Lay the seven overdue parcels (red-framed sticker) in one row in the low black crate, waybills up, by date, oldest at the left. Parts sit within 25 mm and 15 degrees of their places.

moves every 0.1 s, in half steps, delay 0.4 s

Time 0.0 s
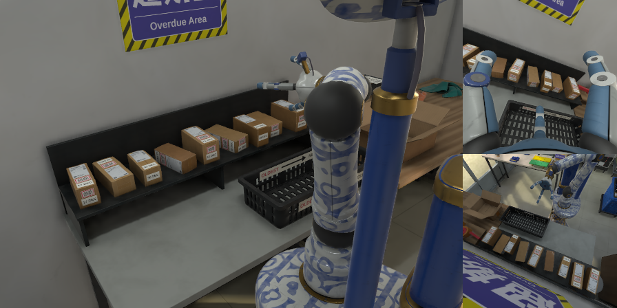C528 R535587516441518579581517556142t500418647i571541647m429541647e540559394

hold
B501496498
B502487492
B504475483
B506463475
B507454470
B508447465
B509443463
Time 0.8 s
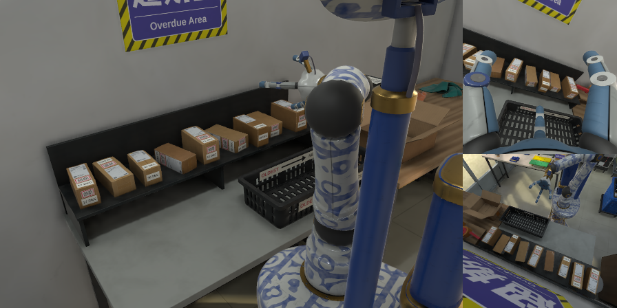C528 R538587520443518580582516555142t500418647i571541647m429541647e541559396

B509443463
B508446465
B507452468
B506461474
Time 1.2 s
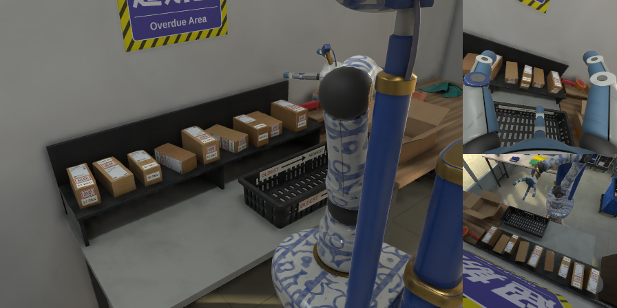C528 R560587540451518585587517547142t500418647i571541647m429541647e550559415

B504471481
B502484490
hold
hold
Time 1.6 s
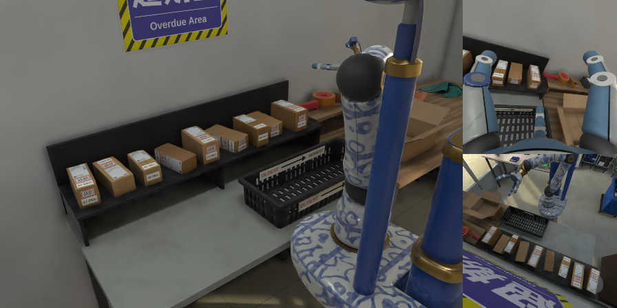C528 R586587559459518590591517538142t500418647i571541647m429541647e564559436

hold
hold
hold
hold
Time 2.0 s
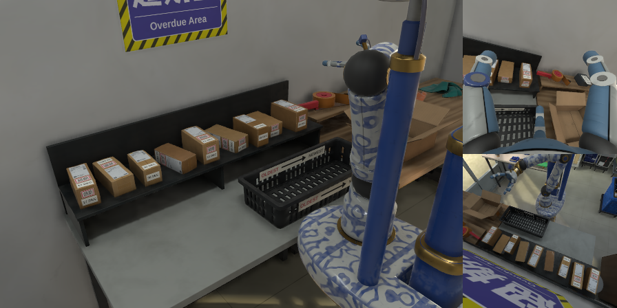C528 R593587563462518591592517536142t500418647i571541647m429541647e569559443

E507501
E530505
E562510
E591514
E605516
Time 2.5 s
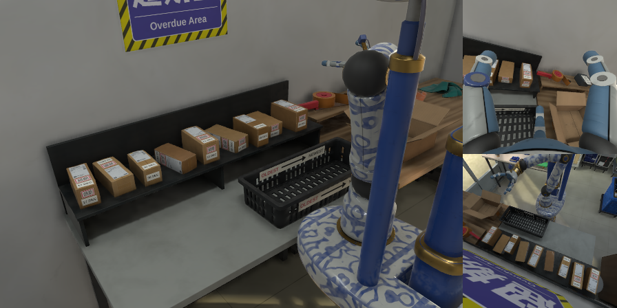C528 R592587563462518591592517536142t500418647i571541647m429541647e569559443

E598515
E571511
hold
hold
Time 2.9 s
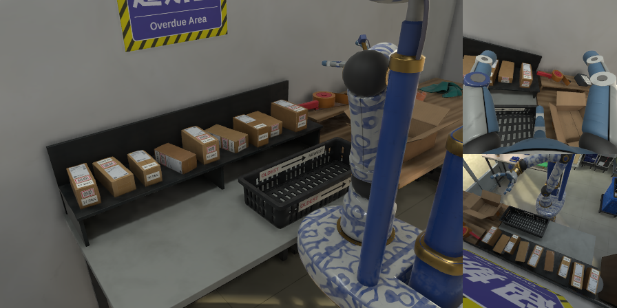C528 R592587563462518591592517536142t500418647i571541647m429541647e569559443

hold
hold
hold
hold
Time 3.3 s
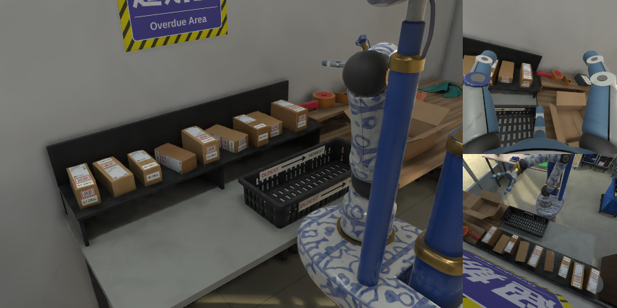C528 R593587563462518591592517536142t500418647i571541647m429541647e569559443

R497502500
R481508506498496496500t500506500i495497500m505497500
R462516512495492489500t500512500i490494500m510494500
R436528520493486482500i490494500m510494500
R415538525491482479500t500509499i491495499m509495499
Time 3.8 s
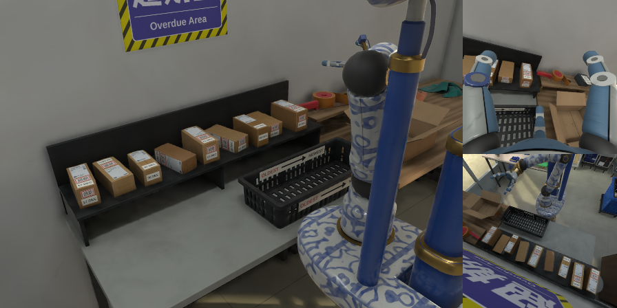C528 R592587563462518591592517536142t500418647i571541647m429541647e569559443

R406542528490480476500t500506500i491495500m509495500
R403542528490478476500t500506500i496498500m503498500e509492519
R403542528490478476500t500506500i496498500m504498500e510492527
R404544529490478476500t500501500i499499500m501499500
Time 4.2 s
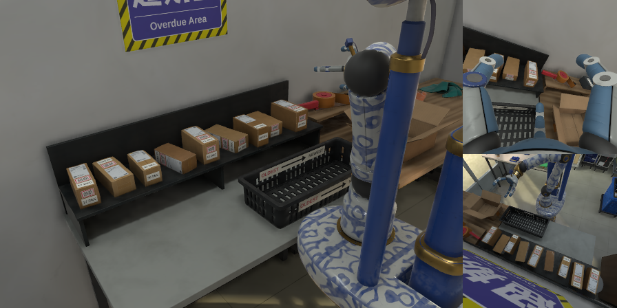C528 R582592566457525587590509542125t500429647i561535647m439535647e569559443

R406542528490480476500t500502501i488493500m512493500
R406542528490480476500t500498500i499499500m501499500
R401542527490478476500t500502500i499500500m501500500
R406542528490478476500t500503500
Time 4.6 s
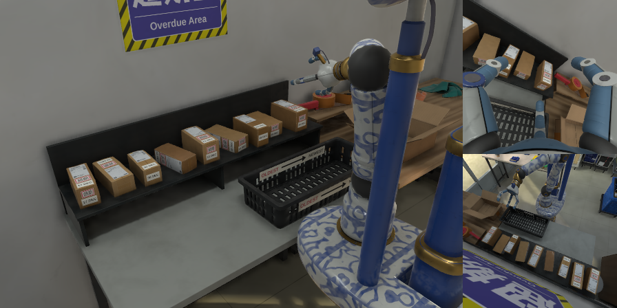C528 R563601572451538579584498554112t500436647i555532647m445532647e572557447

R414538526491482479500t500503500
R418536524493482480500
R423532521494482481500
R425528522493484482500
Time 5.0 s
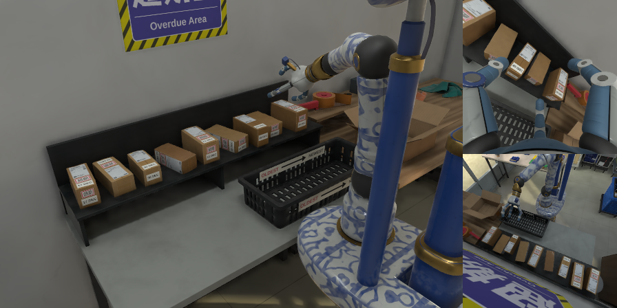C528 R540612578448554566572487568105t500437647i551530647m449530647e578555457

R422530525493484482500
R416538528493482480500
R407544529492480477500
R404544529492480474500
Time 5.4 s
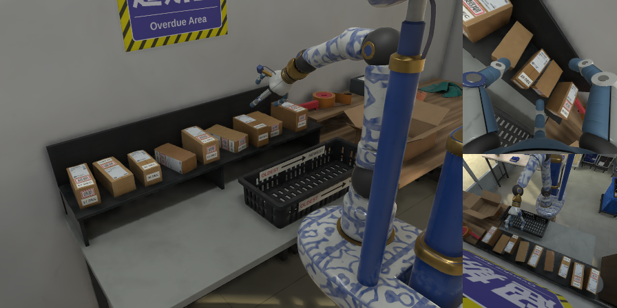C528 R525619582449565557561481577104t500439647i551530647m448530647e588554475

R406544528492480474500
R412550525492482477500
R425556522492482477500
R451554513494484481500
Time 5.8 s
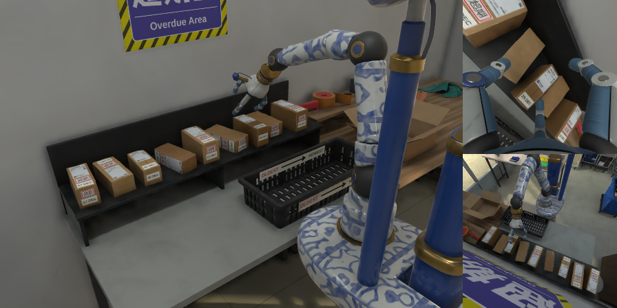C528 R504628588453577544545478587104t500439647i551530647m448530647e587560498

R479546505497488488500
R497524500499494494500
R500508500
R500500500500500500500
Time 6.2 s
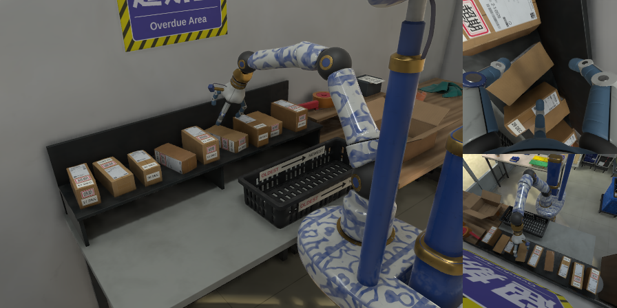C528 R488638592462586533530477593104t500439647i552530647m448530647e571574516

hold
hold
R499518504500502500500
R500538510
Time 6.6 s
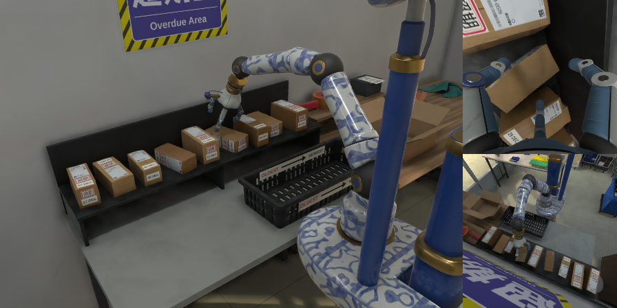C528 R485645593466589530523477595104t500439647i552530647m448530647e566579520

R500546507
R502542501t500503500i498499500m502499500
R501530498t500509500i494496500m506496500
R500518500t500512500i490494500m510494500
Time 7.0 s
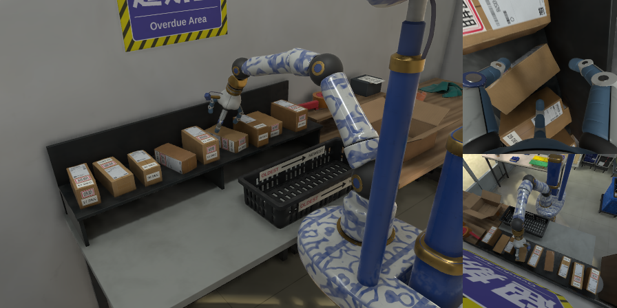C528 R485647594466589530524477594104t500439647i552530647m448530647e566579521

Ri490494500m510494500
Rt500501500i490494500m510494500
R500500500t500496500i498499500m503497500
Rt500503500i493495499m509493499
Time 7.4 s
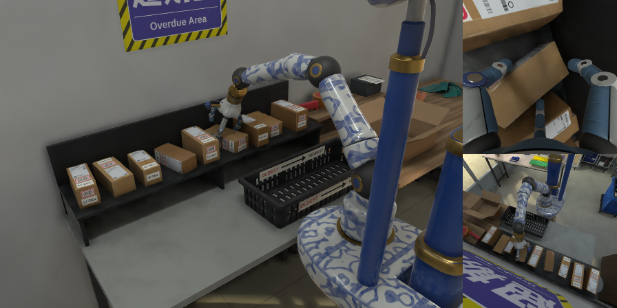C528 R485655594466589530524477594096t500445647i549528647m451528647e565581522

Rt500512499i486492497m515489497
Rt500516498i483490496m517488496
Rt500521497i483490495m521485495
R500498500t500521496i488493496m520482495
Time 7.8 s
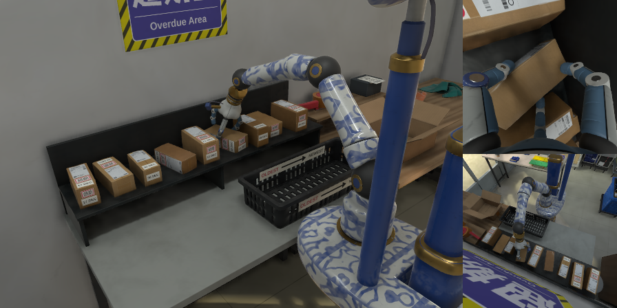C528 R485656594466589530524477594084t500446647i539523647m457526647e565582523

R501492498m518479495
R505474496t500518497i497498500m516476495
R511452491
R519422484m515474495e522470477
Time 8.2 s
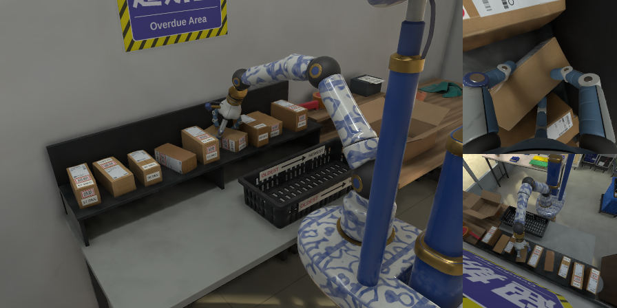C528 R485656594466589530524477594066t500450647i522513643m462529646e565582523

R523402479e526464472
R525394479e524464468
R525392476m516474494e520468465
R526396467497500500500e520470465
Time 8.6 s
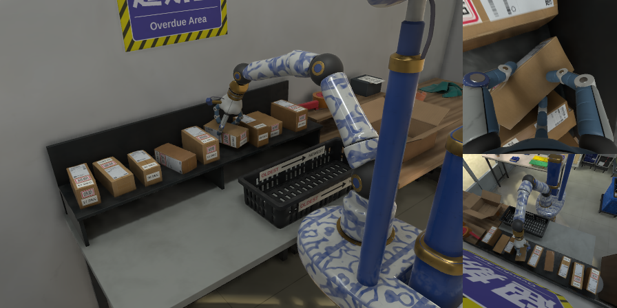C528 R487649593466589530524477594062t500451646i518510642m463529646e566579521

R527402456494498501500e524468463
R527426433489494502500
R525458414485490504500
R522490402481488506500m516474494
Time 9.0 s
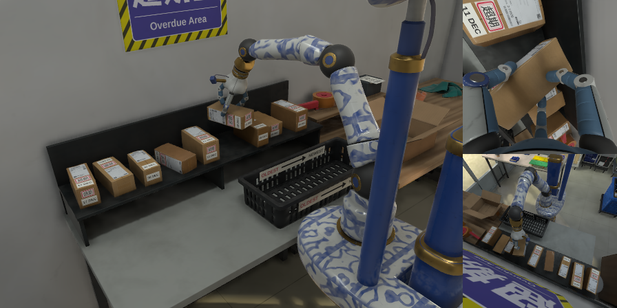C528 R491629589466589530524477594062t500450646i518510642m461528647e572572514

R517516396475486507500
R514530396475484507500
R512536395475484507500
R512538392475484507500t501519498m516474494
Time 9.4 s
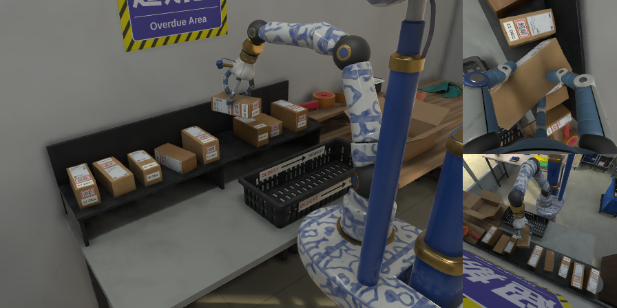C528 R498614572462590521520485597063t500450646i518510642m461527647e578564504

R509538395475484507500
R504538396472484507500
R498540397472484507500
R491542400472484507500
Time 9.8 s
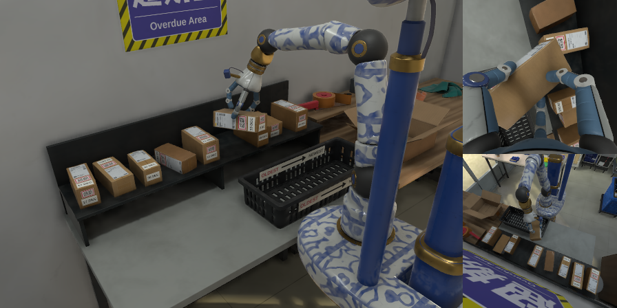C528 R500619552457590504511500599063t500450646i518510642m460526647e584558492

R484544399472482507500
R477544402471482509500e504508528
R470546406471482509500
R464546407471482509500
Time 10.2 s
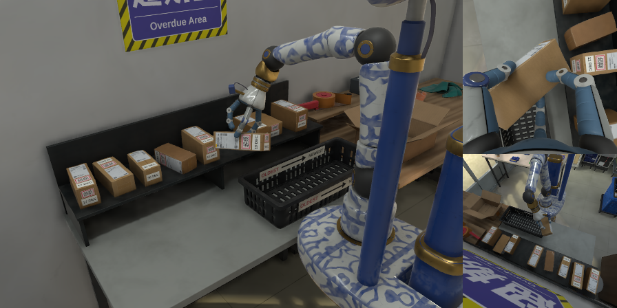C528 R500629526452586480498521598064t500449647i518510642m459525647e586555483

R458548408470482508500
R458554412469482509500
R458562415469480509500
R463576428469480509500t501520497m516476494
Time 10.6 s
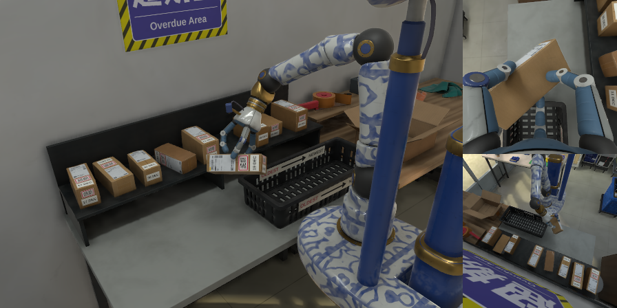C528 R495639505451577458483539590064t500449647i518510642m459525647e586557487

R471590442467480511500
R481602461470482510500
R489606477471484509500
R495588489478486506500
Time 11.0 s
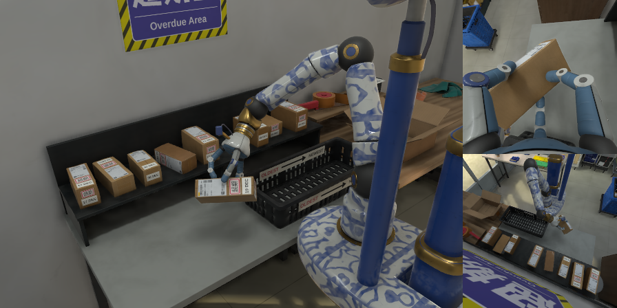C528 R487649488454564438470554579064t500449647i518510642m459525647e582565507

R499562494486492505500
R501532498494496501500
hold
hold
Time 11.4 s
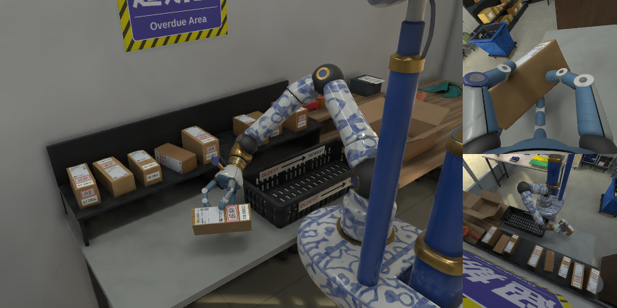C528 R482671478461542418455569557064t500449647i518510642m459525647e570590531

hold
hold
R499510502504502501500
R499524504508504503500
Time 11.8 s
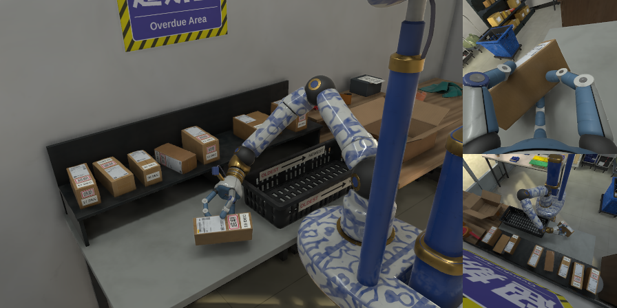C528 R482677478463538415452570553064t500449647i518510642m459525647e567600537

R499528504509504504500
R502526504508502503500
R502524501
R500520500502502501500t501515498m515485496
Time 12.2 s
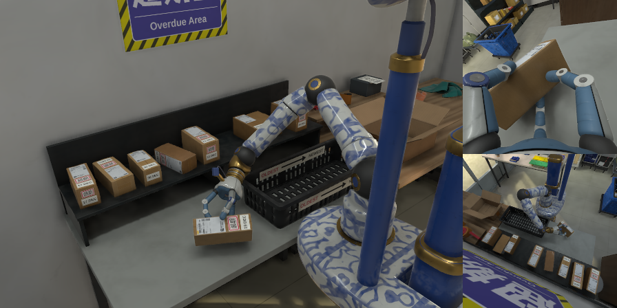C528 R482679478462540417453569555064t500449647i518510642m459525647e567600537

Rt500505500m504494500
R500500503500500500500t500499500m499500500
R499498504t500498500i501501500
R499498504t500498500i502501500m499499500
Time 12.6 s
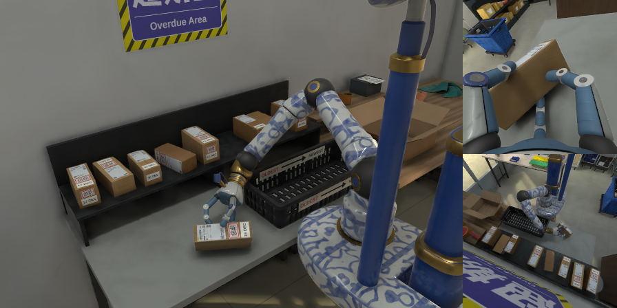C528 R482684479460543419452565558064t500449647i518510642m459525647e567603538

R499492514t500498500i503502500m499499500
R498488526t500495500i508505502m496501500
R498486530t500489500i520511504m490504500
R496484532t500492500i525514504m491503499
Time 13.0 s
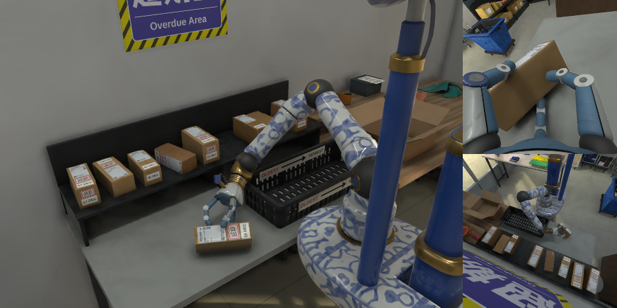C528 R482686480459543419452565559067t500447647i518510642m457528647e567604538

R496486532t500497500i523513503m496501500
R497488528t500502500i515509501m501499500
R498494516t500504500
Rt500504500m502499500
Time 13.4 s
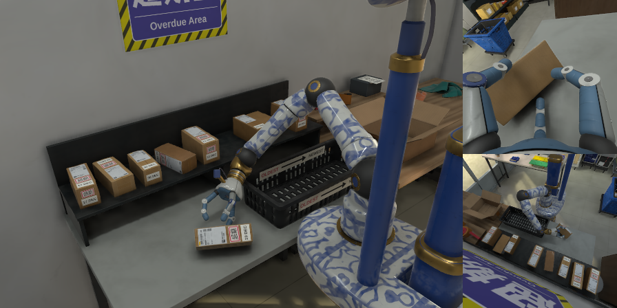C528 R481683485459543419452565559085t500439647i530517645m451529647e567602538

Ri502501500
R500498500t500502500i501501500
hold
hold
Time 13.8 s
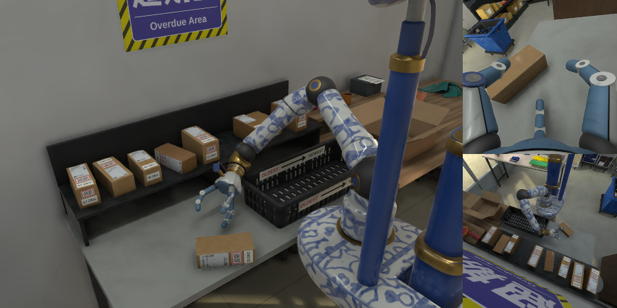C528 R481681490459543419452565559100t500439647i548527647m449529647e568601538

R504480505506504499500
R505456514512508497500
R504434525519512494500
R499418539524516490500t500502500i499499500m502499500
R486418549527520490500i496498500m503498500e520410428
R475424558530520490500t500507500i490494500m509495500e507426429
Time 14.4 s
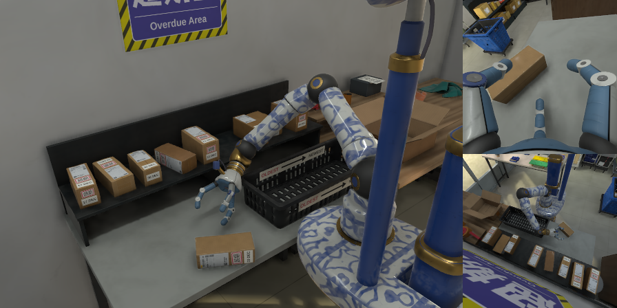C528 R481678491458545421454564561099t500443647i549528647m450529647e569599537

R462436566530520490500t500501500i498499500m501499500
R452446569527518490500t500499500i502501500m499501500
R446454574526518492500i505503500
R442458576529520491500
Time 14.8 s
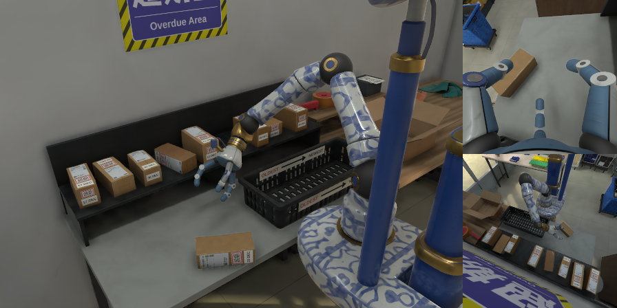C528 R480662500452562437467553578095t500444647i547527647m452528647e574580524

R441460578529520491500
R440460575529518491500
R441460578529518491500
R442462576529520491500
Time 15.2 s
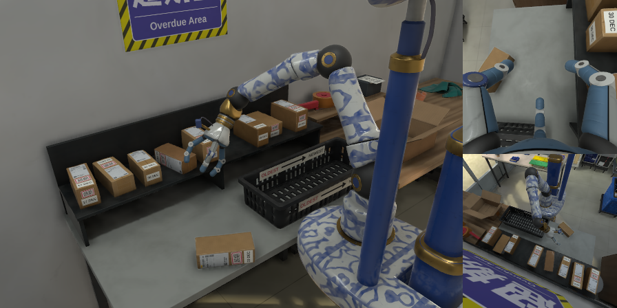C528 R469651517450576458482538591094t500445647i547527647m453528647e569571513

R442462576529520491500
R440464575529518491500
R443476572530520490500
R448494564531520491500
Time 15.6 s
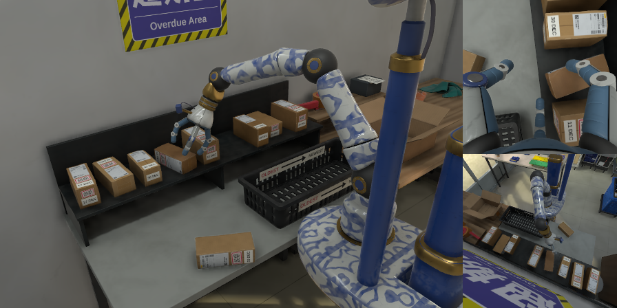C528 R457642534452586482497519598095t500444647i548528647m452528647e559573508

R460520548531520491500
R472546532529518491500
R484554515525514493500
R494548505518510496500
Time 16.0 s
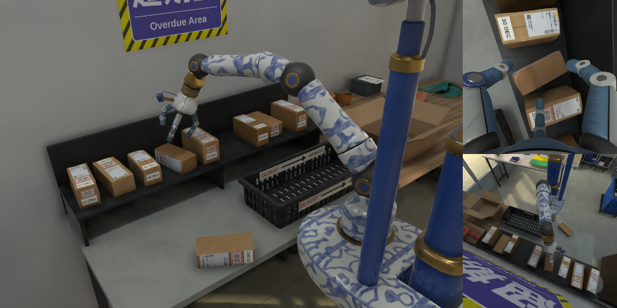C528 R445635550458590506512499599095t500444647i548528647m452528647e544581507

R500530500510506497500
hold
hold
hold
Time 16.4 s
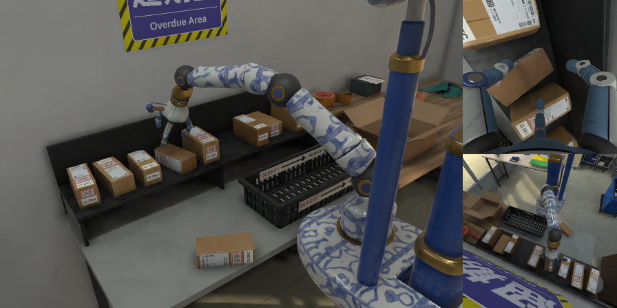C528 R440642557464590526522481596095t500444647i548528647m452528647e534587502

R502520501
R503540500
R503546500
R501540498t500503500i498499500m502499500
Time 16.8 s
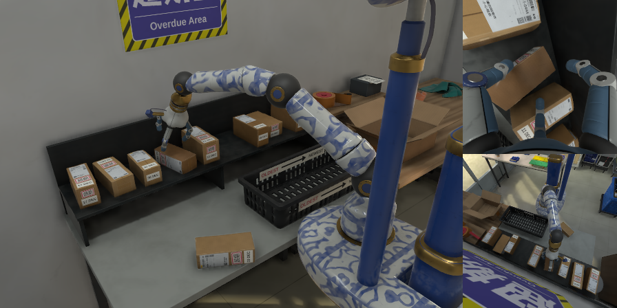C528 R440646557466589531524477594095t500444647i548528647m452528647e533587501

R500528500t500509500i493496500m506496500
R500518500t500512500i490494500m510494500
Rt500510500i490494500m510494500
R502502501t500498500i490494500m510494500
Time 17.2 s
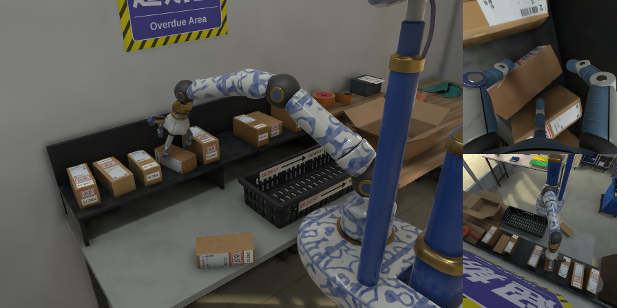C528 R440653557466589531524477594095t500444647i548528647m452528647e533587501

Rt500502499i498499499m503497499
R500500500t500509498i492495498m510492498
Rt500519497i486492496m515489496
Rt500519497i484491495m518487495
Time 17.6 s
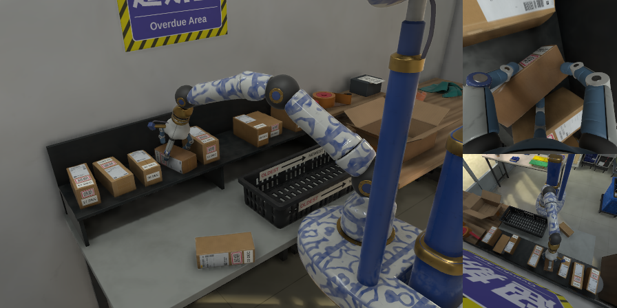C528 R440657557466589531524477594077t500454647i538522647m459525647e532588501

Rt500520496i486492495m520483494
Ri491495497m520480493
R501492498t500518496i496498499m518478494
R508476493i499499501
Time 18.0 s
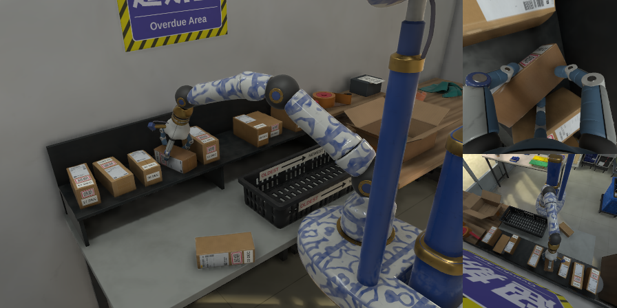C528 R440657557466589531524477594066t500455646i528516644m462526647e532588501

R516456485
R528428476497500500500m516477494
R534410468e546448481
R537408453495502504500m516476494
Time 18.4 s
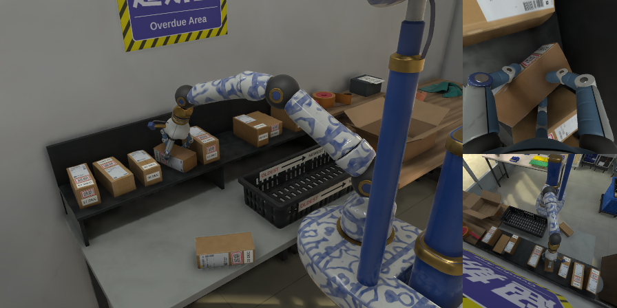C528 R440656557466589531524477594056t500457646i517510641m465527646e533588501

R536422437490504510500
R531450421483506517500
R526476407478506523500m515475494
R517504406475506524500
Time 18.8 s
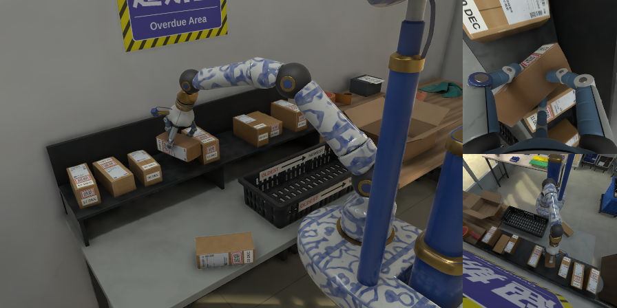C528 R445643552465589530524478594056t500457646i517510642m464527646e539579498

R511522404474508526500
R507532409473508527500
R506536413473506527500
R507544426473506527500
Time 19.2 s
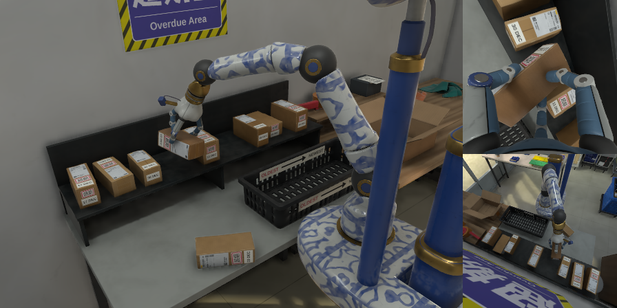C528 R452632533453586520530494595056t500457646i517510642m463526646e553566490

R505556439472508529500
R504570454472508529500
R506580468473508527500
R506584485474506526500
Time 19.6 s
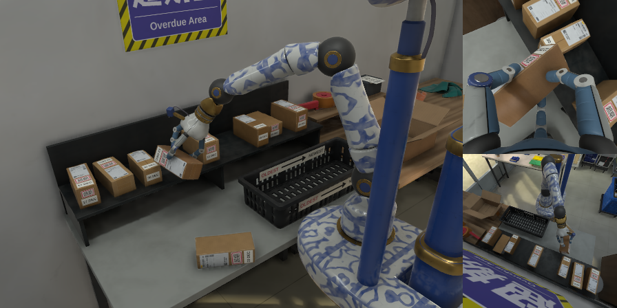C528 R453638515439579509534515593057t500457646i517510642m462526647e562561485

R504588495473506530500e524644701
R501590498473506530500m516475493e522682684
R500590497473506530500e522704653
R500574500478506523500
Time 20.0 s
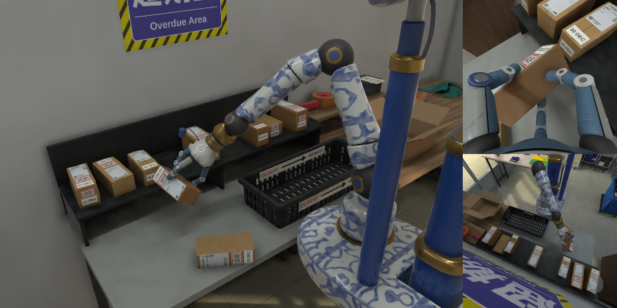C528 R453655503423564498533542584057t500457646i517510642m462526647e567565500

R501554498485504517500
R501528498493502510500
hold
hold
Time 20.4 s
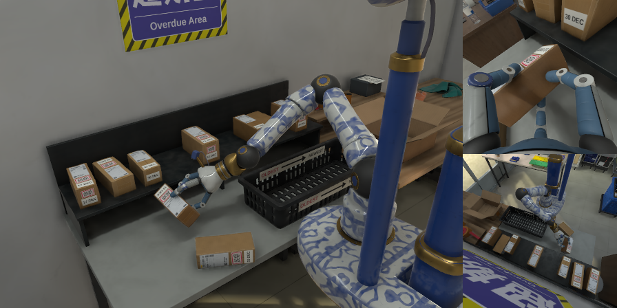C528 R453672503413548492527561574057t500457646i517510642m462526647e571600538

Rm516475493
R500500500
R500514500
R500526500504500501500
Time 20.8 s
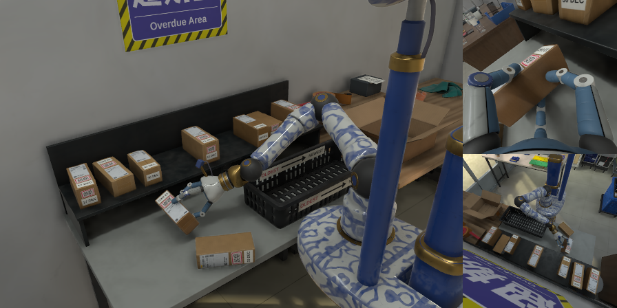C528 R453679503409541491524568569057t500457646i517510642m462525647e573618545

R498530499
R498528499
R500524500502498501500
R500518500t500514498m516485496
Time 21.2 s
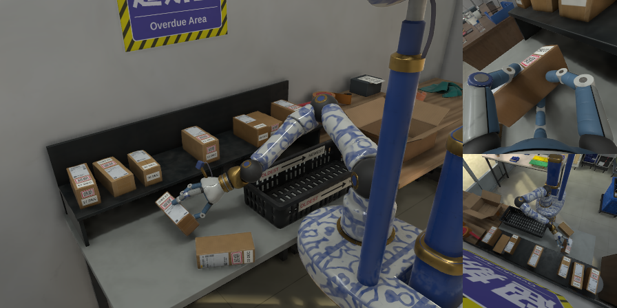C528 R453681503409541491524568570057t500457646i517510642m461525647e573619545

R503510500t500505500m504494500
Rt500499500m499500500
R503502502t500499500i501501500
Rt500499499i502501500m498501499
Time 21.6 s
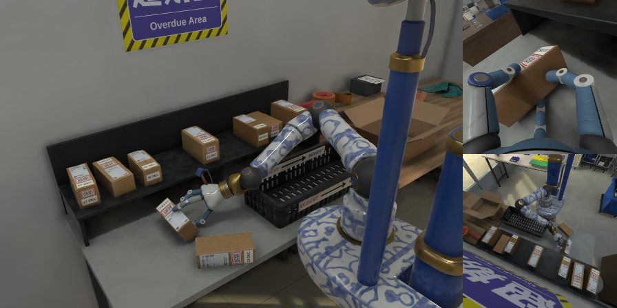C528 R453687503409540491523566571057t500457646i517510642m461525647e572625546

R502500501t500499500i503502501m498501500
Rt500496500i508505502m495502500
Rt500490500i519511504m491504500
Rt500489500i523513504m493502500
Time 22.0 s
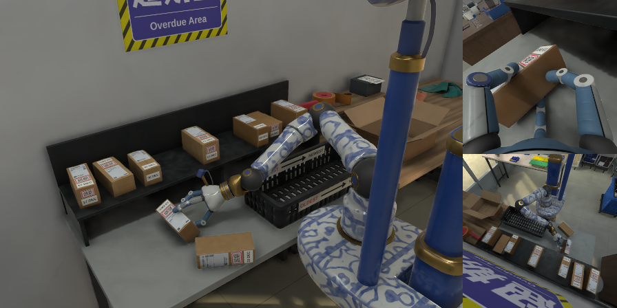C528 R453687503409540491522567571061t500453647i518510642m459526647e572626547

Rt500494500i519511503
Rt500501500i512507501m494501500
Rt500505500m494502499
R502500501t500504500m494502499
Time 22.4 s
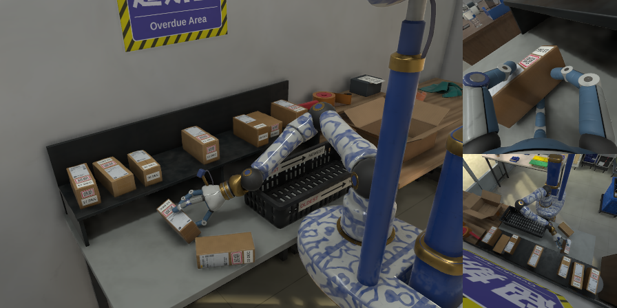C528 R453687503409540491522566571077t500447647i529517645m455527647e573626547

R506496505m494503499
R513494509m494503499
R516492512m495503499
R517490510
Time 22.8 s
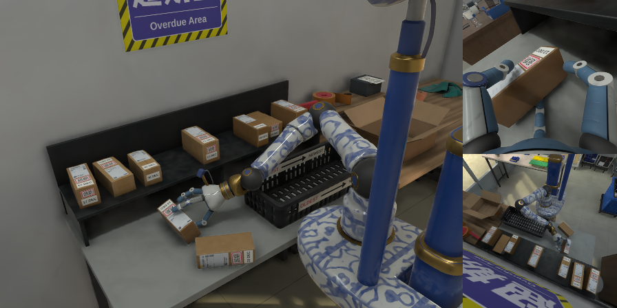C528 R453687503409540491523566571090t500446647i544525647m453527647e572626547

R521486513m500501500
R523486517
R523488516m503499500
R518490513m504498501
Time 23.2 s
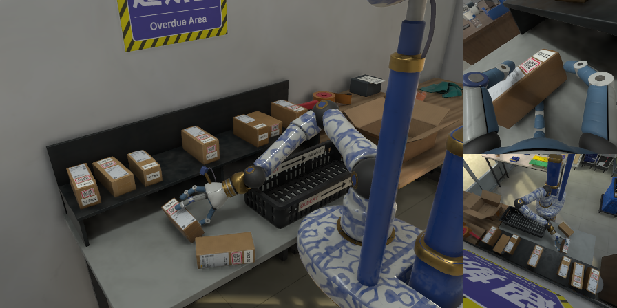C528 R456686505409540491523566571094t500447647i545526647m447530646e575625547

hold
R502498501
hold
hold
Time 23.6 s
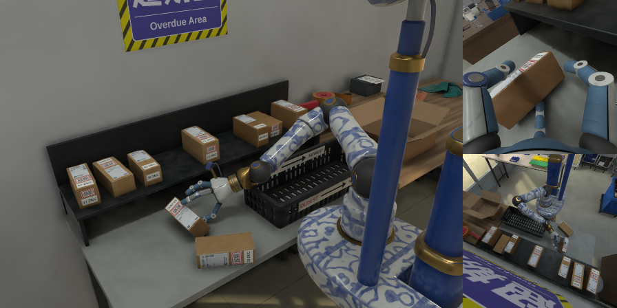C528 R461683508409540492523566571094t500447647i545526647m448530646e582622548

hold
R524496518
R544494532
R533496522m502499500
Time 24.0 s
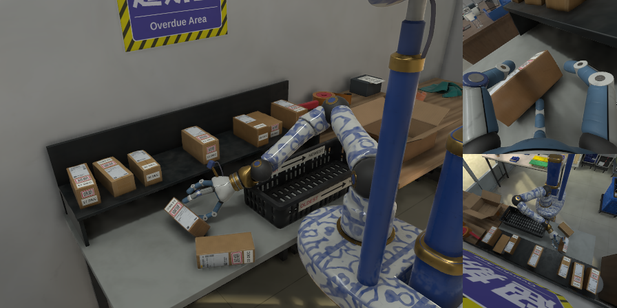C528 R461683509409540491523566571092t500447647i545526647m450529647e583622548

R510500507m503499500
Rm504498500
hold
R502498501
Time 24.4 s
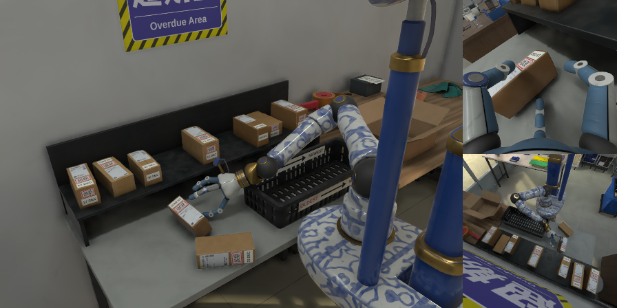C528 R467682513409540492523566571092t500447647i545526647m451528647e590621548

R506488502504496498500
R512474501511492495500
R520460497519484491500
R523454489523480489500t500497500i503502500m497501500
R523456482525478489500t500493500i507504500m493504500
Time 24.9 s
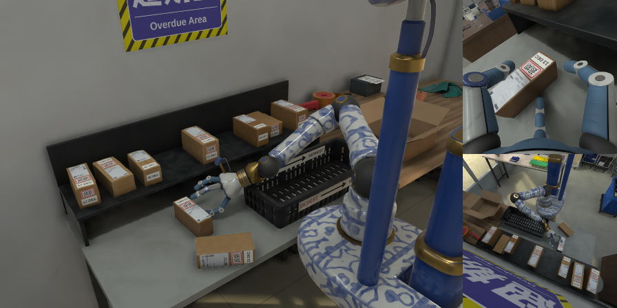C528 R468682513409540491523566571089t500447647i545526647m454527647e591621548

R520462473525476489500t500493500i507504500
R512470464524476488500
R503476458524476488500
R498482452525476489500
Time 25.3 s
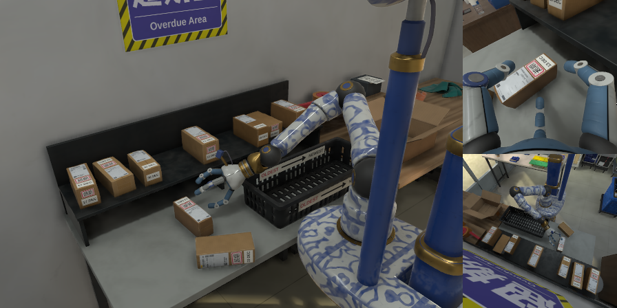C528 R471675512412547488518556581090t500447647i545526647m454527647e593605543

R496486445525476489500
R493488438525478489500
R494490436525478489500
R497490433527476487500
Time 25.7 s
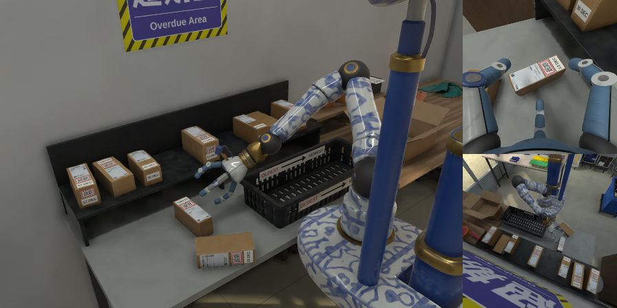C528 R475669505420557482507538592104t500440647i552530647m448530647e589586532

R499490430525476486500
R503490425525476489500
R507492426525478489500
R512500432524478488500
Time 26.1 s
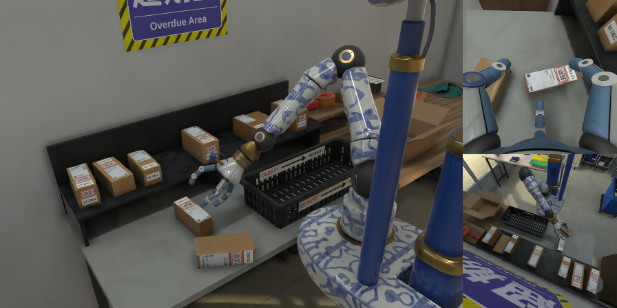C528 R474667493427566481495522597104t500440647i552530647m448530647e580572517

R515508439524476488500
R522520449527476487500
R526528457527476487500
R530538470525478489500
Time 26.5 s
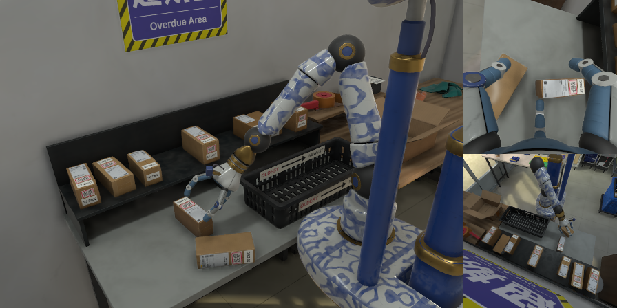C528 R474665478436575483478503598104t500440647i552530647m448530647e572561496

R530546480524480488500
R518540489520482490500
R508530496515488493500
R502516501
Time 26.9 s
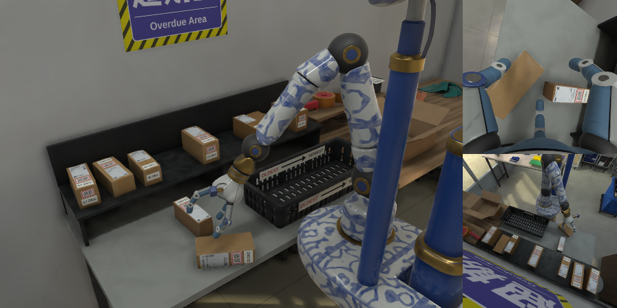C528 R479668466446583488461488591104t500440647i552530647m448530647e568557479

R500506500501498498500
R500500500
hold
R500502500
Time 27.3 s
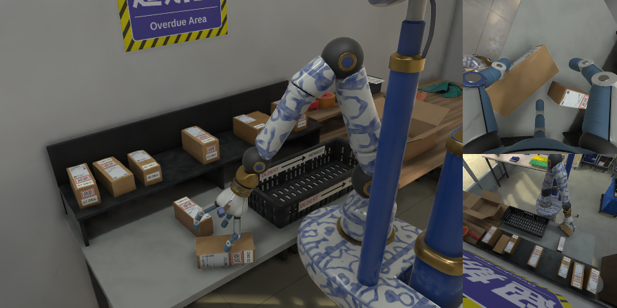C528 R483677462454589495447477582104t500440647i552530647m448530647e562558470

R500514503
R502526504503500500500
R502532504
R500532503t500506500i498499500m502499500
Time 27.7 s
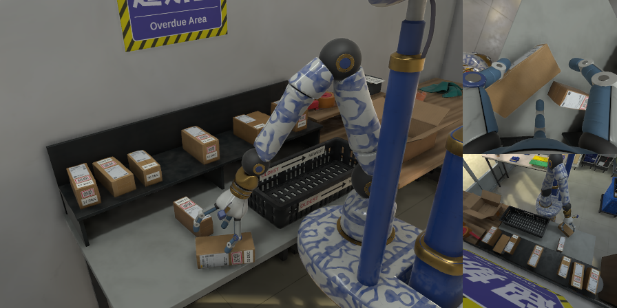C528 R483678462454589495446477581104t500440647i552530647m448530647e562558470

R499524502t500512500i493496500m506496500
R500514500t500514500i490494500m510494500
Rt500509500i490494500m510494500
Rt500492500i490494500m499500500
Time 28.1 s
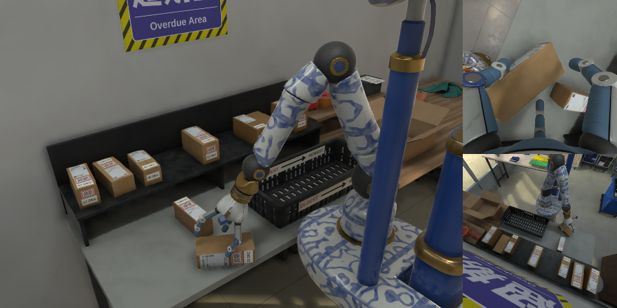C528 R484682463455589496446476581104t500440647i552530647m448530647e557560469

R500500500t500494500i498499500m502497500
Rt500502500i492496499m510493499
Rt500515498i484491496m521487496
Rt500518498i481489495m522487496
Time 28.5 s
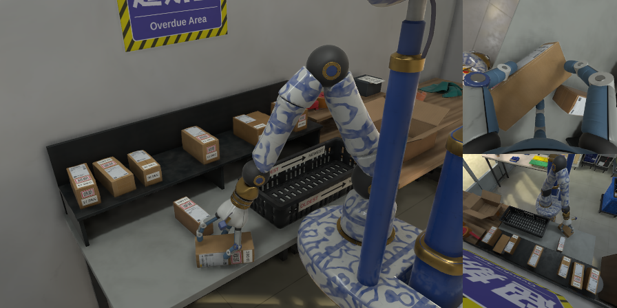C528 R484687463455589496446476581087t500451647i544525647m453528647e554561468

Rt500520497i483490495m521485495
Rt500521497i489494497m519481495
Rm516479495
R500498500t500519497i498499500m515477495
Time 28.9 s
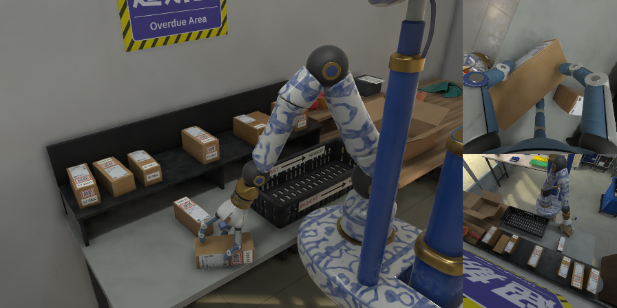C528 R484687463455589496446476581079t500447647i535520646m458526647e554561468

R500496500497500500500m515476495
R500490500492504501500
R500484503484508501500m514475495
R495478504476510502500
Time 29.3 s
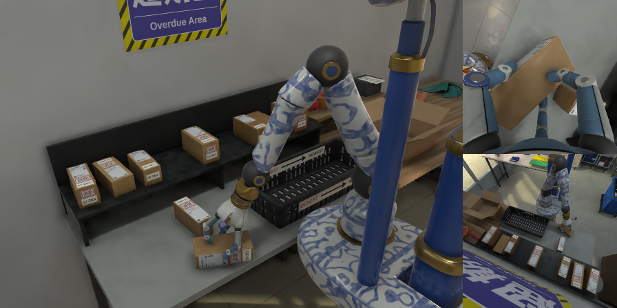C528 R484687463455589496446476581062t500450646i518510641m464529646e554562468

R486474505470512503500
R476472505468514506500
R471474506465514507500
R473478510464514506500m515475494
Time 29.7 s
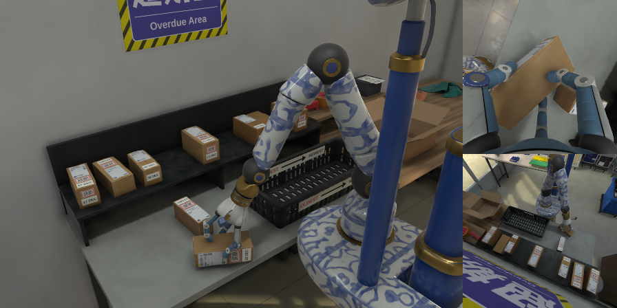C528 R484685463454588492449480584062t500450646i518510642m463528646e556561473

R477484511464514506500
R484490508464514506500
R485494507465516507500
R486498505465516507500m514475494
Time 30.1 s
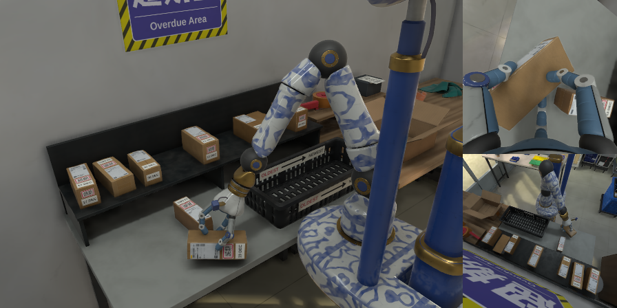C528 R479680464450583478458499591062t500450646i518510642m462528646e560564494

R489504502464514506500
R486504502464514506500
R483504503466516505500
R478506503466516505500
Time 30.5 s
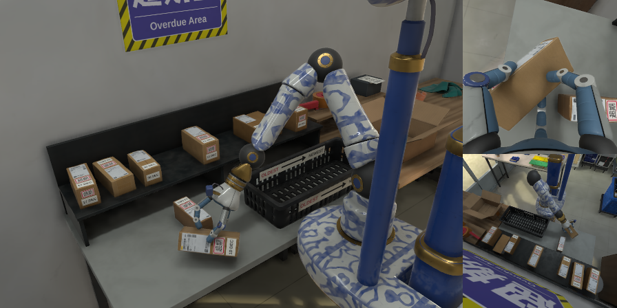C528 R475677465444575465467519592063t500450646i518510642m461527646e563575514

R474506506466514505500
R472504507465514507500
R474504506466514505500
R479504505473512503500
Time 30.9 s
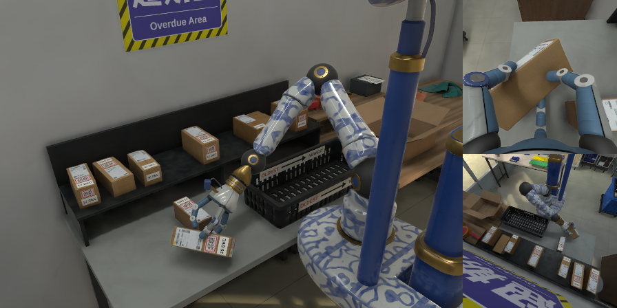C528 R471677465436560453477544587063t500450646i518510642m459526646e566591531

R485502504483508503500
R494500501490504503500e502524507
hold
hold
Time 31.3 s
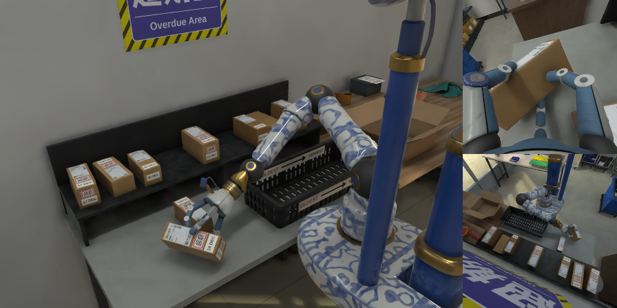C528 R465678466428545447484564575063t500450646i518510642m459526646e568612542

hold
R502512497506500499500
R504524495510500497500
R504528495510502497500
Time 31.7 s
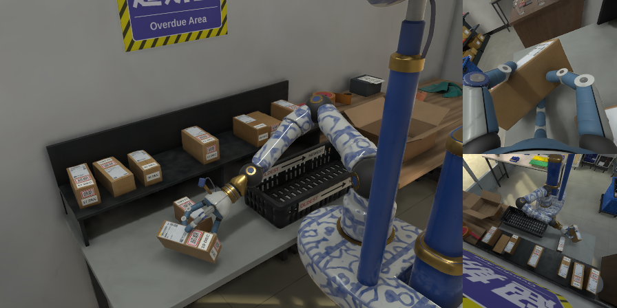C528 R463678467425539446486570570063t500450646i518510642m459526646e569618544

R504526495507502498500
R502522497
R501518498503500500500t501514498m515484497
R502510501t500505500m504494500
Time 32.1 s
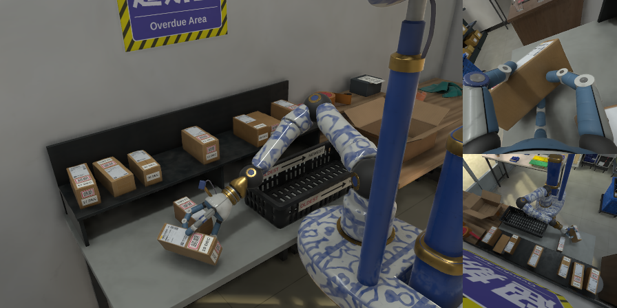C528 R464681466426542448486567573063t500450646i518510642m459526646e567616543

Rt500499500m499500500
R500500503t500499500i501501500m499500500
R500500503t500498500i502501500m498500500
Rt500498500i503502500m498500500
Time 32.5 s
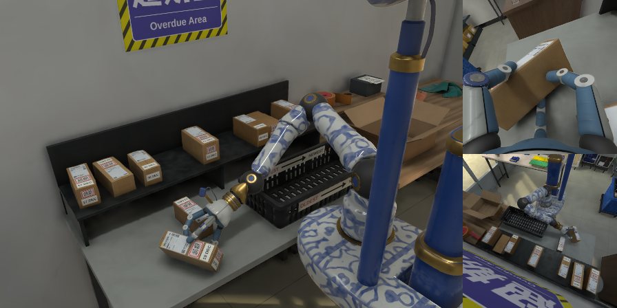C528 R464686466426544450488565575063t500450646i518510642m459526646e563616542

R502500501t500495500i508505502m495502500
Rt500489500i520511504m490504500
Rt500489500i525514505m492503500
Rt500496500i523513503m495500500
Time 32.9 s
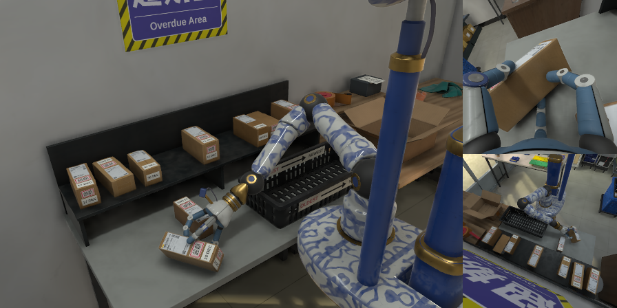C528 R464687466426544450488565575067t500447646i518511642m458528647e564617542

Rt500502500
Rt500505500i508504500
Rt500505500i504502500m498499500
Rt500504500
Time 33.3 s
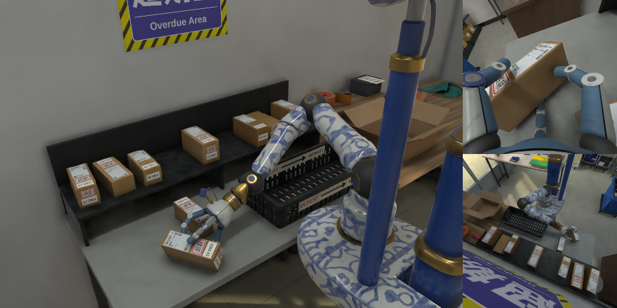C528 R464687466426544450488565575091t500437647i534520645m450531647e564617542

R508496516
R524490555m499500499
R532488568
R519492541m501500500
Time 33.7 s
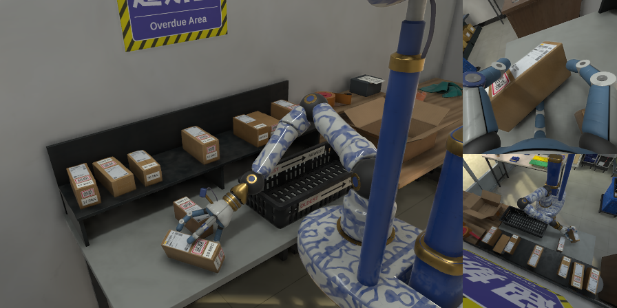C528 R464687466426544450488565575101t500440647i548528647m449530647e564617542

Rm502500500
Rm503499500
hold
R505492504
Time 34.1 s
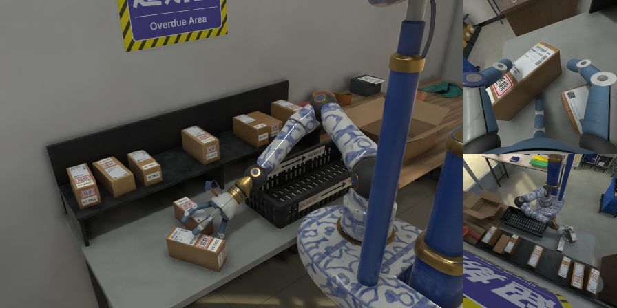C528 R467685474426544450488565575100t500443647i549528647m447529647e575618546

R516474512504502498500
R528452526506504495500
R534430542510506493500
R536418556513506489500
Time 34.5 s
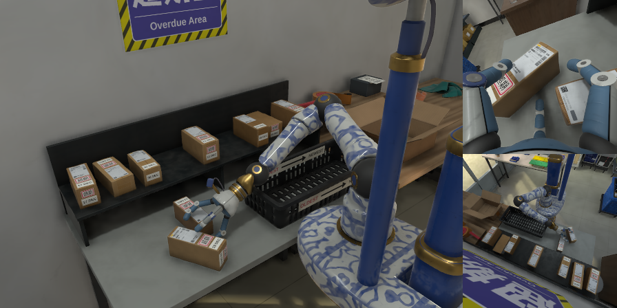C528 R469685477426544450488565575099t500443647i549528647m449529646e576619546

R542418561514506488500
R552422565515506489500i499499500m502499500
R560434566517506487500t500504500i494497500m507496500
R567446571519506484500t500501500i499500500m502499500
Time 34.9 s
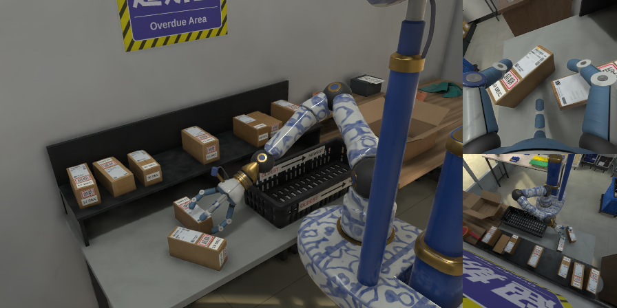C528 R474675482426549454492561579098t500443647i549528647m450528646e584605543

R568458577521506481500t500505500i494497500m506497500
R563468583521506478500t500499500i502501500m498502500
R557474591521506478500e531468451
R550478598523506479500t500498500
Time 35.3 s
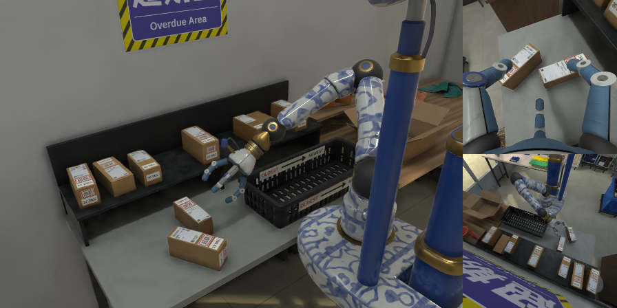C528 R485659496429561464501552586096t500443647i548528647m452527646e602586530

R546480603523506479500
R542482602523506479500
R543482603523506479500
R543482603521506481500e487488488
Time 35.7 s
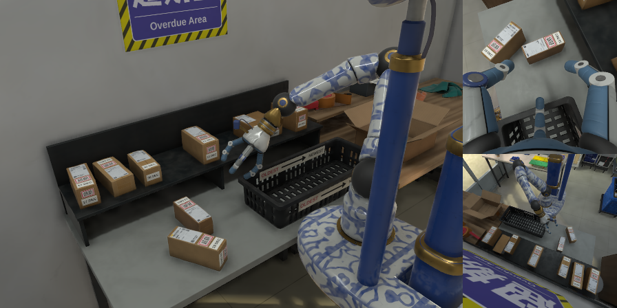C528 R498653512437574477511539592090t500446647i546526647m455526646e613575517

R543482603520506483500e488494496
R545484605519506484500e487498501
R545484605518506486500e488500506
R544484606517508487500e491506513
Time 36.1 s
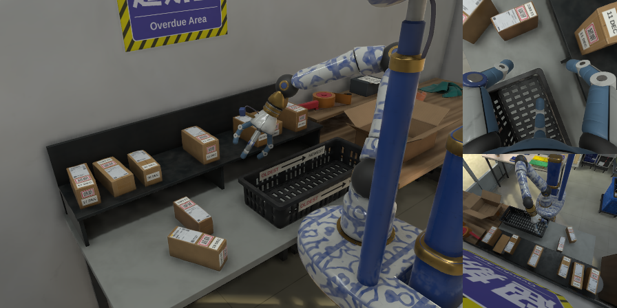C528 R510649536450586494521519596095t500444647i548528647m453528646e613570510

R544484606515508489500
R545484605516506492500
R545484605515506493500
R545486605511508495500
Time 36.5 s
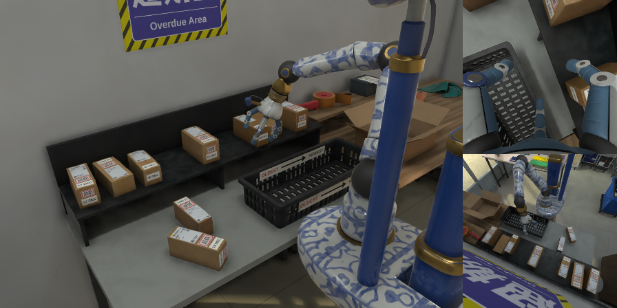C528 R519645559460591507526504597095t500444647i548528647m453528646e611570510

R543486603510506497500e500532537
R545486605510506500500e502538541
R547486606509506501500e497540542
R547486606509508501500e490542545
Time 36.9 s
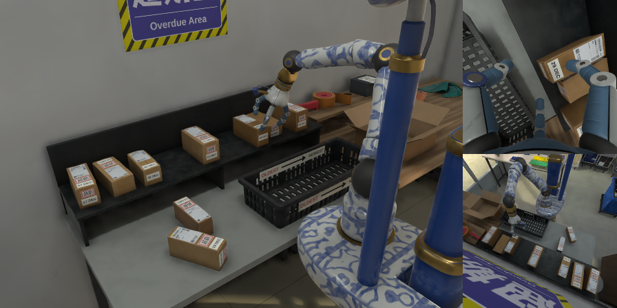C528 R529641581466592518530492595095t500444647i548528647m453528646e610573515

R545486605509508501500e484544545
R545486607509506501500e473550550
R544486606509506501500e461558553
R543494598507506500500
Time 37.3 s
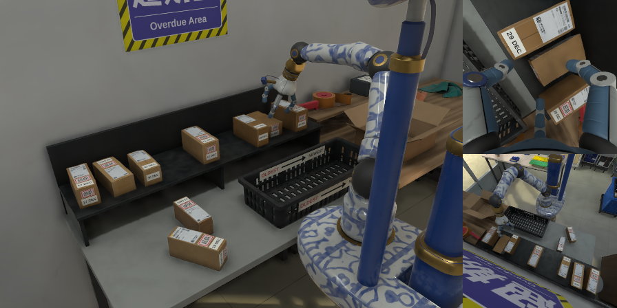C528 R539638604467591525534487593095t500444647i548528647m453528646e609581524

R538504584508506499500
R526518563510506497500
R513534537508506496500
R505536516507504498500
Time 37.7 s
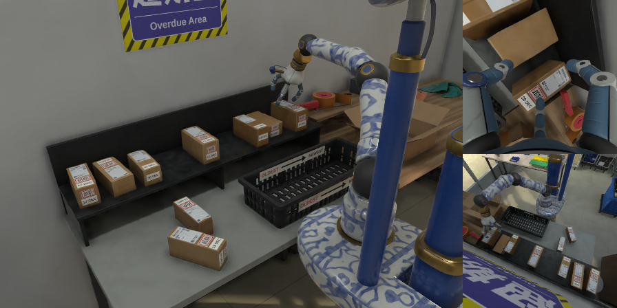C528 R549634626467589531539483591095t500444647i548528647m453528646e604592534

R504520505504502498500
hold
hold
hold
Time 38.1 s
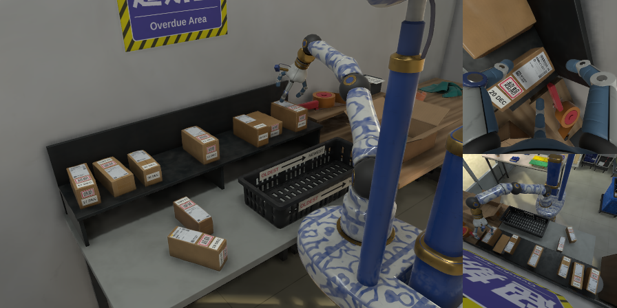C528 R554636639468588536542479589095t500444647i548528647m453528646e595601541

R498512493500502500500
R497526488500504500500
R498532489502504501500
R499530494t500503500i498499500m503498500
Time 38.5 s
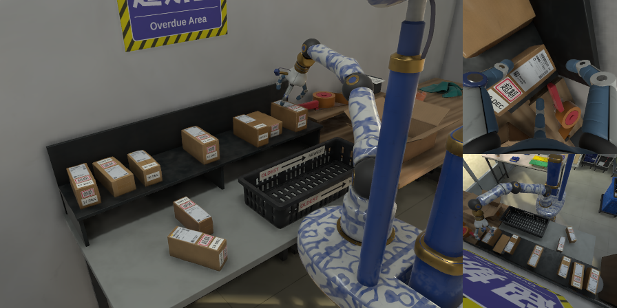C528 R555640640470588538542477588095t500444647i548528647m453528646e597601540

R498522499500500500500t500509500i493496500m508495500
R500514500t500512500i490494500m511493500
R500506500t500511500i490494500m511494500
Rt500499500i490494500m502498501
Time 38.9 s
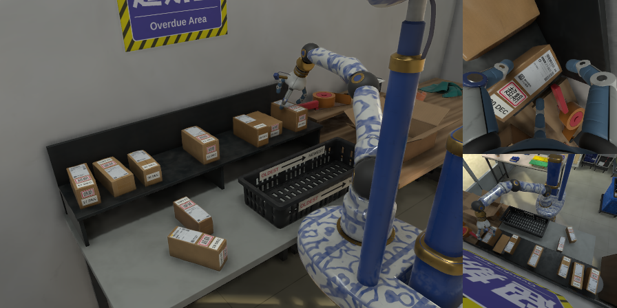C528 R555644639471587539544476586095t500444647i548528647m453528646e602599539

Rt500502500i498499500m503497500
Rt500508498i492496498m510492498
Rt500516497i486492496m518488496
Rt500517497i484491495m520486495
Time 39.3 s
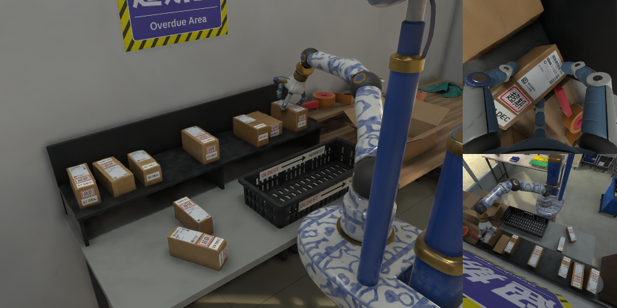C528 R554648638471587539545476586077t500453647i540523647m460524646e603599539

Rt500519497i486492496m521483494
Rt500519496i491495497m519480493
R502494497i496497499m517479494
R512488484m516477494
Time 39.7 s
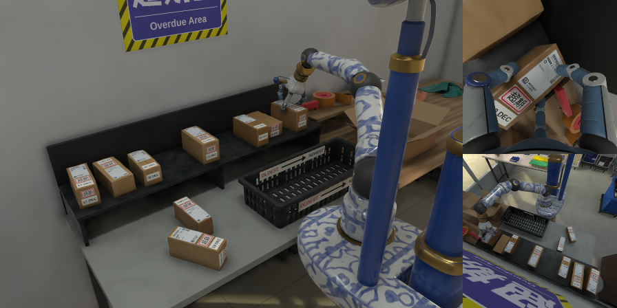C528 R554648639471587539544476586069t500454646i531518645m462525646e603599539

R525482466
R541474443e563452454
R553468427500502500500m515476493e573444437
R562468419
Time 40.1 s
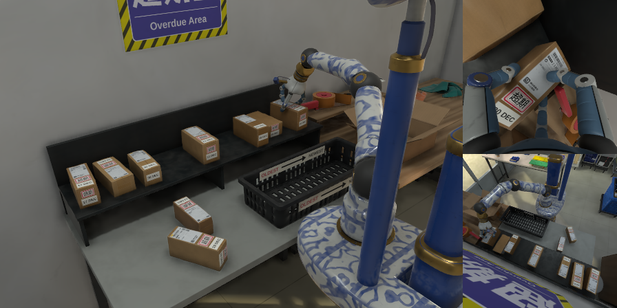C528 R555648638471587539544476586056t500456646i517510641m466527646e603599539

R564474416
R564484416497500500500
R567494415497502500500m515475493e556460417
R567502415e553470417
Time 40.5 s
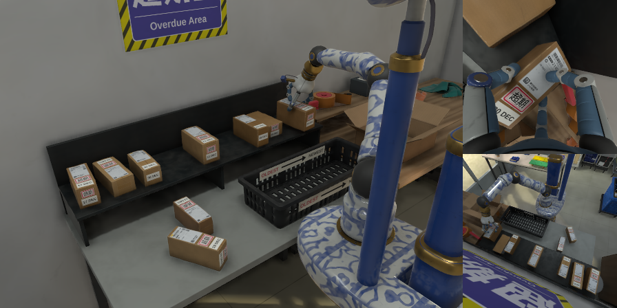C528 R562643628471587540545475586056t500456646i517510641m466527646e615589529

R567508418
R567510418497500500500
R567512418
R566514420499502502500e540494418
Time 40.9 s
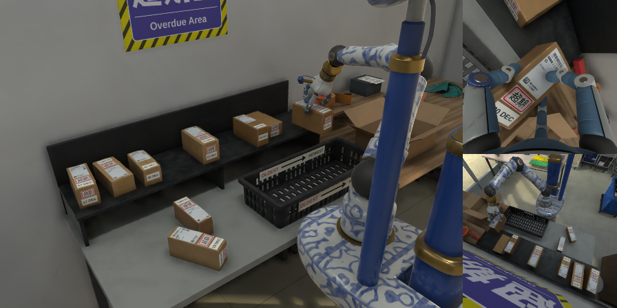C528 R576640609472587541546475585056t500456646i517510641m465526646e628578511

R563514424m514475493e538502421
R548510441
R532506459
R517502480
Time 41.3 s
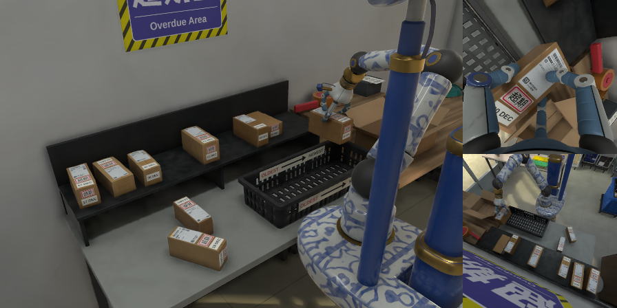C528 R591643591472587540547476585056t500455646i517510641m465525646e636572491

hold
hold
hold
R498518499497498500500
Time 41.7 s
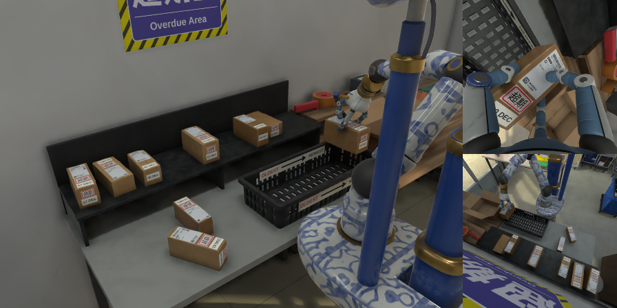C528 R601645578472587541548476584057t500455646i517510641m463524646e642573477

R497542500
R497566500
R498578499
R498584499e515520531
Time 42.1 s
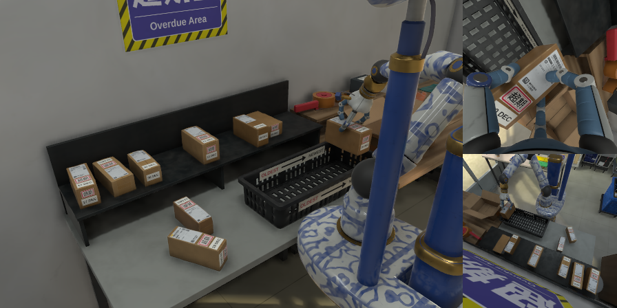C528 R602646578472587540548476585057t500455646i517510641m462524646e643573477

R500582500e514522532
R501568498e506516529
R500550497500500500500e501510523
R498534499e500506517
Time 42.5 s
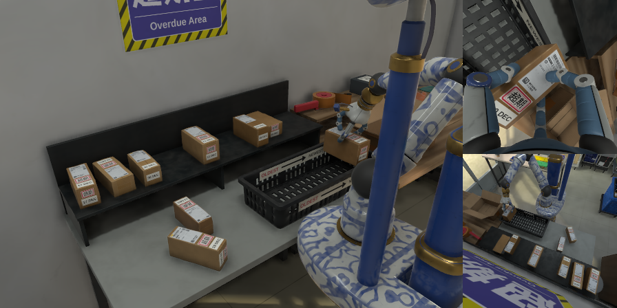C528 R602659578471588539547477585057t500455646i517510641m462524646e644575481

R500524500t500514498m515485496e499504512
R501512498t500505499m504494499e500502507
R503502500t500499500m499500500e500500503
R503500502t500499500i501501500m498499500e500502500
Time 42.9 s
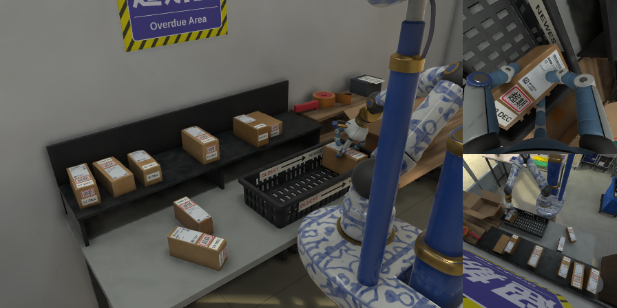C528 R602674578471587539547477585057t500455646i517510641m462524646e646579488

Rt500499500i502501500m497500500e497500500
R499498502502500494500t500499500i503502500m497500500
R497496500503500485500t500495500i508505502m494501500
R494492498505500476500t500490500i519511504m489503500
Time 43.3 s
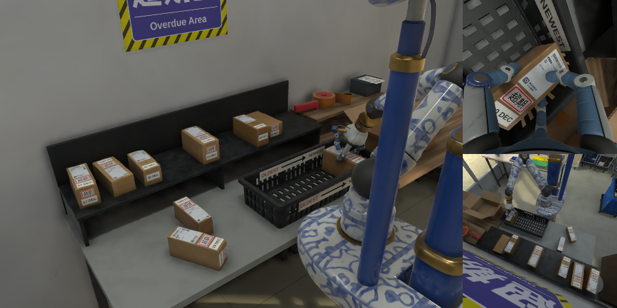C528 R602677578471587539547477585058t500454646i517510641m463526646e646580489

R491490499508498471500t500491500i523513505
R488490499509498467500t500497500i519511503m496501500
R490490500508500466500t500502500i512507501m502498500
R496490502508502469500t500504500
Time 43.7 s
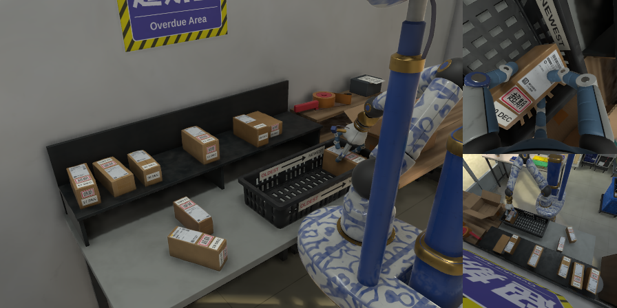C528 R602677578474588540546475585063t500452646i519511641m460527646e642576490

R502492507507500473500
R511494513504500481500
R518498516504500488500
R524500515e510506510
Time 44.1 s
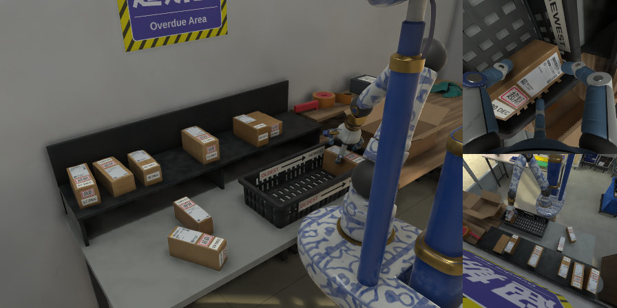C528 R601675578495589545537459583091t500444647i542524646m452528646e619564493

R522500514
R516500509t500501500
hold
Rt500501500
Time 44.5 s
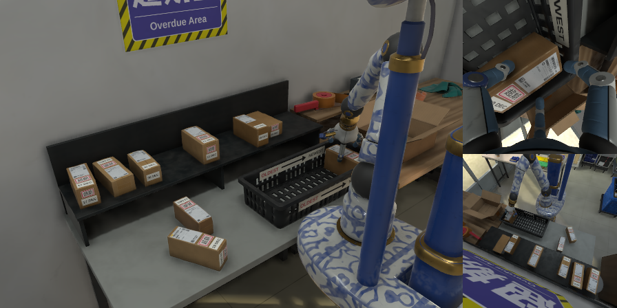C528 R602674580508587549531451582090t500446647i545526646m454527647e607561495

hold
hold
R492498497
R487494491
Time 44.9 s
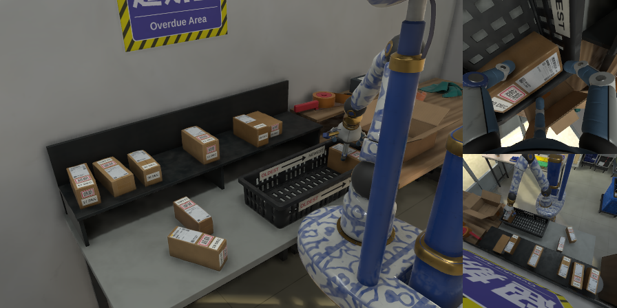C528 R606674582509586549531450581089t500447647i545526646m454527647e610562495

R486478482499500502500
R483464473498496503500t500503500i497499500m503499500
R464466464496494505500t500505500i496498500m504497500
R438476460494492505500m504497500
R413484466494490505500t500504500i494497500m506497500
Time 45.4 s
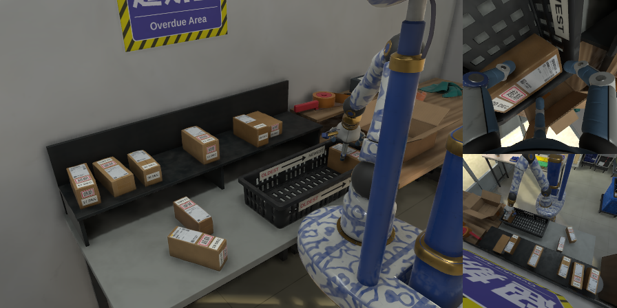C528 R605674582509586550530450581089t500447647i545526646m454527647e609561495

R397492475495488506500t500501500i499500500m502499500
R389494479494488508500
R392496475494490508500e486500505
R391496470495492506500e484500505
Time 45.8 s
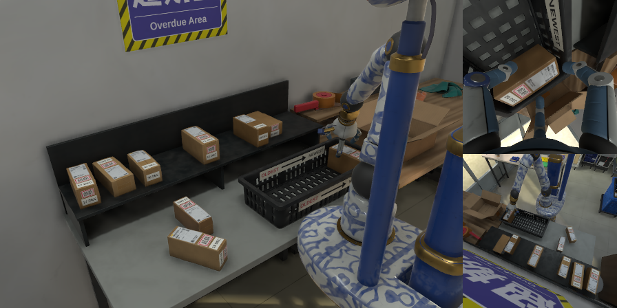C528 R596667574505588548529453584082t500451647i542524646m457525647e605557485

R393496464495492506500
R395496458495490506500
R398496453495492506500
R402496448494492505500
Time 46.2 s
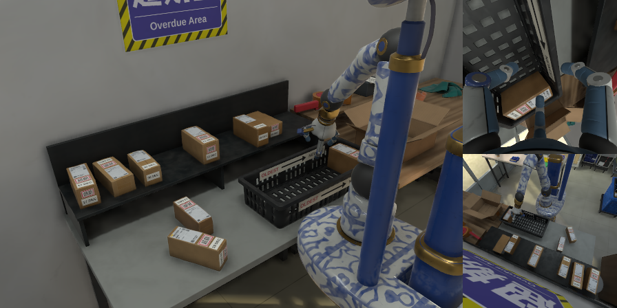C528 R577665569498589545525457587078t500453647i540524646m459523647e600556484

R405496443495492504500
R408496436496492505500e481498496
R410496430495492506500e484498495
R419496428495492506500e482500494
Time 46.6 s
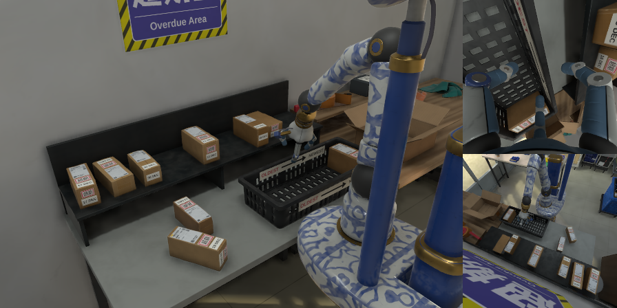C528 R551664559491591541521461590078t500453647i541524646m459524647e594556483

R421496422495492506500e483500493
R425496416495492506500
R432496413495492504500
R436496408495492504500
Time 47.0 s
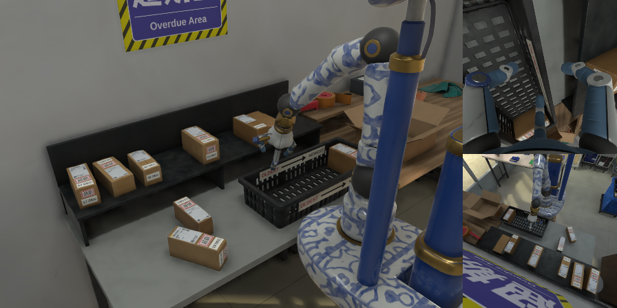C528 R533664547487591539517464592078t500453647i541524646m459524647e589555482

R442496406495492506500
R447496402494492508500
R453496401492490507500e491500491
R455496403492490507500e492502501
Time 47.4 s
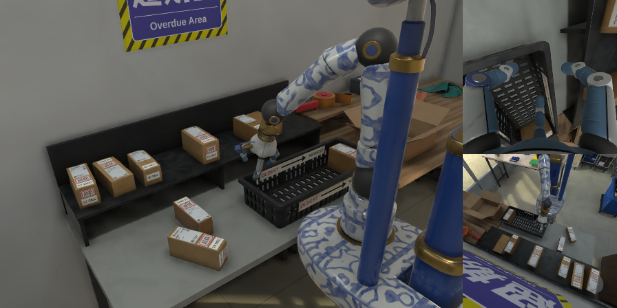C528 R514662527481592535513467594078t500453647i541524646m459524647e584555479

R452494403492490507500e486504512
R440494409494488505500e471510540
R427496417494488505500e452518559
R418498425494490508500e436524557
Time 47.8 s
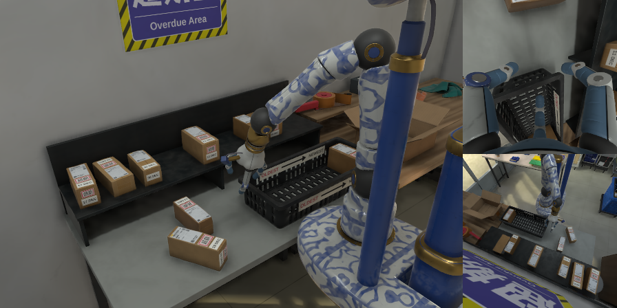C528 R503662506475592530508471595078t500453647i541524646m459524647e582554475

R415498426494490508500
R416500429495490506500
R418508433495490506500
R431534445496492505500e419540515
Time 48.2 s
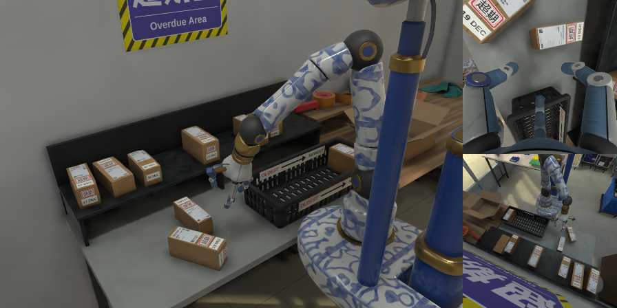C528 R490660486469592524502475597078t500453647i541524646m459524646e575557482

R451558459496494505500e426542510
R474564478e448532504
R493550492
R500528500
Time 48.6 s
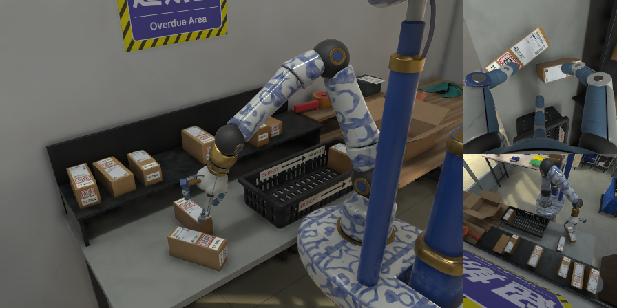C528 R473660472464591520497478597078t500453647i541524646m459524647e558563489

hold
hold
hold
hold
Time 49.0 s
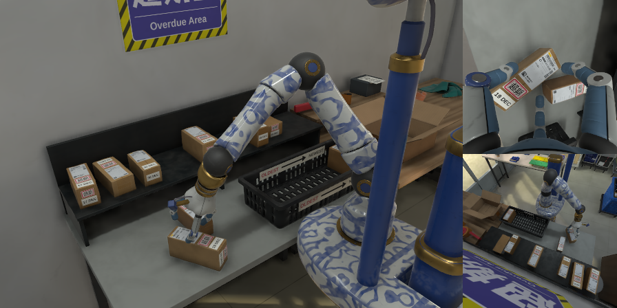C528 R464673464462591517494480598078t500453647i541524646m459524647e546571490

R504512505502500501500
R507524508
R505530506503500500500
R503528502t500503500i498498500m502499500
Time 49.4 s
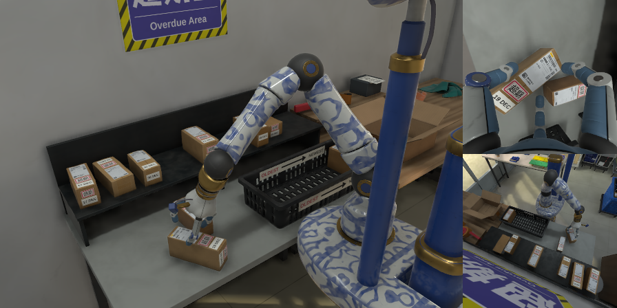C528 R464674465461591516494480598078t500453647i541524646m459524647e545571490

R500522500t500508500i493495500m507496500
R500514500t500512500i490494500m510494500
Rt500512500i490494500m510494500
Rt500499500i490494500m510494500
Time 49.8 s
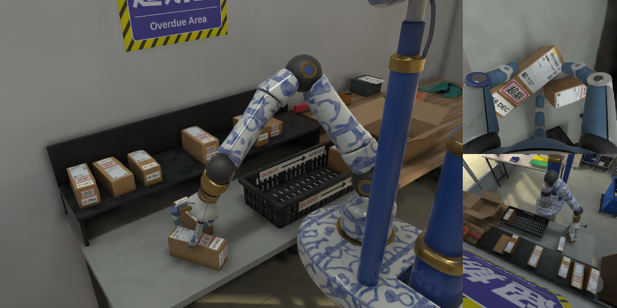C528 R465677466461590517494479598078t500453647i541524646m459524646e544572490

Rt500501499i499500500m501498499
Rt500507498i495497498m508493497
Rt500517496i489494496m513491495
Rt500519495i484491494m519487493
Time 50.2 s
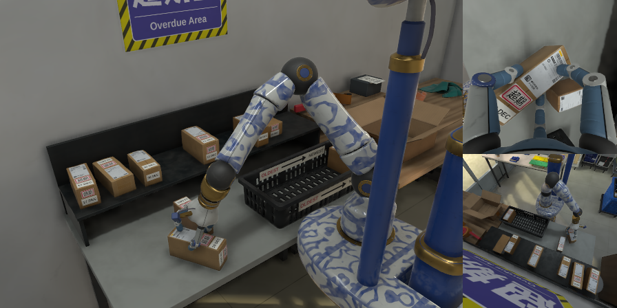C528 R465682466461590518494478597061t500461647i533519646m466521647e542573489

Rm518486493
Rt500517495i491495496m518481492
R502492501i496498499m516479493
R504474498500502500500t500517495i499499500
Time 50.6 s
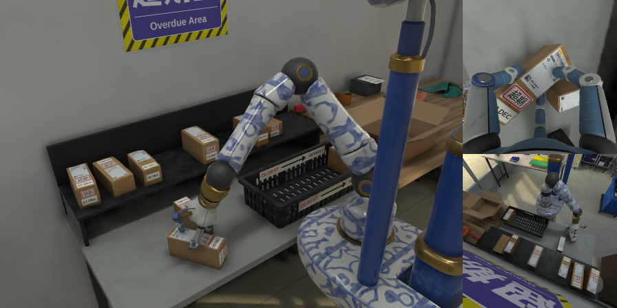C528 R465682466461590518494478597057t500461646i528516645m468520647e542573489

R508450496500504500500i501501501m515478493
R515422493500506500500e548466493
R519398494500508500500m514477492e561460490
R524390500500510500500e569458483
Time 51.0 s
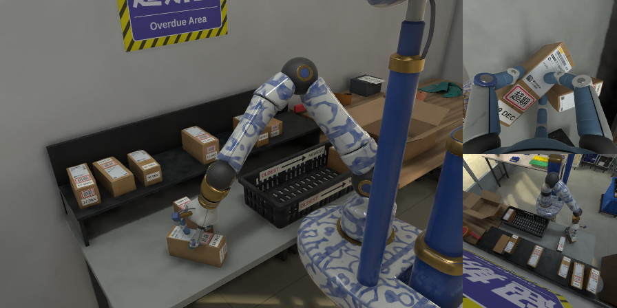C528 R465682466461590518494478597043t500464646i514508640m472523646e542573489

R529394511501512498500i499499500m514477492e572460476
R541410535505512496500e577464469
R551430559509512494500e578468465
R555458580510512493500
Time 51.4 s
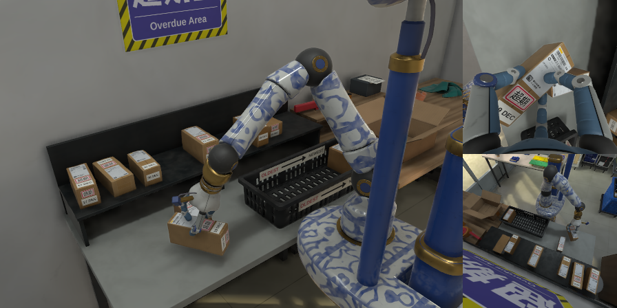C528 R468665465462590520499478598043t500464646i514508641m471523646e552566487

R557484591511510491500
R556498596514510491500m514477492
R557502598514510491500
R558502597511510491500
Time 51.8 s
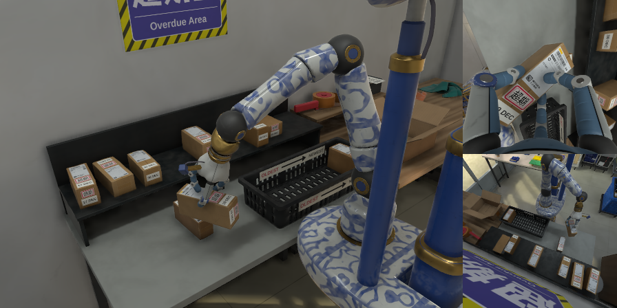C528 R477646472465590526506475597043t500464646i513508641m470522646e569558481

R561502596511510491500
R563502593512510494500
R567502591509510494500m514477492
R572502587508510496500
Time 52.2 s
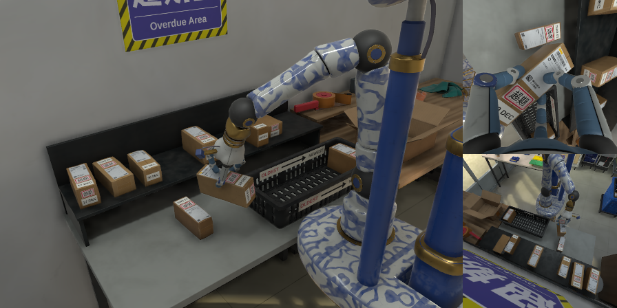C528 R489645492473589536511466593042t500464646i513507641m470521646e579554470

R576502585507510498500
R578502579504510498500
R581504579501510498500
R581504582500510500500
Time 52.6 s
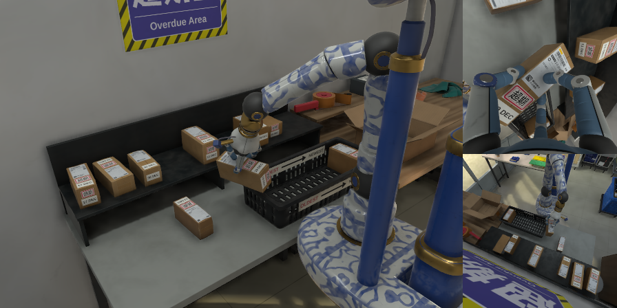C528 R502646513480588544516459590043t500464646i513507641m470521646e583554460

R580502581499510502500
R582502577496510505500
R586502572495508506500
R593502563495508506500
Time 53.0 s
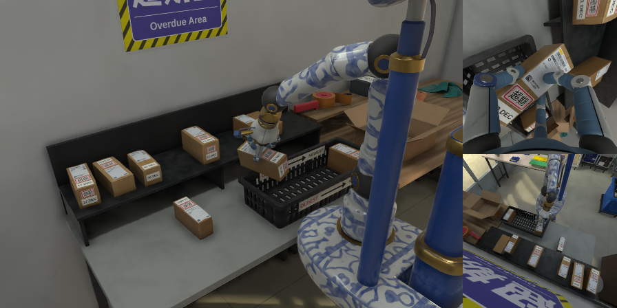C528 R519647531484587547522456587043t500464646i513507641m469521647e585554456

R600502556495508506500
R605502542492508507500
R608502535491508509500
R609502530491508509500m514477492
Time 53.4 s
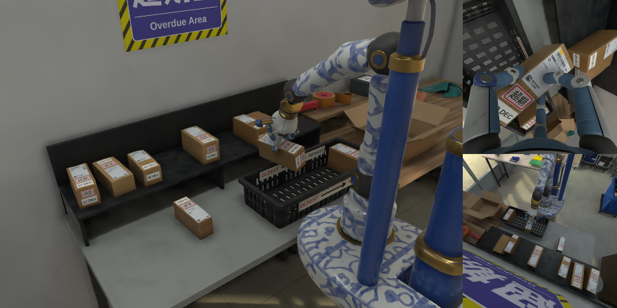C528 R535647546484587546528460587043t500464646i513507641m469521647e586554460

R610502529492508507500
R608504535492510507500
R599504540490508507500
R577504537491506506500
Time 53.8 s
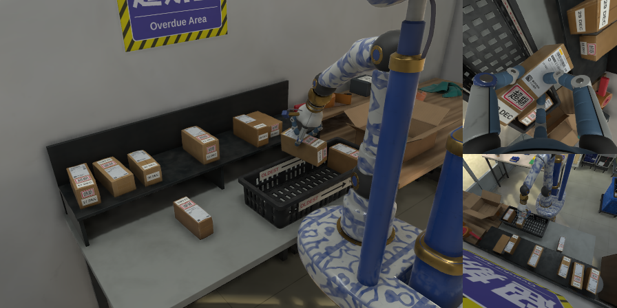C528 R557648557481589542536467587043t500464646i513507641m469521647e589553463

R553502526495506504500
R526500512
hold
R502498501
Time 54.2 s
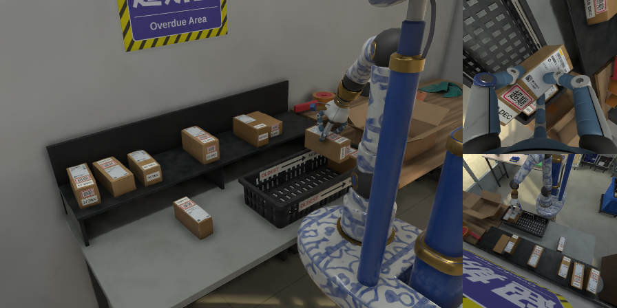C528 R582649565476590537544477587043t500464646i513507641m468520647e591554471

R500498500
R498502499
R496518495501498498500
R493540492503496500500
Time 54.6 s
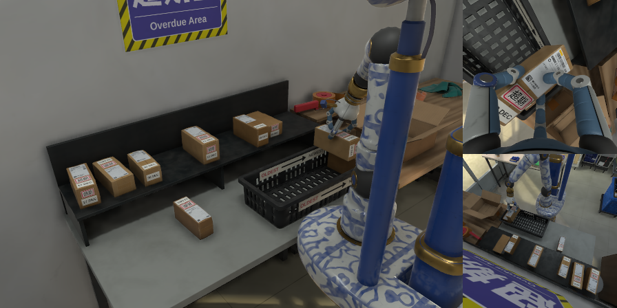C528 R589649568475590535547479586043t500464646i513507641m468520647e592554476

R495562494
R497576498
R498584499
R500584497
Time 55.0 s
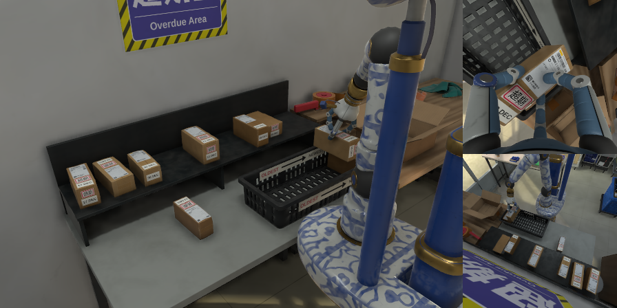C528 R589650568476590535546479586043t500464646i513507641m468520647e592554477

R500568497
R501550498
R501536498
R501524498t500513497m515486495
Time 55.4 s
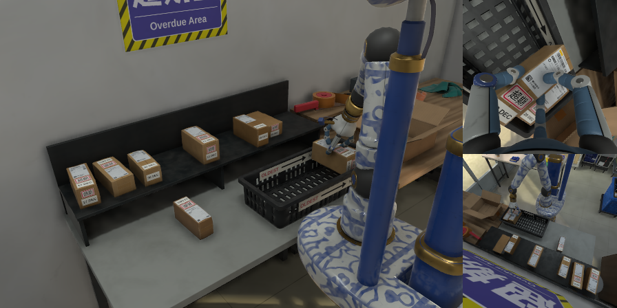C528 R588667568475590536545478586043t500464646i513507641m468520647e592556486

R500512500t500505499m504494499
R502502501t500499500m499500500
R500500503500498500500i501501500m498500500
R500500503501498498500t500498500i502501500m498500500
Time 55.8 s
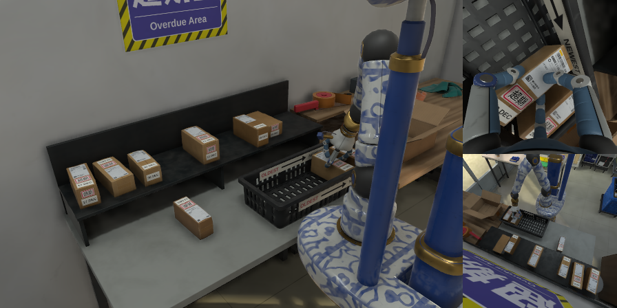C528 R588679567475590536545478587043t500464646i513507641m468520647e594559496

R499498502503500492500t500498500i503502501m498500500
R497496500505500486500t500494500i508505502m495501500
R494494498508500476500t500490500i519511505m491503500
R492492497511500468500t500493500i520512505m493502500
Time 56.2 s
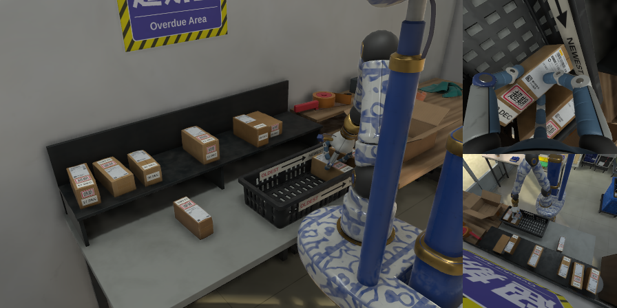C528 R588681567475590536545478587046t500462647i513507641m467522647e594560497

R491490499511500471500t500498500i517509504m497501500
R493492500510500475500t500502500i510505502m502499500
R493494500509500477500m503498500
R494496501509500474500i503502500
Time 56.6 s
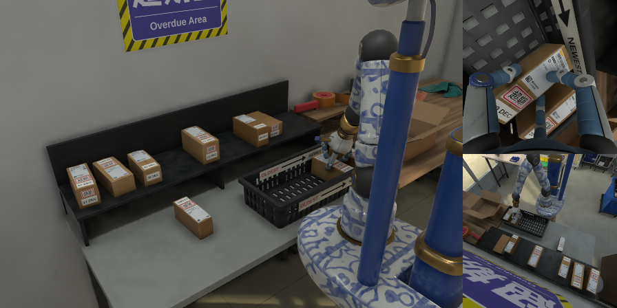C528 R588680568482591538543473586054t500458647i517510642m464523647e591559494

R496496502509500474500t500501500
R496496502510500473500
R499496504510500473500
R503496510510500475500
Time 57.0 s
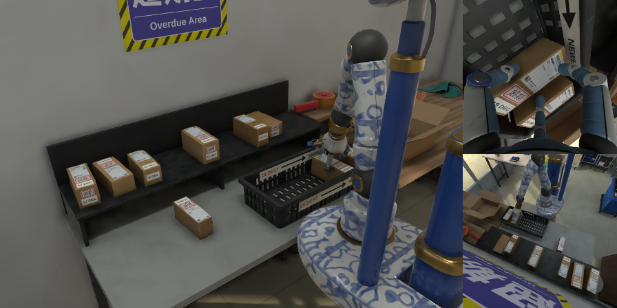C528 R587678567502589546535456583073t500454647i537521647m460523647e582558490

R514496515507500483500
R523500516504500491500
R524500518
R521500515
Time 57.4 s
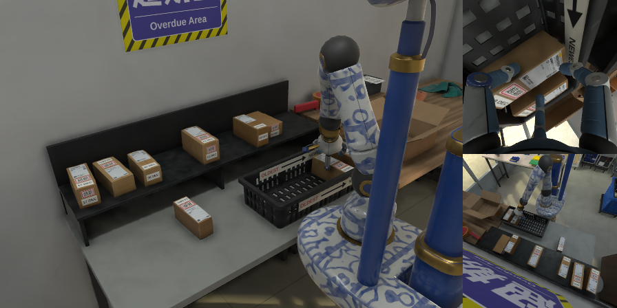C528 R587678568518584552525445580073t500455647i538522647m461522647e563561487

R511500508
hold
hold
R495498496
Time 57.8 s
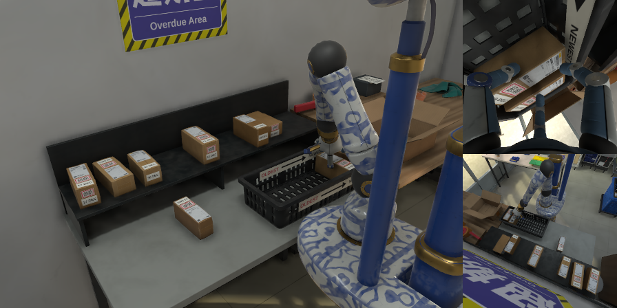C528 R591677572525580555520440578073t500455647i539522647m461522647e559563489

R490492493t500501500
R489474495496500505500
R489456505495500511500t500497500i503501500m498501500
R475442524491500519500t500491500i507504500m493504500
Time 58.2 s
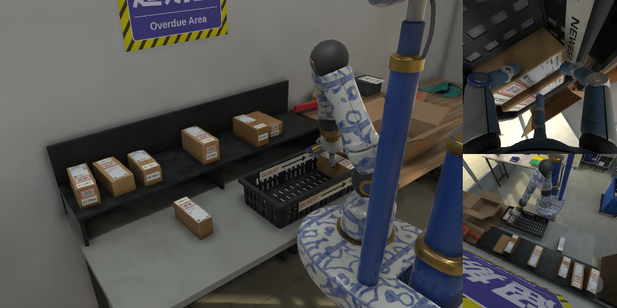C528 R593677573525580555520440578073t500455647i539522647m461522647e560563491

R454436543491500523500t500486500i512507500m488507500
R435444559490502525500t500485500i513508500m486508500
R426456567490502525500
R423464572490500525500
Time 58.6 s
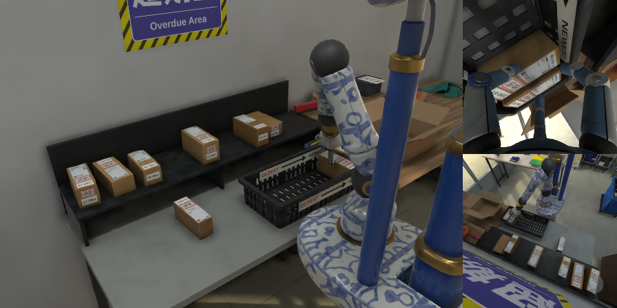C528 R590672572522582553523443579074t500455647i539522647m461522647e560562485

R421464571490498525500
R421462571491498526500
R421464571490500527500
R423464572490500527500
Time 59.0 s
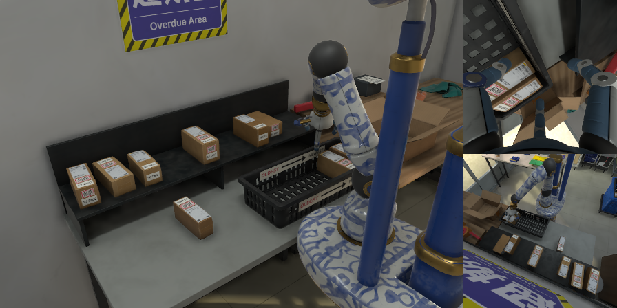C528 R577660583507588546533454583104t500439647i552530647m448530647e558563486

R423464572491500526500
R421464571491500526500
R421466571491500526500
R421466574492500529500
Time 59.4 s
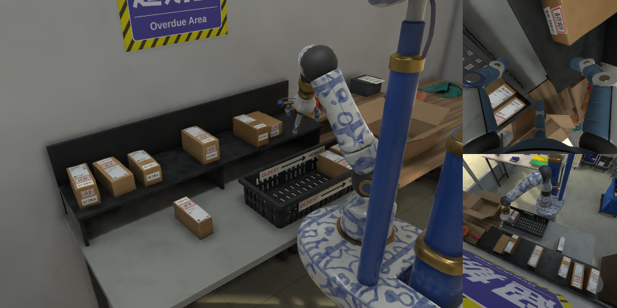C528 R560652598491592539540468586108t500438647i553531647m446531647e555569498

R425468572492500529500
R436480560491500526500
R450498548493500522500
R470520530496500519500
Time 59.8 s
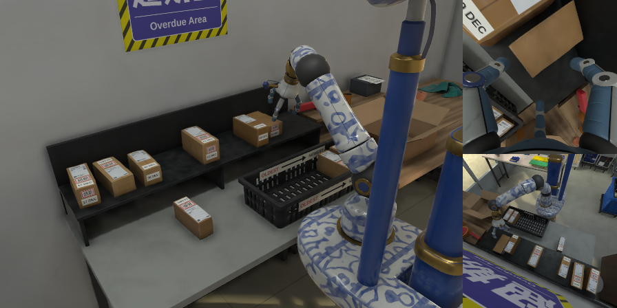C528 R542644613475592531544482588108t500438647i553531647m446531647e554578513

R487532515495500516500
R497524508
hold
hold
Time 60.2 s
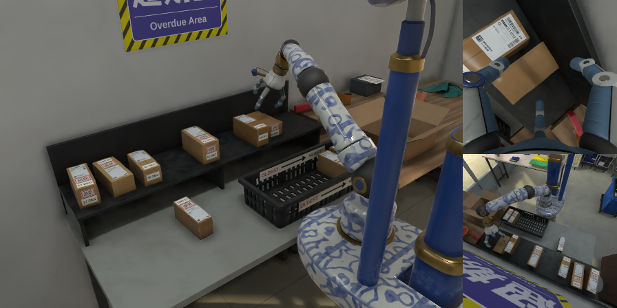C528 R528639626460588525546496589108t500438647i553531647m446531647e560593530

hold
R502518501500500503500
R503536502
R503546502502500501500e487506498
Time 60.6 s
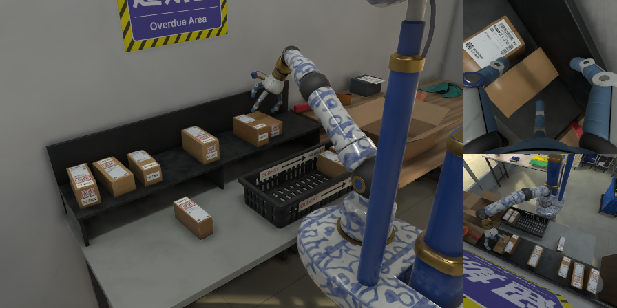C528 R526644628454586523546501589108t500438647i553531647m446531647e562596533

R503548502
R500542500
R500530500
R502512501505500494500
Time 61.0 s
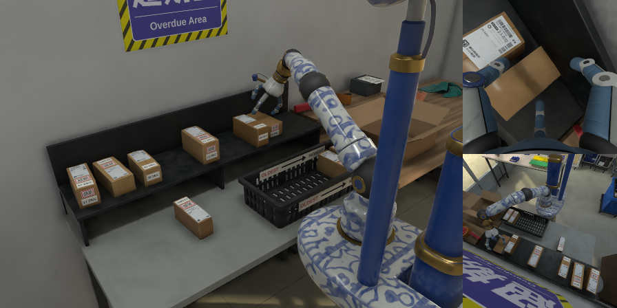C528 R526648628453585523546502589108t500438647i553531647m446531647e561596533

R505500504511500485500
R505486504515500479500t500501500
R506482505519500474500
R506484505518500476500
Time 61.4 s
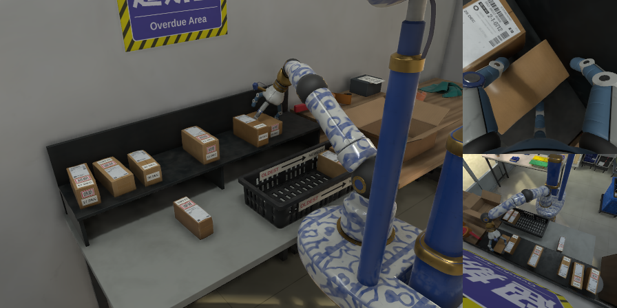C528 R526656628452585523546502589109t500437647i553531647m446531647e559598533

R503490502513500482500t500501500
R497498498507500490500
R490506493
R492512494
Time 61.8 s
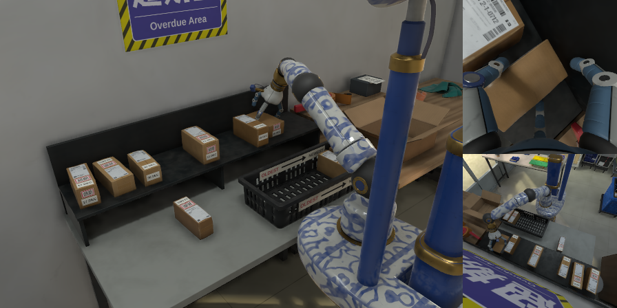C528 R528655629464588532545486588109t500437647i553531647m446531647e554595528

R497514498t500503500i498499500m501499500
R500510500t500508500i493496500m506496500
R501504498t500512500i490494500m509495500
R501502498i490494500m509495500
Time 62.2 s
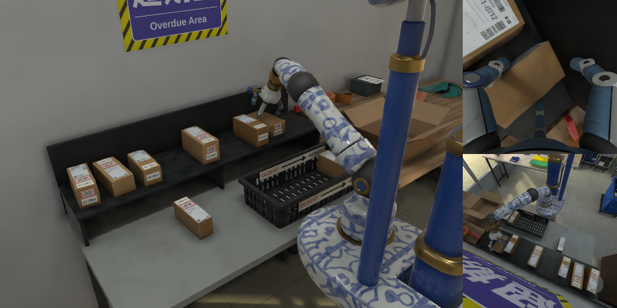C528 R527654629472588538544477587108t500438647i553531647m446531647e551593525

Rt500499500i490494500m498501500
Rt500499500i495497500m506495500
Rt500506500i490494499m514490499
Rt500513499i485491497m522486497
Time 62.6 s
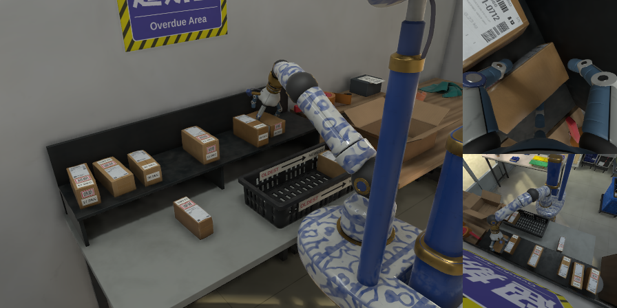C528 R527656629472588538544477587100t500443647i550529647m449529647e550593525

Rt500514499m519488498
Rt500522497i485491496m521484496
R500498500t500523497i490494497m519481496
R501494498m517479496
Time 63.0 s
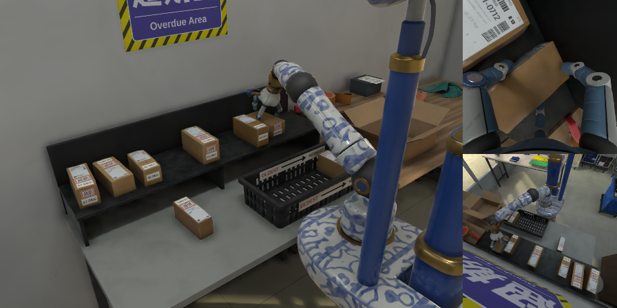C528 R527657629472588538544477587088t500445647i539523647m453528647e550593525

R511482485t500519497m516476495
R524470468
R539452447m515474495e503440448
R549438432t500519498i500500501
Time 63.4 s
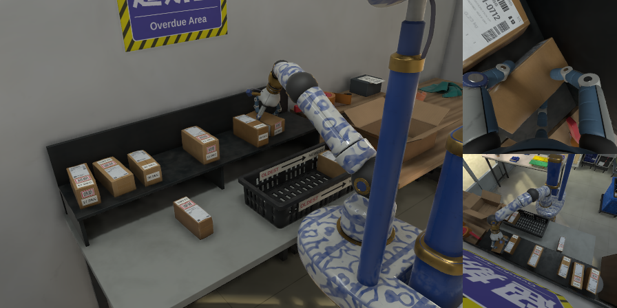C528 R527657629472588537544477587070t500448646i522513643m460532647e550593525

R553430424
R554432426
R551436421496500499500m516474495
R545438414494498501500
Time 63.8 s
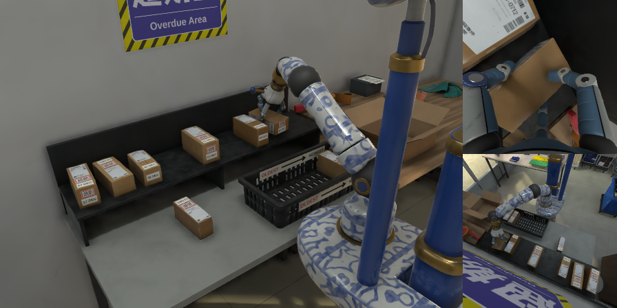C528 R532651622472588538544477587068t500448646i519511642m459531647e551585518

R530448405489494505500i500500499m515474495
R510466401481490509500
R484486399473484513500e533476458
R466502401471482516500e523486472
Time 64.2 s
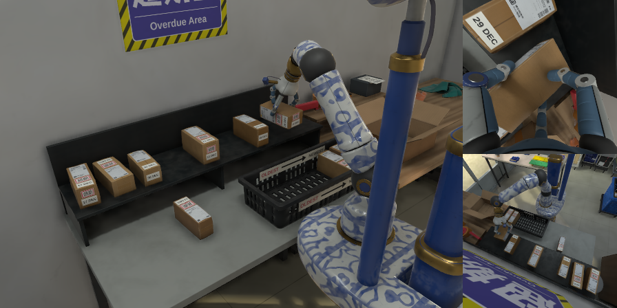C528 R543637606471588538544477587068t500447646i520511643m458530647e557570502

R455512405468480516500
R450518409468480516500
R449520413470480518500t501520497m516474495
R448520412470480518500
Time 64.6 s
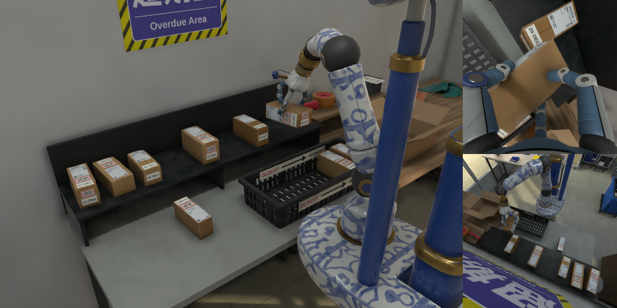C528 R546630587465589528540487591069t500447647i519511642m457529647e567560489

R449522411468480516500
R448522412467480518500
R448522412469480519500
R448522412470480518500e474508508
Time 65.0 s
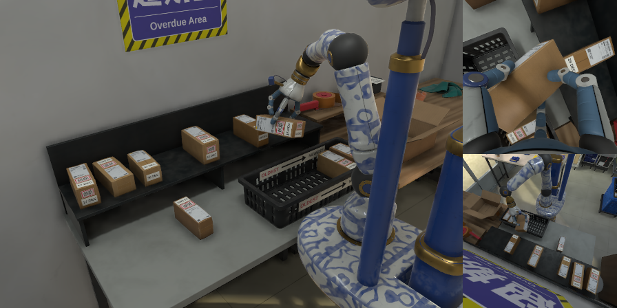C528 R534634564450587500524514596069t500447646i520511642m456529647e570559486

R446522411470480518500
R445524413470480518500
R448524412469480519500
R449524413469480519500
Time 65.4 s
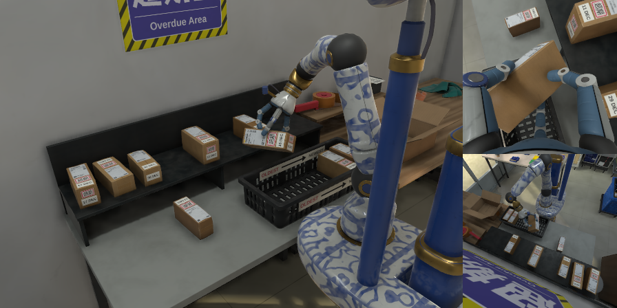C528 R523638544441576474507537593069t500447646i520511642m455528647e569559486

R454532424470480518500
R463540438471482516500
R477544464478486513500
R489542485483490510500
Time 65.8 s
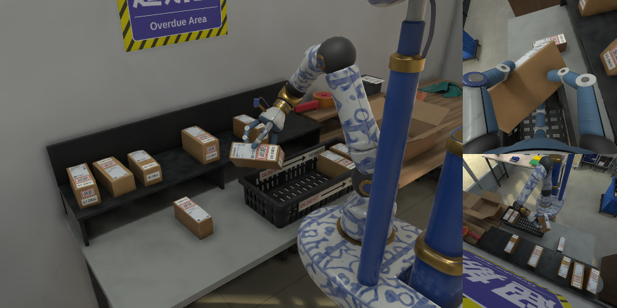C528 R511643524438560450488556582069t500447646i520511642m455528647e563561488

R498526496491494506500
hold
hold
hold
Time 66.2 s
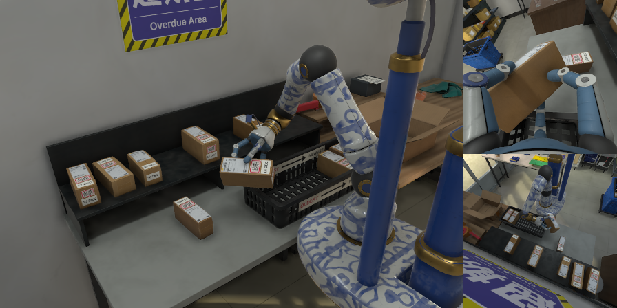C528 R504649511439543433473567569069t500448646i520511642m455528647e553568496

hold
B500504500
R500498500498500499500 B500510500
B500517500
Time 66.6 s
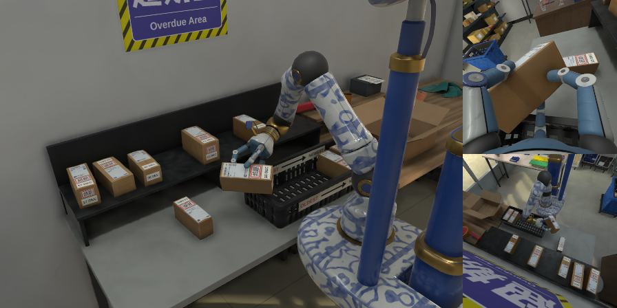C528 R503654510440537429467570564069t500448646i520511642m455528647e550572499

R498500499 B500524500
Re492504497 B501530499
B501536499
Rt501520497m517475495 B501541499
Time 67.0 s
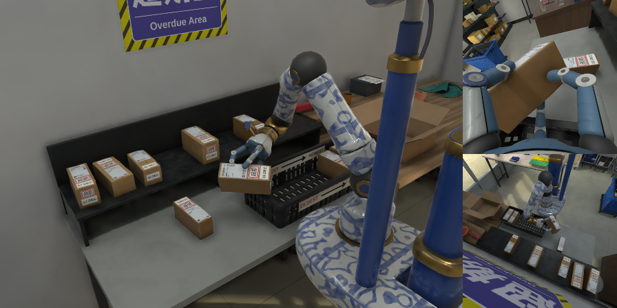C528 R501654508440537429468570564069t500448646i520511642m455528647e549572498

B500545500
B500548500
B501552499
B501554499
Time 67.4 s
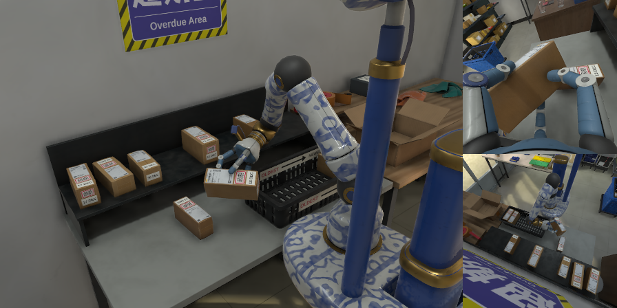C528 R489654501440537429468570564069t500448646i520511642m455528647e537572491

B501555499
B501555499
B501554499
B500552500
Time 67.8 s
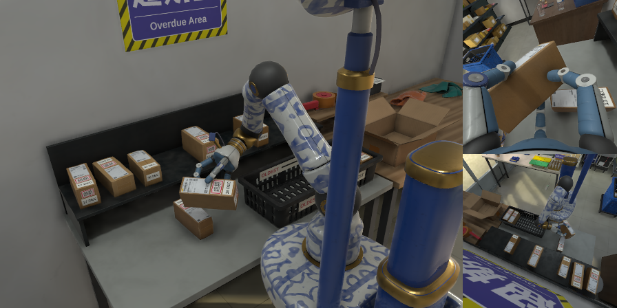C528 R475654490440537429468570564069t500448646i520511642m454528647e521572479

B500549500
B501544499
B501540499
B500535500
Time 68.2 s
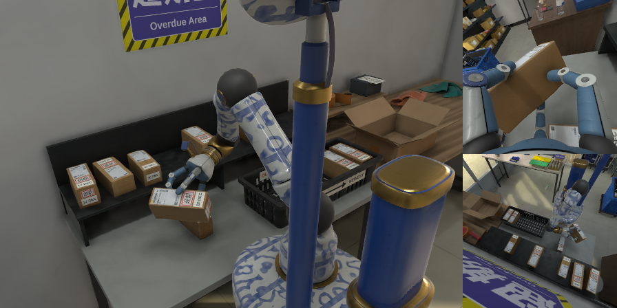C528 R453654475440537429468570564069t500448646i520511642m454528647e501572465

B500529500
B501523499
B501517499
B500510500
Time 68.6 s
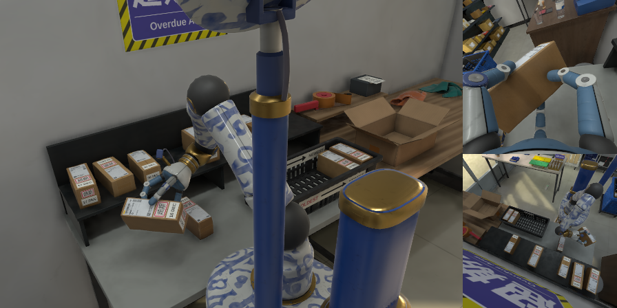C528 R437654464440537429468570564069t500448646i520511642m454528647e485572454

hold
hold
hold
hold
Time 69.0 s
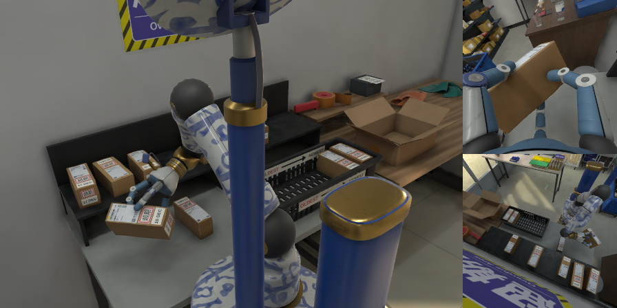C528 R430654460440537429469570564069t500448646i520511642m454528647e476572448

R500522497
R501548496503500500500
R499576494503498500500
R501592491503498500500
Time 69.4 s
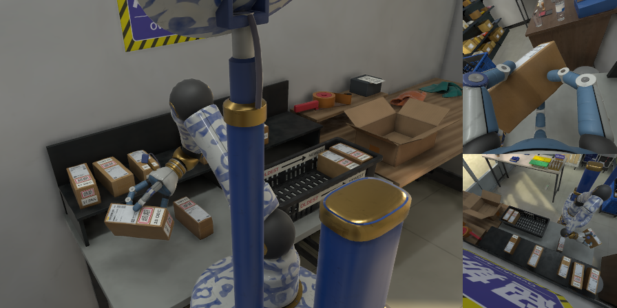C528 R430654459440537429468570564069t500448646i520511642m454528647e476572447

R502582494503498500500
R502556494e473536517
R500526497503500500500
hold
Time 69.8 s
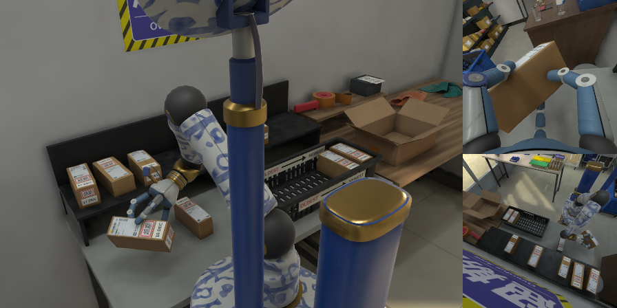C528 R430666458440538429468569564069t500448646i520511642m454528647e472577451

R502500501
hold
hold
hold
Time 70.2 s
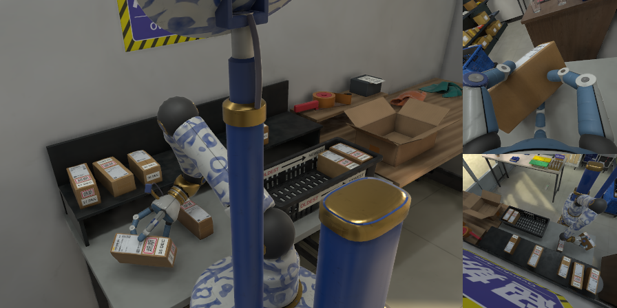C528 R430677457441539429467568565069t500448646i520511642m454528646e466585456

R500512497
R500526497503502500500
R500530500
R501526498
R500524500
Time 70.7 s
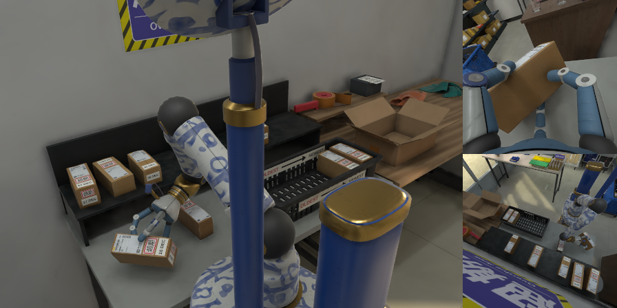C528 R430677457441539430467568566069t500448646i520511642m454528646e466585456

R500520500502500501500t501514499m516484498
R502510501t500505500m505494500
R500502503t500499500m499500500
Rt500499500i501501500m499500500
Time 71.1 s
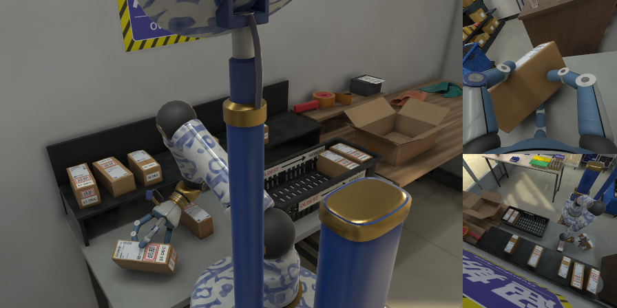C528 R430682457440540431468567567069t500448646i520511642m454528646e464589458

R500500503t500498500i502501500m499500500
Rt500499500i503502500m498500500
Rt500495500i508505502m495502500
Rt500489500i520512504m489505500
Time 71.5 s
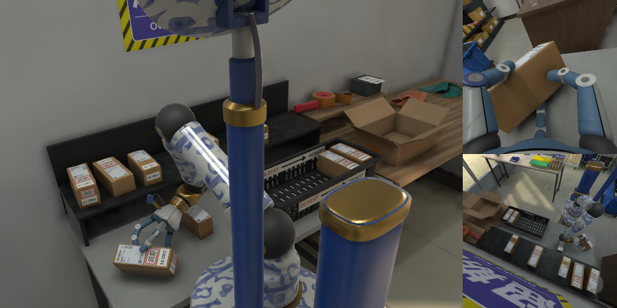C528 R430686457440540431468567567071t500447646i520511642m453530647e464590459

Rt500488500i526515504m491504500
Rt500494500i524514503m495501500
Rt500501500i516509501
Rt500505500m496501499
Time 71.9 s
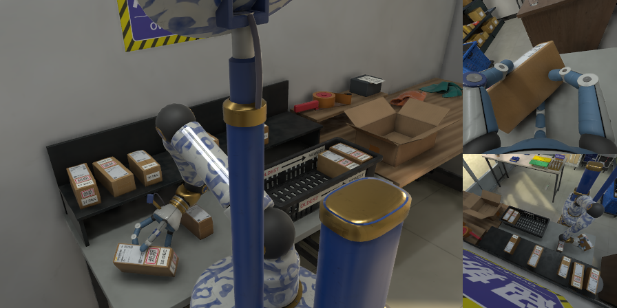C528 R430686457440540431468567567077t500444646i523513642m451530647e464591459

Rt500505500m495501499
R502500501
R502496504m494502499
R503492517
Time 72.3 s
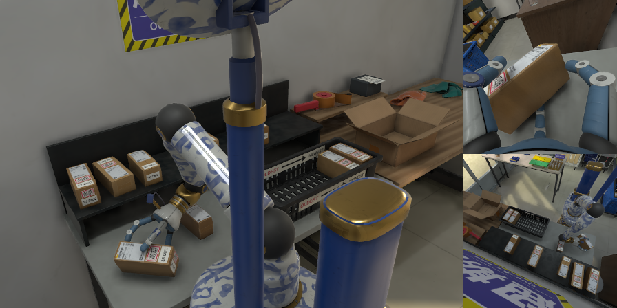C528 R430685457440540431468567567107t500434646i549528647m446532647e464590459

R509486553m495503499
R515482579e512516528
R511484564m500501500
R504490532m502499500
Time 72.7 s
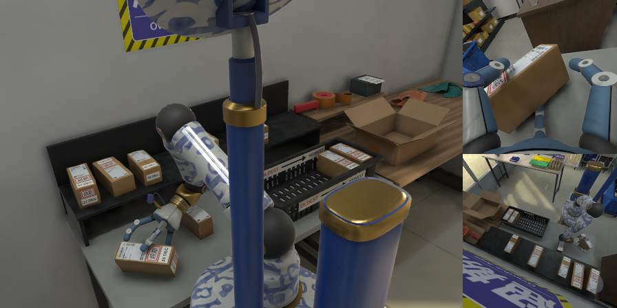C528 R430685458440540431468567567107t500439646i552530647m444531647e464590459

R502496511m503498500
Rm504498501
R500500500
Rm503498501
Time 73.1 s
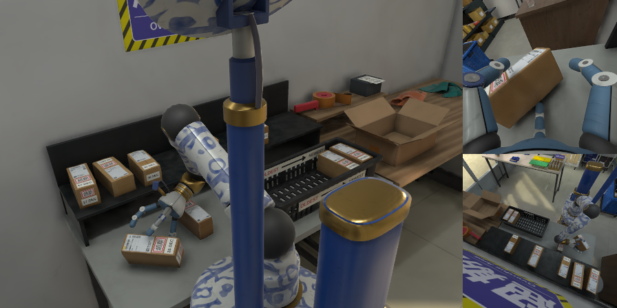C528 R432682469440541431468567567111t500439646i552530647m439534646e466593464

Rm503498501
hold
R501498506m503498500
R504496522
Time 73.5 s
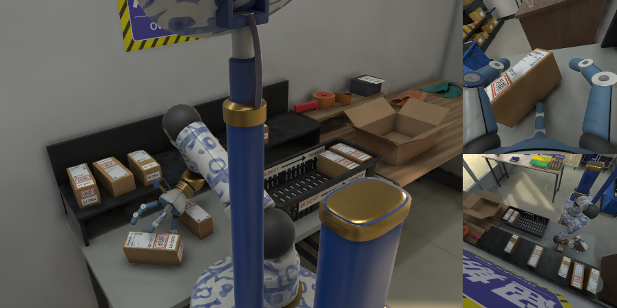C528 R432682472440540431468567567110t500439646i552530647m441534646e467593465

R506496533
R504498522
Rm501500500
Rm502499500
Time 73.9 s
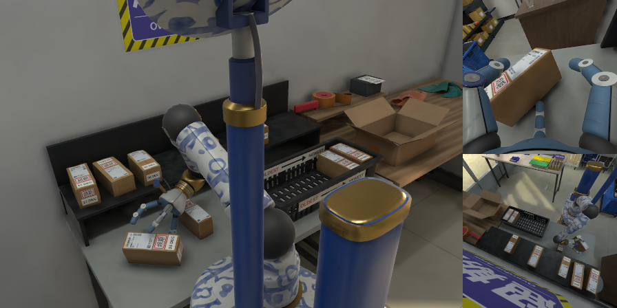C528 R432682472440540431468567567108t500439646i552530647m443533647e467593465

hold
R505494503501502498500
R512478514505506496500
R525458527513508492500
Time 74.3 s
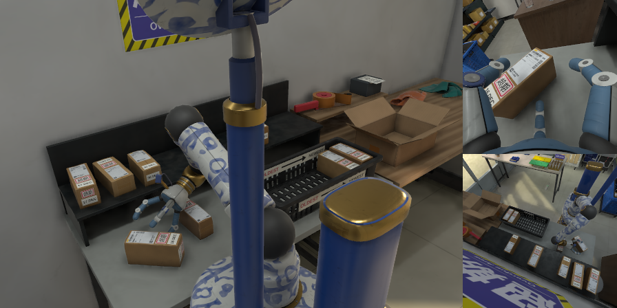C528 R433681477440540431468567567107t500439646i552530647m445531647e468595467

R538436540518512488500
R544420551523516485500e534430456
R547418558524518483500e534436453
R544422566524520483500t500504500i497498500m503498500e535446458
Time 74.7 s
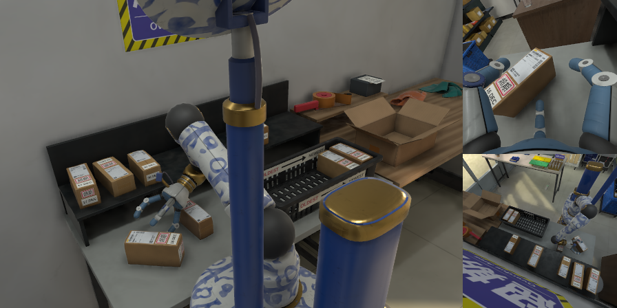C528 R434679478439542433470566569106t500439646i552530647m447531647e469592466

R540426575524520483500t500503500i496498500m504497500
R535434584526520481500t500500501i499500500m501500500
R527444593527518483500t500499500i499499500m502499500
R522452597526518484500t500506500i491495500m509495500
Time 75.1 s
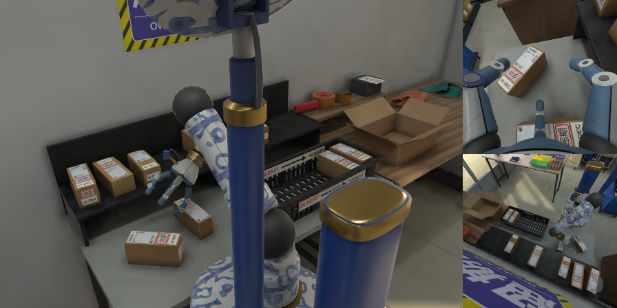C528 R442666488438556446483558580106t500439646i552530647m447531647e476578457

R517460600526520484500t500503500i500499500m501499500
R514464604526520484500e490514515
R514464604524518483500i504502500
R513466603524518483500
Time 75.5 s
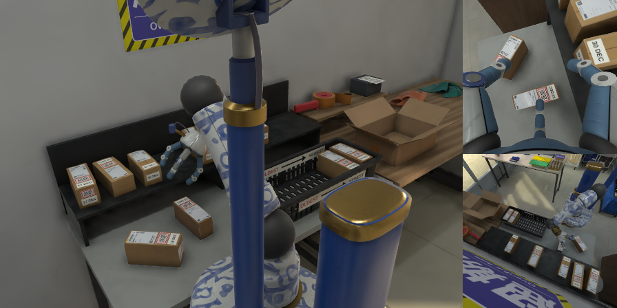C528 R451650508441575470504540592101t500440647i550529647m450529647e482572452

R514468604526518484500
R513468605528518485500
R512466607528520485500
R511468604526520484500
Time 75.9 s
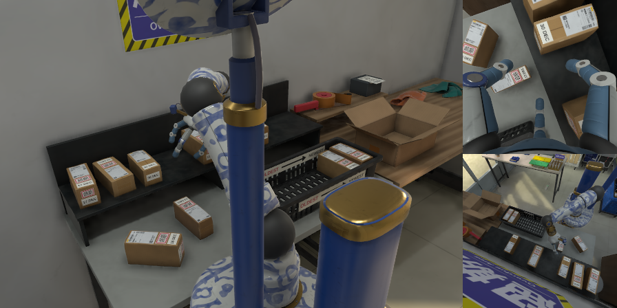C528 R454643528447584490519524595095t500444647i548527647m452528647e481574456

R511476601526518484500
R512492597525518486500
R510522576520514490500
R504548550513508492500e483534517
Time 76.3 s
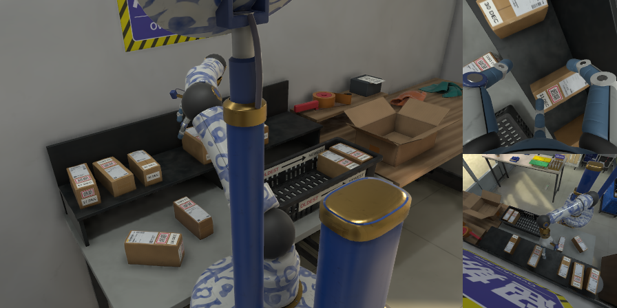C528 R458635551458590513534503594097t500443647i549528647m451528647e480580463

R501556526508504496500e478524504
R500550510
R500526500
R498508499
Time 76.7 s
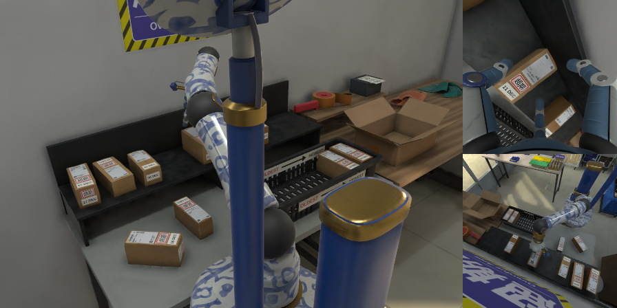C528 R461631572471590533545483587097t500443647i549528647m451528647e481589472

hold
hold
R502512497
R502526494
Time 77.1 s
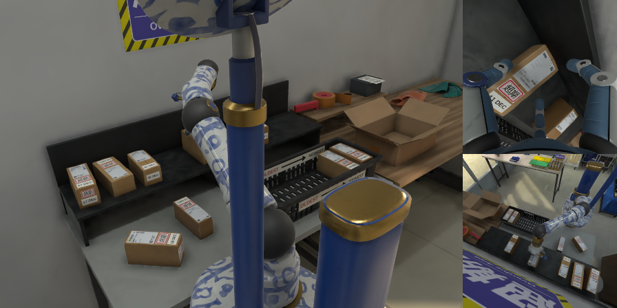C528 R462641577474589538547478585097t500443647i549528647m451528647e477593473

R499532494
R500530497t500504500i498499500m503499500
R501522498t500509500i493496500m507496500
R500514500t500512500i490494500m510494500
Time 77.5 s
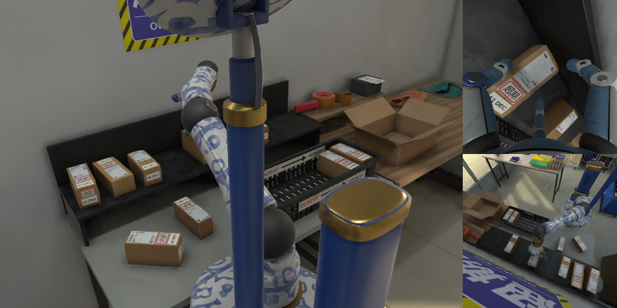C528 R462642577474589538547477585097t500443647i549528647m451528647e477592473

R500506500t500510500i490494500m510494500
Rt500505500i490494500m506496500
Rt500502500i497499500m503497500
Rt500508498i492496498m511492498
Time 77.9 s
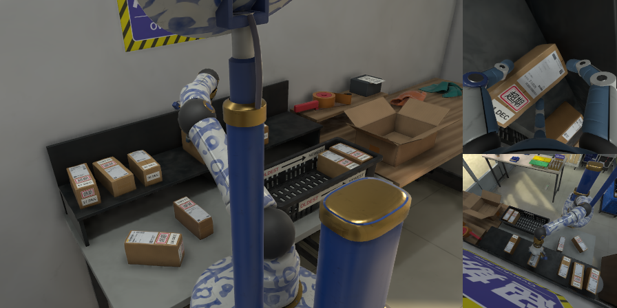C528 R462649577474589538547477585092t500447647i547527647m453527647e475593472

Rt500514497i486492496m518487496
Rt500516496i484491495m521486495
Rt500519496i485492495m522483494
Rt500519496i491495497m520481494
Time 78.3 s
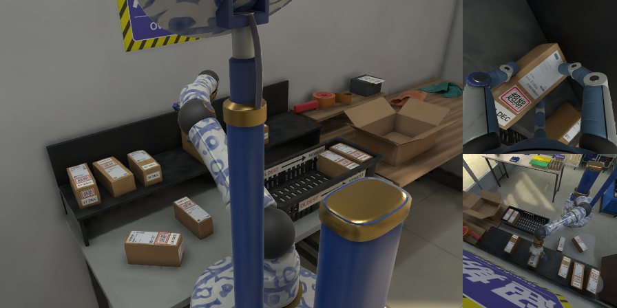C528 R462650577474589538547477585076t500453647i536521647m458526647e475593472

R502494497i496498499m517479494
R512488484m516478495
R523482467
R538474446i500500501m516477495e495452452
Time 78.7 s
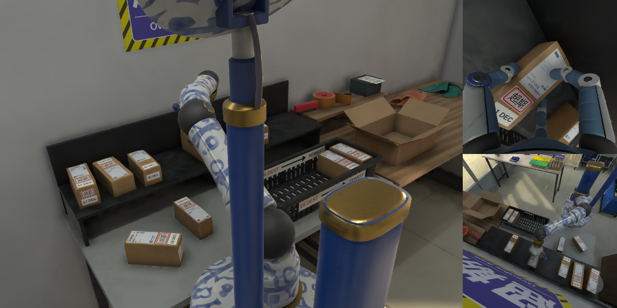C528 R462650577474589538547478585061t500455646i522513642m463528646e475593472

R550468430
R560468423m515476494
R571474425
R576484432
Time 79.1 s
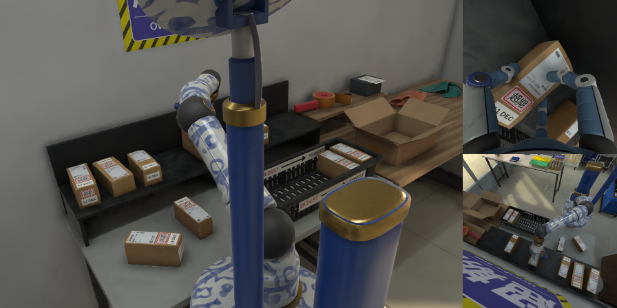C528 R464648573474589538547477585058t500455646i518511641m464528646e475589468

R581490435e529458457
R586498441
R589504448m516476494
R594508452
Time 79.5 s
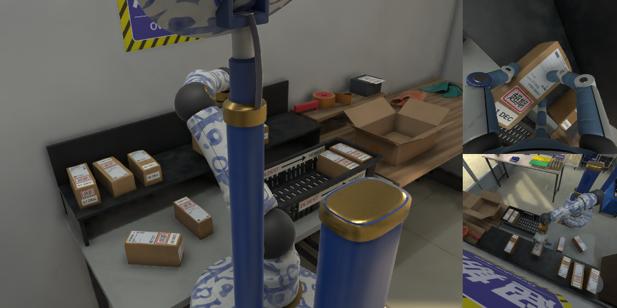C528 R477642558474588539547477585058t500455646i518511642m463527647e478575455

R594510452
R594512452m515475494e537482490
R590512454
R590512454
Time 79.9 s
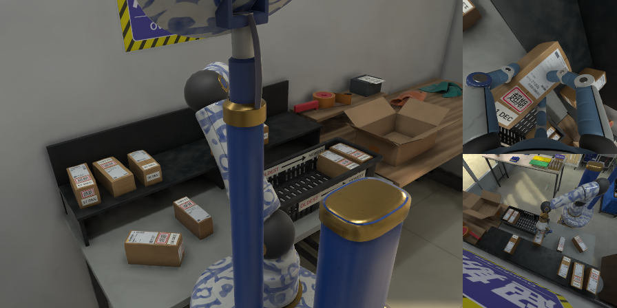C528 R495642545474589538547477585058t500455646i518511642m463527647e486567446

R586510456
R569508466
R545506478
R523502489
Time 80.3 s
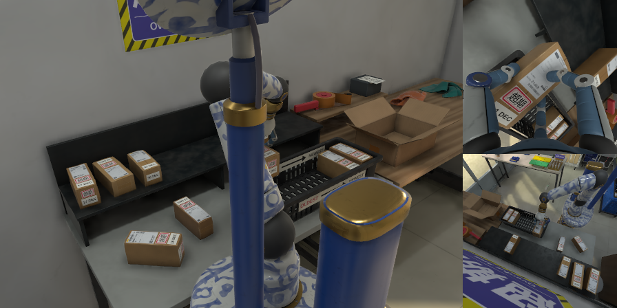C528 R515645535474589538547477585059t500455646i518511642m461526647e495562443

hold
hold
R500500500498500499500
R500502500
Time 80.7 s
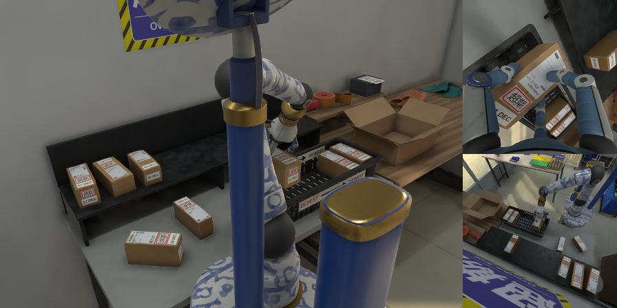C528 R530647527474589538547477585059t500455646i518511642m460525647e502560443

R497518500500500500500
R496540499503498500500e494510518
R497562500e492516531
R498576499e493522544
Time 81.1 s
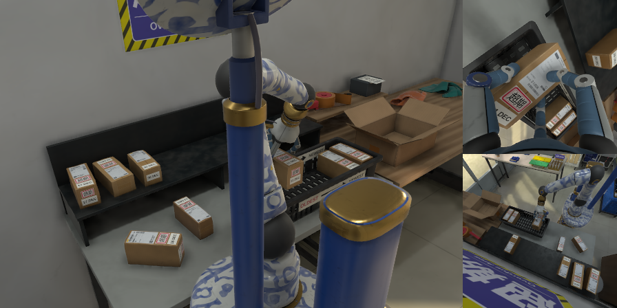C528 R531648527474589538547477585059t500455646i518511642m460525647e502560443

R501582498502500501500e497526549
R501580498e498528550
R501566498500500500500
R500550497
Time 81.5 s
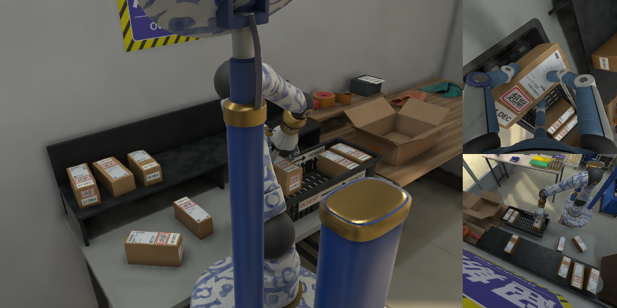C528 R530654527474589538546477586059t500455646i518511642m460525647e501562447

R501534498
R501524498t500514498m516485496
R498510499t500505500m504494500
R497500498t500499500m499500500
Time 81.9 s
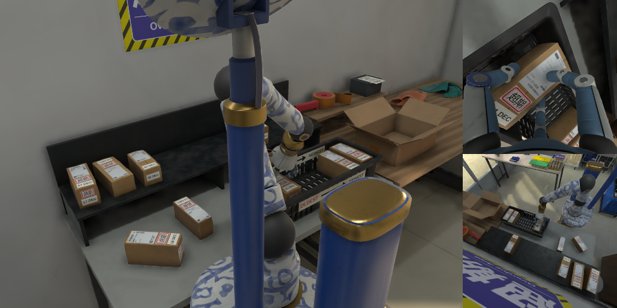C528 R530673527473588539546476585059t500455646i518511642m460525647e500568458

R497498498t500499500i501501500m498500500
R498498499t500498500i502501501m498500500
R499496502494500505500t500498500i503502501
R502494504486500510500t500495500i508505502m496501500
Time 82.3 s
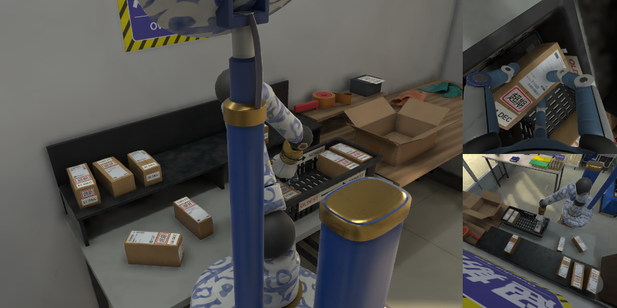C528 R530679527473588539546476585060t500455646i518511642m461526647e500570461

R506492509478500516500t500490500i519511503m491503499
R508490513473500520500t500492500i524513503
R509490511469500522500t500496500i520511502m496501499
R506490509468500524500t500501500i512507501m501499500
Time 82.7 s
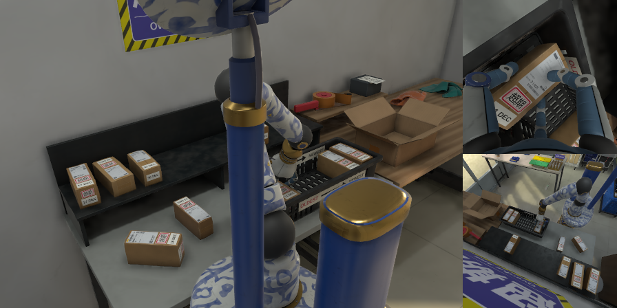C528 R529678527472588537546478586065t500452647i519511643m457527647e500571462

R500492507471500523500t500503500i506503500m503497500
R493494503476500520500m503497500e519536536
R482496494483500513500m502498500
R475500487491500509500i501501500
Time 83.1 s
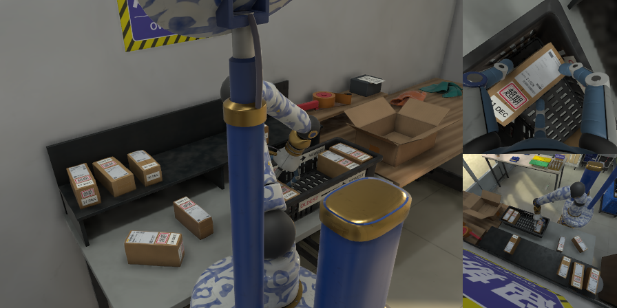C528 R530676528460589520548502588092t500443647i540523646m450530647e504577470

R474500481497500505500m502499500
R477500484
R485500490
Rm501499500
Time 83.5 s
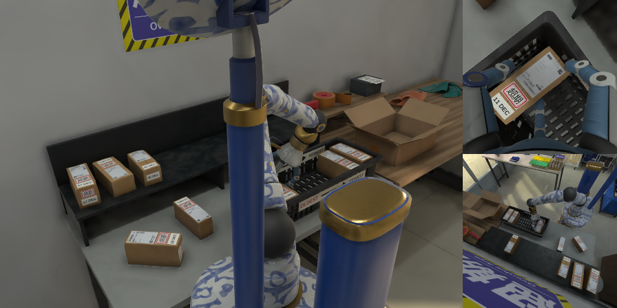C528 R529675528448585504546524585092t500446647i546526646m452528646e508584477

hold
Rm502498500
Rm502497500
R505498503
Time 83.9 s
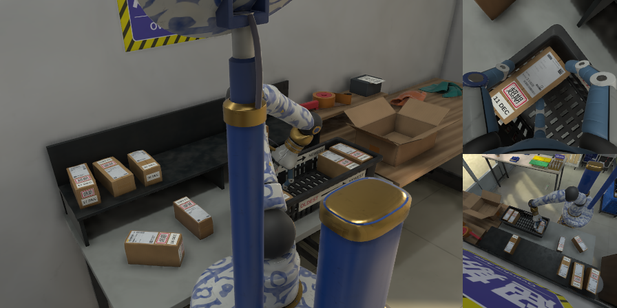C528 R524675525446584503546526585092t500446647i546527646m453528646e506582475

R510492507
R508478506501500498500
R499458502505498496500m499500500
R486434495510498493500m499501500
R473422490514498488500t500502500i497498500m503499500
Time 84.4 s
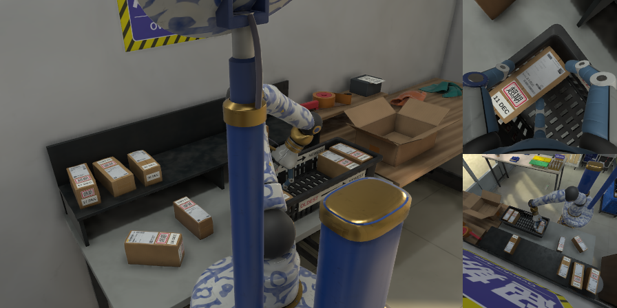C528 R525674525446584503546526585091t500446647i546527646m454527646e506582476

R448438483515498486500t500504500i495497500m505498500e461444418
R427462478515496486500t500504500e458448411
R414494473514496488500t500505500e467458415
R408516471513498489500t500504500i495497500m506497500e474466423
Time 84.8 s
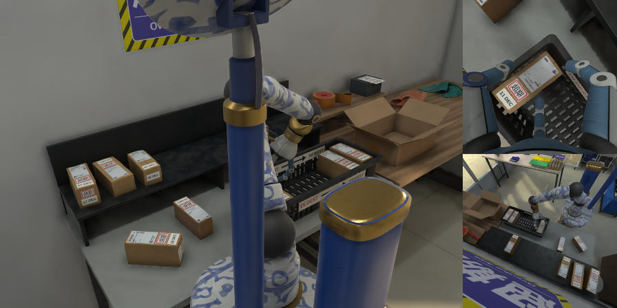C528 R524666526449586506546522586091t500446647i546527646m454526646e505577470

R404528468511498491500t500502500i499499500m501500500e480474432
R404530468511496491500
R406530470511496491500m498501500
R408532471511498491500
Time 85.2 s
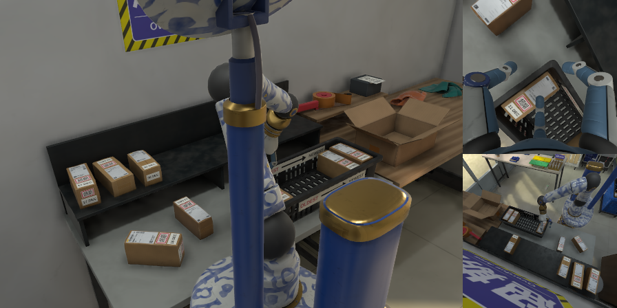C528 R508659520458590516545506589081t500451647i542524646m459524646e497565451

R406532470511498491500
R404532468511498491500
R409530469511498491500e471504469
R414528473511498491500e463508473
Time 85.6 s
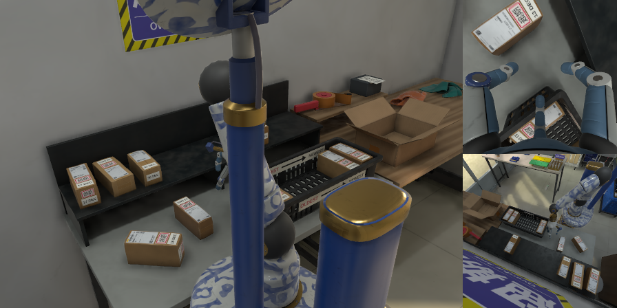C528 R487665514464591523543495590078t500452647i541523646m460524646e494560438

R432522478510498493500e468508482
R454516485e478506489
R479508492503498500500
R492502497
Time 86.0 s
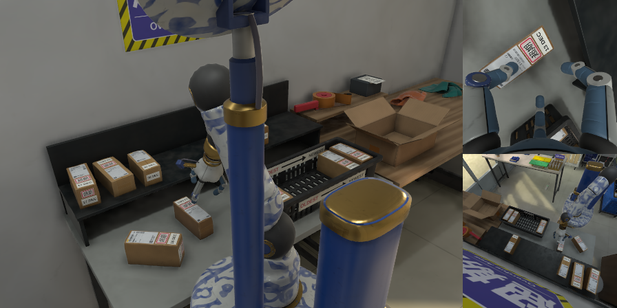C528 R467672508471591530541484590078t500452647i541523646m459524646e489560430

R498498499500500500500
hold
hold
R503516500
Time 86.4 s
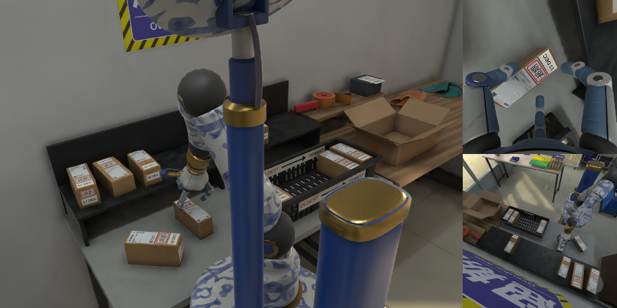C528 R459675505473590533540479589078t500452647i541523646m459524646e484561427

R506530499
R504534501
R501532498t500503500i498499500m502498500
R500524500t500508500i493496500m507496500
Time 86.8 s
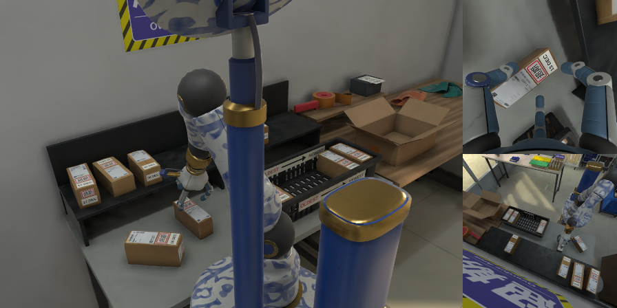C528 R459676505473590533540479589078t500452647i541523646m459524646e484561427

R500514500t500512500i490494500m510494500
R500506500t500512500i490494500m510494500
Rt500499500i490494500m510494500
Rt500503499i498499499m503497499
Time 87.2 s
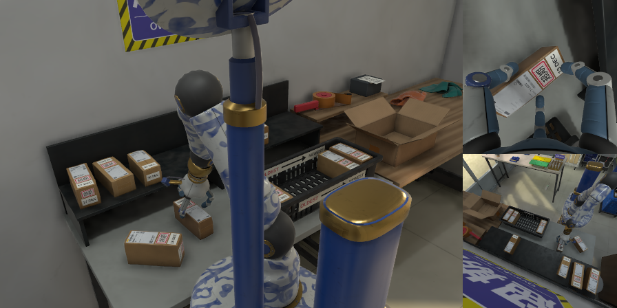C528 R459682505473590533540479589078t500453647i541523646m459524646e482563432

R500500500t500509498i493496498m510492497
Rt500518495i487493495m515489494
Rt500518495i485492494m518487493
Rt500519494i487493494m519483492
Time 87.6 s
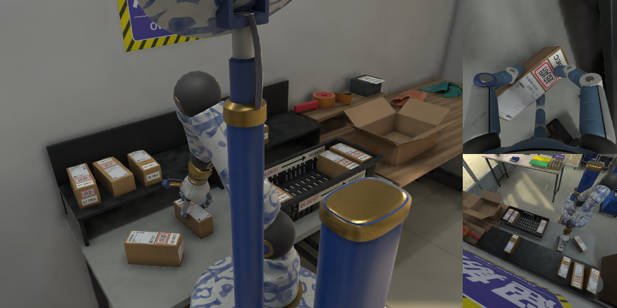C528 R459684505473590533540479589059t500462647i530517646m467521647e481564433

Ri493496497m517481492
R501494498i498499500m517479492
R503474495t500517495i501500502m516479492
R507450490
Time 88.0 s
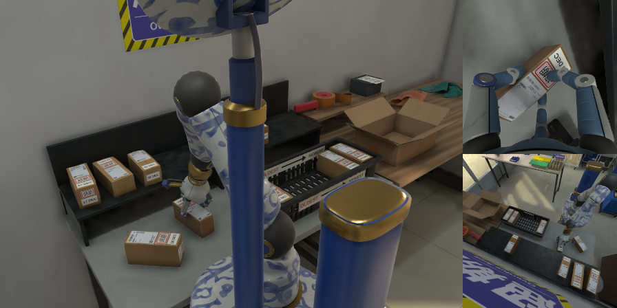C528 R459684505473590533540479589046t500464646i517510642m471523646e481564433

R514422488i501501501m515477492
R521400488502500497500e562468431
R533398502503502490500i499501500m514476492e549476435
R548406519501502481500e522492449
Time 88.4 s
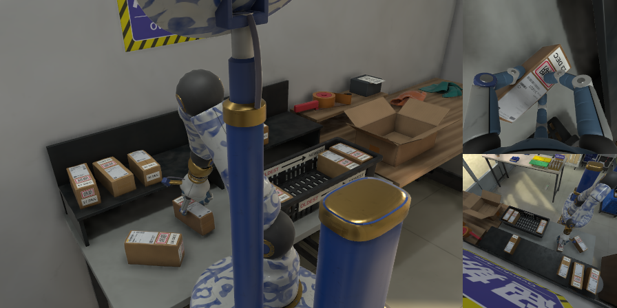C528 R460680504473590533540479589043t500464646i514508641m471523646e483563432

R562430544503502472500i498498499
R572450561504502466500
R578470573505504462500
R579484579505504462500
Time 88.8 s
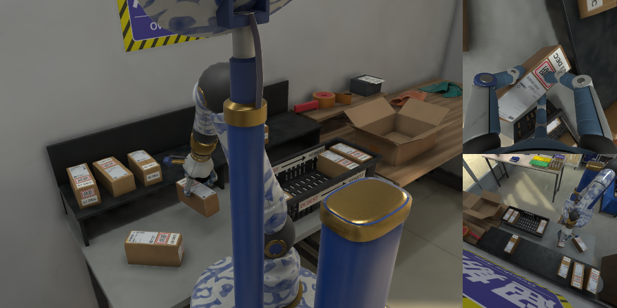C528 R464663502476591534539477589044t500464646i514509641m470522646e495556419

R582488578506502465500i500501500
R586490572504502471500
R593490562503502482500
R599488554503502492500m515477492
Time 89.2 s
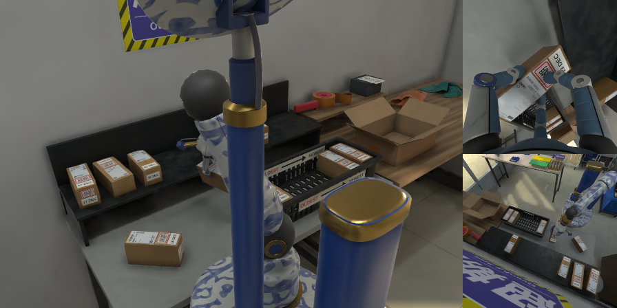C528 R482652516500593537534465588043t500464646i513508641m469521646e487559418

R607486542501502506500e544492551
R609486529498502516500
R607488515497504528500
R603488505497504535500i499499500
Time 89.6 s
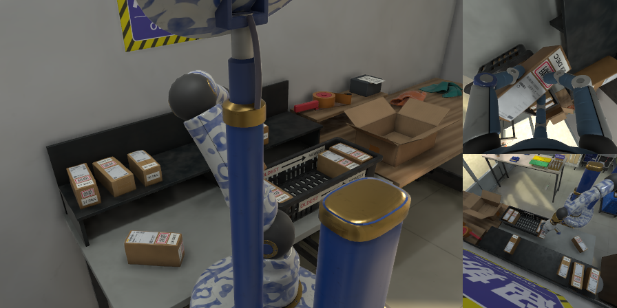C528 R499650530516591538528459586043t500464646i513508641m469521646e479564430

R599488499498502538500
R594490499498502538500
R580500498498502533500i501501500m516476491
R566514498497502528500
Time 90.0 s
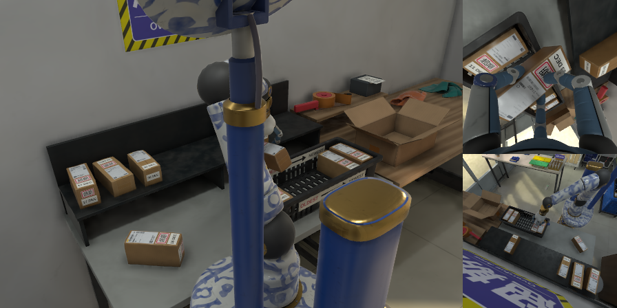C528 R524647536504593537536465586043t500464646i513508641m469521647e493562441

R540528496498502516500
R518536498500502507500i499499500m516478492
R506524499
R501510498
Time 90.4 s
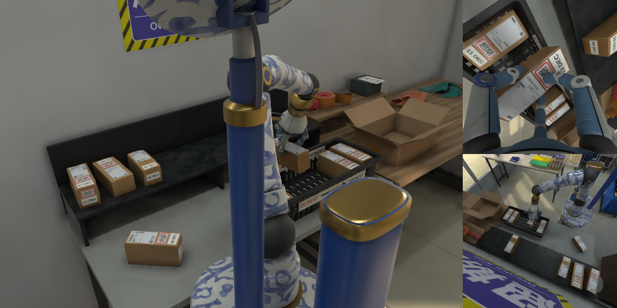C528 R540646536482592535544475586043t500464646i512508641m468520647e508563451

hold
hold
R502518501504498501500e499506509
R502540501508496503500
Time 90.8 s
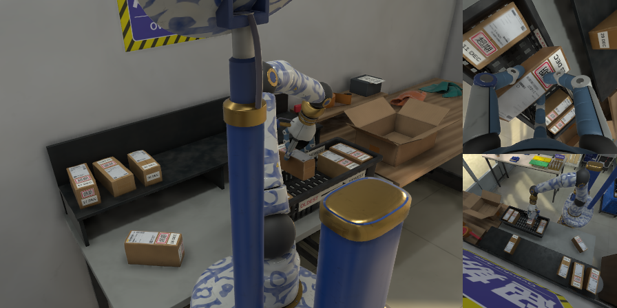C528 R545652536475590535547480586043t500464647i512508641m468520647e512566457

R501560498508496503500
R501572498
R501580498
R500580500
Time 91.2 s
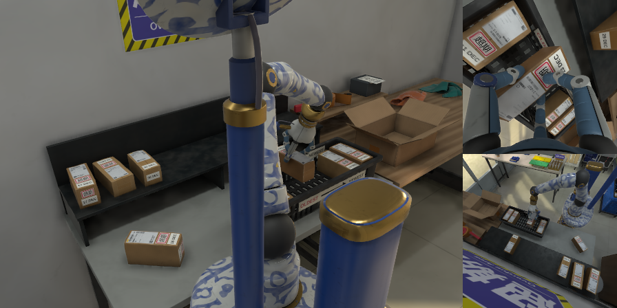C528 R545655536474589537546478586043t500464647i512507641m468520647e512566457

R501566498
R500550497
R500536497e499518522
R500524500t500513497m515487494
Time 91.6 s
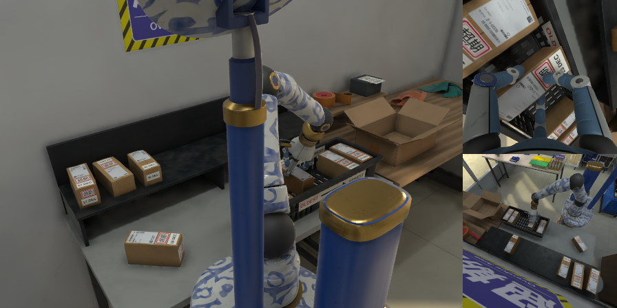C528 R545669536472588539545477586043t500464647i512507641m468520647e514570464

R498512499t500505499m504494499
Rt500499500m499500500
R498496496t500499500i501501500
Rt500498500i502501500m498500500
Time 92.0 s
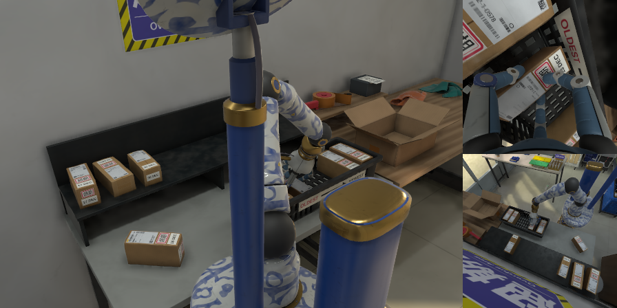C528 R545681536472588539545477586043t500464647i512507641m468520647e515575470

R499496502495500504500t500498500i503502501m498500500
R501496506489500509500t500495500i509505502m495502500
R504494508482500514500t500491499i519511504m493503499
R507492507479500519500t500493500i521512505m495502500
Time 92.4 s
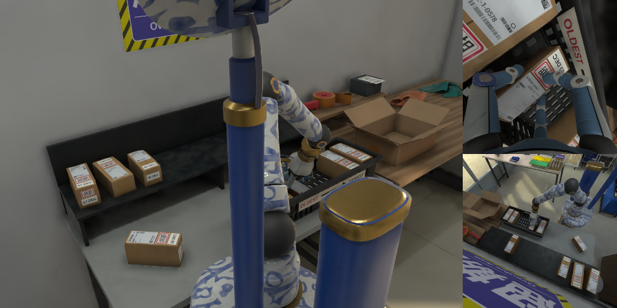C528 R545682536472588539545477586046t500461647i512508641m466522647e515576470

R506492509475500521500t500498500i517509504m498500500
R507492510474500523500t500502500i510505502m501498500
R507494510474500523500t500503500i505503501
R504494508474500523500
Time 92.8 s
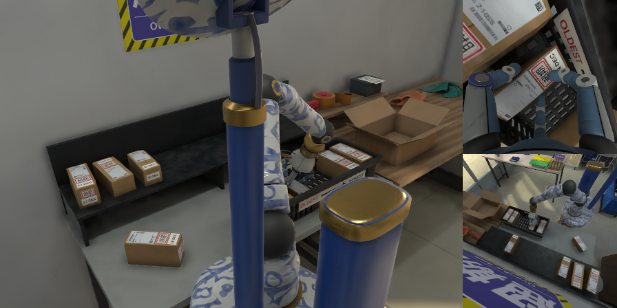C528 R545681537465589530547489588063t500454647i524514643m461524647e516578473

R497496505475500521500i502501500
R492498501476500520500
R487498498483500517500
R483498493489500512500
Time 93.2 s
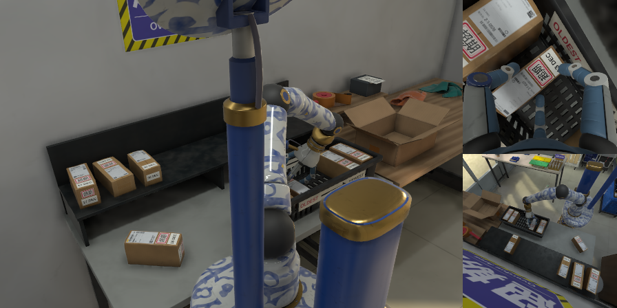C528 R546680538453587515547511588073t500455647i537521646m461523647e523587481

R479500488494500505500
R474500484
R476500483
R478500482
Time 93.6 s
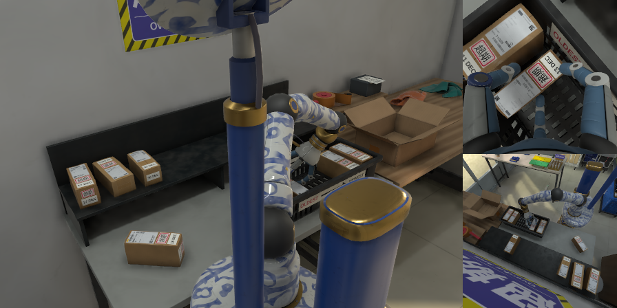C528 R544679538440580499543534584073t500455647i538522647m461523647e529596485

R487500491
R495500497
hold
Rm500498500
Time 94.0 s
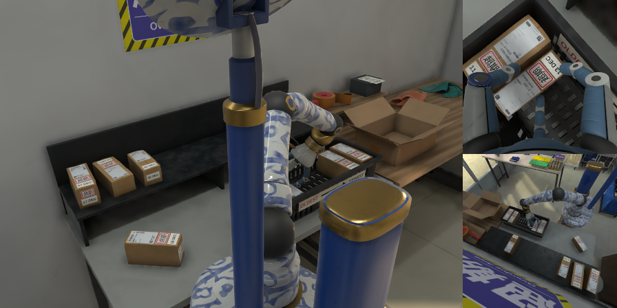C528 R540679535439579498543536583073t500455647i539522647m461523647e527593484

hold
R500500500m501497500
R505498503
R510492507e502508504
R507474507503502500500e495494497
R496452502504500498500t500497500i502501500m498502500
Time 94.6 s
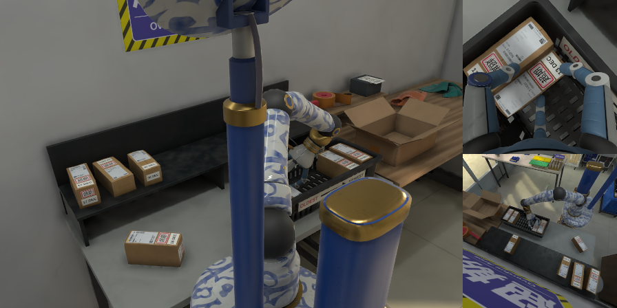C528 R538679534439579498543536583074t500455647i539522647m461524647e525592484

R474430499506498495500t500492500i507504500m492505500
R450420498509498491500t500487500i512507500m488508500
R422432496511498491500t500487500i512507500m488507500
R401456493510498493500m492505500
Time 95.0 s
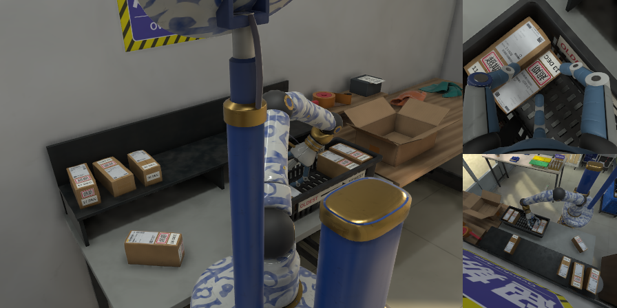C528 R539676535439579498543535583072t500455647i539522647m462521647e525592484

R390472495507500493500
R390478495507498493500
R389480494510498493500e445466446
R390480495510498493500
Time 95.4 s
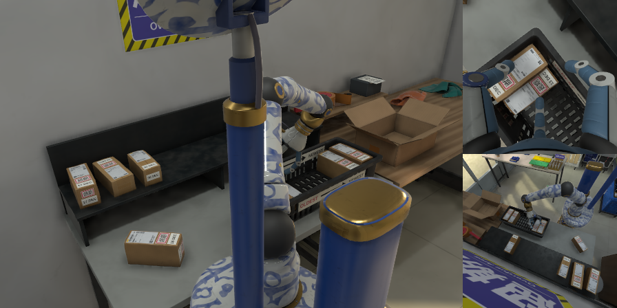C528 R529661534443582503544527586095t500444647i548528647m452527647e517580474

R387480496507498493500
R389480494507498493500
R389480494509500494500
R389480494509500494500
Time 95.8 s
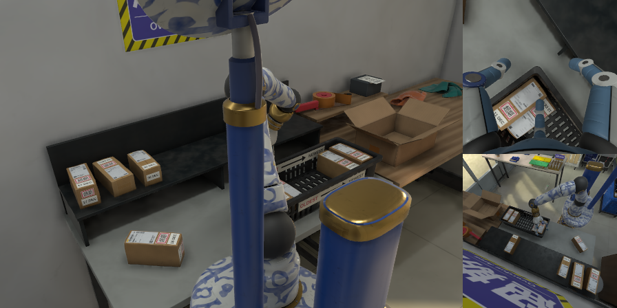C528 R505656533448585508545519588104t500440647i552530647m448530647e504570462

R387480496510498493500
R390480495510498493500
R390482495509498494500
R390482495509498494500
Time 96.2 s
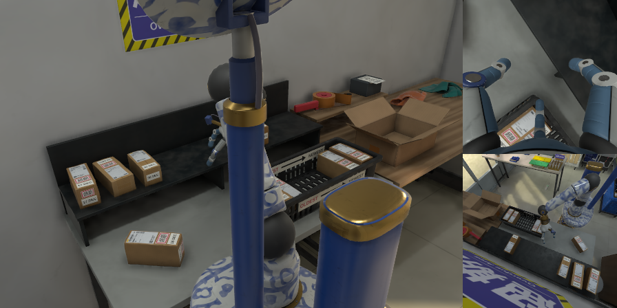C528 R481652532453587513545511589104t500440647i552530647m448530647e496565451

R389482497509498494500e454510479
R389480494509500494500
R389480494509500494500
R390482495509498494500
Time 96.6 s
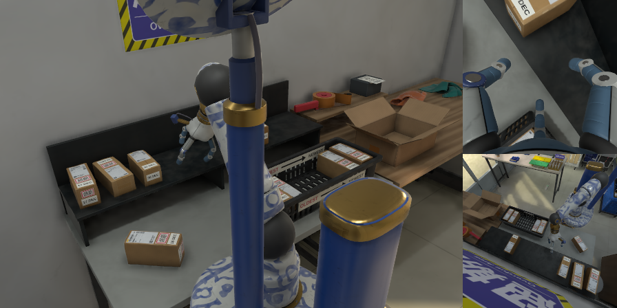C528 R457648531457589519544502590104t500440647i552530647m448530647e490564444

R390482495510498493500
R389482494510498493500
R389482494509498494500
R390484495511498495500
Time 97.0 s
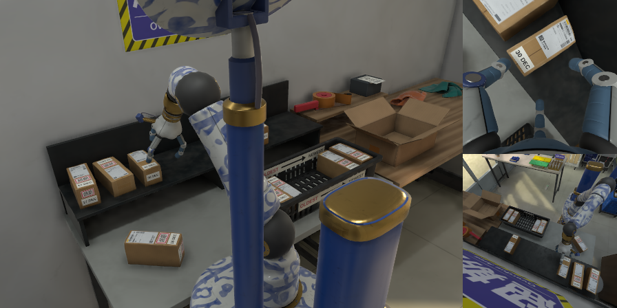C528 R433644530462589524543494590104t500440647i552530647m448530647e479567440

R405494496511498495500
R423508494508498496500
R452524498507500497500
R478534499507500497500
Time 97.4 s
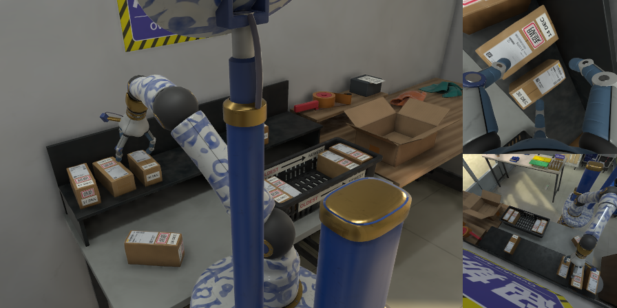C528 R408640529467590529541486590104t500440647i552530647m448530647e467575440

R496524499
hold
R500500500
hold
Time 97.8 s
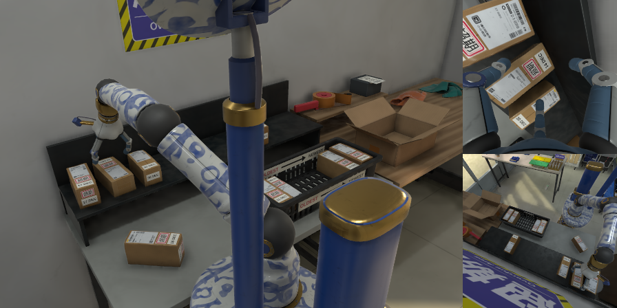C528 R392641528470589534540479589104t500440647i552530647m448530647e457584441

R500502500
R504516501498500499500
R506532499e492508494
R504540498
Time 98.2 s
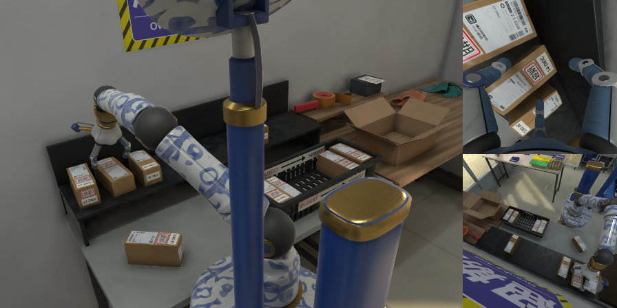C528 R391645529471589536540477589104t500440647i552530647m448530647e456585440

R501536498t500506500i498499500m502499500
R502528501t500511500i493496500m507496500
R502518501t500514500i490494500m510495500
Rt500509500i490494500m510495500
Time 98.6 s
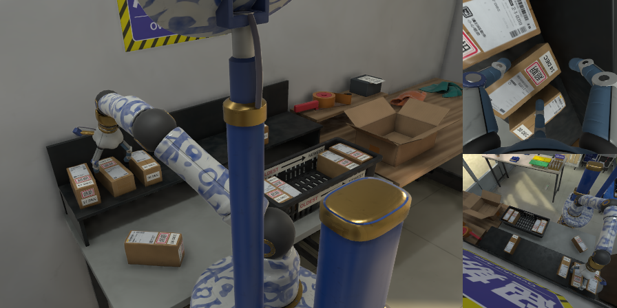C528 R391650528471589535540477589104t500440647i552530647m448530647e455586440

Rt500493500i490494500m501500500
Rt500495500i498499500m503497500
Rt500502500i492495499m510492499
Rt500513499i486492497m519488497
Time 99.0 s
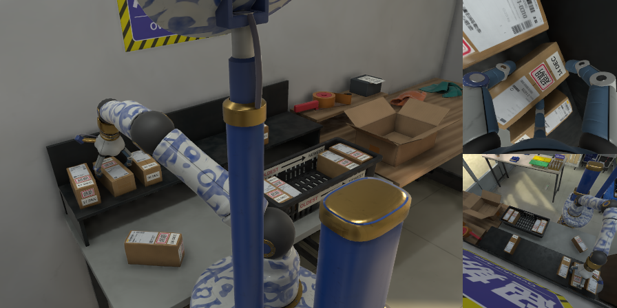C528 R392655528471589535540477589088t500450647i545526647m454528647e454587439

R500500500t500515498i483491496m520488496
Rt500520497i483490495m521485495
Rt500521497i488493497m519482495
Rt500521497m517479495
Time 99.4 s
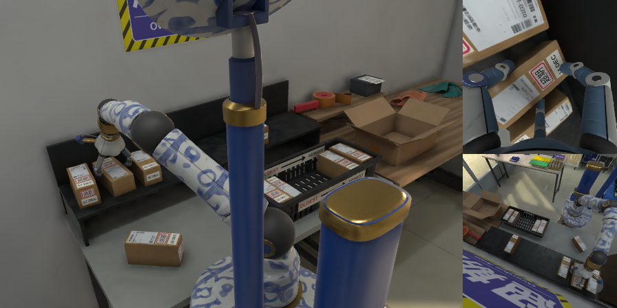C528 R392655528471589535540477589082t500446647i538522646m457526647e454587439

R500496500m515477495
R501488498t500519497i499500500
R505470493
R510446490m515475494
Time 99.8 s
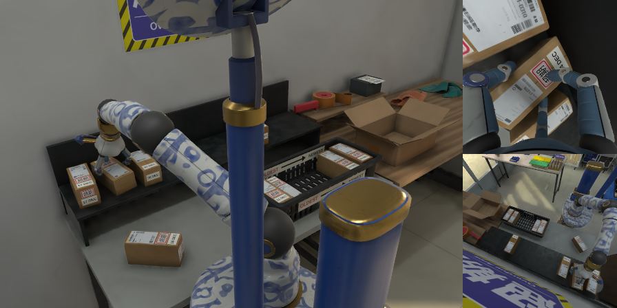C528 R392655528471589535540477589063t500450646i519511642m464529646e454587439

R516418484
R527400483m514475494
R549406486
R572422492500502500500
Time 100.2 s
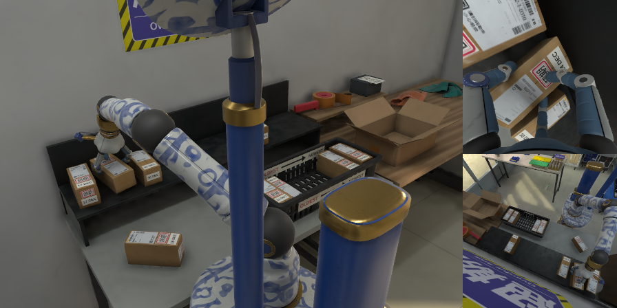C528 R392651528471589535540477589061t500450647i517510641m464529646e455586439

R593450500m514475494
R607478508
R613498514498502499500e554464487
R612510516
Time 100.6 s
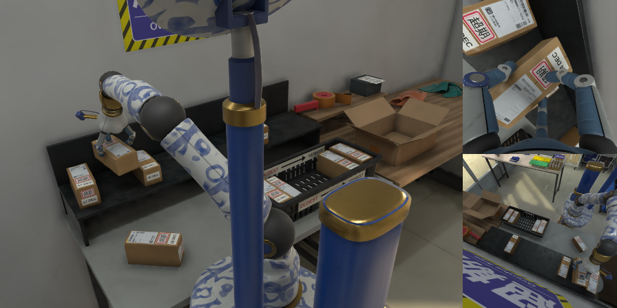C528 R400632525471589536540477589062t500450647i517510641m463528646e462577435

R612514516498502499500m514475494
R610512518
R612512516498502499500
R612512516
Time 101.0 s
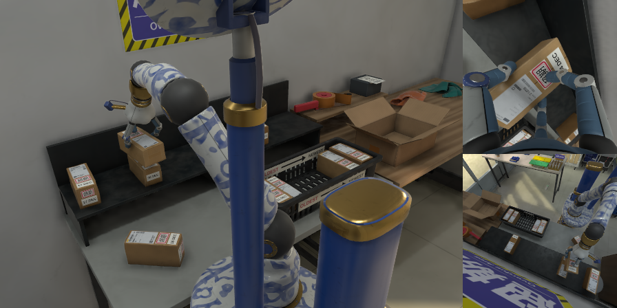C528 R423628527471589536541477588062t500450647i517510641m462527646e474567431

R612512516501504498500
R612512516
R612512516498502499500
R612514516t501519497m515475494
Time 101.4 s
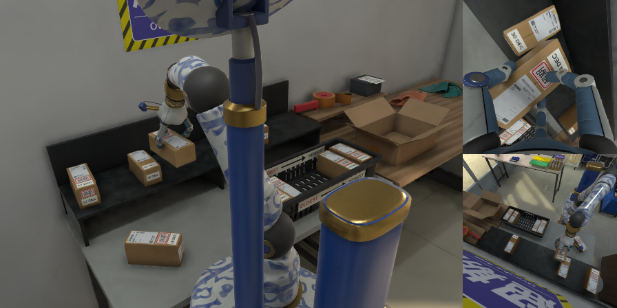C528 R447631530471589536541478588062t500450647i517510641m461527646e486561431

R609514516498502499500
R610512515e513500519
R610512515500502500500
R609512516
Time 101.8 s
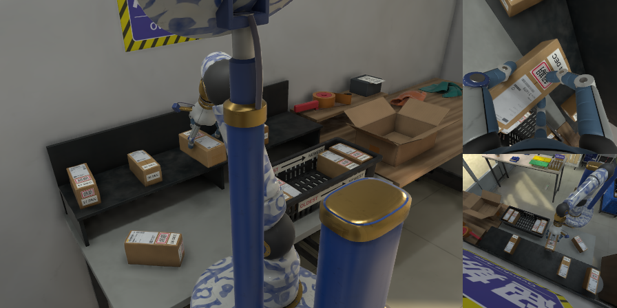C528 R472634534472589536543478588063t500450647i517510641m460527646e496558432

R612514516500502497500
R610514518500504497500
R610514518
R610514515500502500500
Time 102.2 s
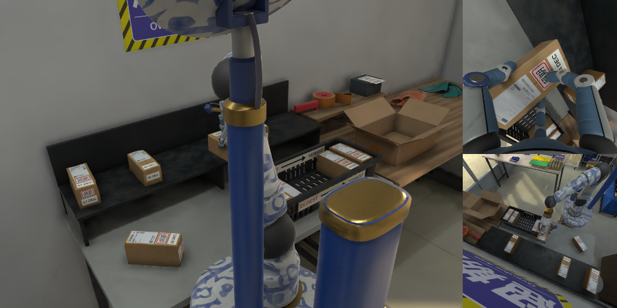C528 R495637537472589537544478587063t500449646i517510641m460526646e500558436

R610512515
R612512516500502500500e526530560
R609514516
R607516515
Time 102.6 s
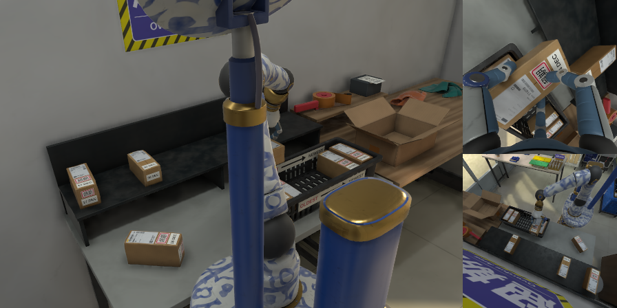C528 R519641541473589537545478587063t500449646i517510641m459526646e504561445

R597522513500502500500
R576532510
R544540507501502498500
R518538503
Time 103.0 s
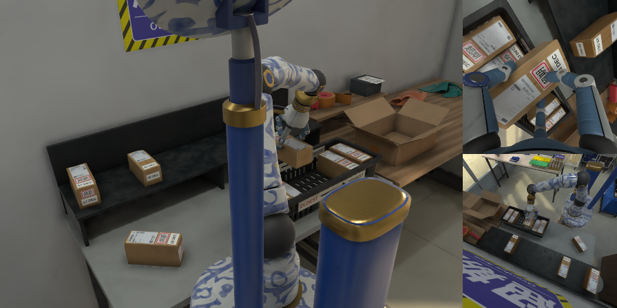C528 R543644544473589537546478586063t500449646i517510641m459526646e510567458

R504520498
hold
R500498500
hold
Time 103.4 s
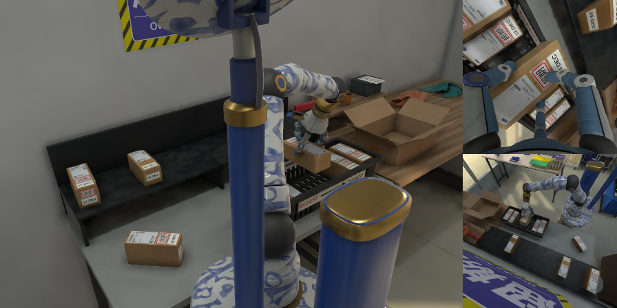C528 R557651546473589537546478586063t500449646i517510641m459526646e518573467

R497504500
R494522498
R492544497502498501500
R495564497e501518523
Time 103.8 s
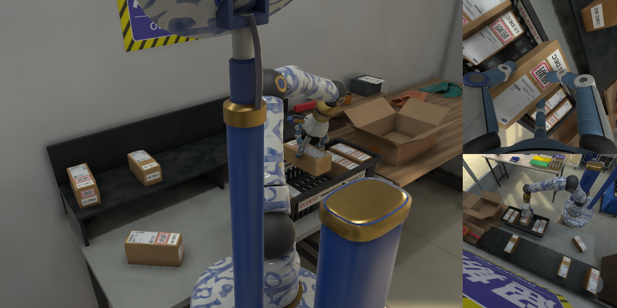C528 R558653546474589538547478586063t500449646i517510641m459526646e519574468

R498578499
R500582500
R501578498
R500562497
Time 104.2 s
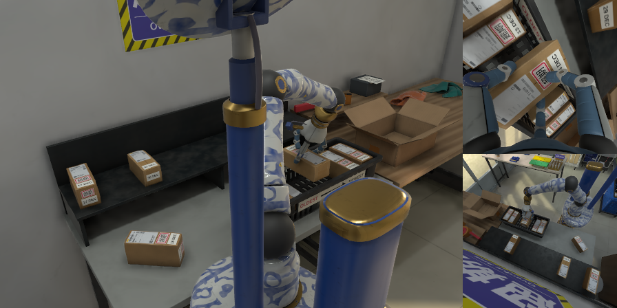C528 R557658546473589538546477586063t500449646i517510641m459526646e519575469

R498546499
R501532498
R500522500t501513498m513486497
R498508499t500503500m503496500
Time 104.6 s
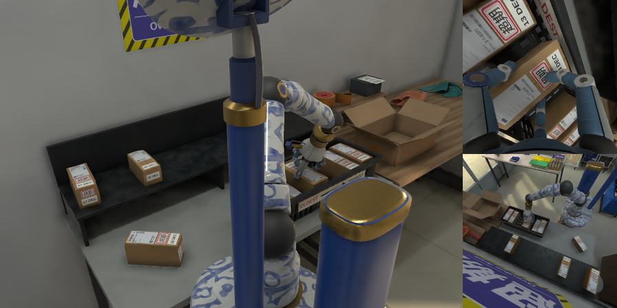C528 R556675546473588538546477586063t500449646i517510641m459526646e520581475

Rt500499500m499500500
R498496499t500499500i502501500m498500500
R498496499499500502500t500499500m499500500
R499496502494500505500t500498500i503502500m499500500
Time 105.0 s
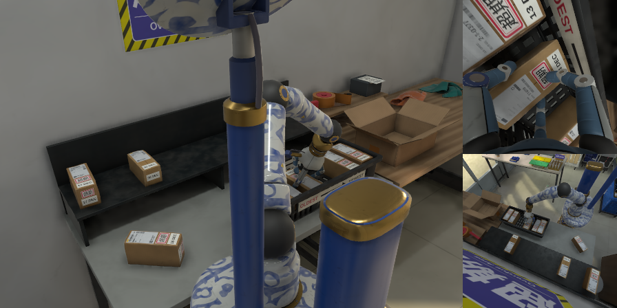C528 R556684546473588538546477586063t500449646i517510641m459526646e522584478

R502494504487500508500t500494500i511506502m495502500
R504492508479500512500t500489500i522512504m489504500
R503490510473500517500t500492500i526515505m491503500
R503492510472500519500t500497500i522512503m496501500
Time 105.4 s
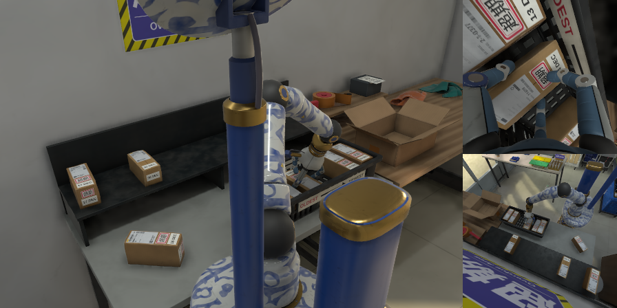C528 R556683546472588537546478586068t500446647i518511641m456528646e521584478

R500492507472500519500t500503500m502498500
R492494501476500517500t500504500i506504500
R485496497482500512500t500505500i503502500
R480498490490500507500
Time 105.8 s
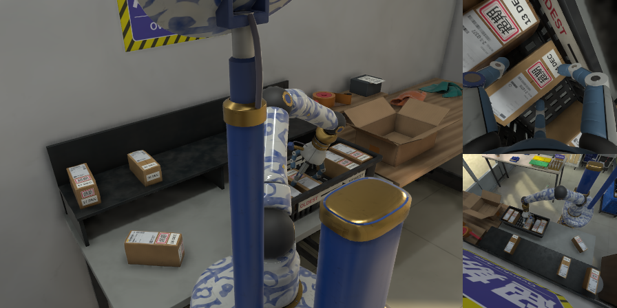C528 R556682547463590522547498588097t500437647i540523646m448531647e525590482

R474500484e481494499
R476500483
R479500485
R489500492
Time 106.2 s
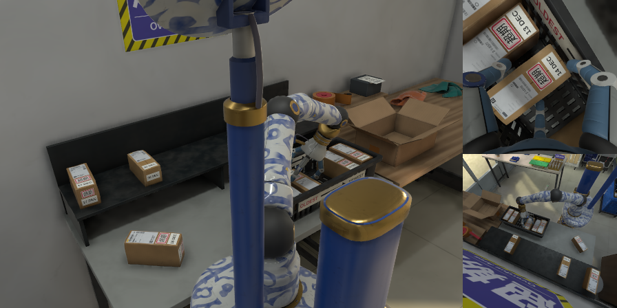C528 R554680547454588508547517587100t500441647i549528647m449530647e530598486

Rm501498500
R498500499m502496500
hold
R500500500
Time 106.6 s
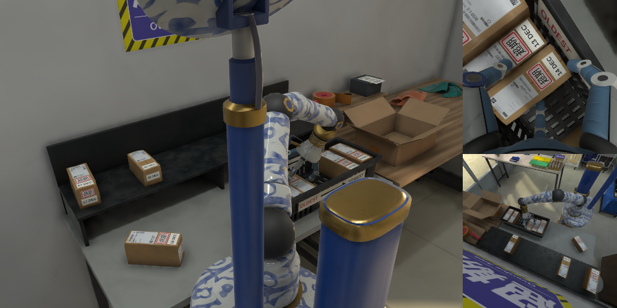C528 R549680544453588507547518587100t500443647i549529647m449531646e526595485

R507498505m502495500
R510488507
R505470503
R493446500t500503500i497498500m504498500
R469426495501500498500i496497500m505499500
R445420490502500497500t500499500i500499500m502501500
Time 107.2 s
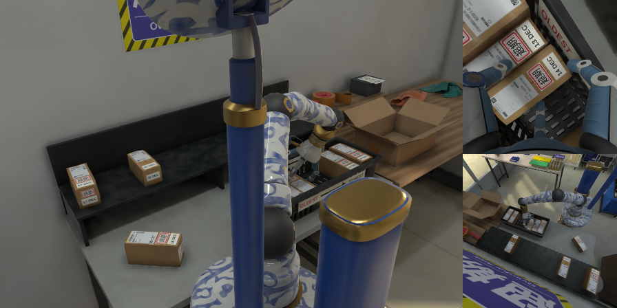C528 R550680544453588507546518587099t500443647i549529647m450529646e526595486

R419436486504500498500t500499500i499499500m502500500
R401456483504502498500t500506500i491495500m508496500e429442452
R394470480505502496500t500503500i499500500m499500500e430448447
R389474480505500496500e437450440
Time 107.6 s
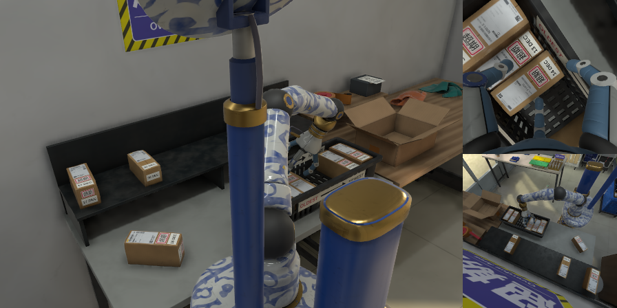C528 R548670544453588507547517587093t500445647i547527647m453526646e525590482

R390476478505500496500e445456439
R391478481505502496500
R389478480505502496500m499501500
R392476479507500497500
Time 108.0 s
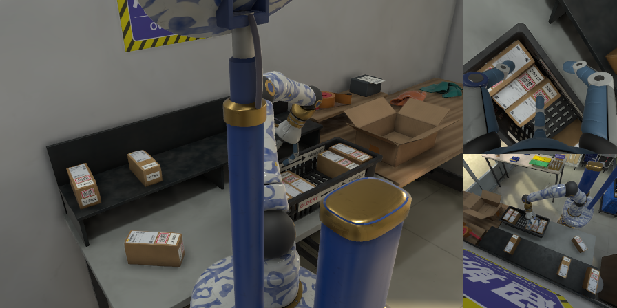C528 R531660541455589511548514587086t500447647i544525647m457525646e510577471

R392476479507500497500
R389478480505500496500
R389478480505502496500
R391478481507502497500
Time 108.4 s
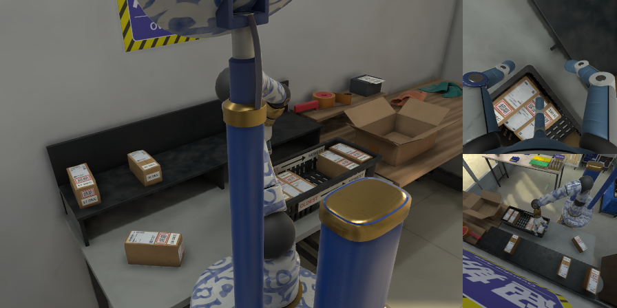C528 R504655536459590516549508587090t500447647i546527647m454526646e500568457

R389476480507500497500e476492458
R389476480505500496500e472496463
R389478480505502496500e472498467
R389478480507502497500e471500472
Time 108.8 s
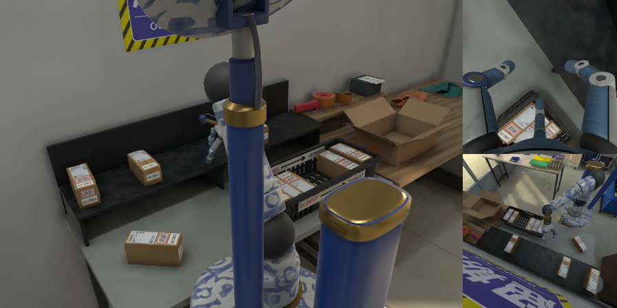C528 R480650532461590520550502587090t500447647i546527647m454527646e495563445

R389478480507500497500e466506476
R391478481507500497500e462510478
R392478479506502499500e458514480
R389478480506502499500
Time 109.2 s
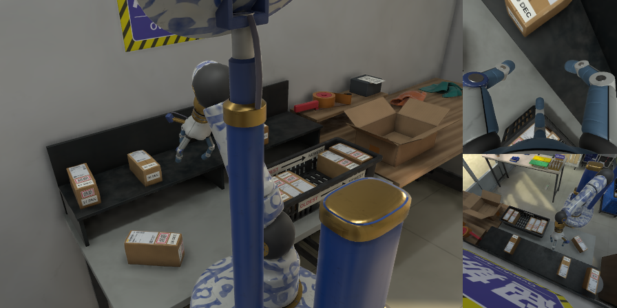C528 R459646528464590523551498586090t500447647i546527647m454527646e489561436

R389478480507500497500
R389478480507500497500
R392478479507502497500
R390478478507502497500
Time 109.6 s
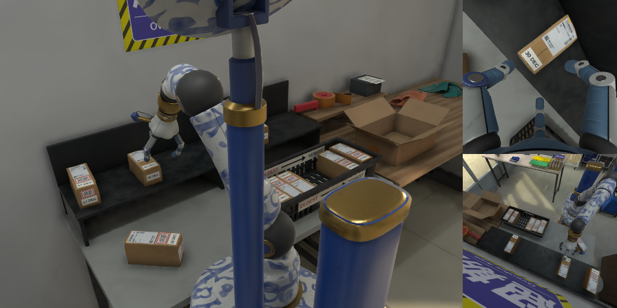C528 R433640523467590528552492585090t500447647i546527647m454527646e481564432

R392478479507500497500
R391480481507500497500
R392484482507500497500
R400498482507500497500
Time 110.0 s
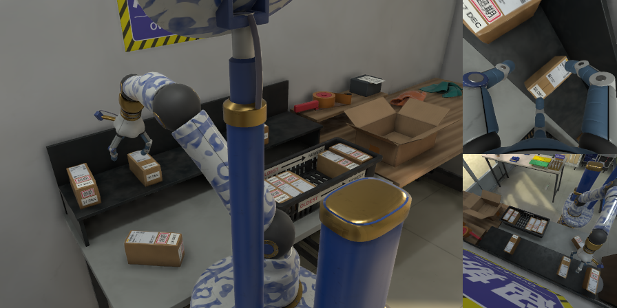C528 R412636519469589532552488584090t500447647i546527647m454527646e469570429

R417528485507500497500
R443552491508502499500
R470556493
R490546497503500500500
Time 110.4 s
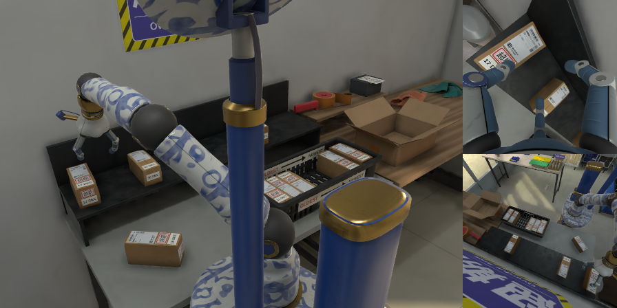C528 R385631514473589537553481583090t500447647i546527647m454527646e456581431

R500524500
hold
hold
hold
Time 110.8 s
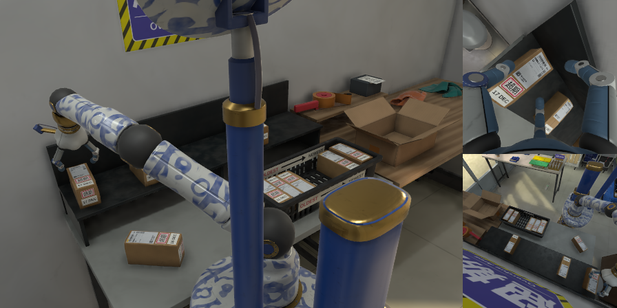C528 R372639512475588541553477581090t500447647i546527647m454527646e448592432

R503514500e497502488
R507528497
R507534497502500501500
R503532500t500503500i498499500m503498500
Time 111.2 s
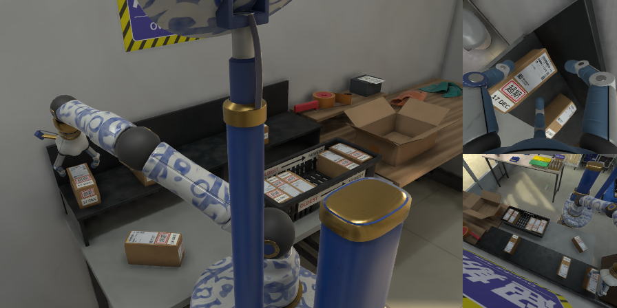C528 R372643512475587542553476581090t500447647i546527647m454527646e447593431

R502522501t500508500i493496500m508496500
R500514500t500512500i490494500m511494500
R501506498t500512500i490494500m511494500
Ri490494500m510494500
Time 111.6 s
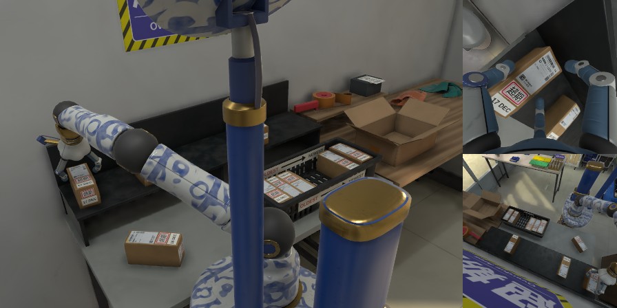C528 R373648512475587542553476581090t500447647i546527647m454527646e447593429

Rt500502500i498499500m503497500
Rt500508498i492496498m510491498
Rt500514497i487492496m517486495
Rt500516496i484491495m520485494
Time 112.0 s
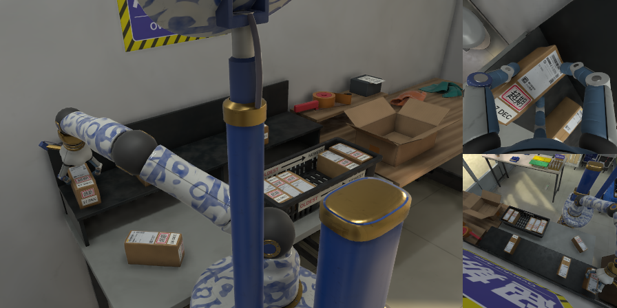C528 R373652512475587542553476581073t500455647i538522647m461524647e446593428

Rt500519496i486492495m522483493
Rm519481493
R500492500t500519496i496498499
R503474495m515477493
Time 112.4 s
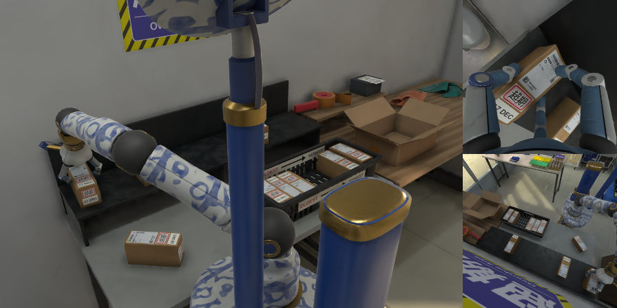C528 R373652512475587542553476581064t500457647i529517645m463524647e446593428

R507450490
R513422485500498500500
R520402482500498497500m514476493
R540400492501498496500
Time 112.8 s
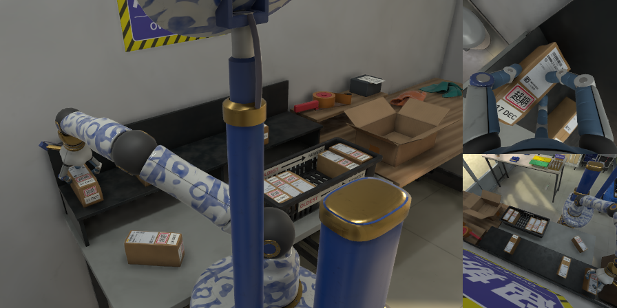C528 R373652512475587542553476581052t500459647i516510641m468527646e446593428

R561414507502500494500
R580444525503500492500
R593472542503500490500
R599492551503500490500m514476493e530472502
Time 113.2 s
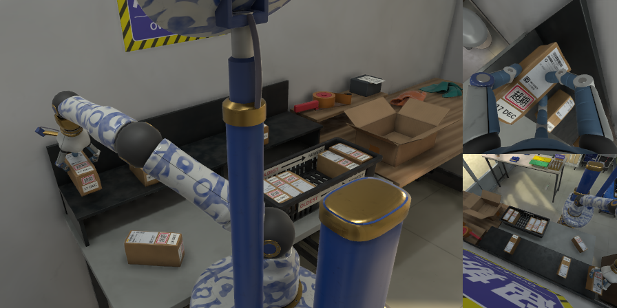C528 R375636509475587542552475582052t500459647i516509641m468526646e450587427

R598504553503500490500
R596510551503500490500
R599510554504500488500
R600510552504500488500
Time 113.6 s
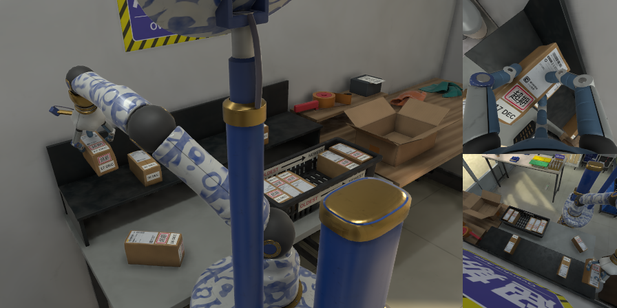C528 R392624514479587544550471582052t500458647i516509641m467525646e458578426

R599508551503500490500m514476493
R599508551503500490500
R600508549503500490500
R601510548501500491500e522490518
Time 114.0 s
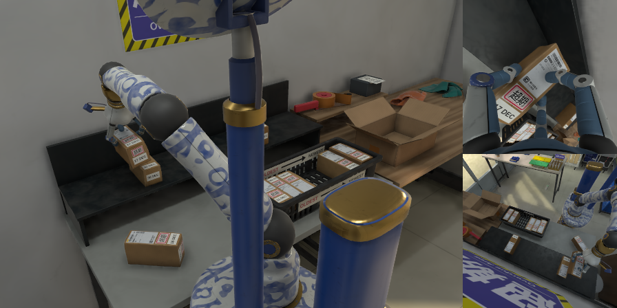C528 R413625525485588546547466581052t500458647i516509641m466525646e465573427

R602510543503500492500e523490519
R601508541502500494500e529488521
R605508538501500496500e533488523
R608510535e535488523
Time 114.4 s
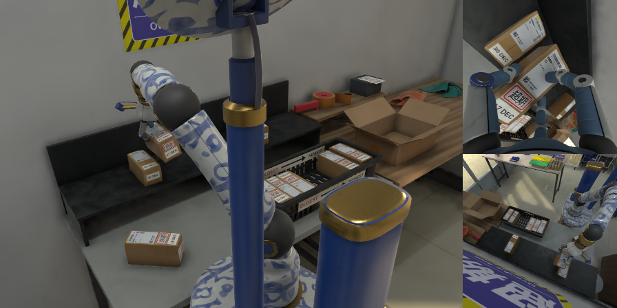C528 R435628537492588547544461581053t500458647i516509641m465524646e471569432

R607510532501498498500e538490522
R608508528
R609508526m515476493
R611508523499500502500
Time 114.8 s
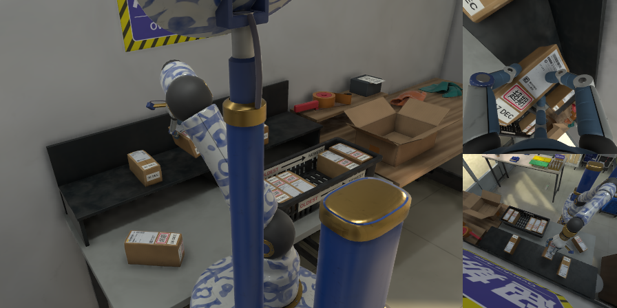C528 R457630546495587548542458580053t500458647i516509641m465524646e477567436

R611510520
R612510516498500503500
R613510514497500505500
R612508512497500508500
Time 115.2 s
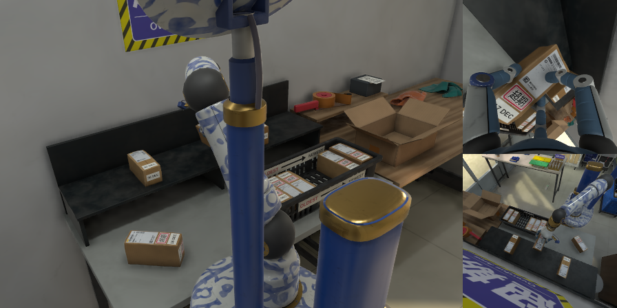C528 R481633552495587549541457581053t500458647i516509641m464524647e486565442

R612510509497500508500
R614510505497500508500
R613510504496500509500
R612508502496500509500e546520545
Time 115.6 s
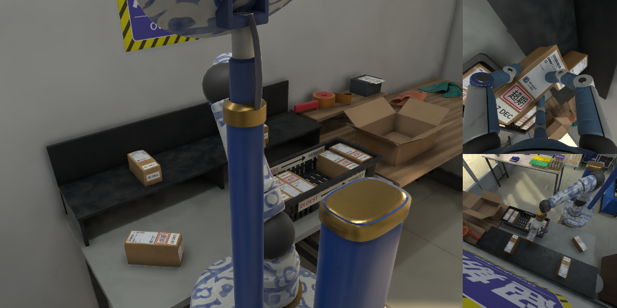C528 R505635556492588547542460582053t500458647i516509641m463523647e496564448

R614510503497500510500e551526549
R614510503497500510500
R613510504497500508500
R613510504497500508500
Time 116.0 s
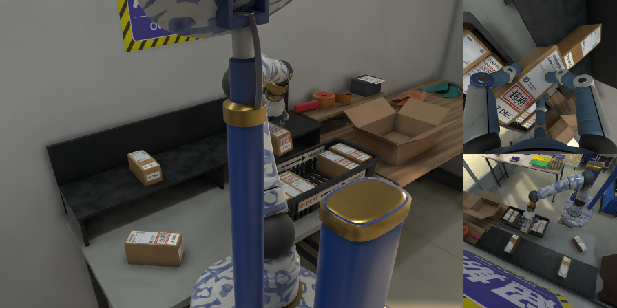C528 R529637558486588545544465583053t500458647i516509641m463523647e506566456

R608512504497500510500
R599518502497498510500
R583526501498498506500
R552536503499500504500
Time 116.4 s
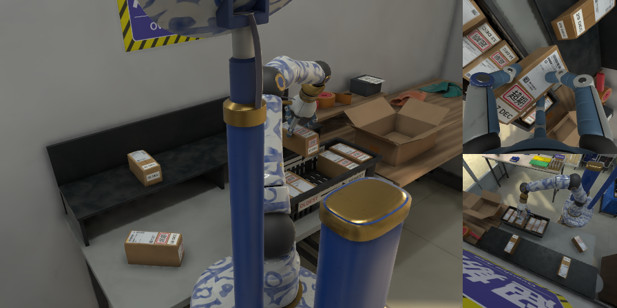C528 R550639558480588543546470584053t500458647i516509641m463523647e519573467

R522540501
R506526499
hold
hold
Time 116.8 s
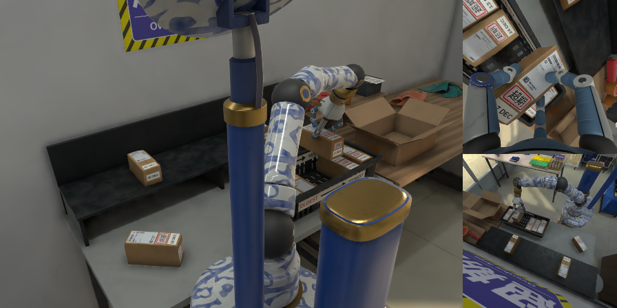C528 R573643559473587540547476585053t500458647i516509641m463523647e536584475

hold
R494518501501496498500
R490540503501494498500
R492562501500496500500e494518515
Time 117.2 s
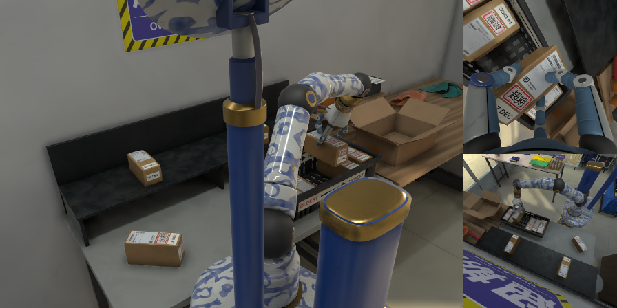C528 R578649559471587540548476585053t500458647i516509641m463523647e539586476

R496576499500498500500
R498582499
R500582500
R500566500
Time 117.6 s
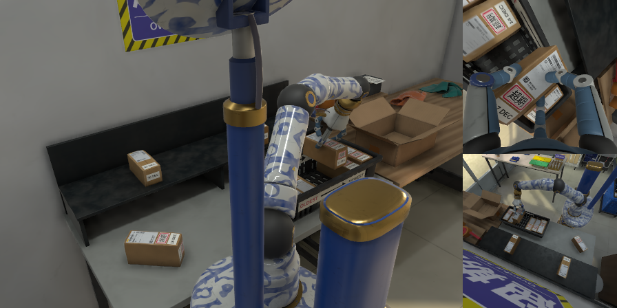C528 R577654560471587540545475586053t500458647i516509641m463523647e538587477

R501548498
R500534497
R501524498500500500500t500514497m516486496
R500510500t500505499m504494499
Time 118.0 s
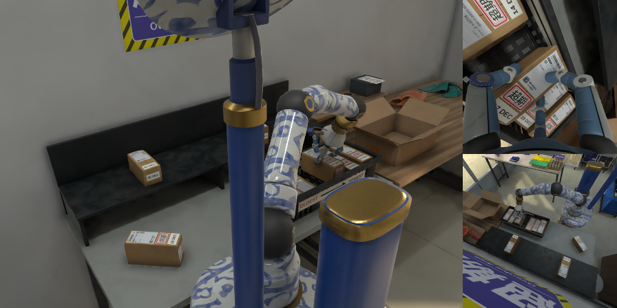C528 R576669560471587540545475586053t500458647i516509641m463523647e539593481

R502500501t500499500m499500500
Rt500498500i501501500m498499500
R502498501t500498500i502501500m498500500
R500498500502500494500t500498500i503502500m498500500
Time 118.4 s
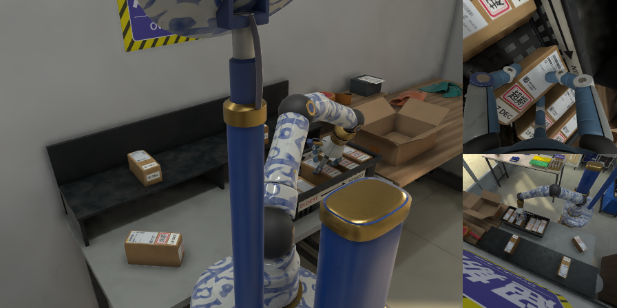C528 R576680560471587540545475586053t500458647i516509641m463523647e540596482

R497498500503500485500t500495500i508505502m495501500
R493494500506500477500t500491499i520511504m491503499
R493492500507500470500t500493500i522513505m492503500
R493492500506500467500t500498500i519510504m497501500
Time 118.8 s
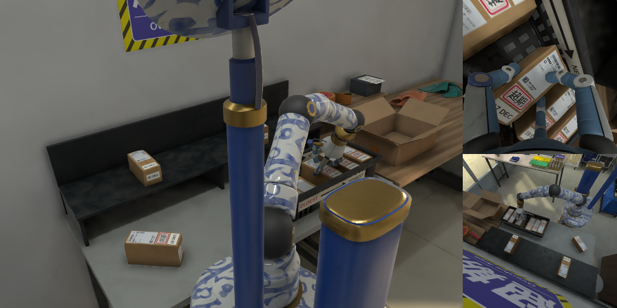C528 R576680560471587540545475586057t500455647i516510641m461525647e540596483

R493494503507500466500t500502500i511506501m501499500e444474492
R498496506507500470500m504498500
R506496509505500476500i503502500
R515498513503500485500
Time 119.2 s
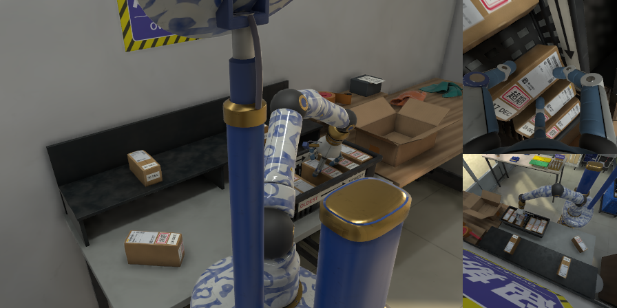C528 R576679560481588543541467585074t500449647i528516644m455526647e533590481

R522500518t500501500
R524500517500500497500
R521500515
R513500509t500501500
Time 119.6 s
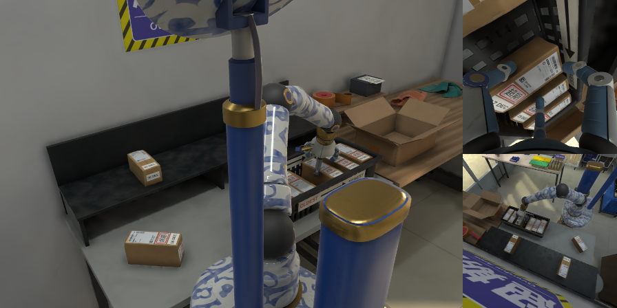C528 R576678561501588548532454583085t500449647i542524646m455526647e524586480

hold
Rt500502500
hold
R500500500t500503500
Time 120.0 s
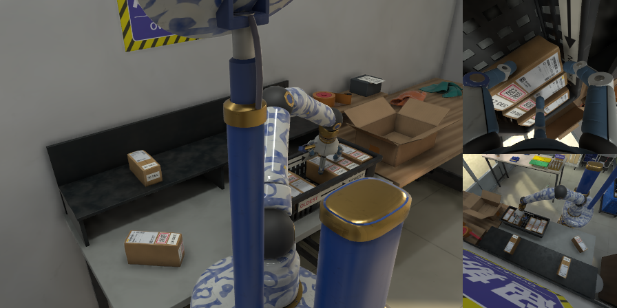C528 R581678565506588548529453583085t500449647i543525647m456526647e526590482

R495498497
R491492491
R492476487
R492458480t500502500i499499500m502499500
R480438466500498500500t500504500i495497500m505497500
R465428453499496502500t500501500i499499500m501499500
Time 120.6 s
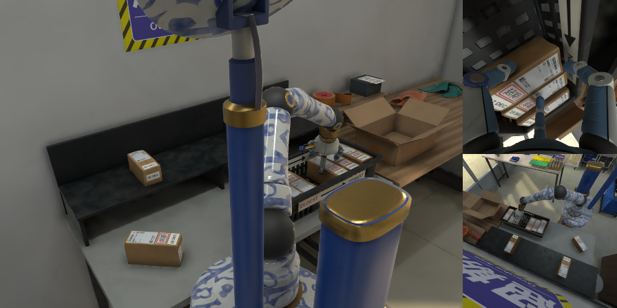C528 R581678565506588548530453583085t500449647i543525647m456526647e526590482

R446438442498492503500t500499500
R428458439495490504500e461444440
R415480439494488505500e460452442
R410496440494486505500e468460442
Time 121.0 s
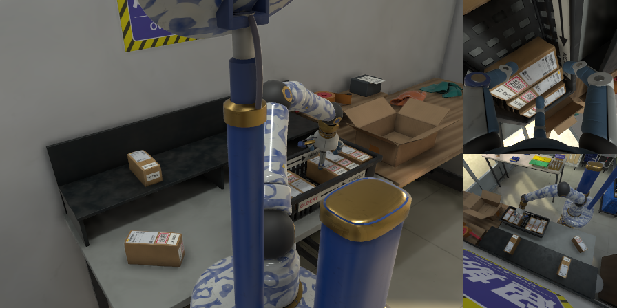C528 R578670560506587549529452583081t500452647i542525647m458525647e523582476

R408502439494486505500e473462441
R409502442492486504500
R409502442491486506500
R407504441493486507500
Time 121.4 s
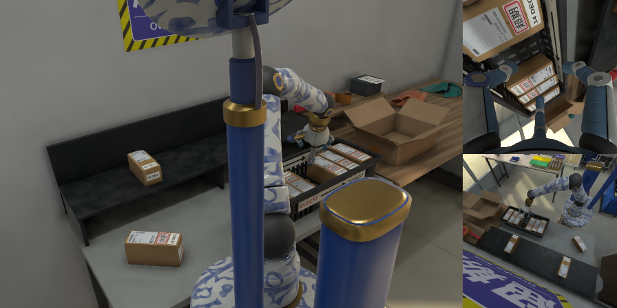C528 R566660549502588548525454585081t500452647i542524647m458524647e515570463

R407502441494486505500
R407502441494486505500
R409502442494486505500
R408502444493486507500
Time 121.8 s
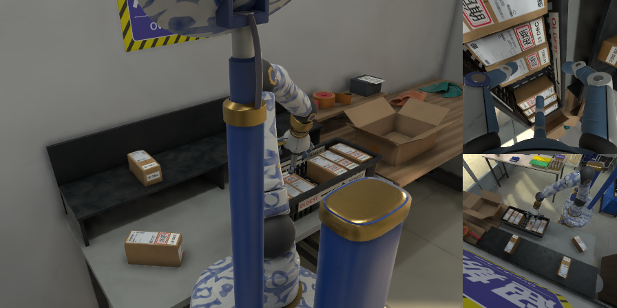C528 R544661535493590543517458589081t500451647i542524647m458524647e510562450

R406504442493484507500
R406504445494486505500
R402502452494486505500
R401502459494484505500
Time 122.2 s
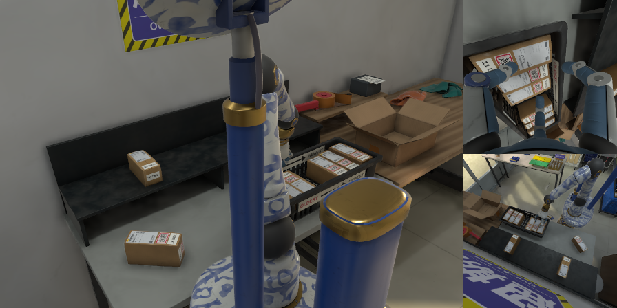C528 R524661522486591539509462592081t500451647i542524647m458524647e511557436

R400502465494484505500
R396502467493486507500
R396502467493486507500
R398502464495486507500
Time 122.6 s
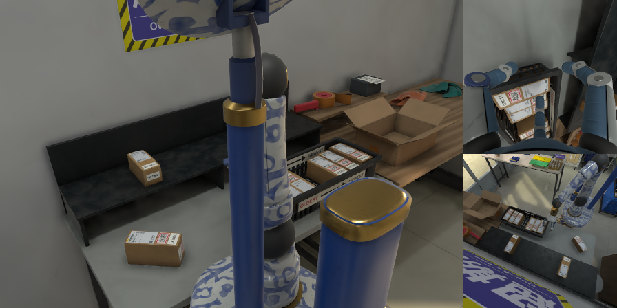C528 R503662510479592533501466594081t500451647i542524647m458524647e514554425

R401500456495486507500
R405500451495488507500
R407502448495488507500
R409502442495486504500
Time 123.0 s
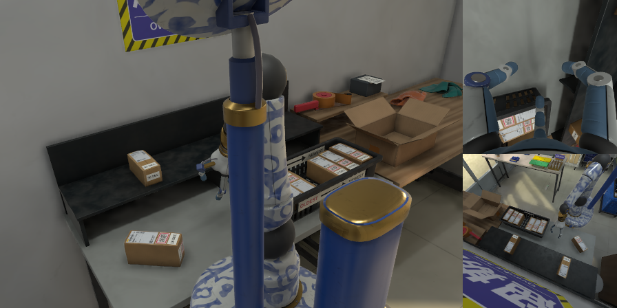C528 R481663502472592526492471595081t500451647i542524647m458524647e512554424

R417502433495486504500
R423502422495488507500
R433502415495488507500
R441502414494488505500
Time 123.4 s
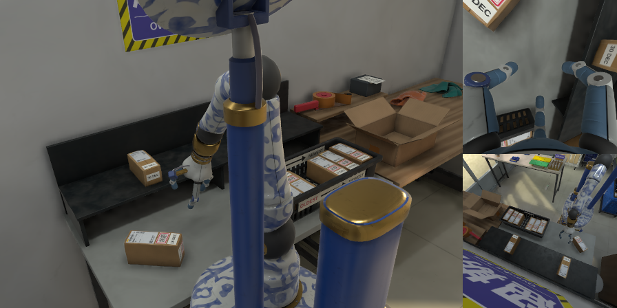C528 R460663492467592521484473595081t500451647i542524647m458524647e509554423

R447510430494486505500
R454522450495488507500
R468534472497490505500
R487536488496492502500
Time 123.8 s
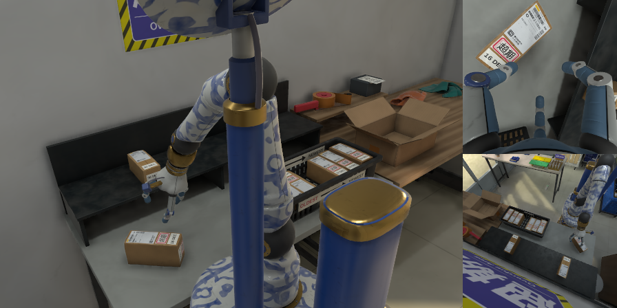C528 R443664476463592514476475594081t500451647i542524647m458524647e508554421

R497524498
hold
hold
hold
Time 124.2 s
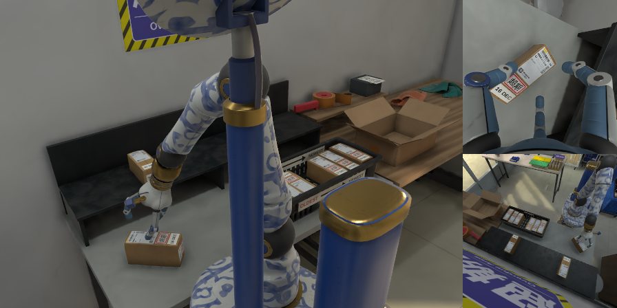C528 R433669464459591508469477592081t500451647i542524647m458524647e503555422

R503514502500498503500
R507528505
R507534505
R503532502t500503500i497499500m502499500e475508511
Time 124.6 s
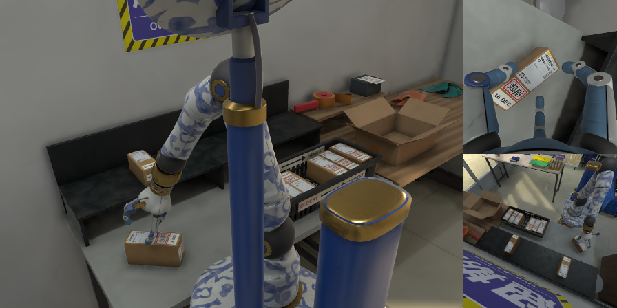C528 R432672463459591506467478592081t500451647i542524647m458524647e500556423

R500522500t500508500i493496500m507496500
R500514500t500512500i490494500m510494500
Rt500512500i490494500m510494500
Rt500499500i490494500m511494500
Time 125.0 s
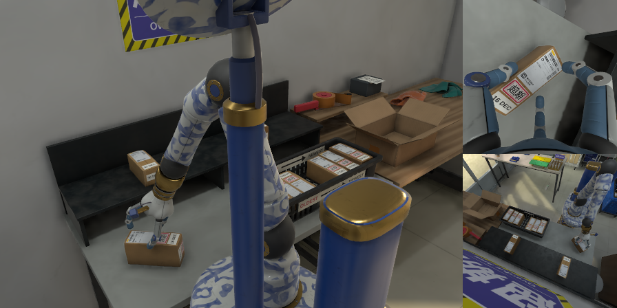C528 R433677464457590506466478592081t500451647i542524647m458524647e497557426

Rt500502499i498499499m503497499
Rt500508498i493496498m510492497
Rt500518496i487493495m515489494
Rt500519495i484491494m518487493
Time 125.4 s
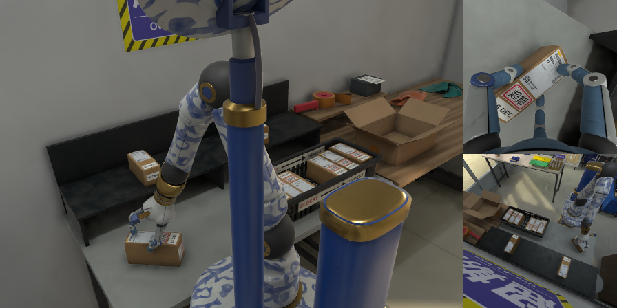C528 R433680464457590506466478592066t500460647i535520647m464521647e494558427

Rt500519495i486492495m519484493
Rt500518495m518481492
R501494498i497498499m516479492
R498474499i500500501m515478493
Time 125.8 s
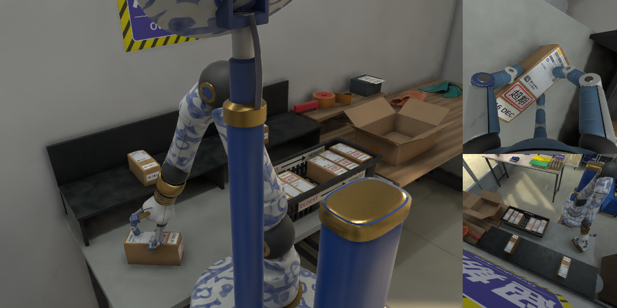C528 R433680464457590506466478592056t500461647i526515645m468522647e494558427

R500452500
R502424501i500500501m515477492
R508400506
R526396516500504500500
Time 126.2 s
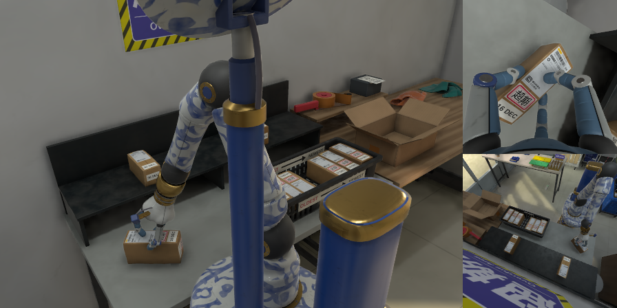C528 R433680464457590506466478592044t500464646i513508640m470524646e495558427

R545406530500508500500i500500499m515477492
R565432544500512500500
R579456554500514500500
R587476560500516500500
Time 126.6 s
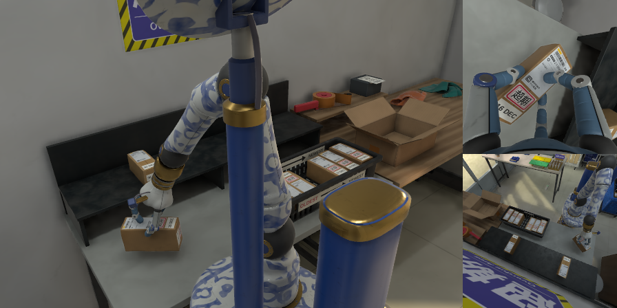C528 R434665464457590506466478591044t500463646i513508641m470523646e506554420

R592488561500516500500m514477492
R595492560501516498500
R593494559500516497500
R593494562498518499500
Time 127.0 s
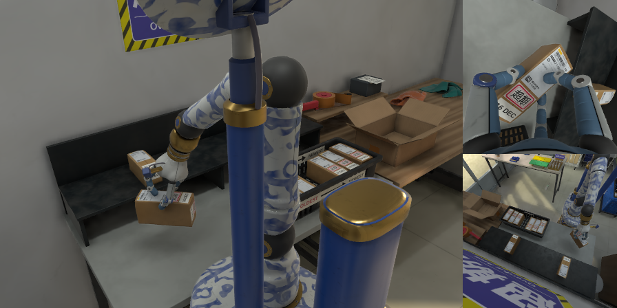C528 R447649473457590510474478594044t500463646i513508640m469523646e522554415

R593494562500518500500
R592492561501516498500
R593492562501516498500
R593494562501518498500
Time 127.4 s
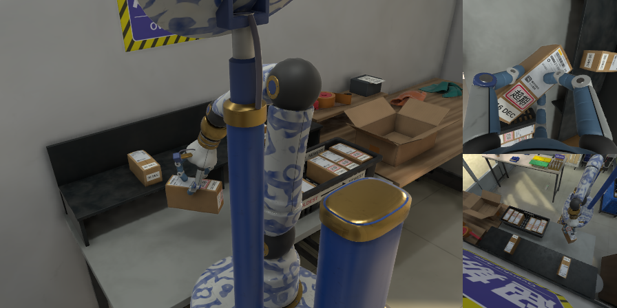C528 R465647484458590514484477596044t500463647i513508640m468522646e526554413

R592494561501518498500m515477493
R593494562501516498500
R593494562500516497500
R592494561500516497500
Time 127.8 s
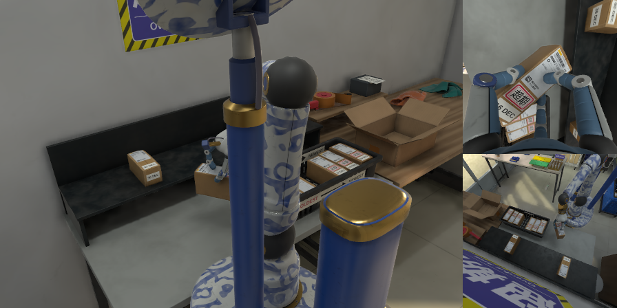C528 R487646499460590519497478598044t500463647i513508640m468522646e524554415

R593492562501518498500
R593494562500518500500
R592494561500516500500e477530587
R592494561501516498500e491534585
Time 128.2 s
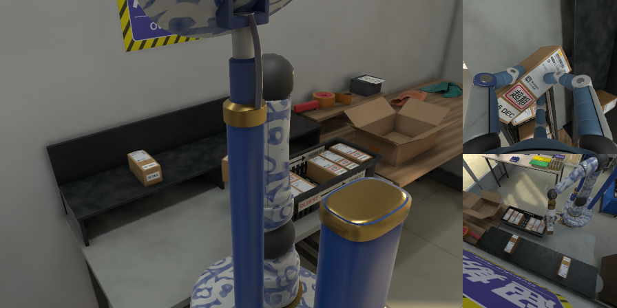C528 R505645511463590523507478597045t500463647i513508640m467521647e515554425

R590492560503516500500e507536579
R593492559503516500500
R593494559501516498500
R592494561501518498500
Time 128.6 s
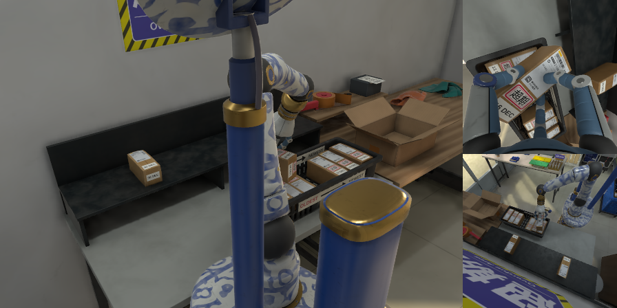C528 R527643526466590527521479596045t500463647i513508640m466521647e508560444

R589494558501518498500
R579504551503516500500
R564514541503514500500
R539528525503512500500e518530530
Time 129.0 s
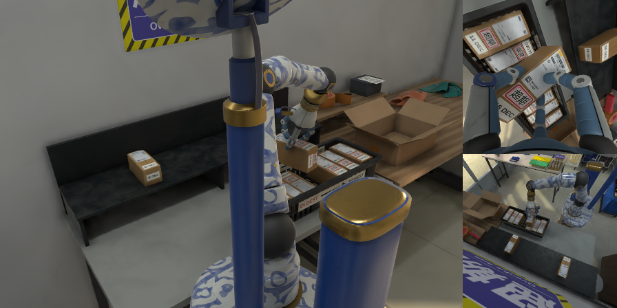C528 R547642539470590531532479592045t500463647i513508640m466521647e512569461

R516534512501510498500
R502524504
R500506500
hold
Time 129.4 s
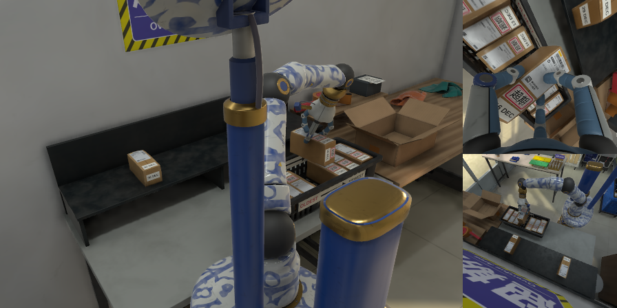C528 R565643550474590534542479588045t500463647i513508640m466521647e523579473

hold
R495516497503500500500
R493536493506498502500
R495548494
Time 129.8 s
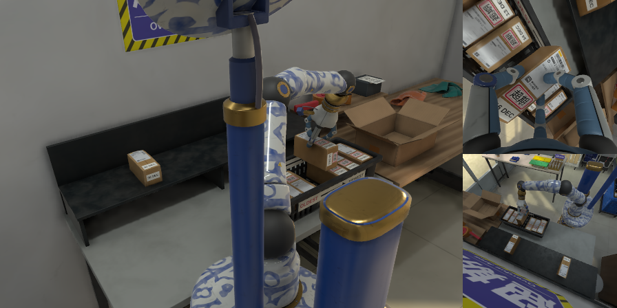C528 R567648552476590536546478586045t500463647i513508640m466521647e522581476

R501556496503498500500
R498560499
R498558499
R500558500
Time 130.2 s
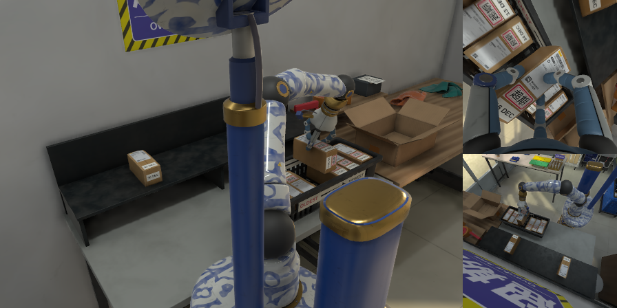C528 R566652551475589538545477586045t500463647i513508640m466521647e522581475

R501558498e502524518
R501550498e500524517
R501538498
R501528498
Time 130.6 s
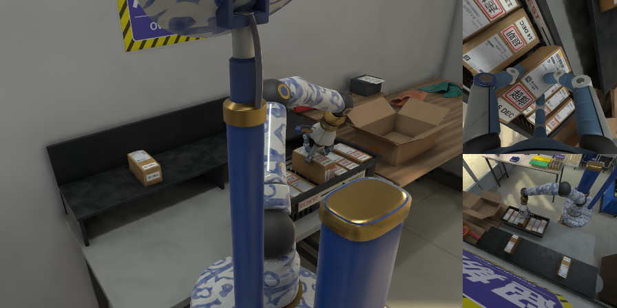C528 R566665551475589539544475586045t500463647i513508640m466521647e522583478

R500522497
R500510500
hold
R500500500
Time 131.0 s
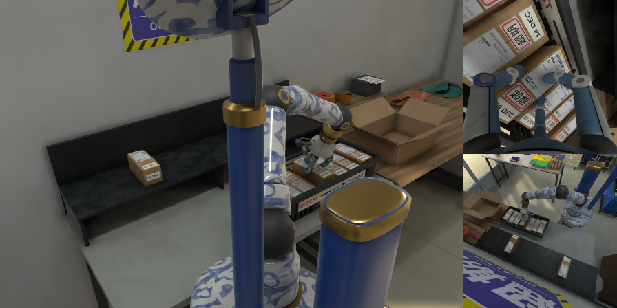C528 R566676551475589538544475586045t500463647i513508640m466521647e523588481

Rm517477491
Rt500513496m516486494
R499500502t500504499m505494499
R498500503t500499500m499500500
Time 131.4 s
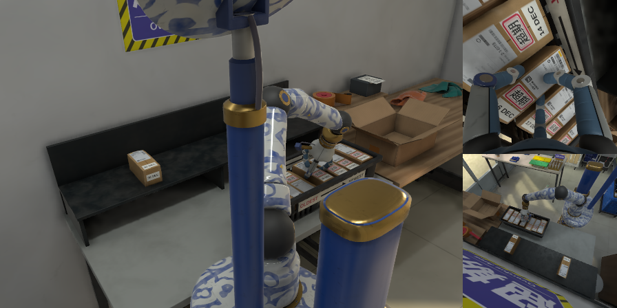C528 R566679551475589538545475586045t500463646i513508640m466521647e523589482

R498498503i501501500m498500500
R498496503t500498500i502501500m498500500
R500484500t500498500i503502501m498500500
R502468497t500498500i503502501
R501450496t500492500i515508504m494502500
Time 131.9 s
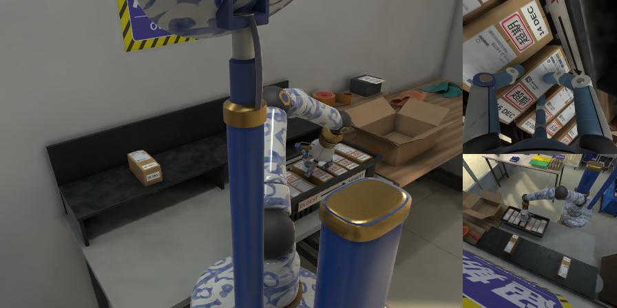C528 R566679551475589538545475586047t500462646i513508640m466522647e523589482

R501436498t500487500i525514505m490505499
R500416500t500483500i529517505m486507499
R500402500t500487500i524514503m488506500
R500396500t500493500i515509501m493503500e495474479
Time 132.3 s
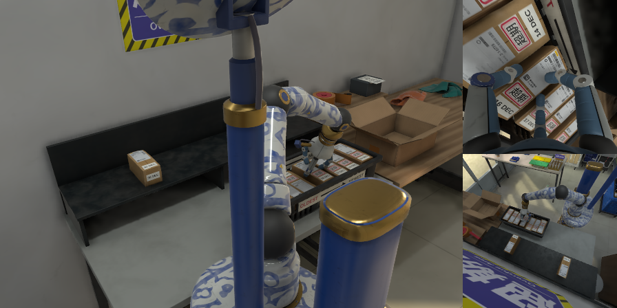C528 R566676551475589538545475586052t500460647i515509640m463523647e523588481

R499396502t500498500m498501500e497480483
R499398502
R500402500i502501500
R500422500
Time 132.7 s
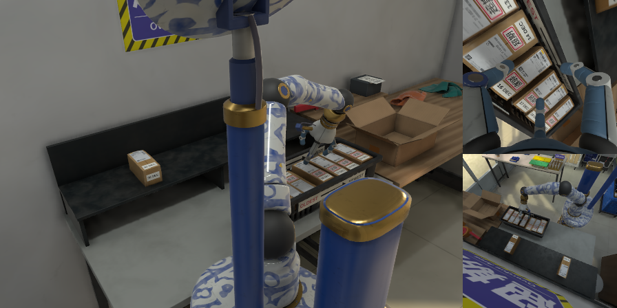C528 R566658551475589539545475586093t500443647i543525647m451529647e522581475

R500448500
R500474500
R500492500
hold
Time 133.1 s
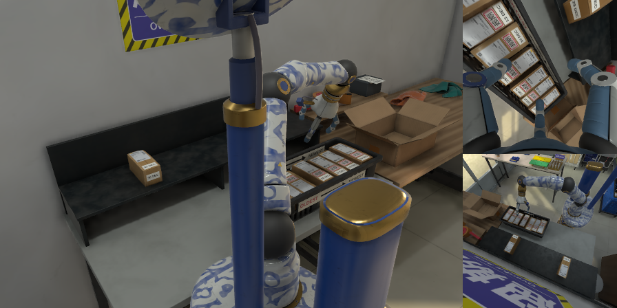C528 R566636551475589538545475586101t500441647i550529647m449530647e522577471

hold
hold
hold
hold
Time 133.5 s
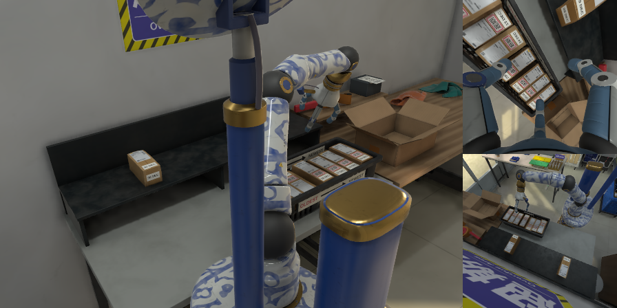C528 R566629551475589538545475586102t500441647i551529647m449530647e523576470

hold
hold
hold
hold
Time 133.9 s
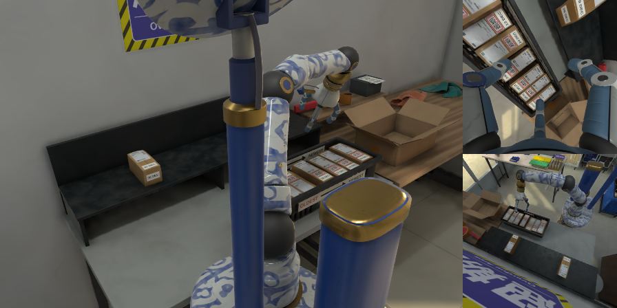C528 R566629551475589538545475586102t500441647i551529647m449530647e523576470

hold
hold
hold
hold
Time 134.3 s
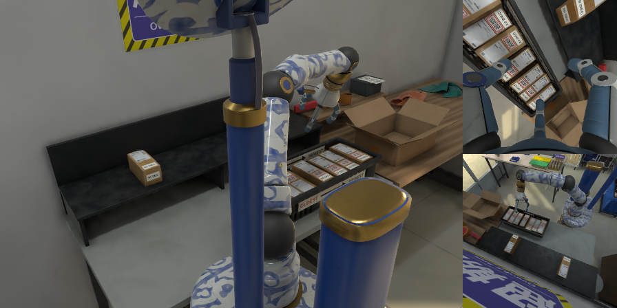C528 R566629551475589538545475586102t500441647i551529647m449530647e523576470

done
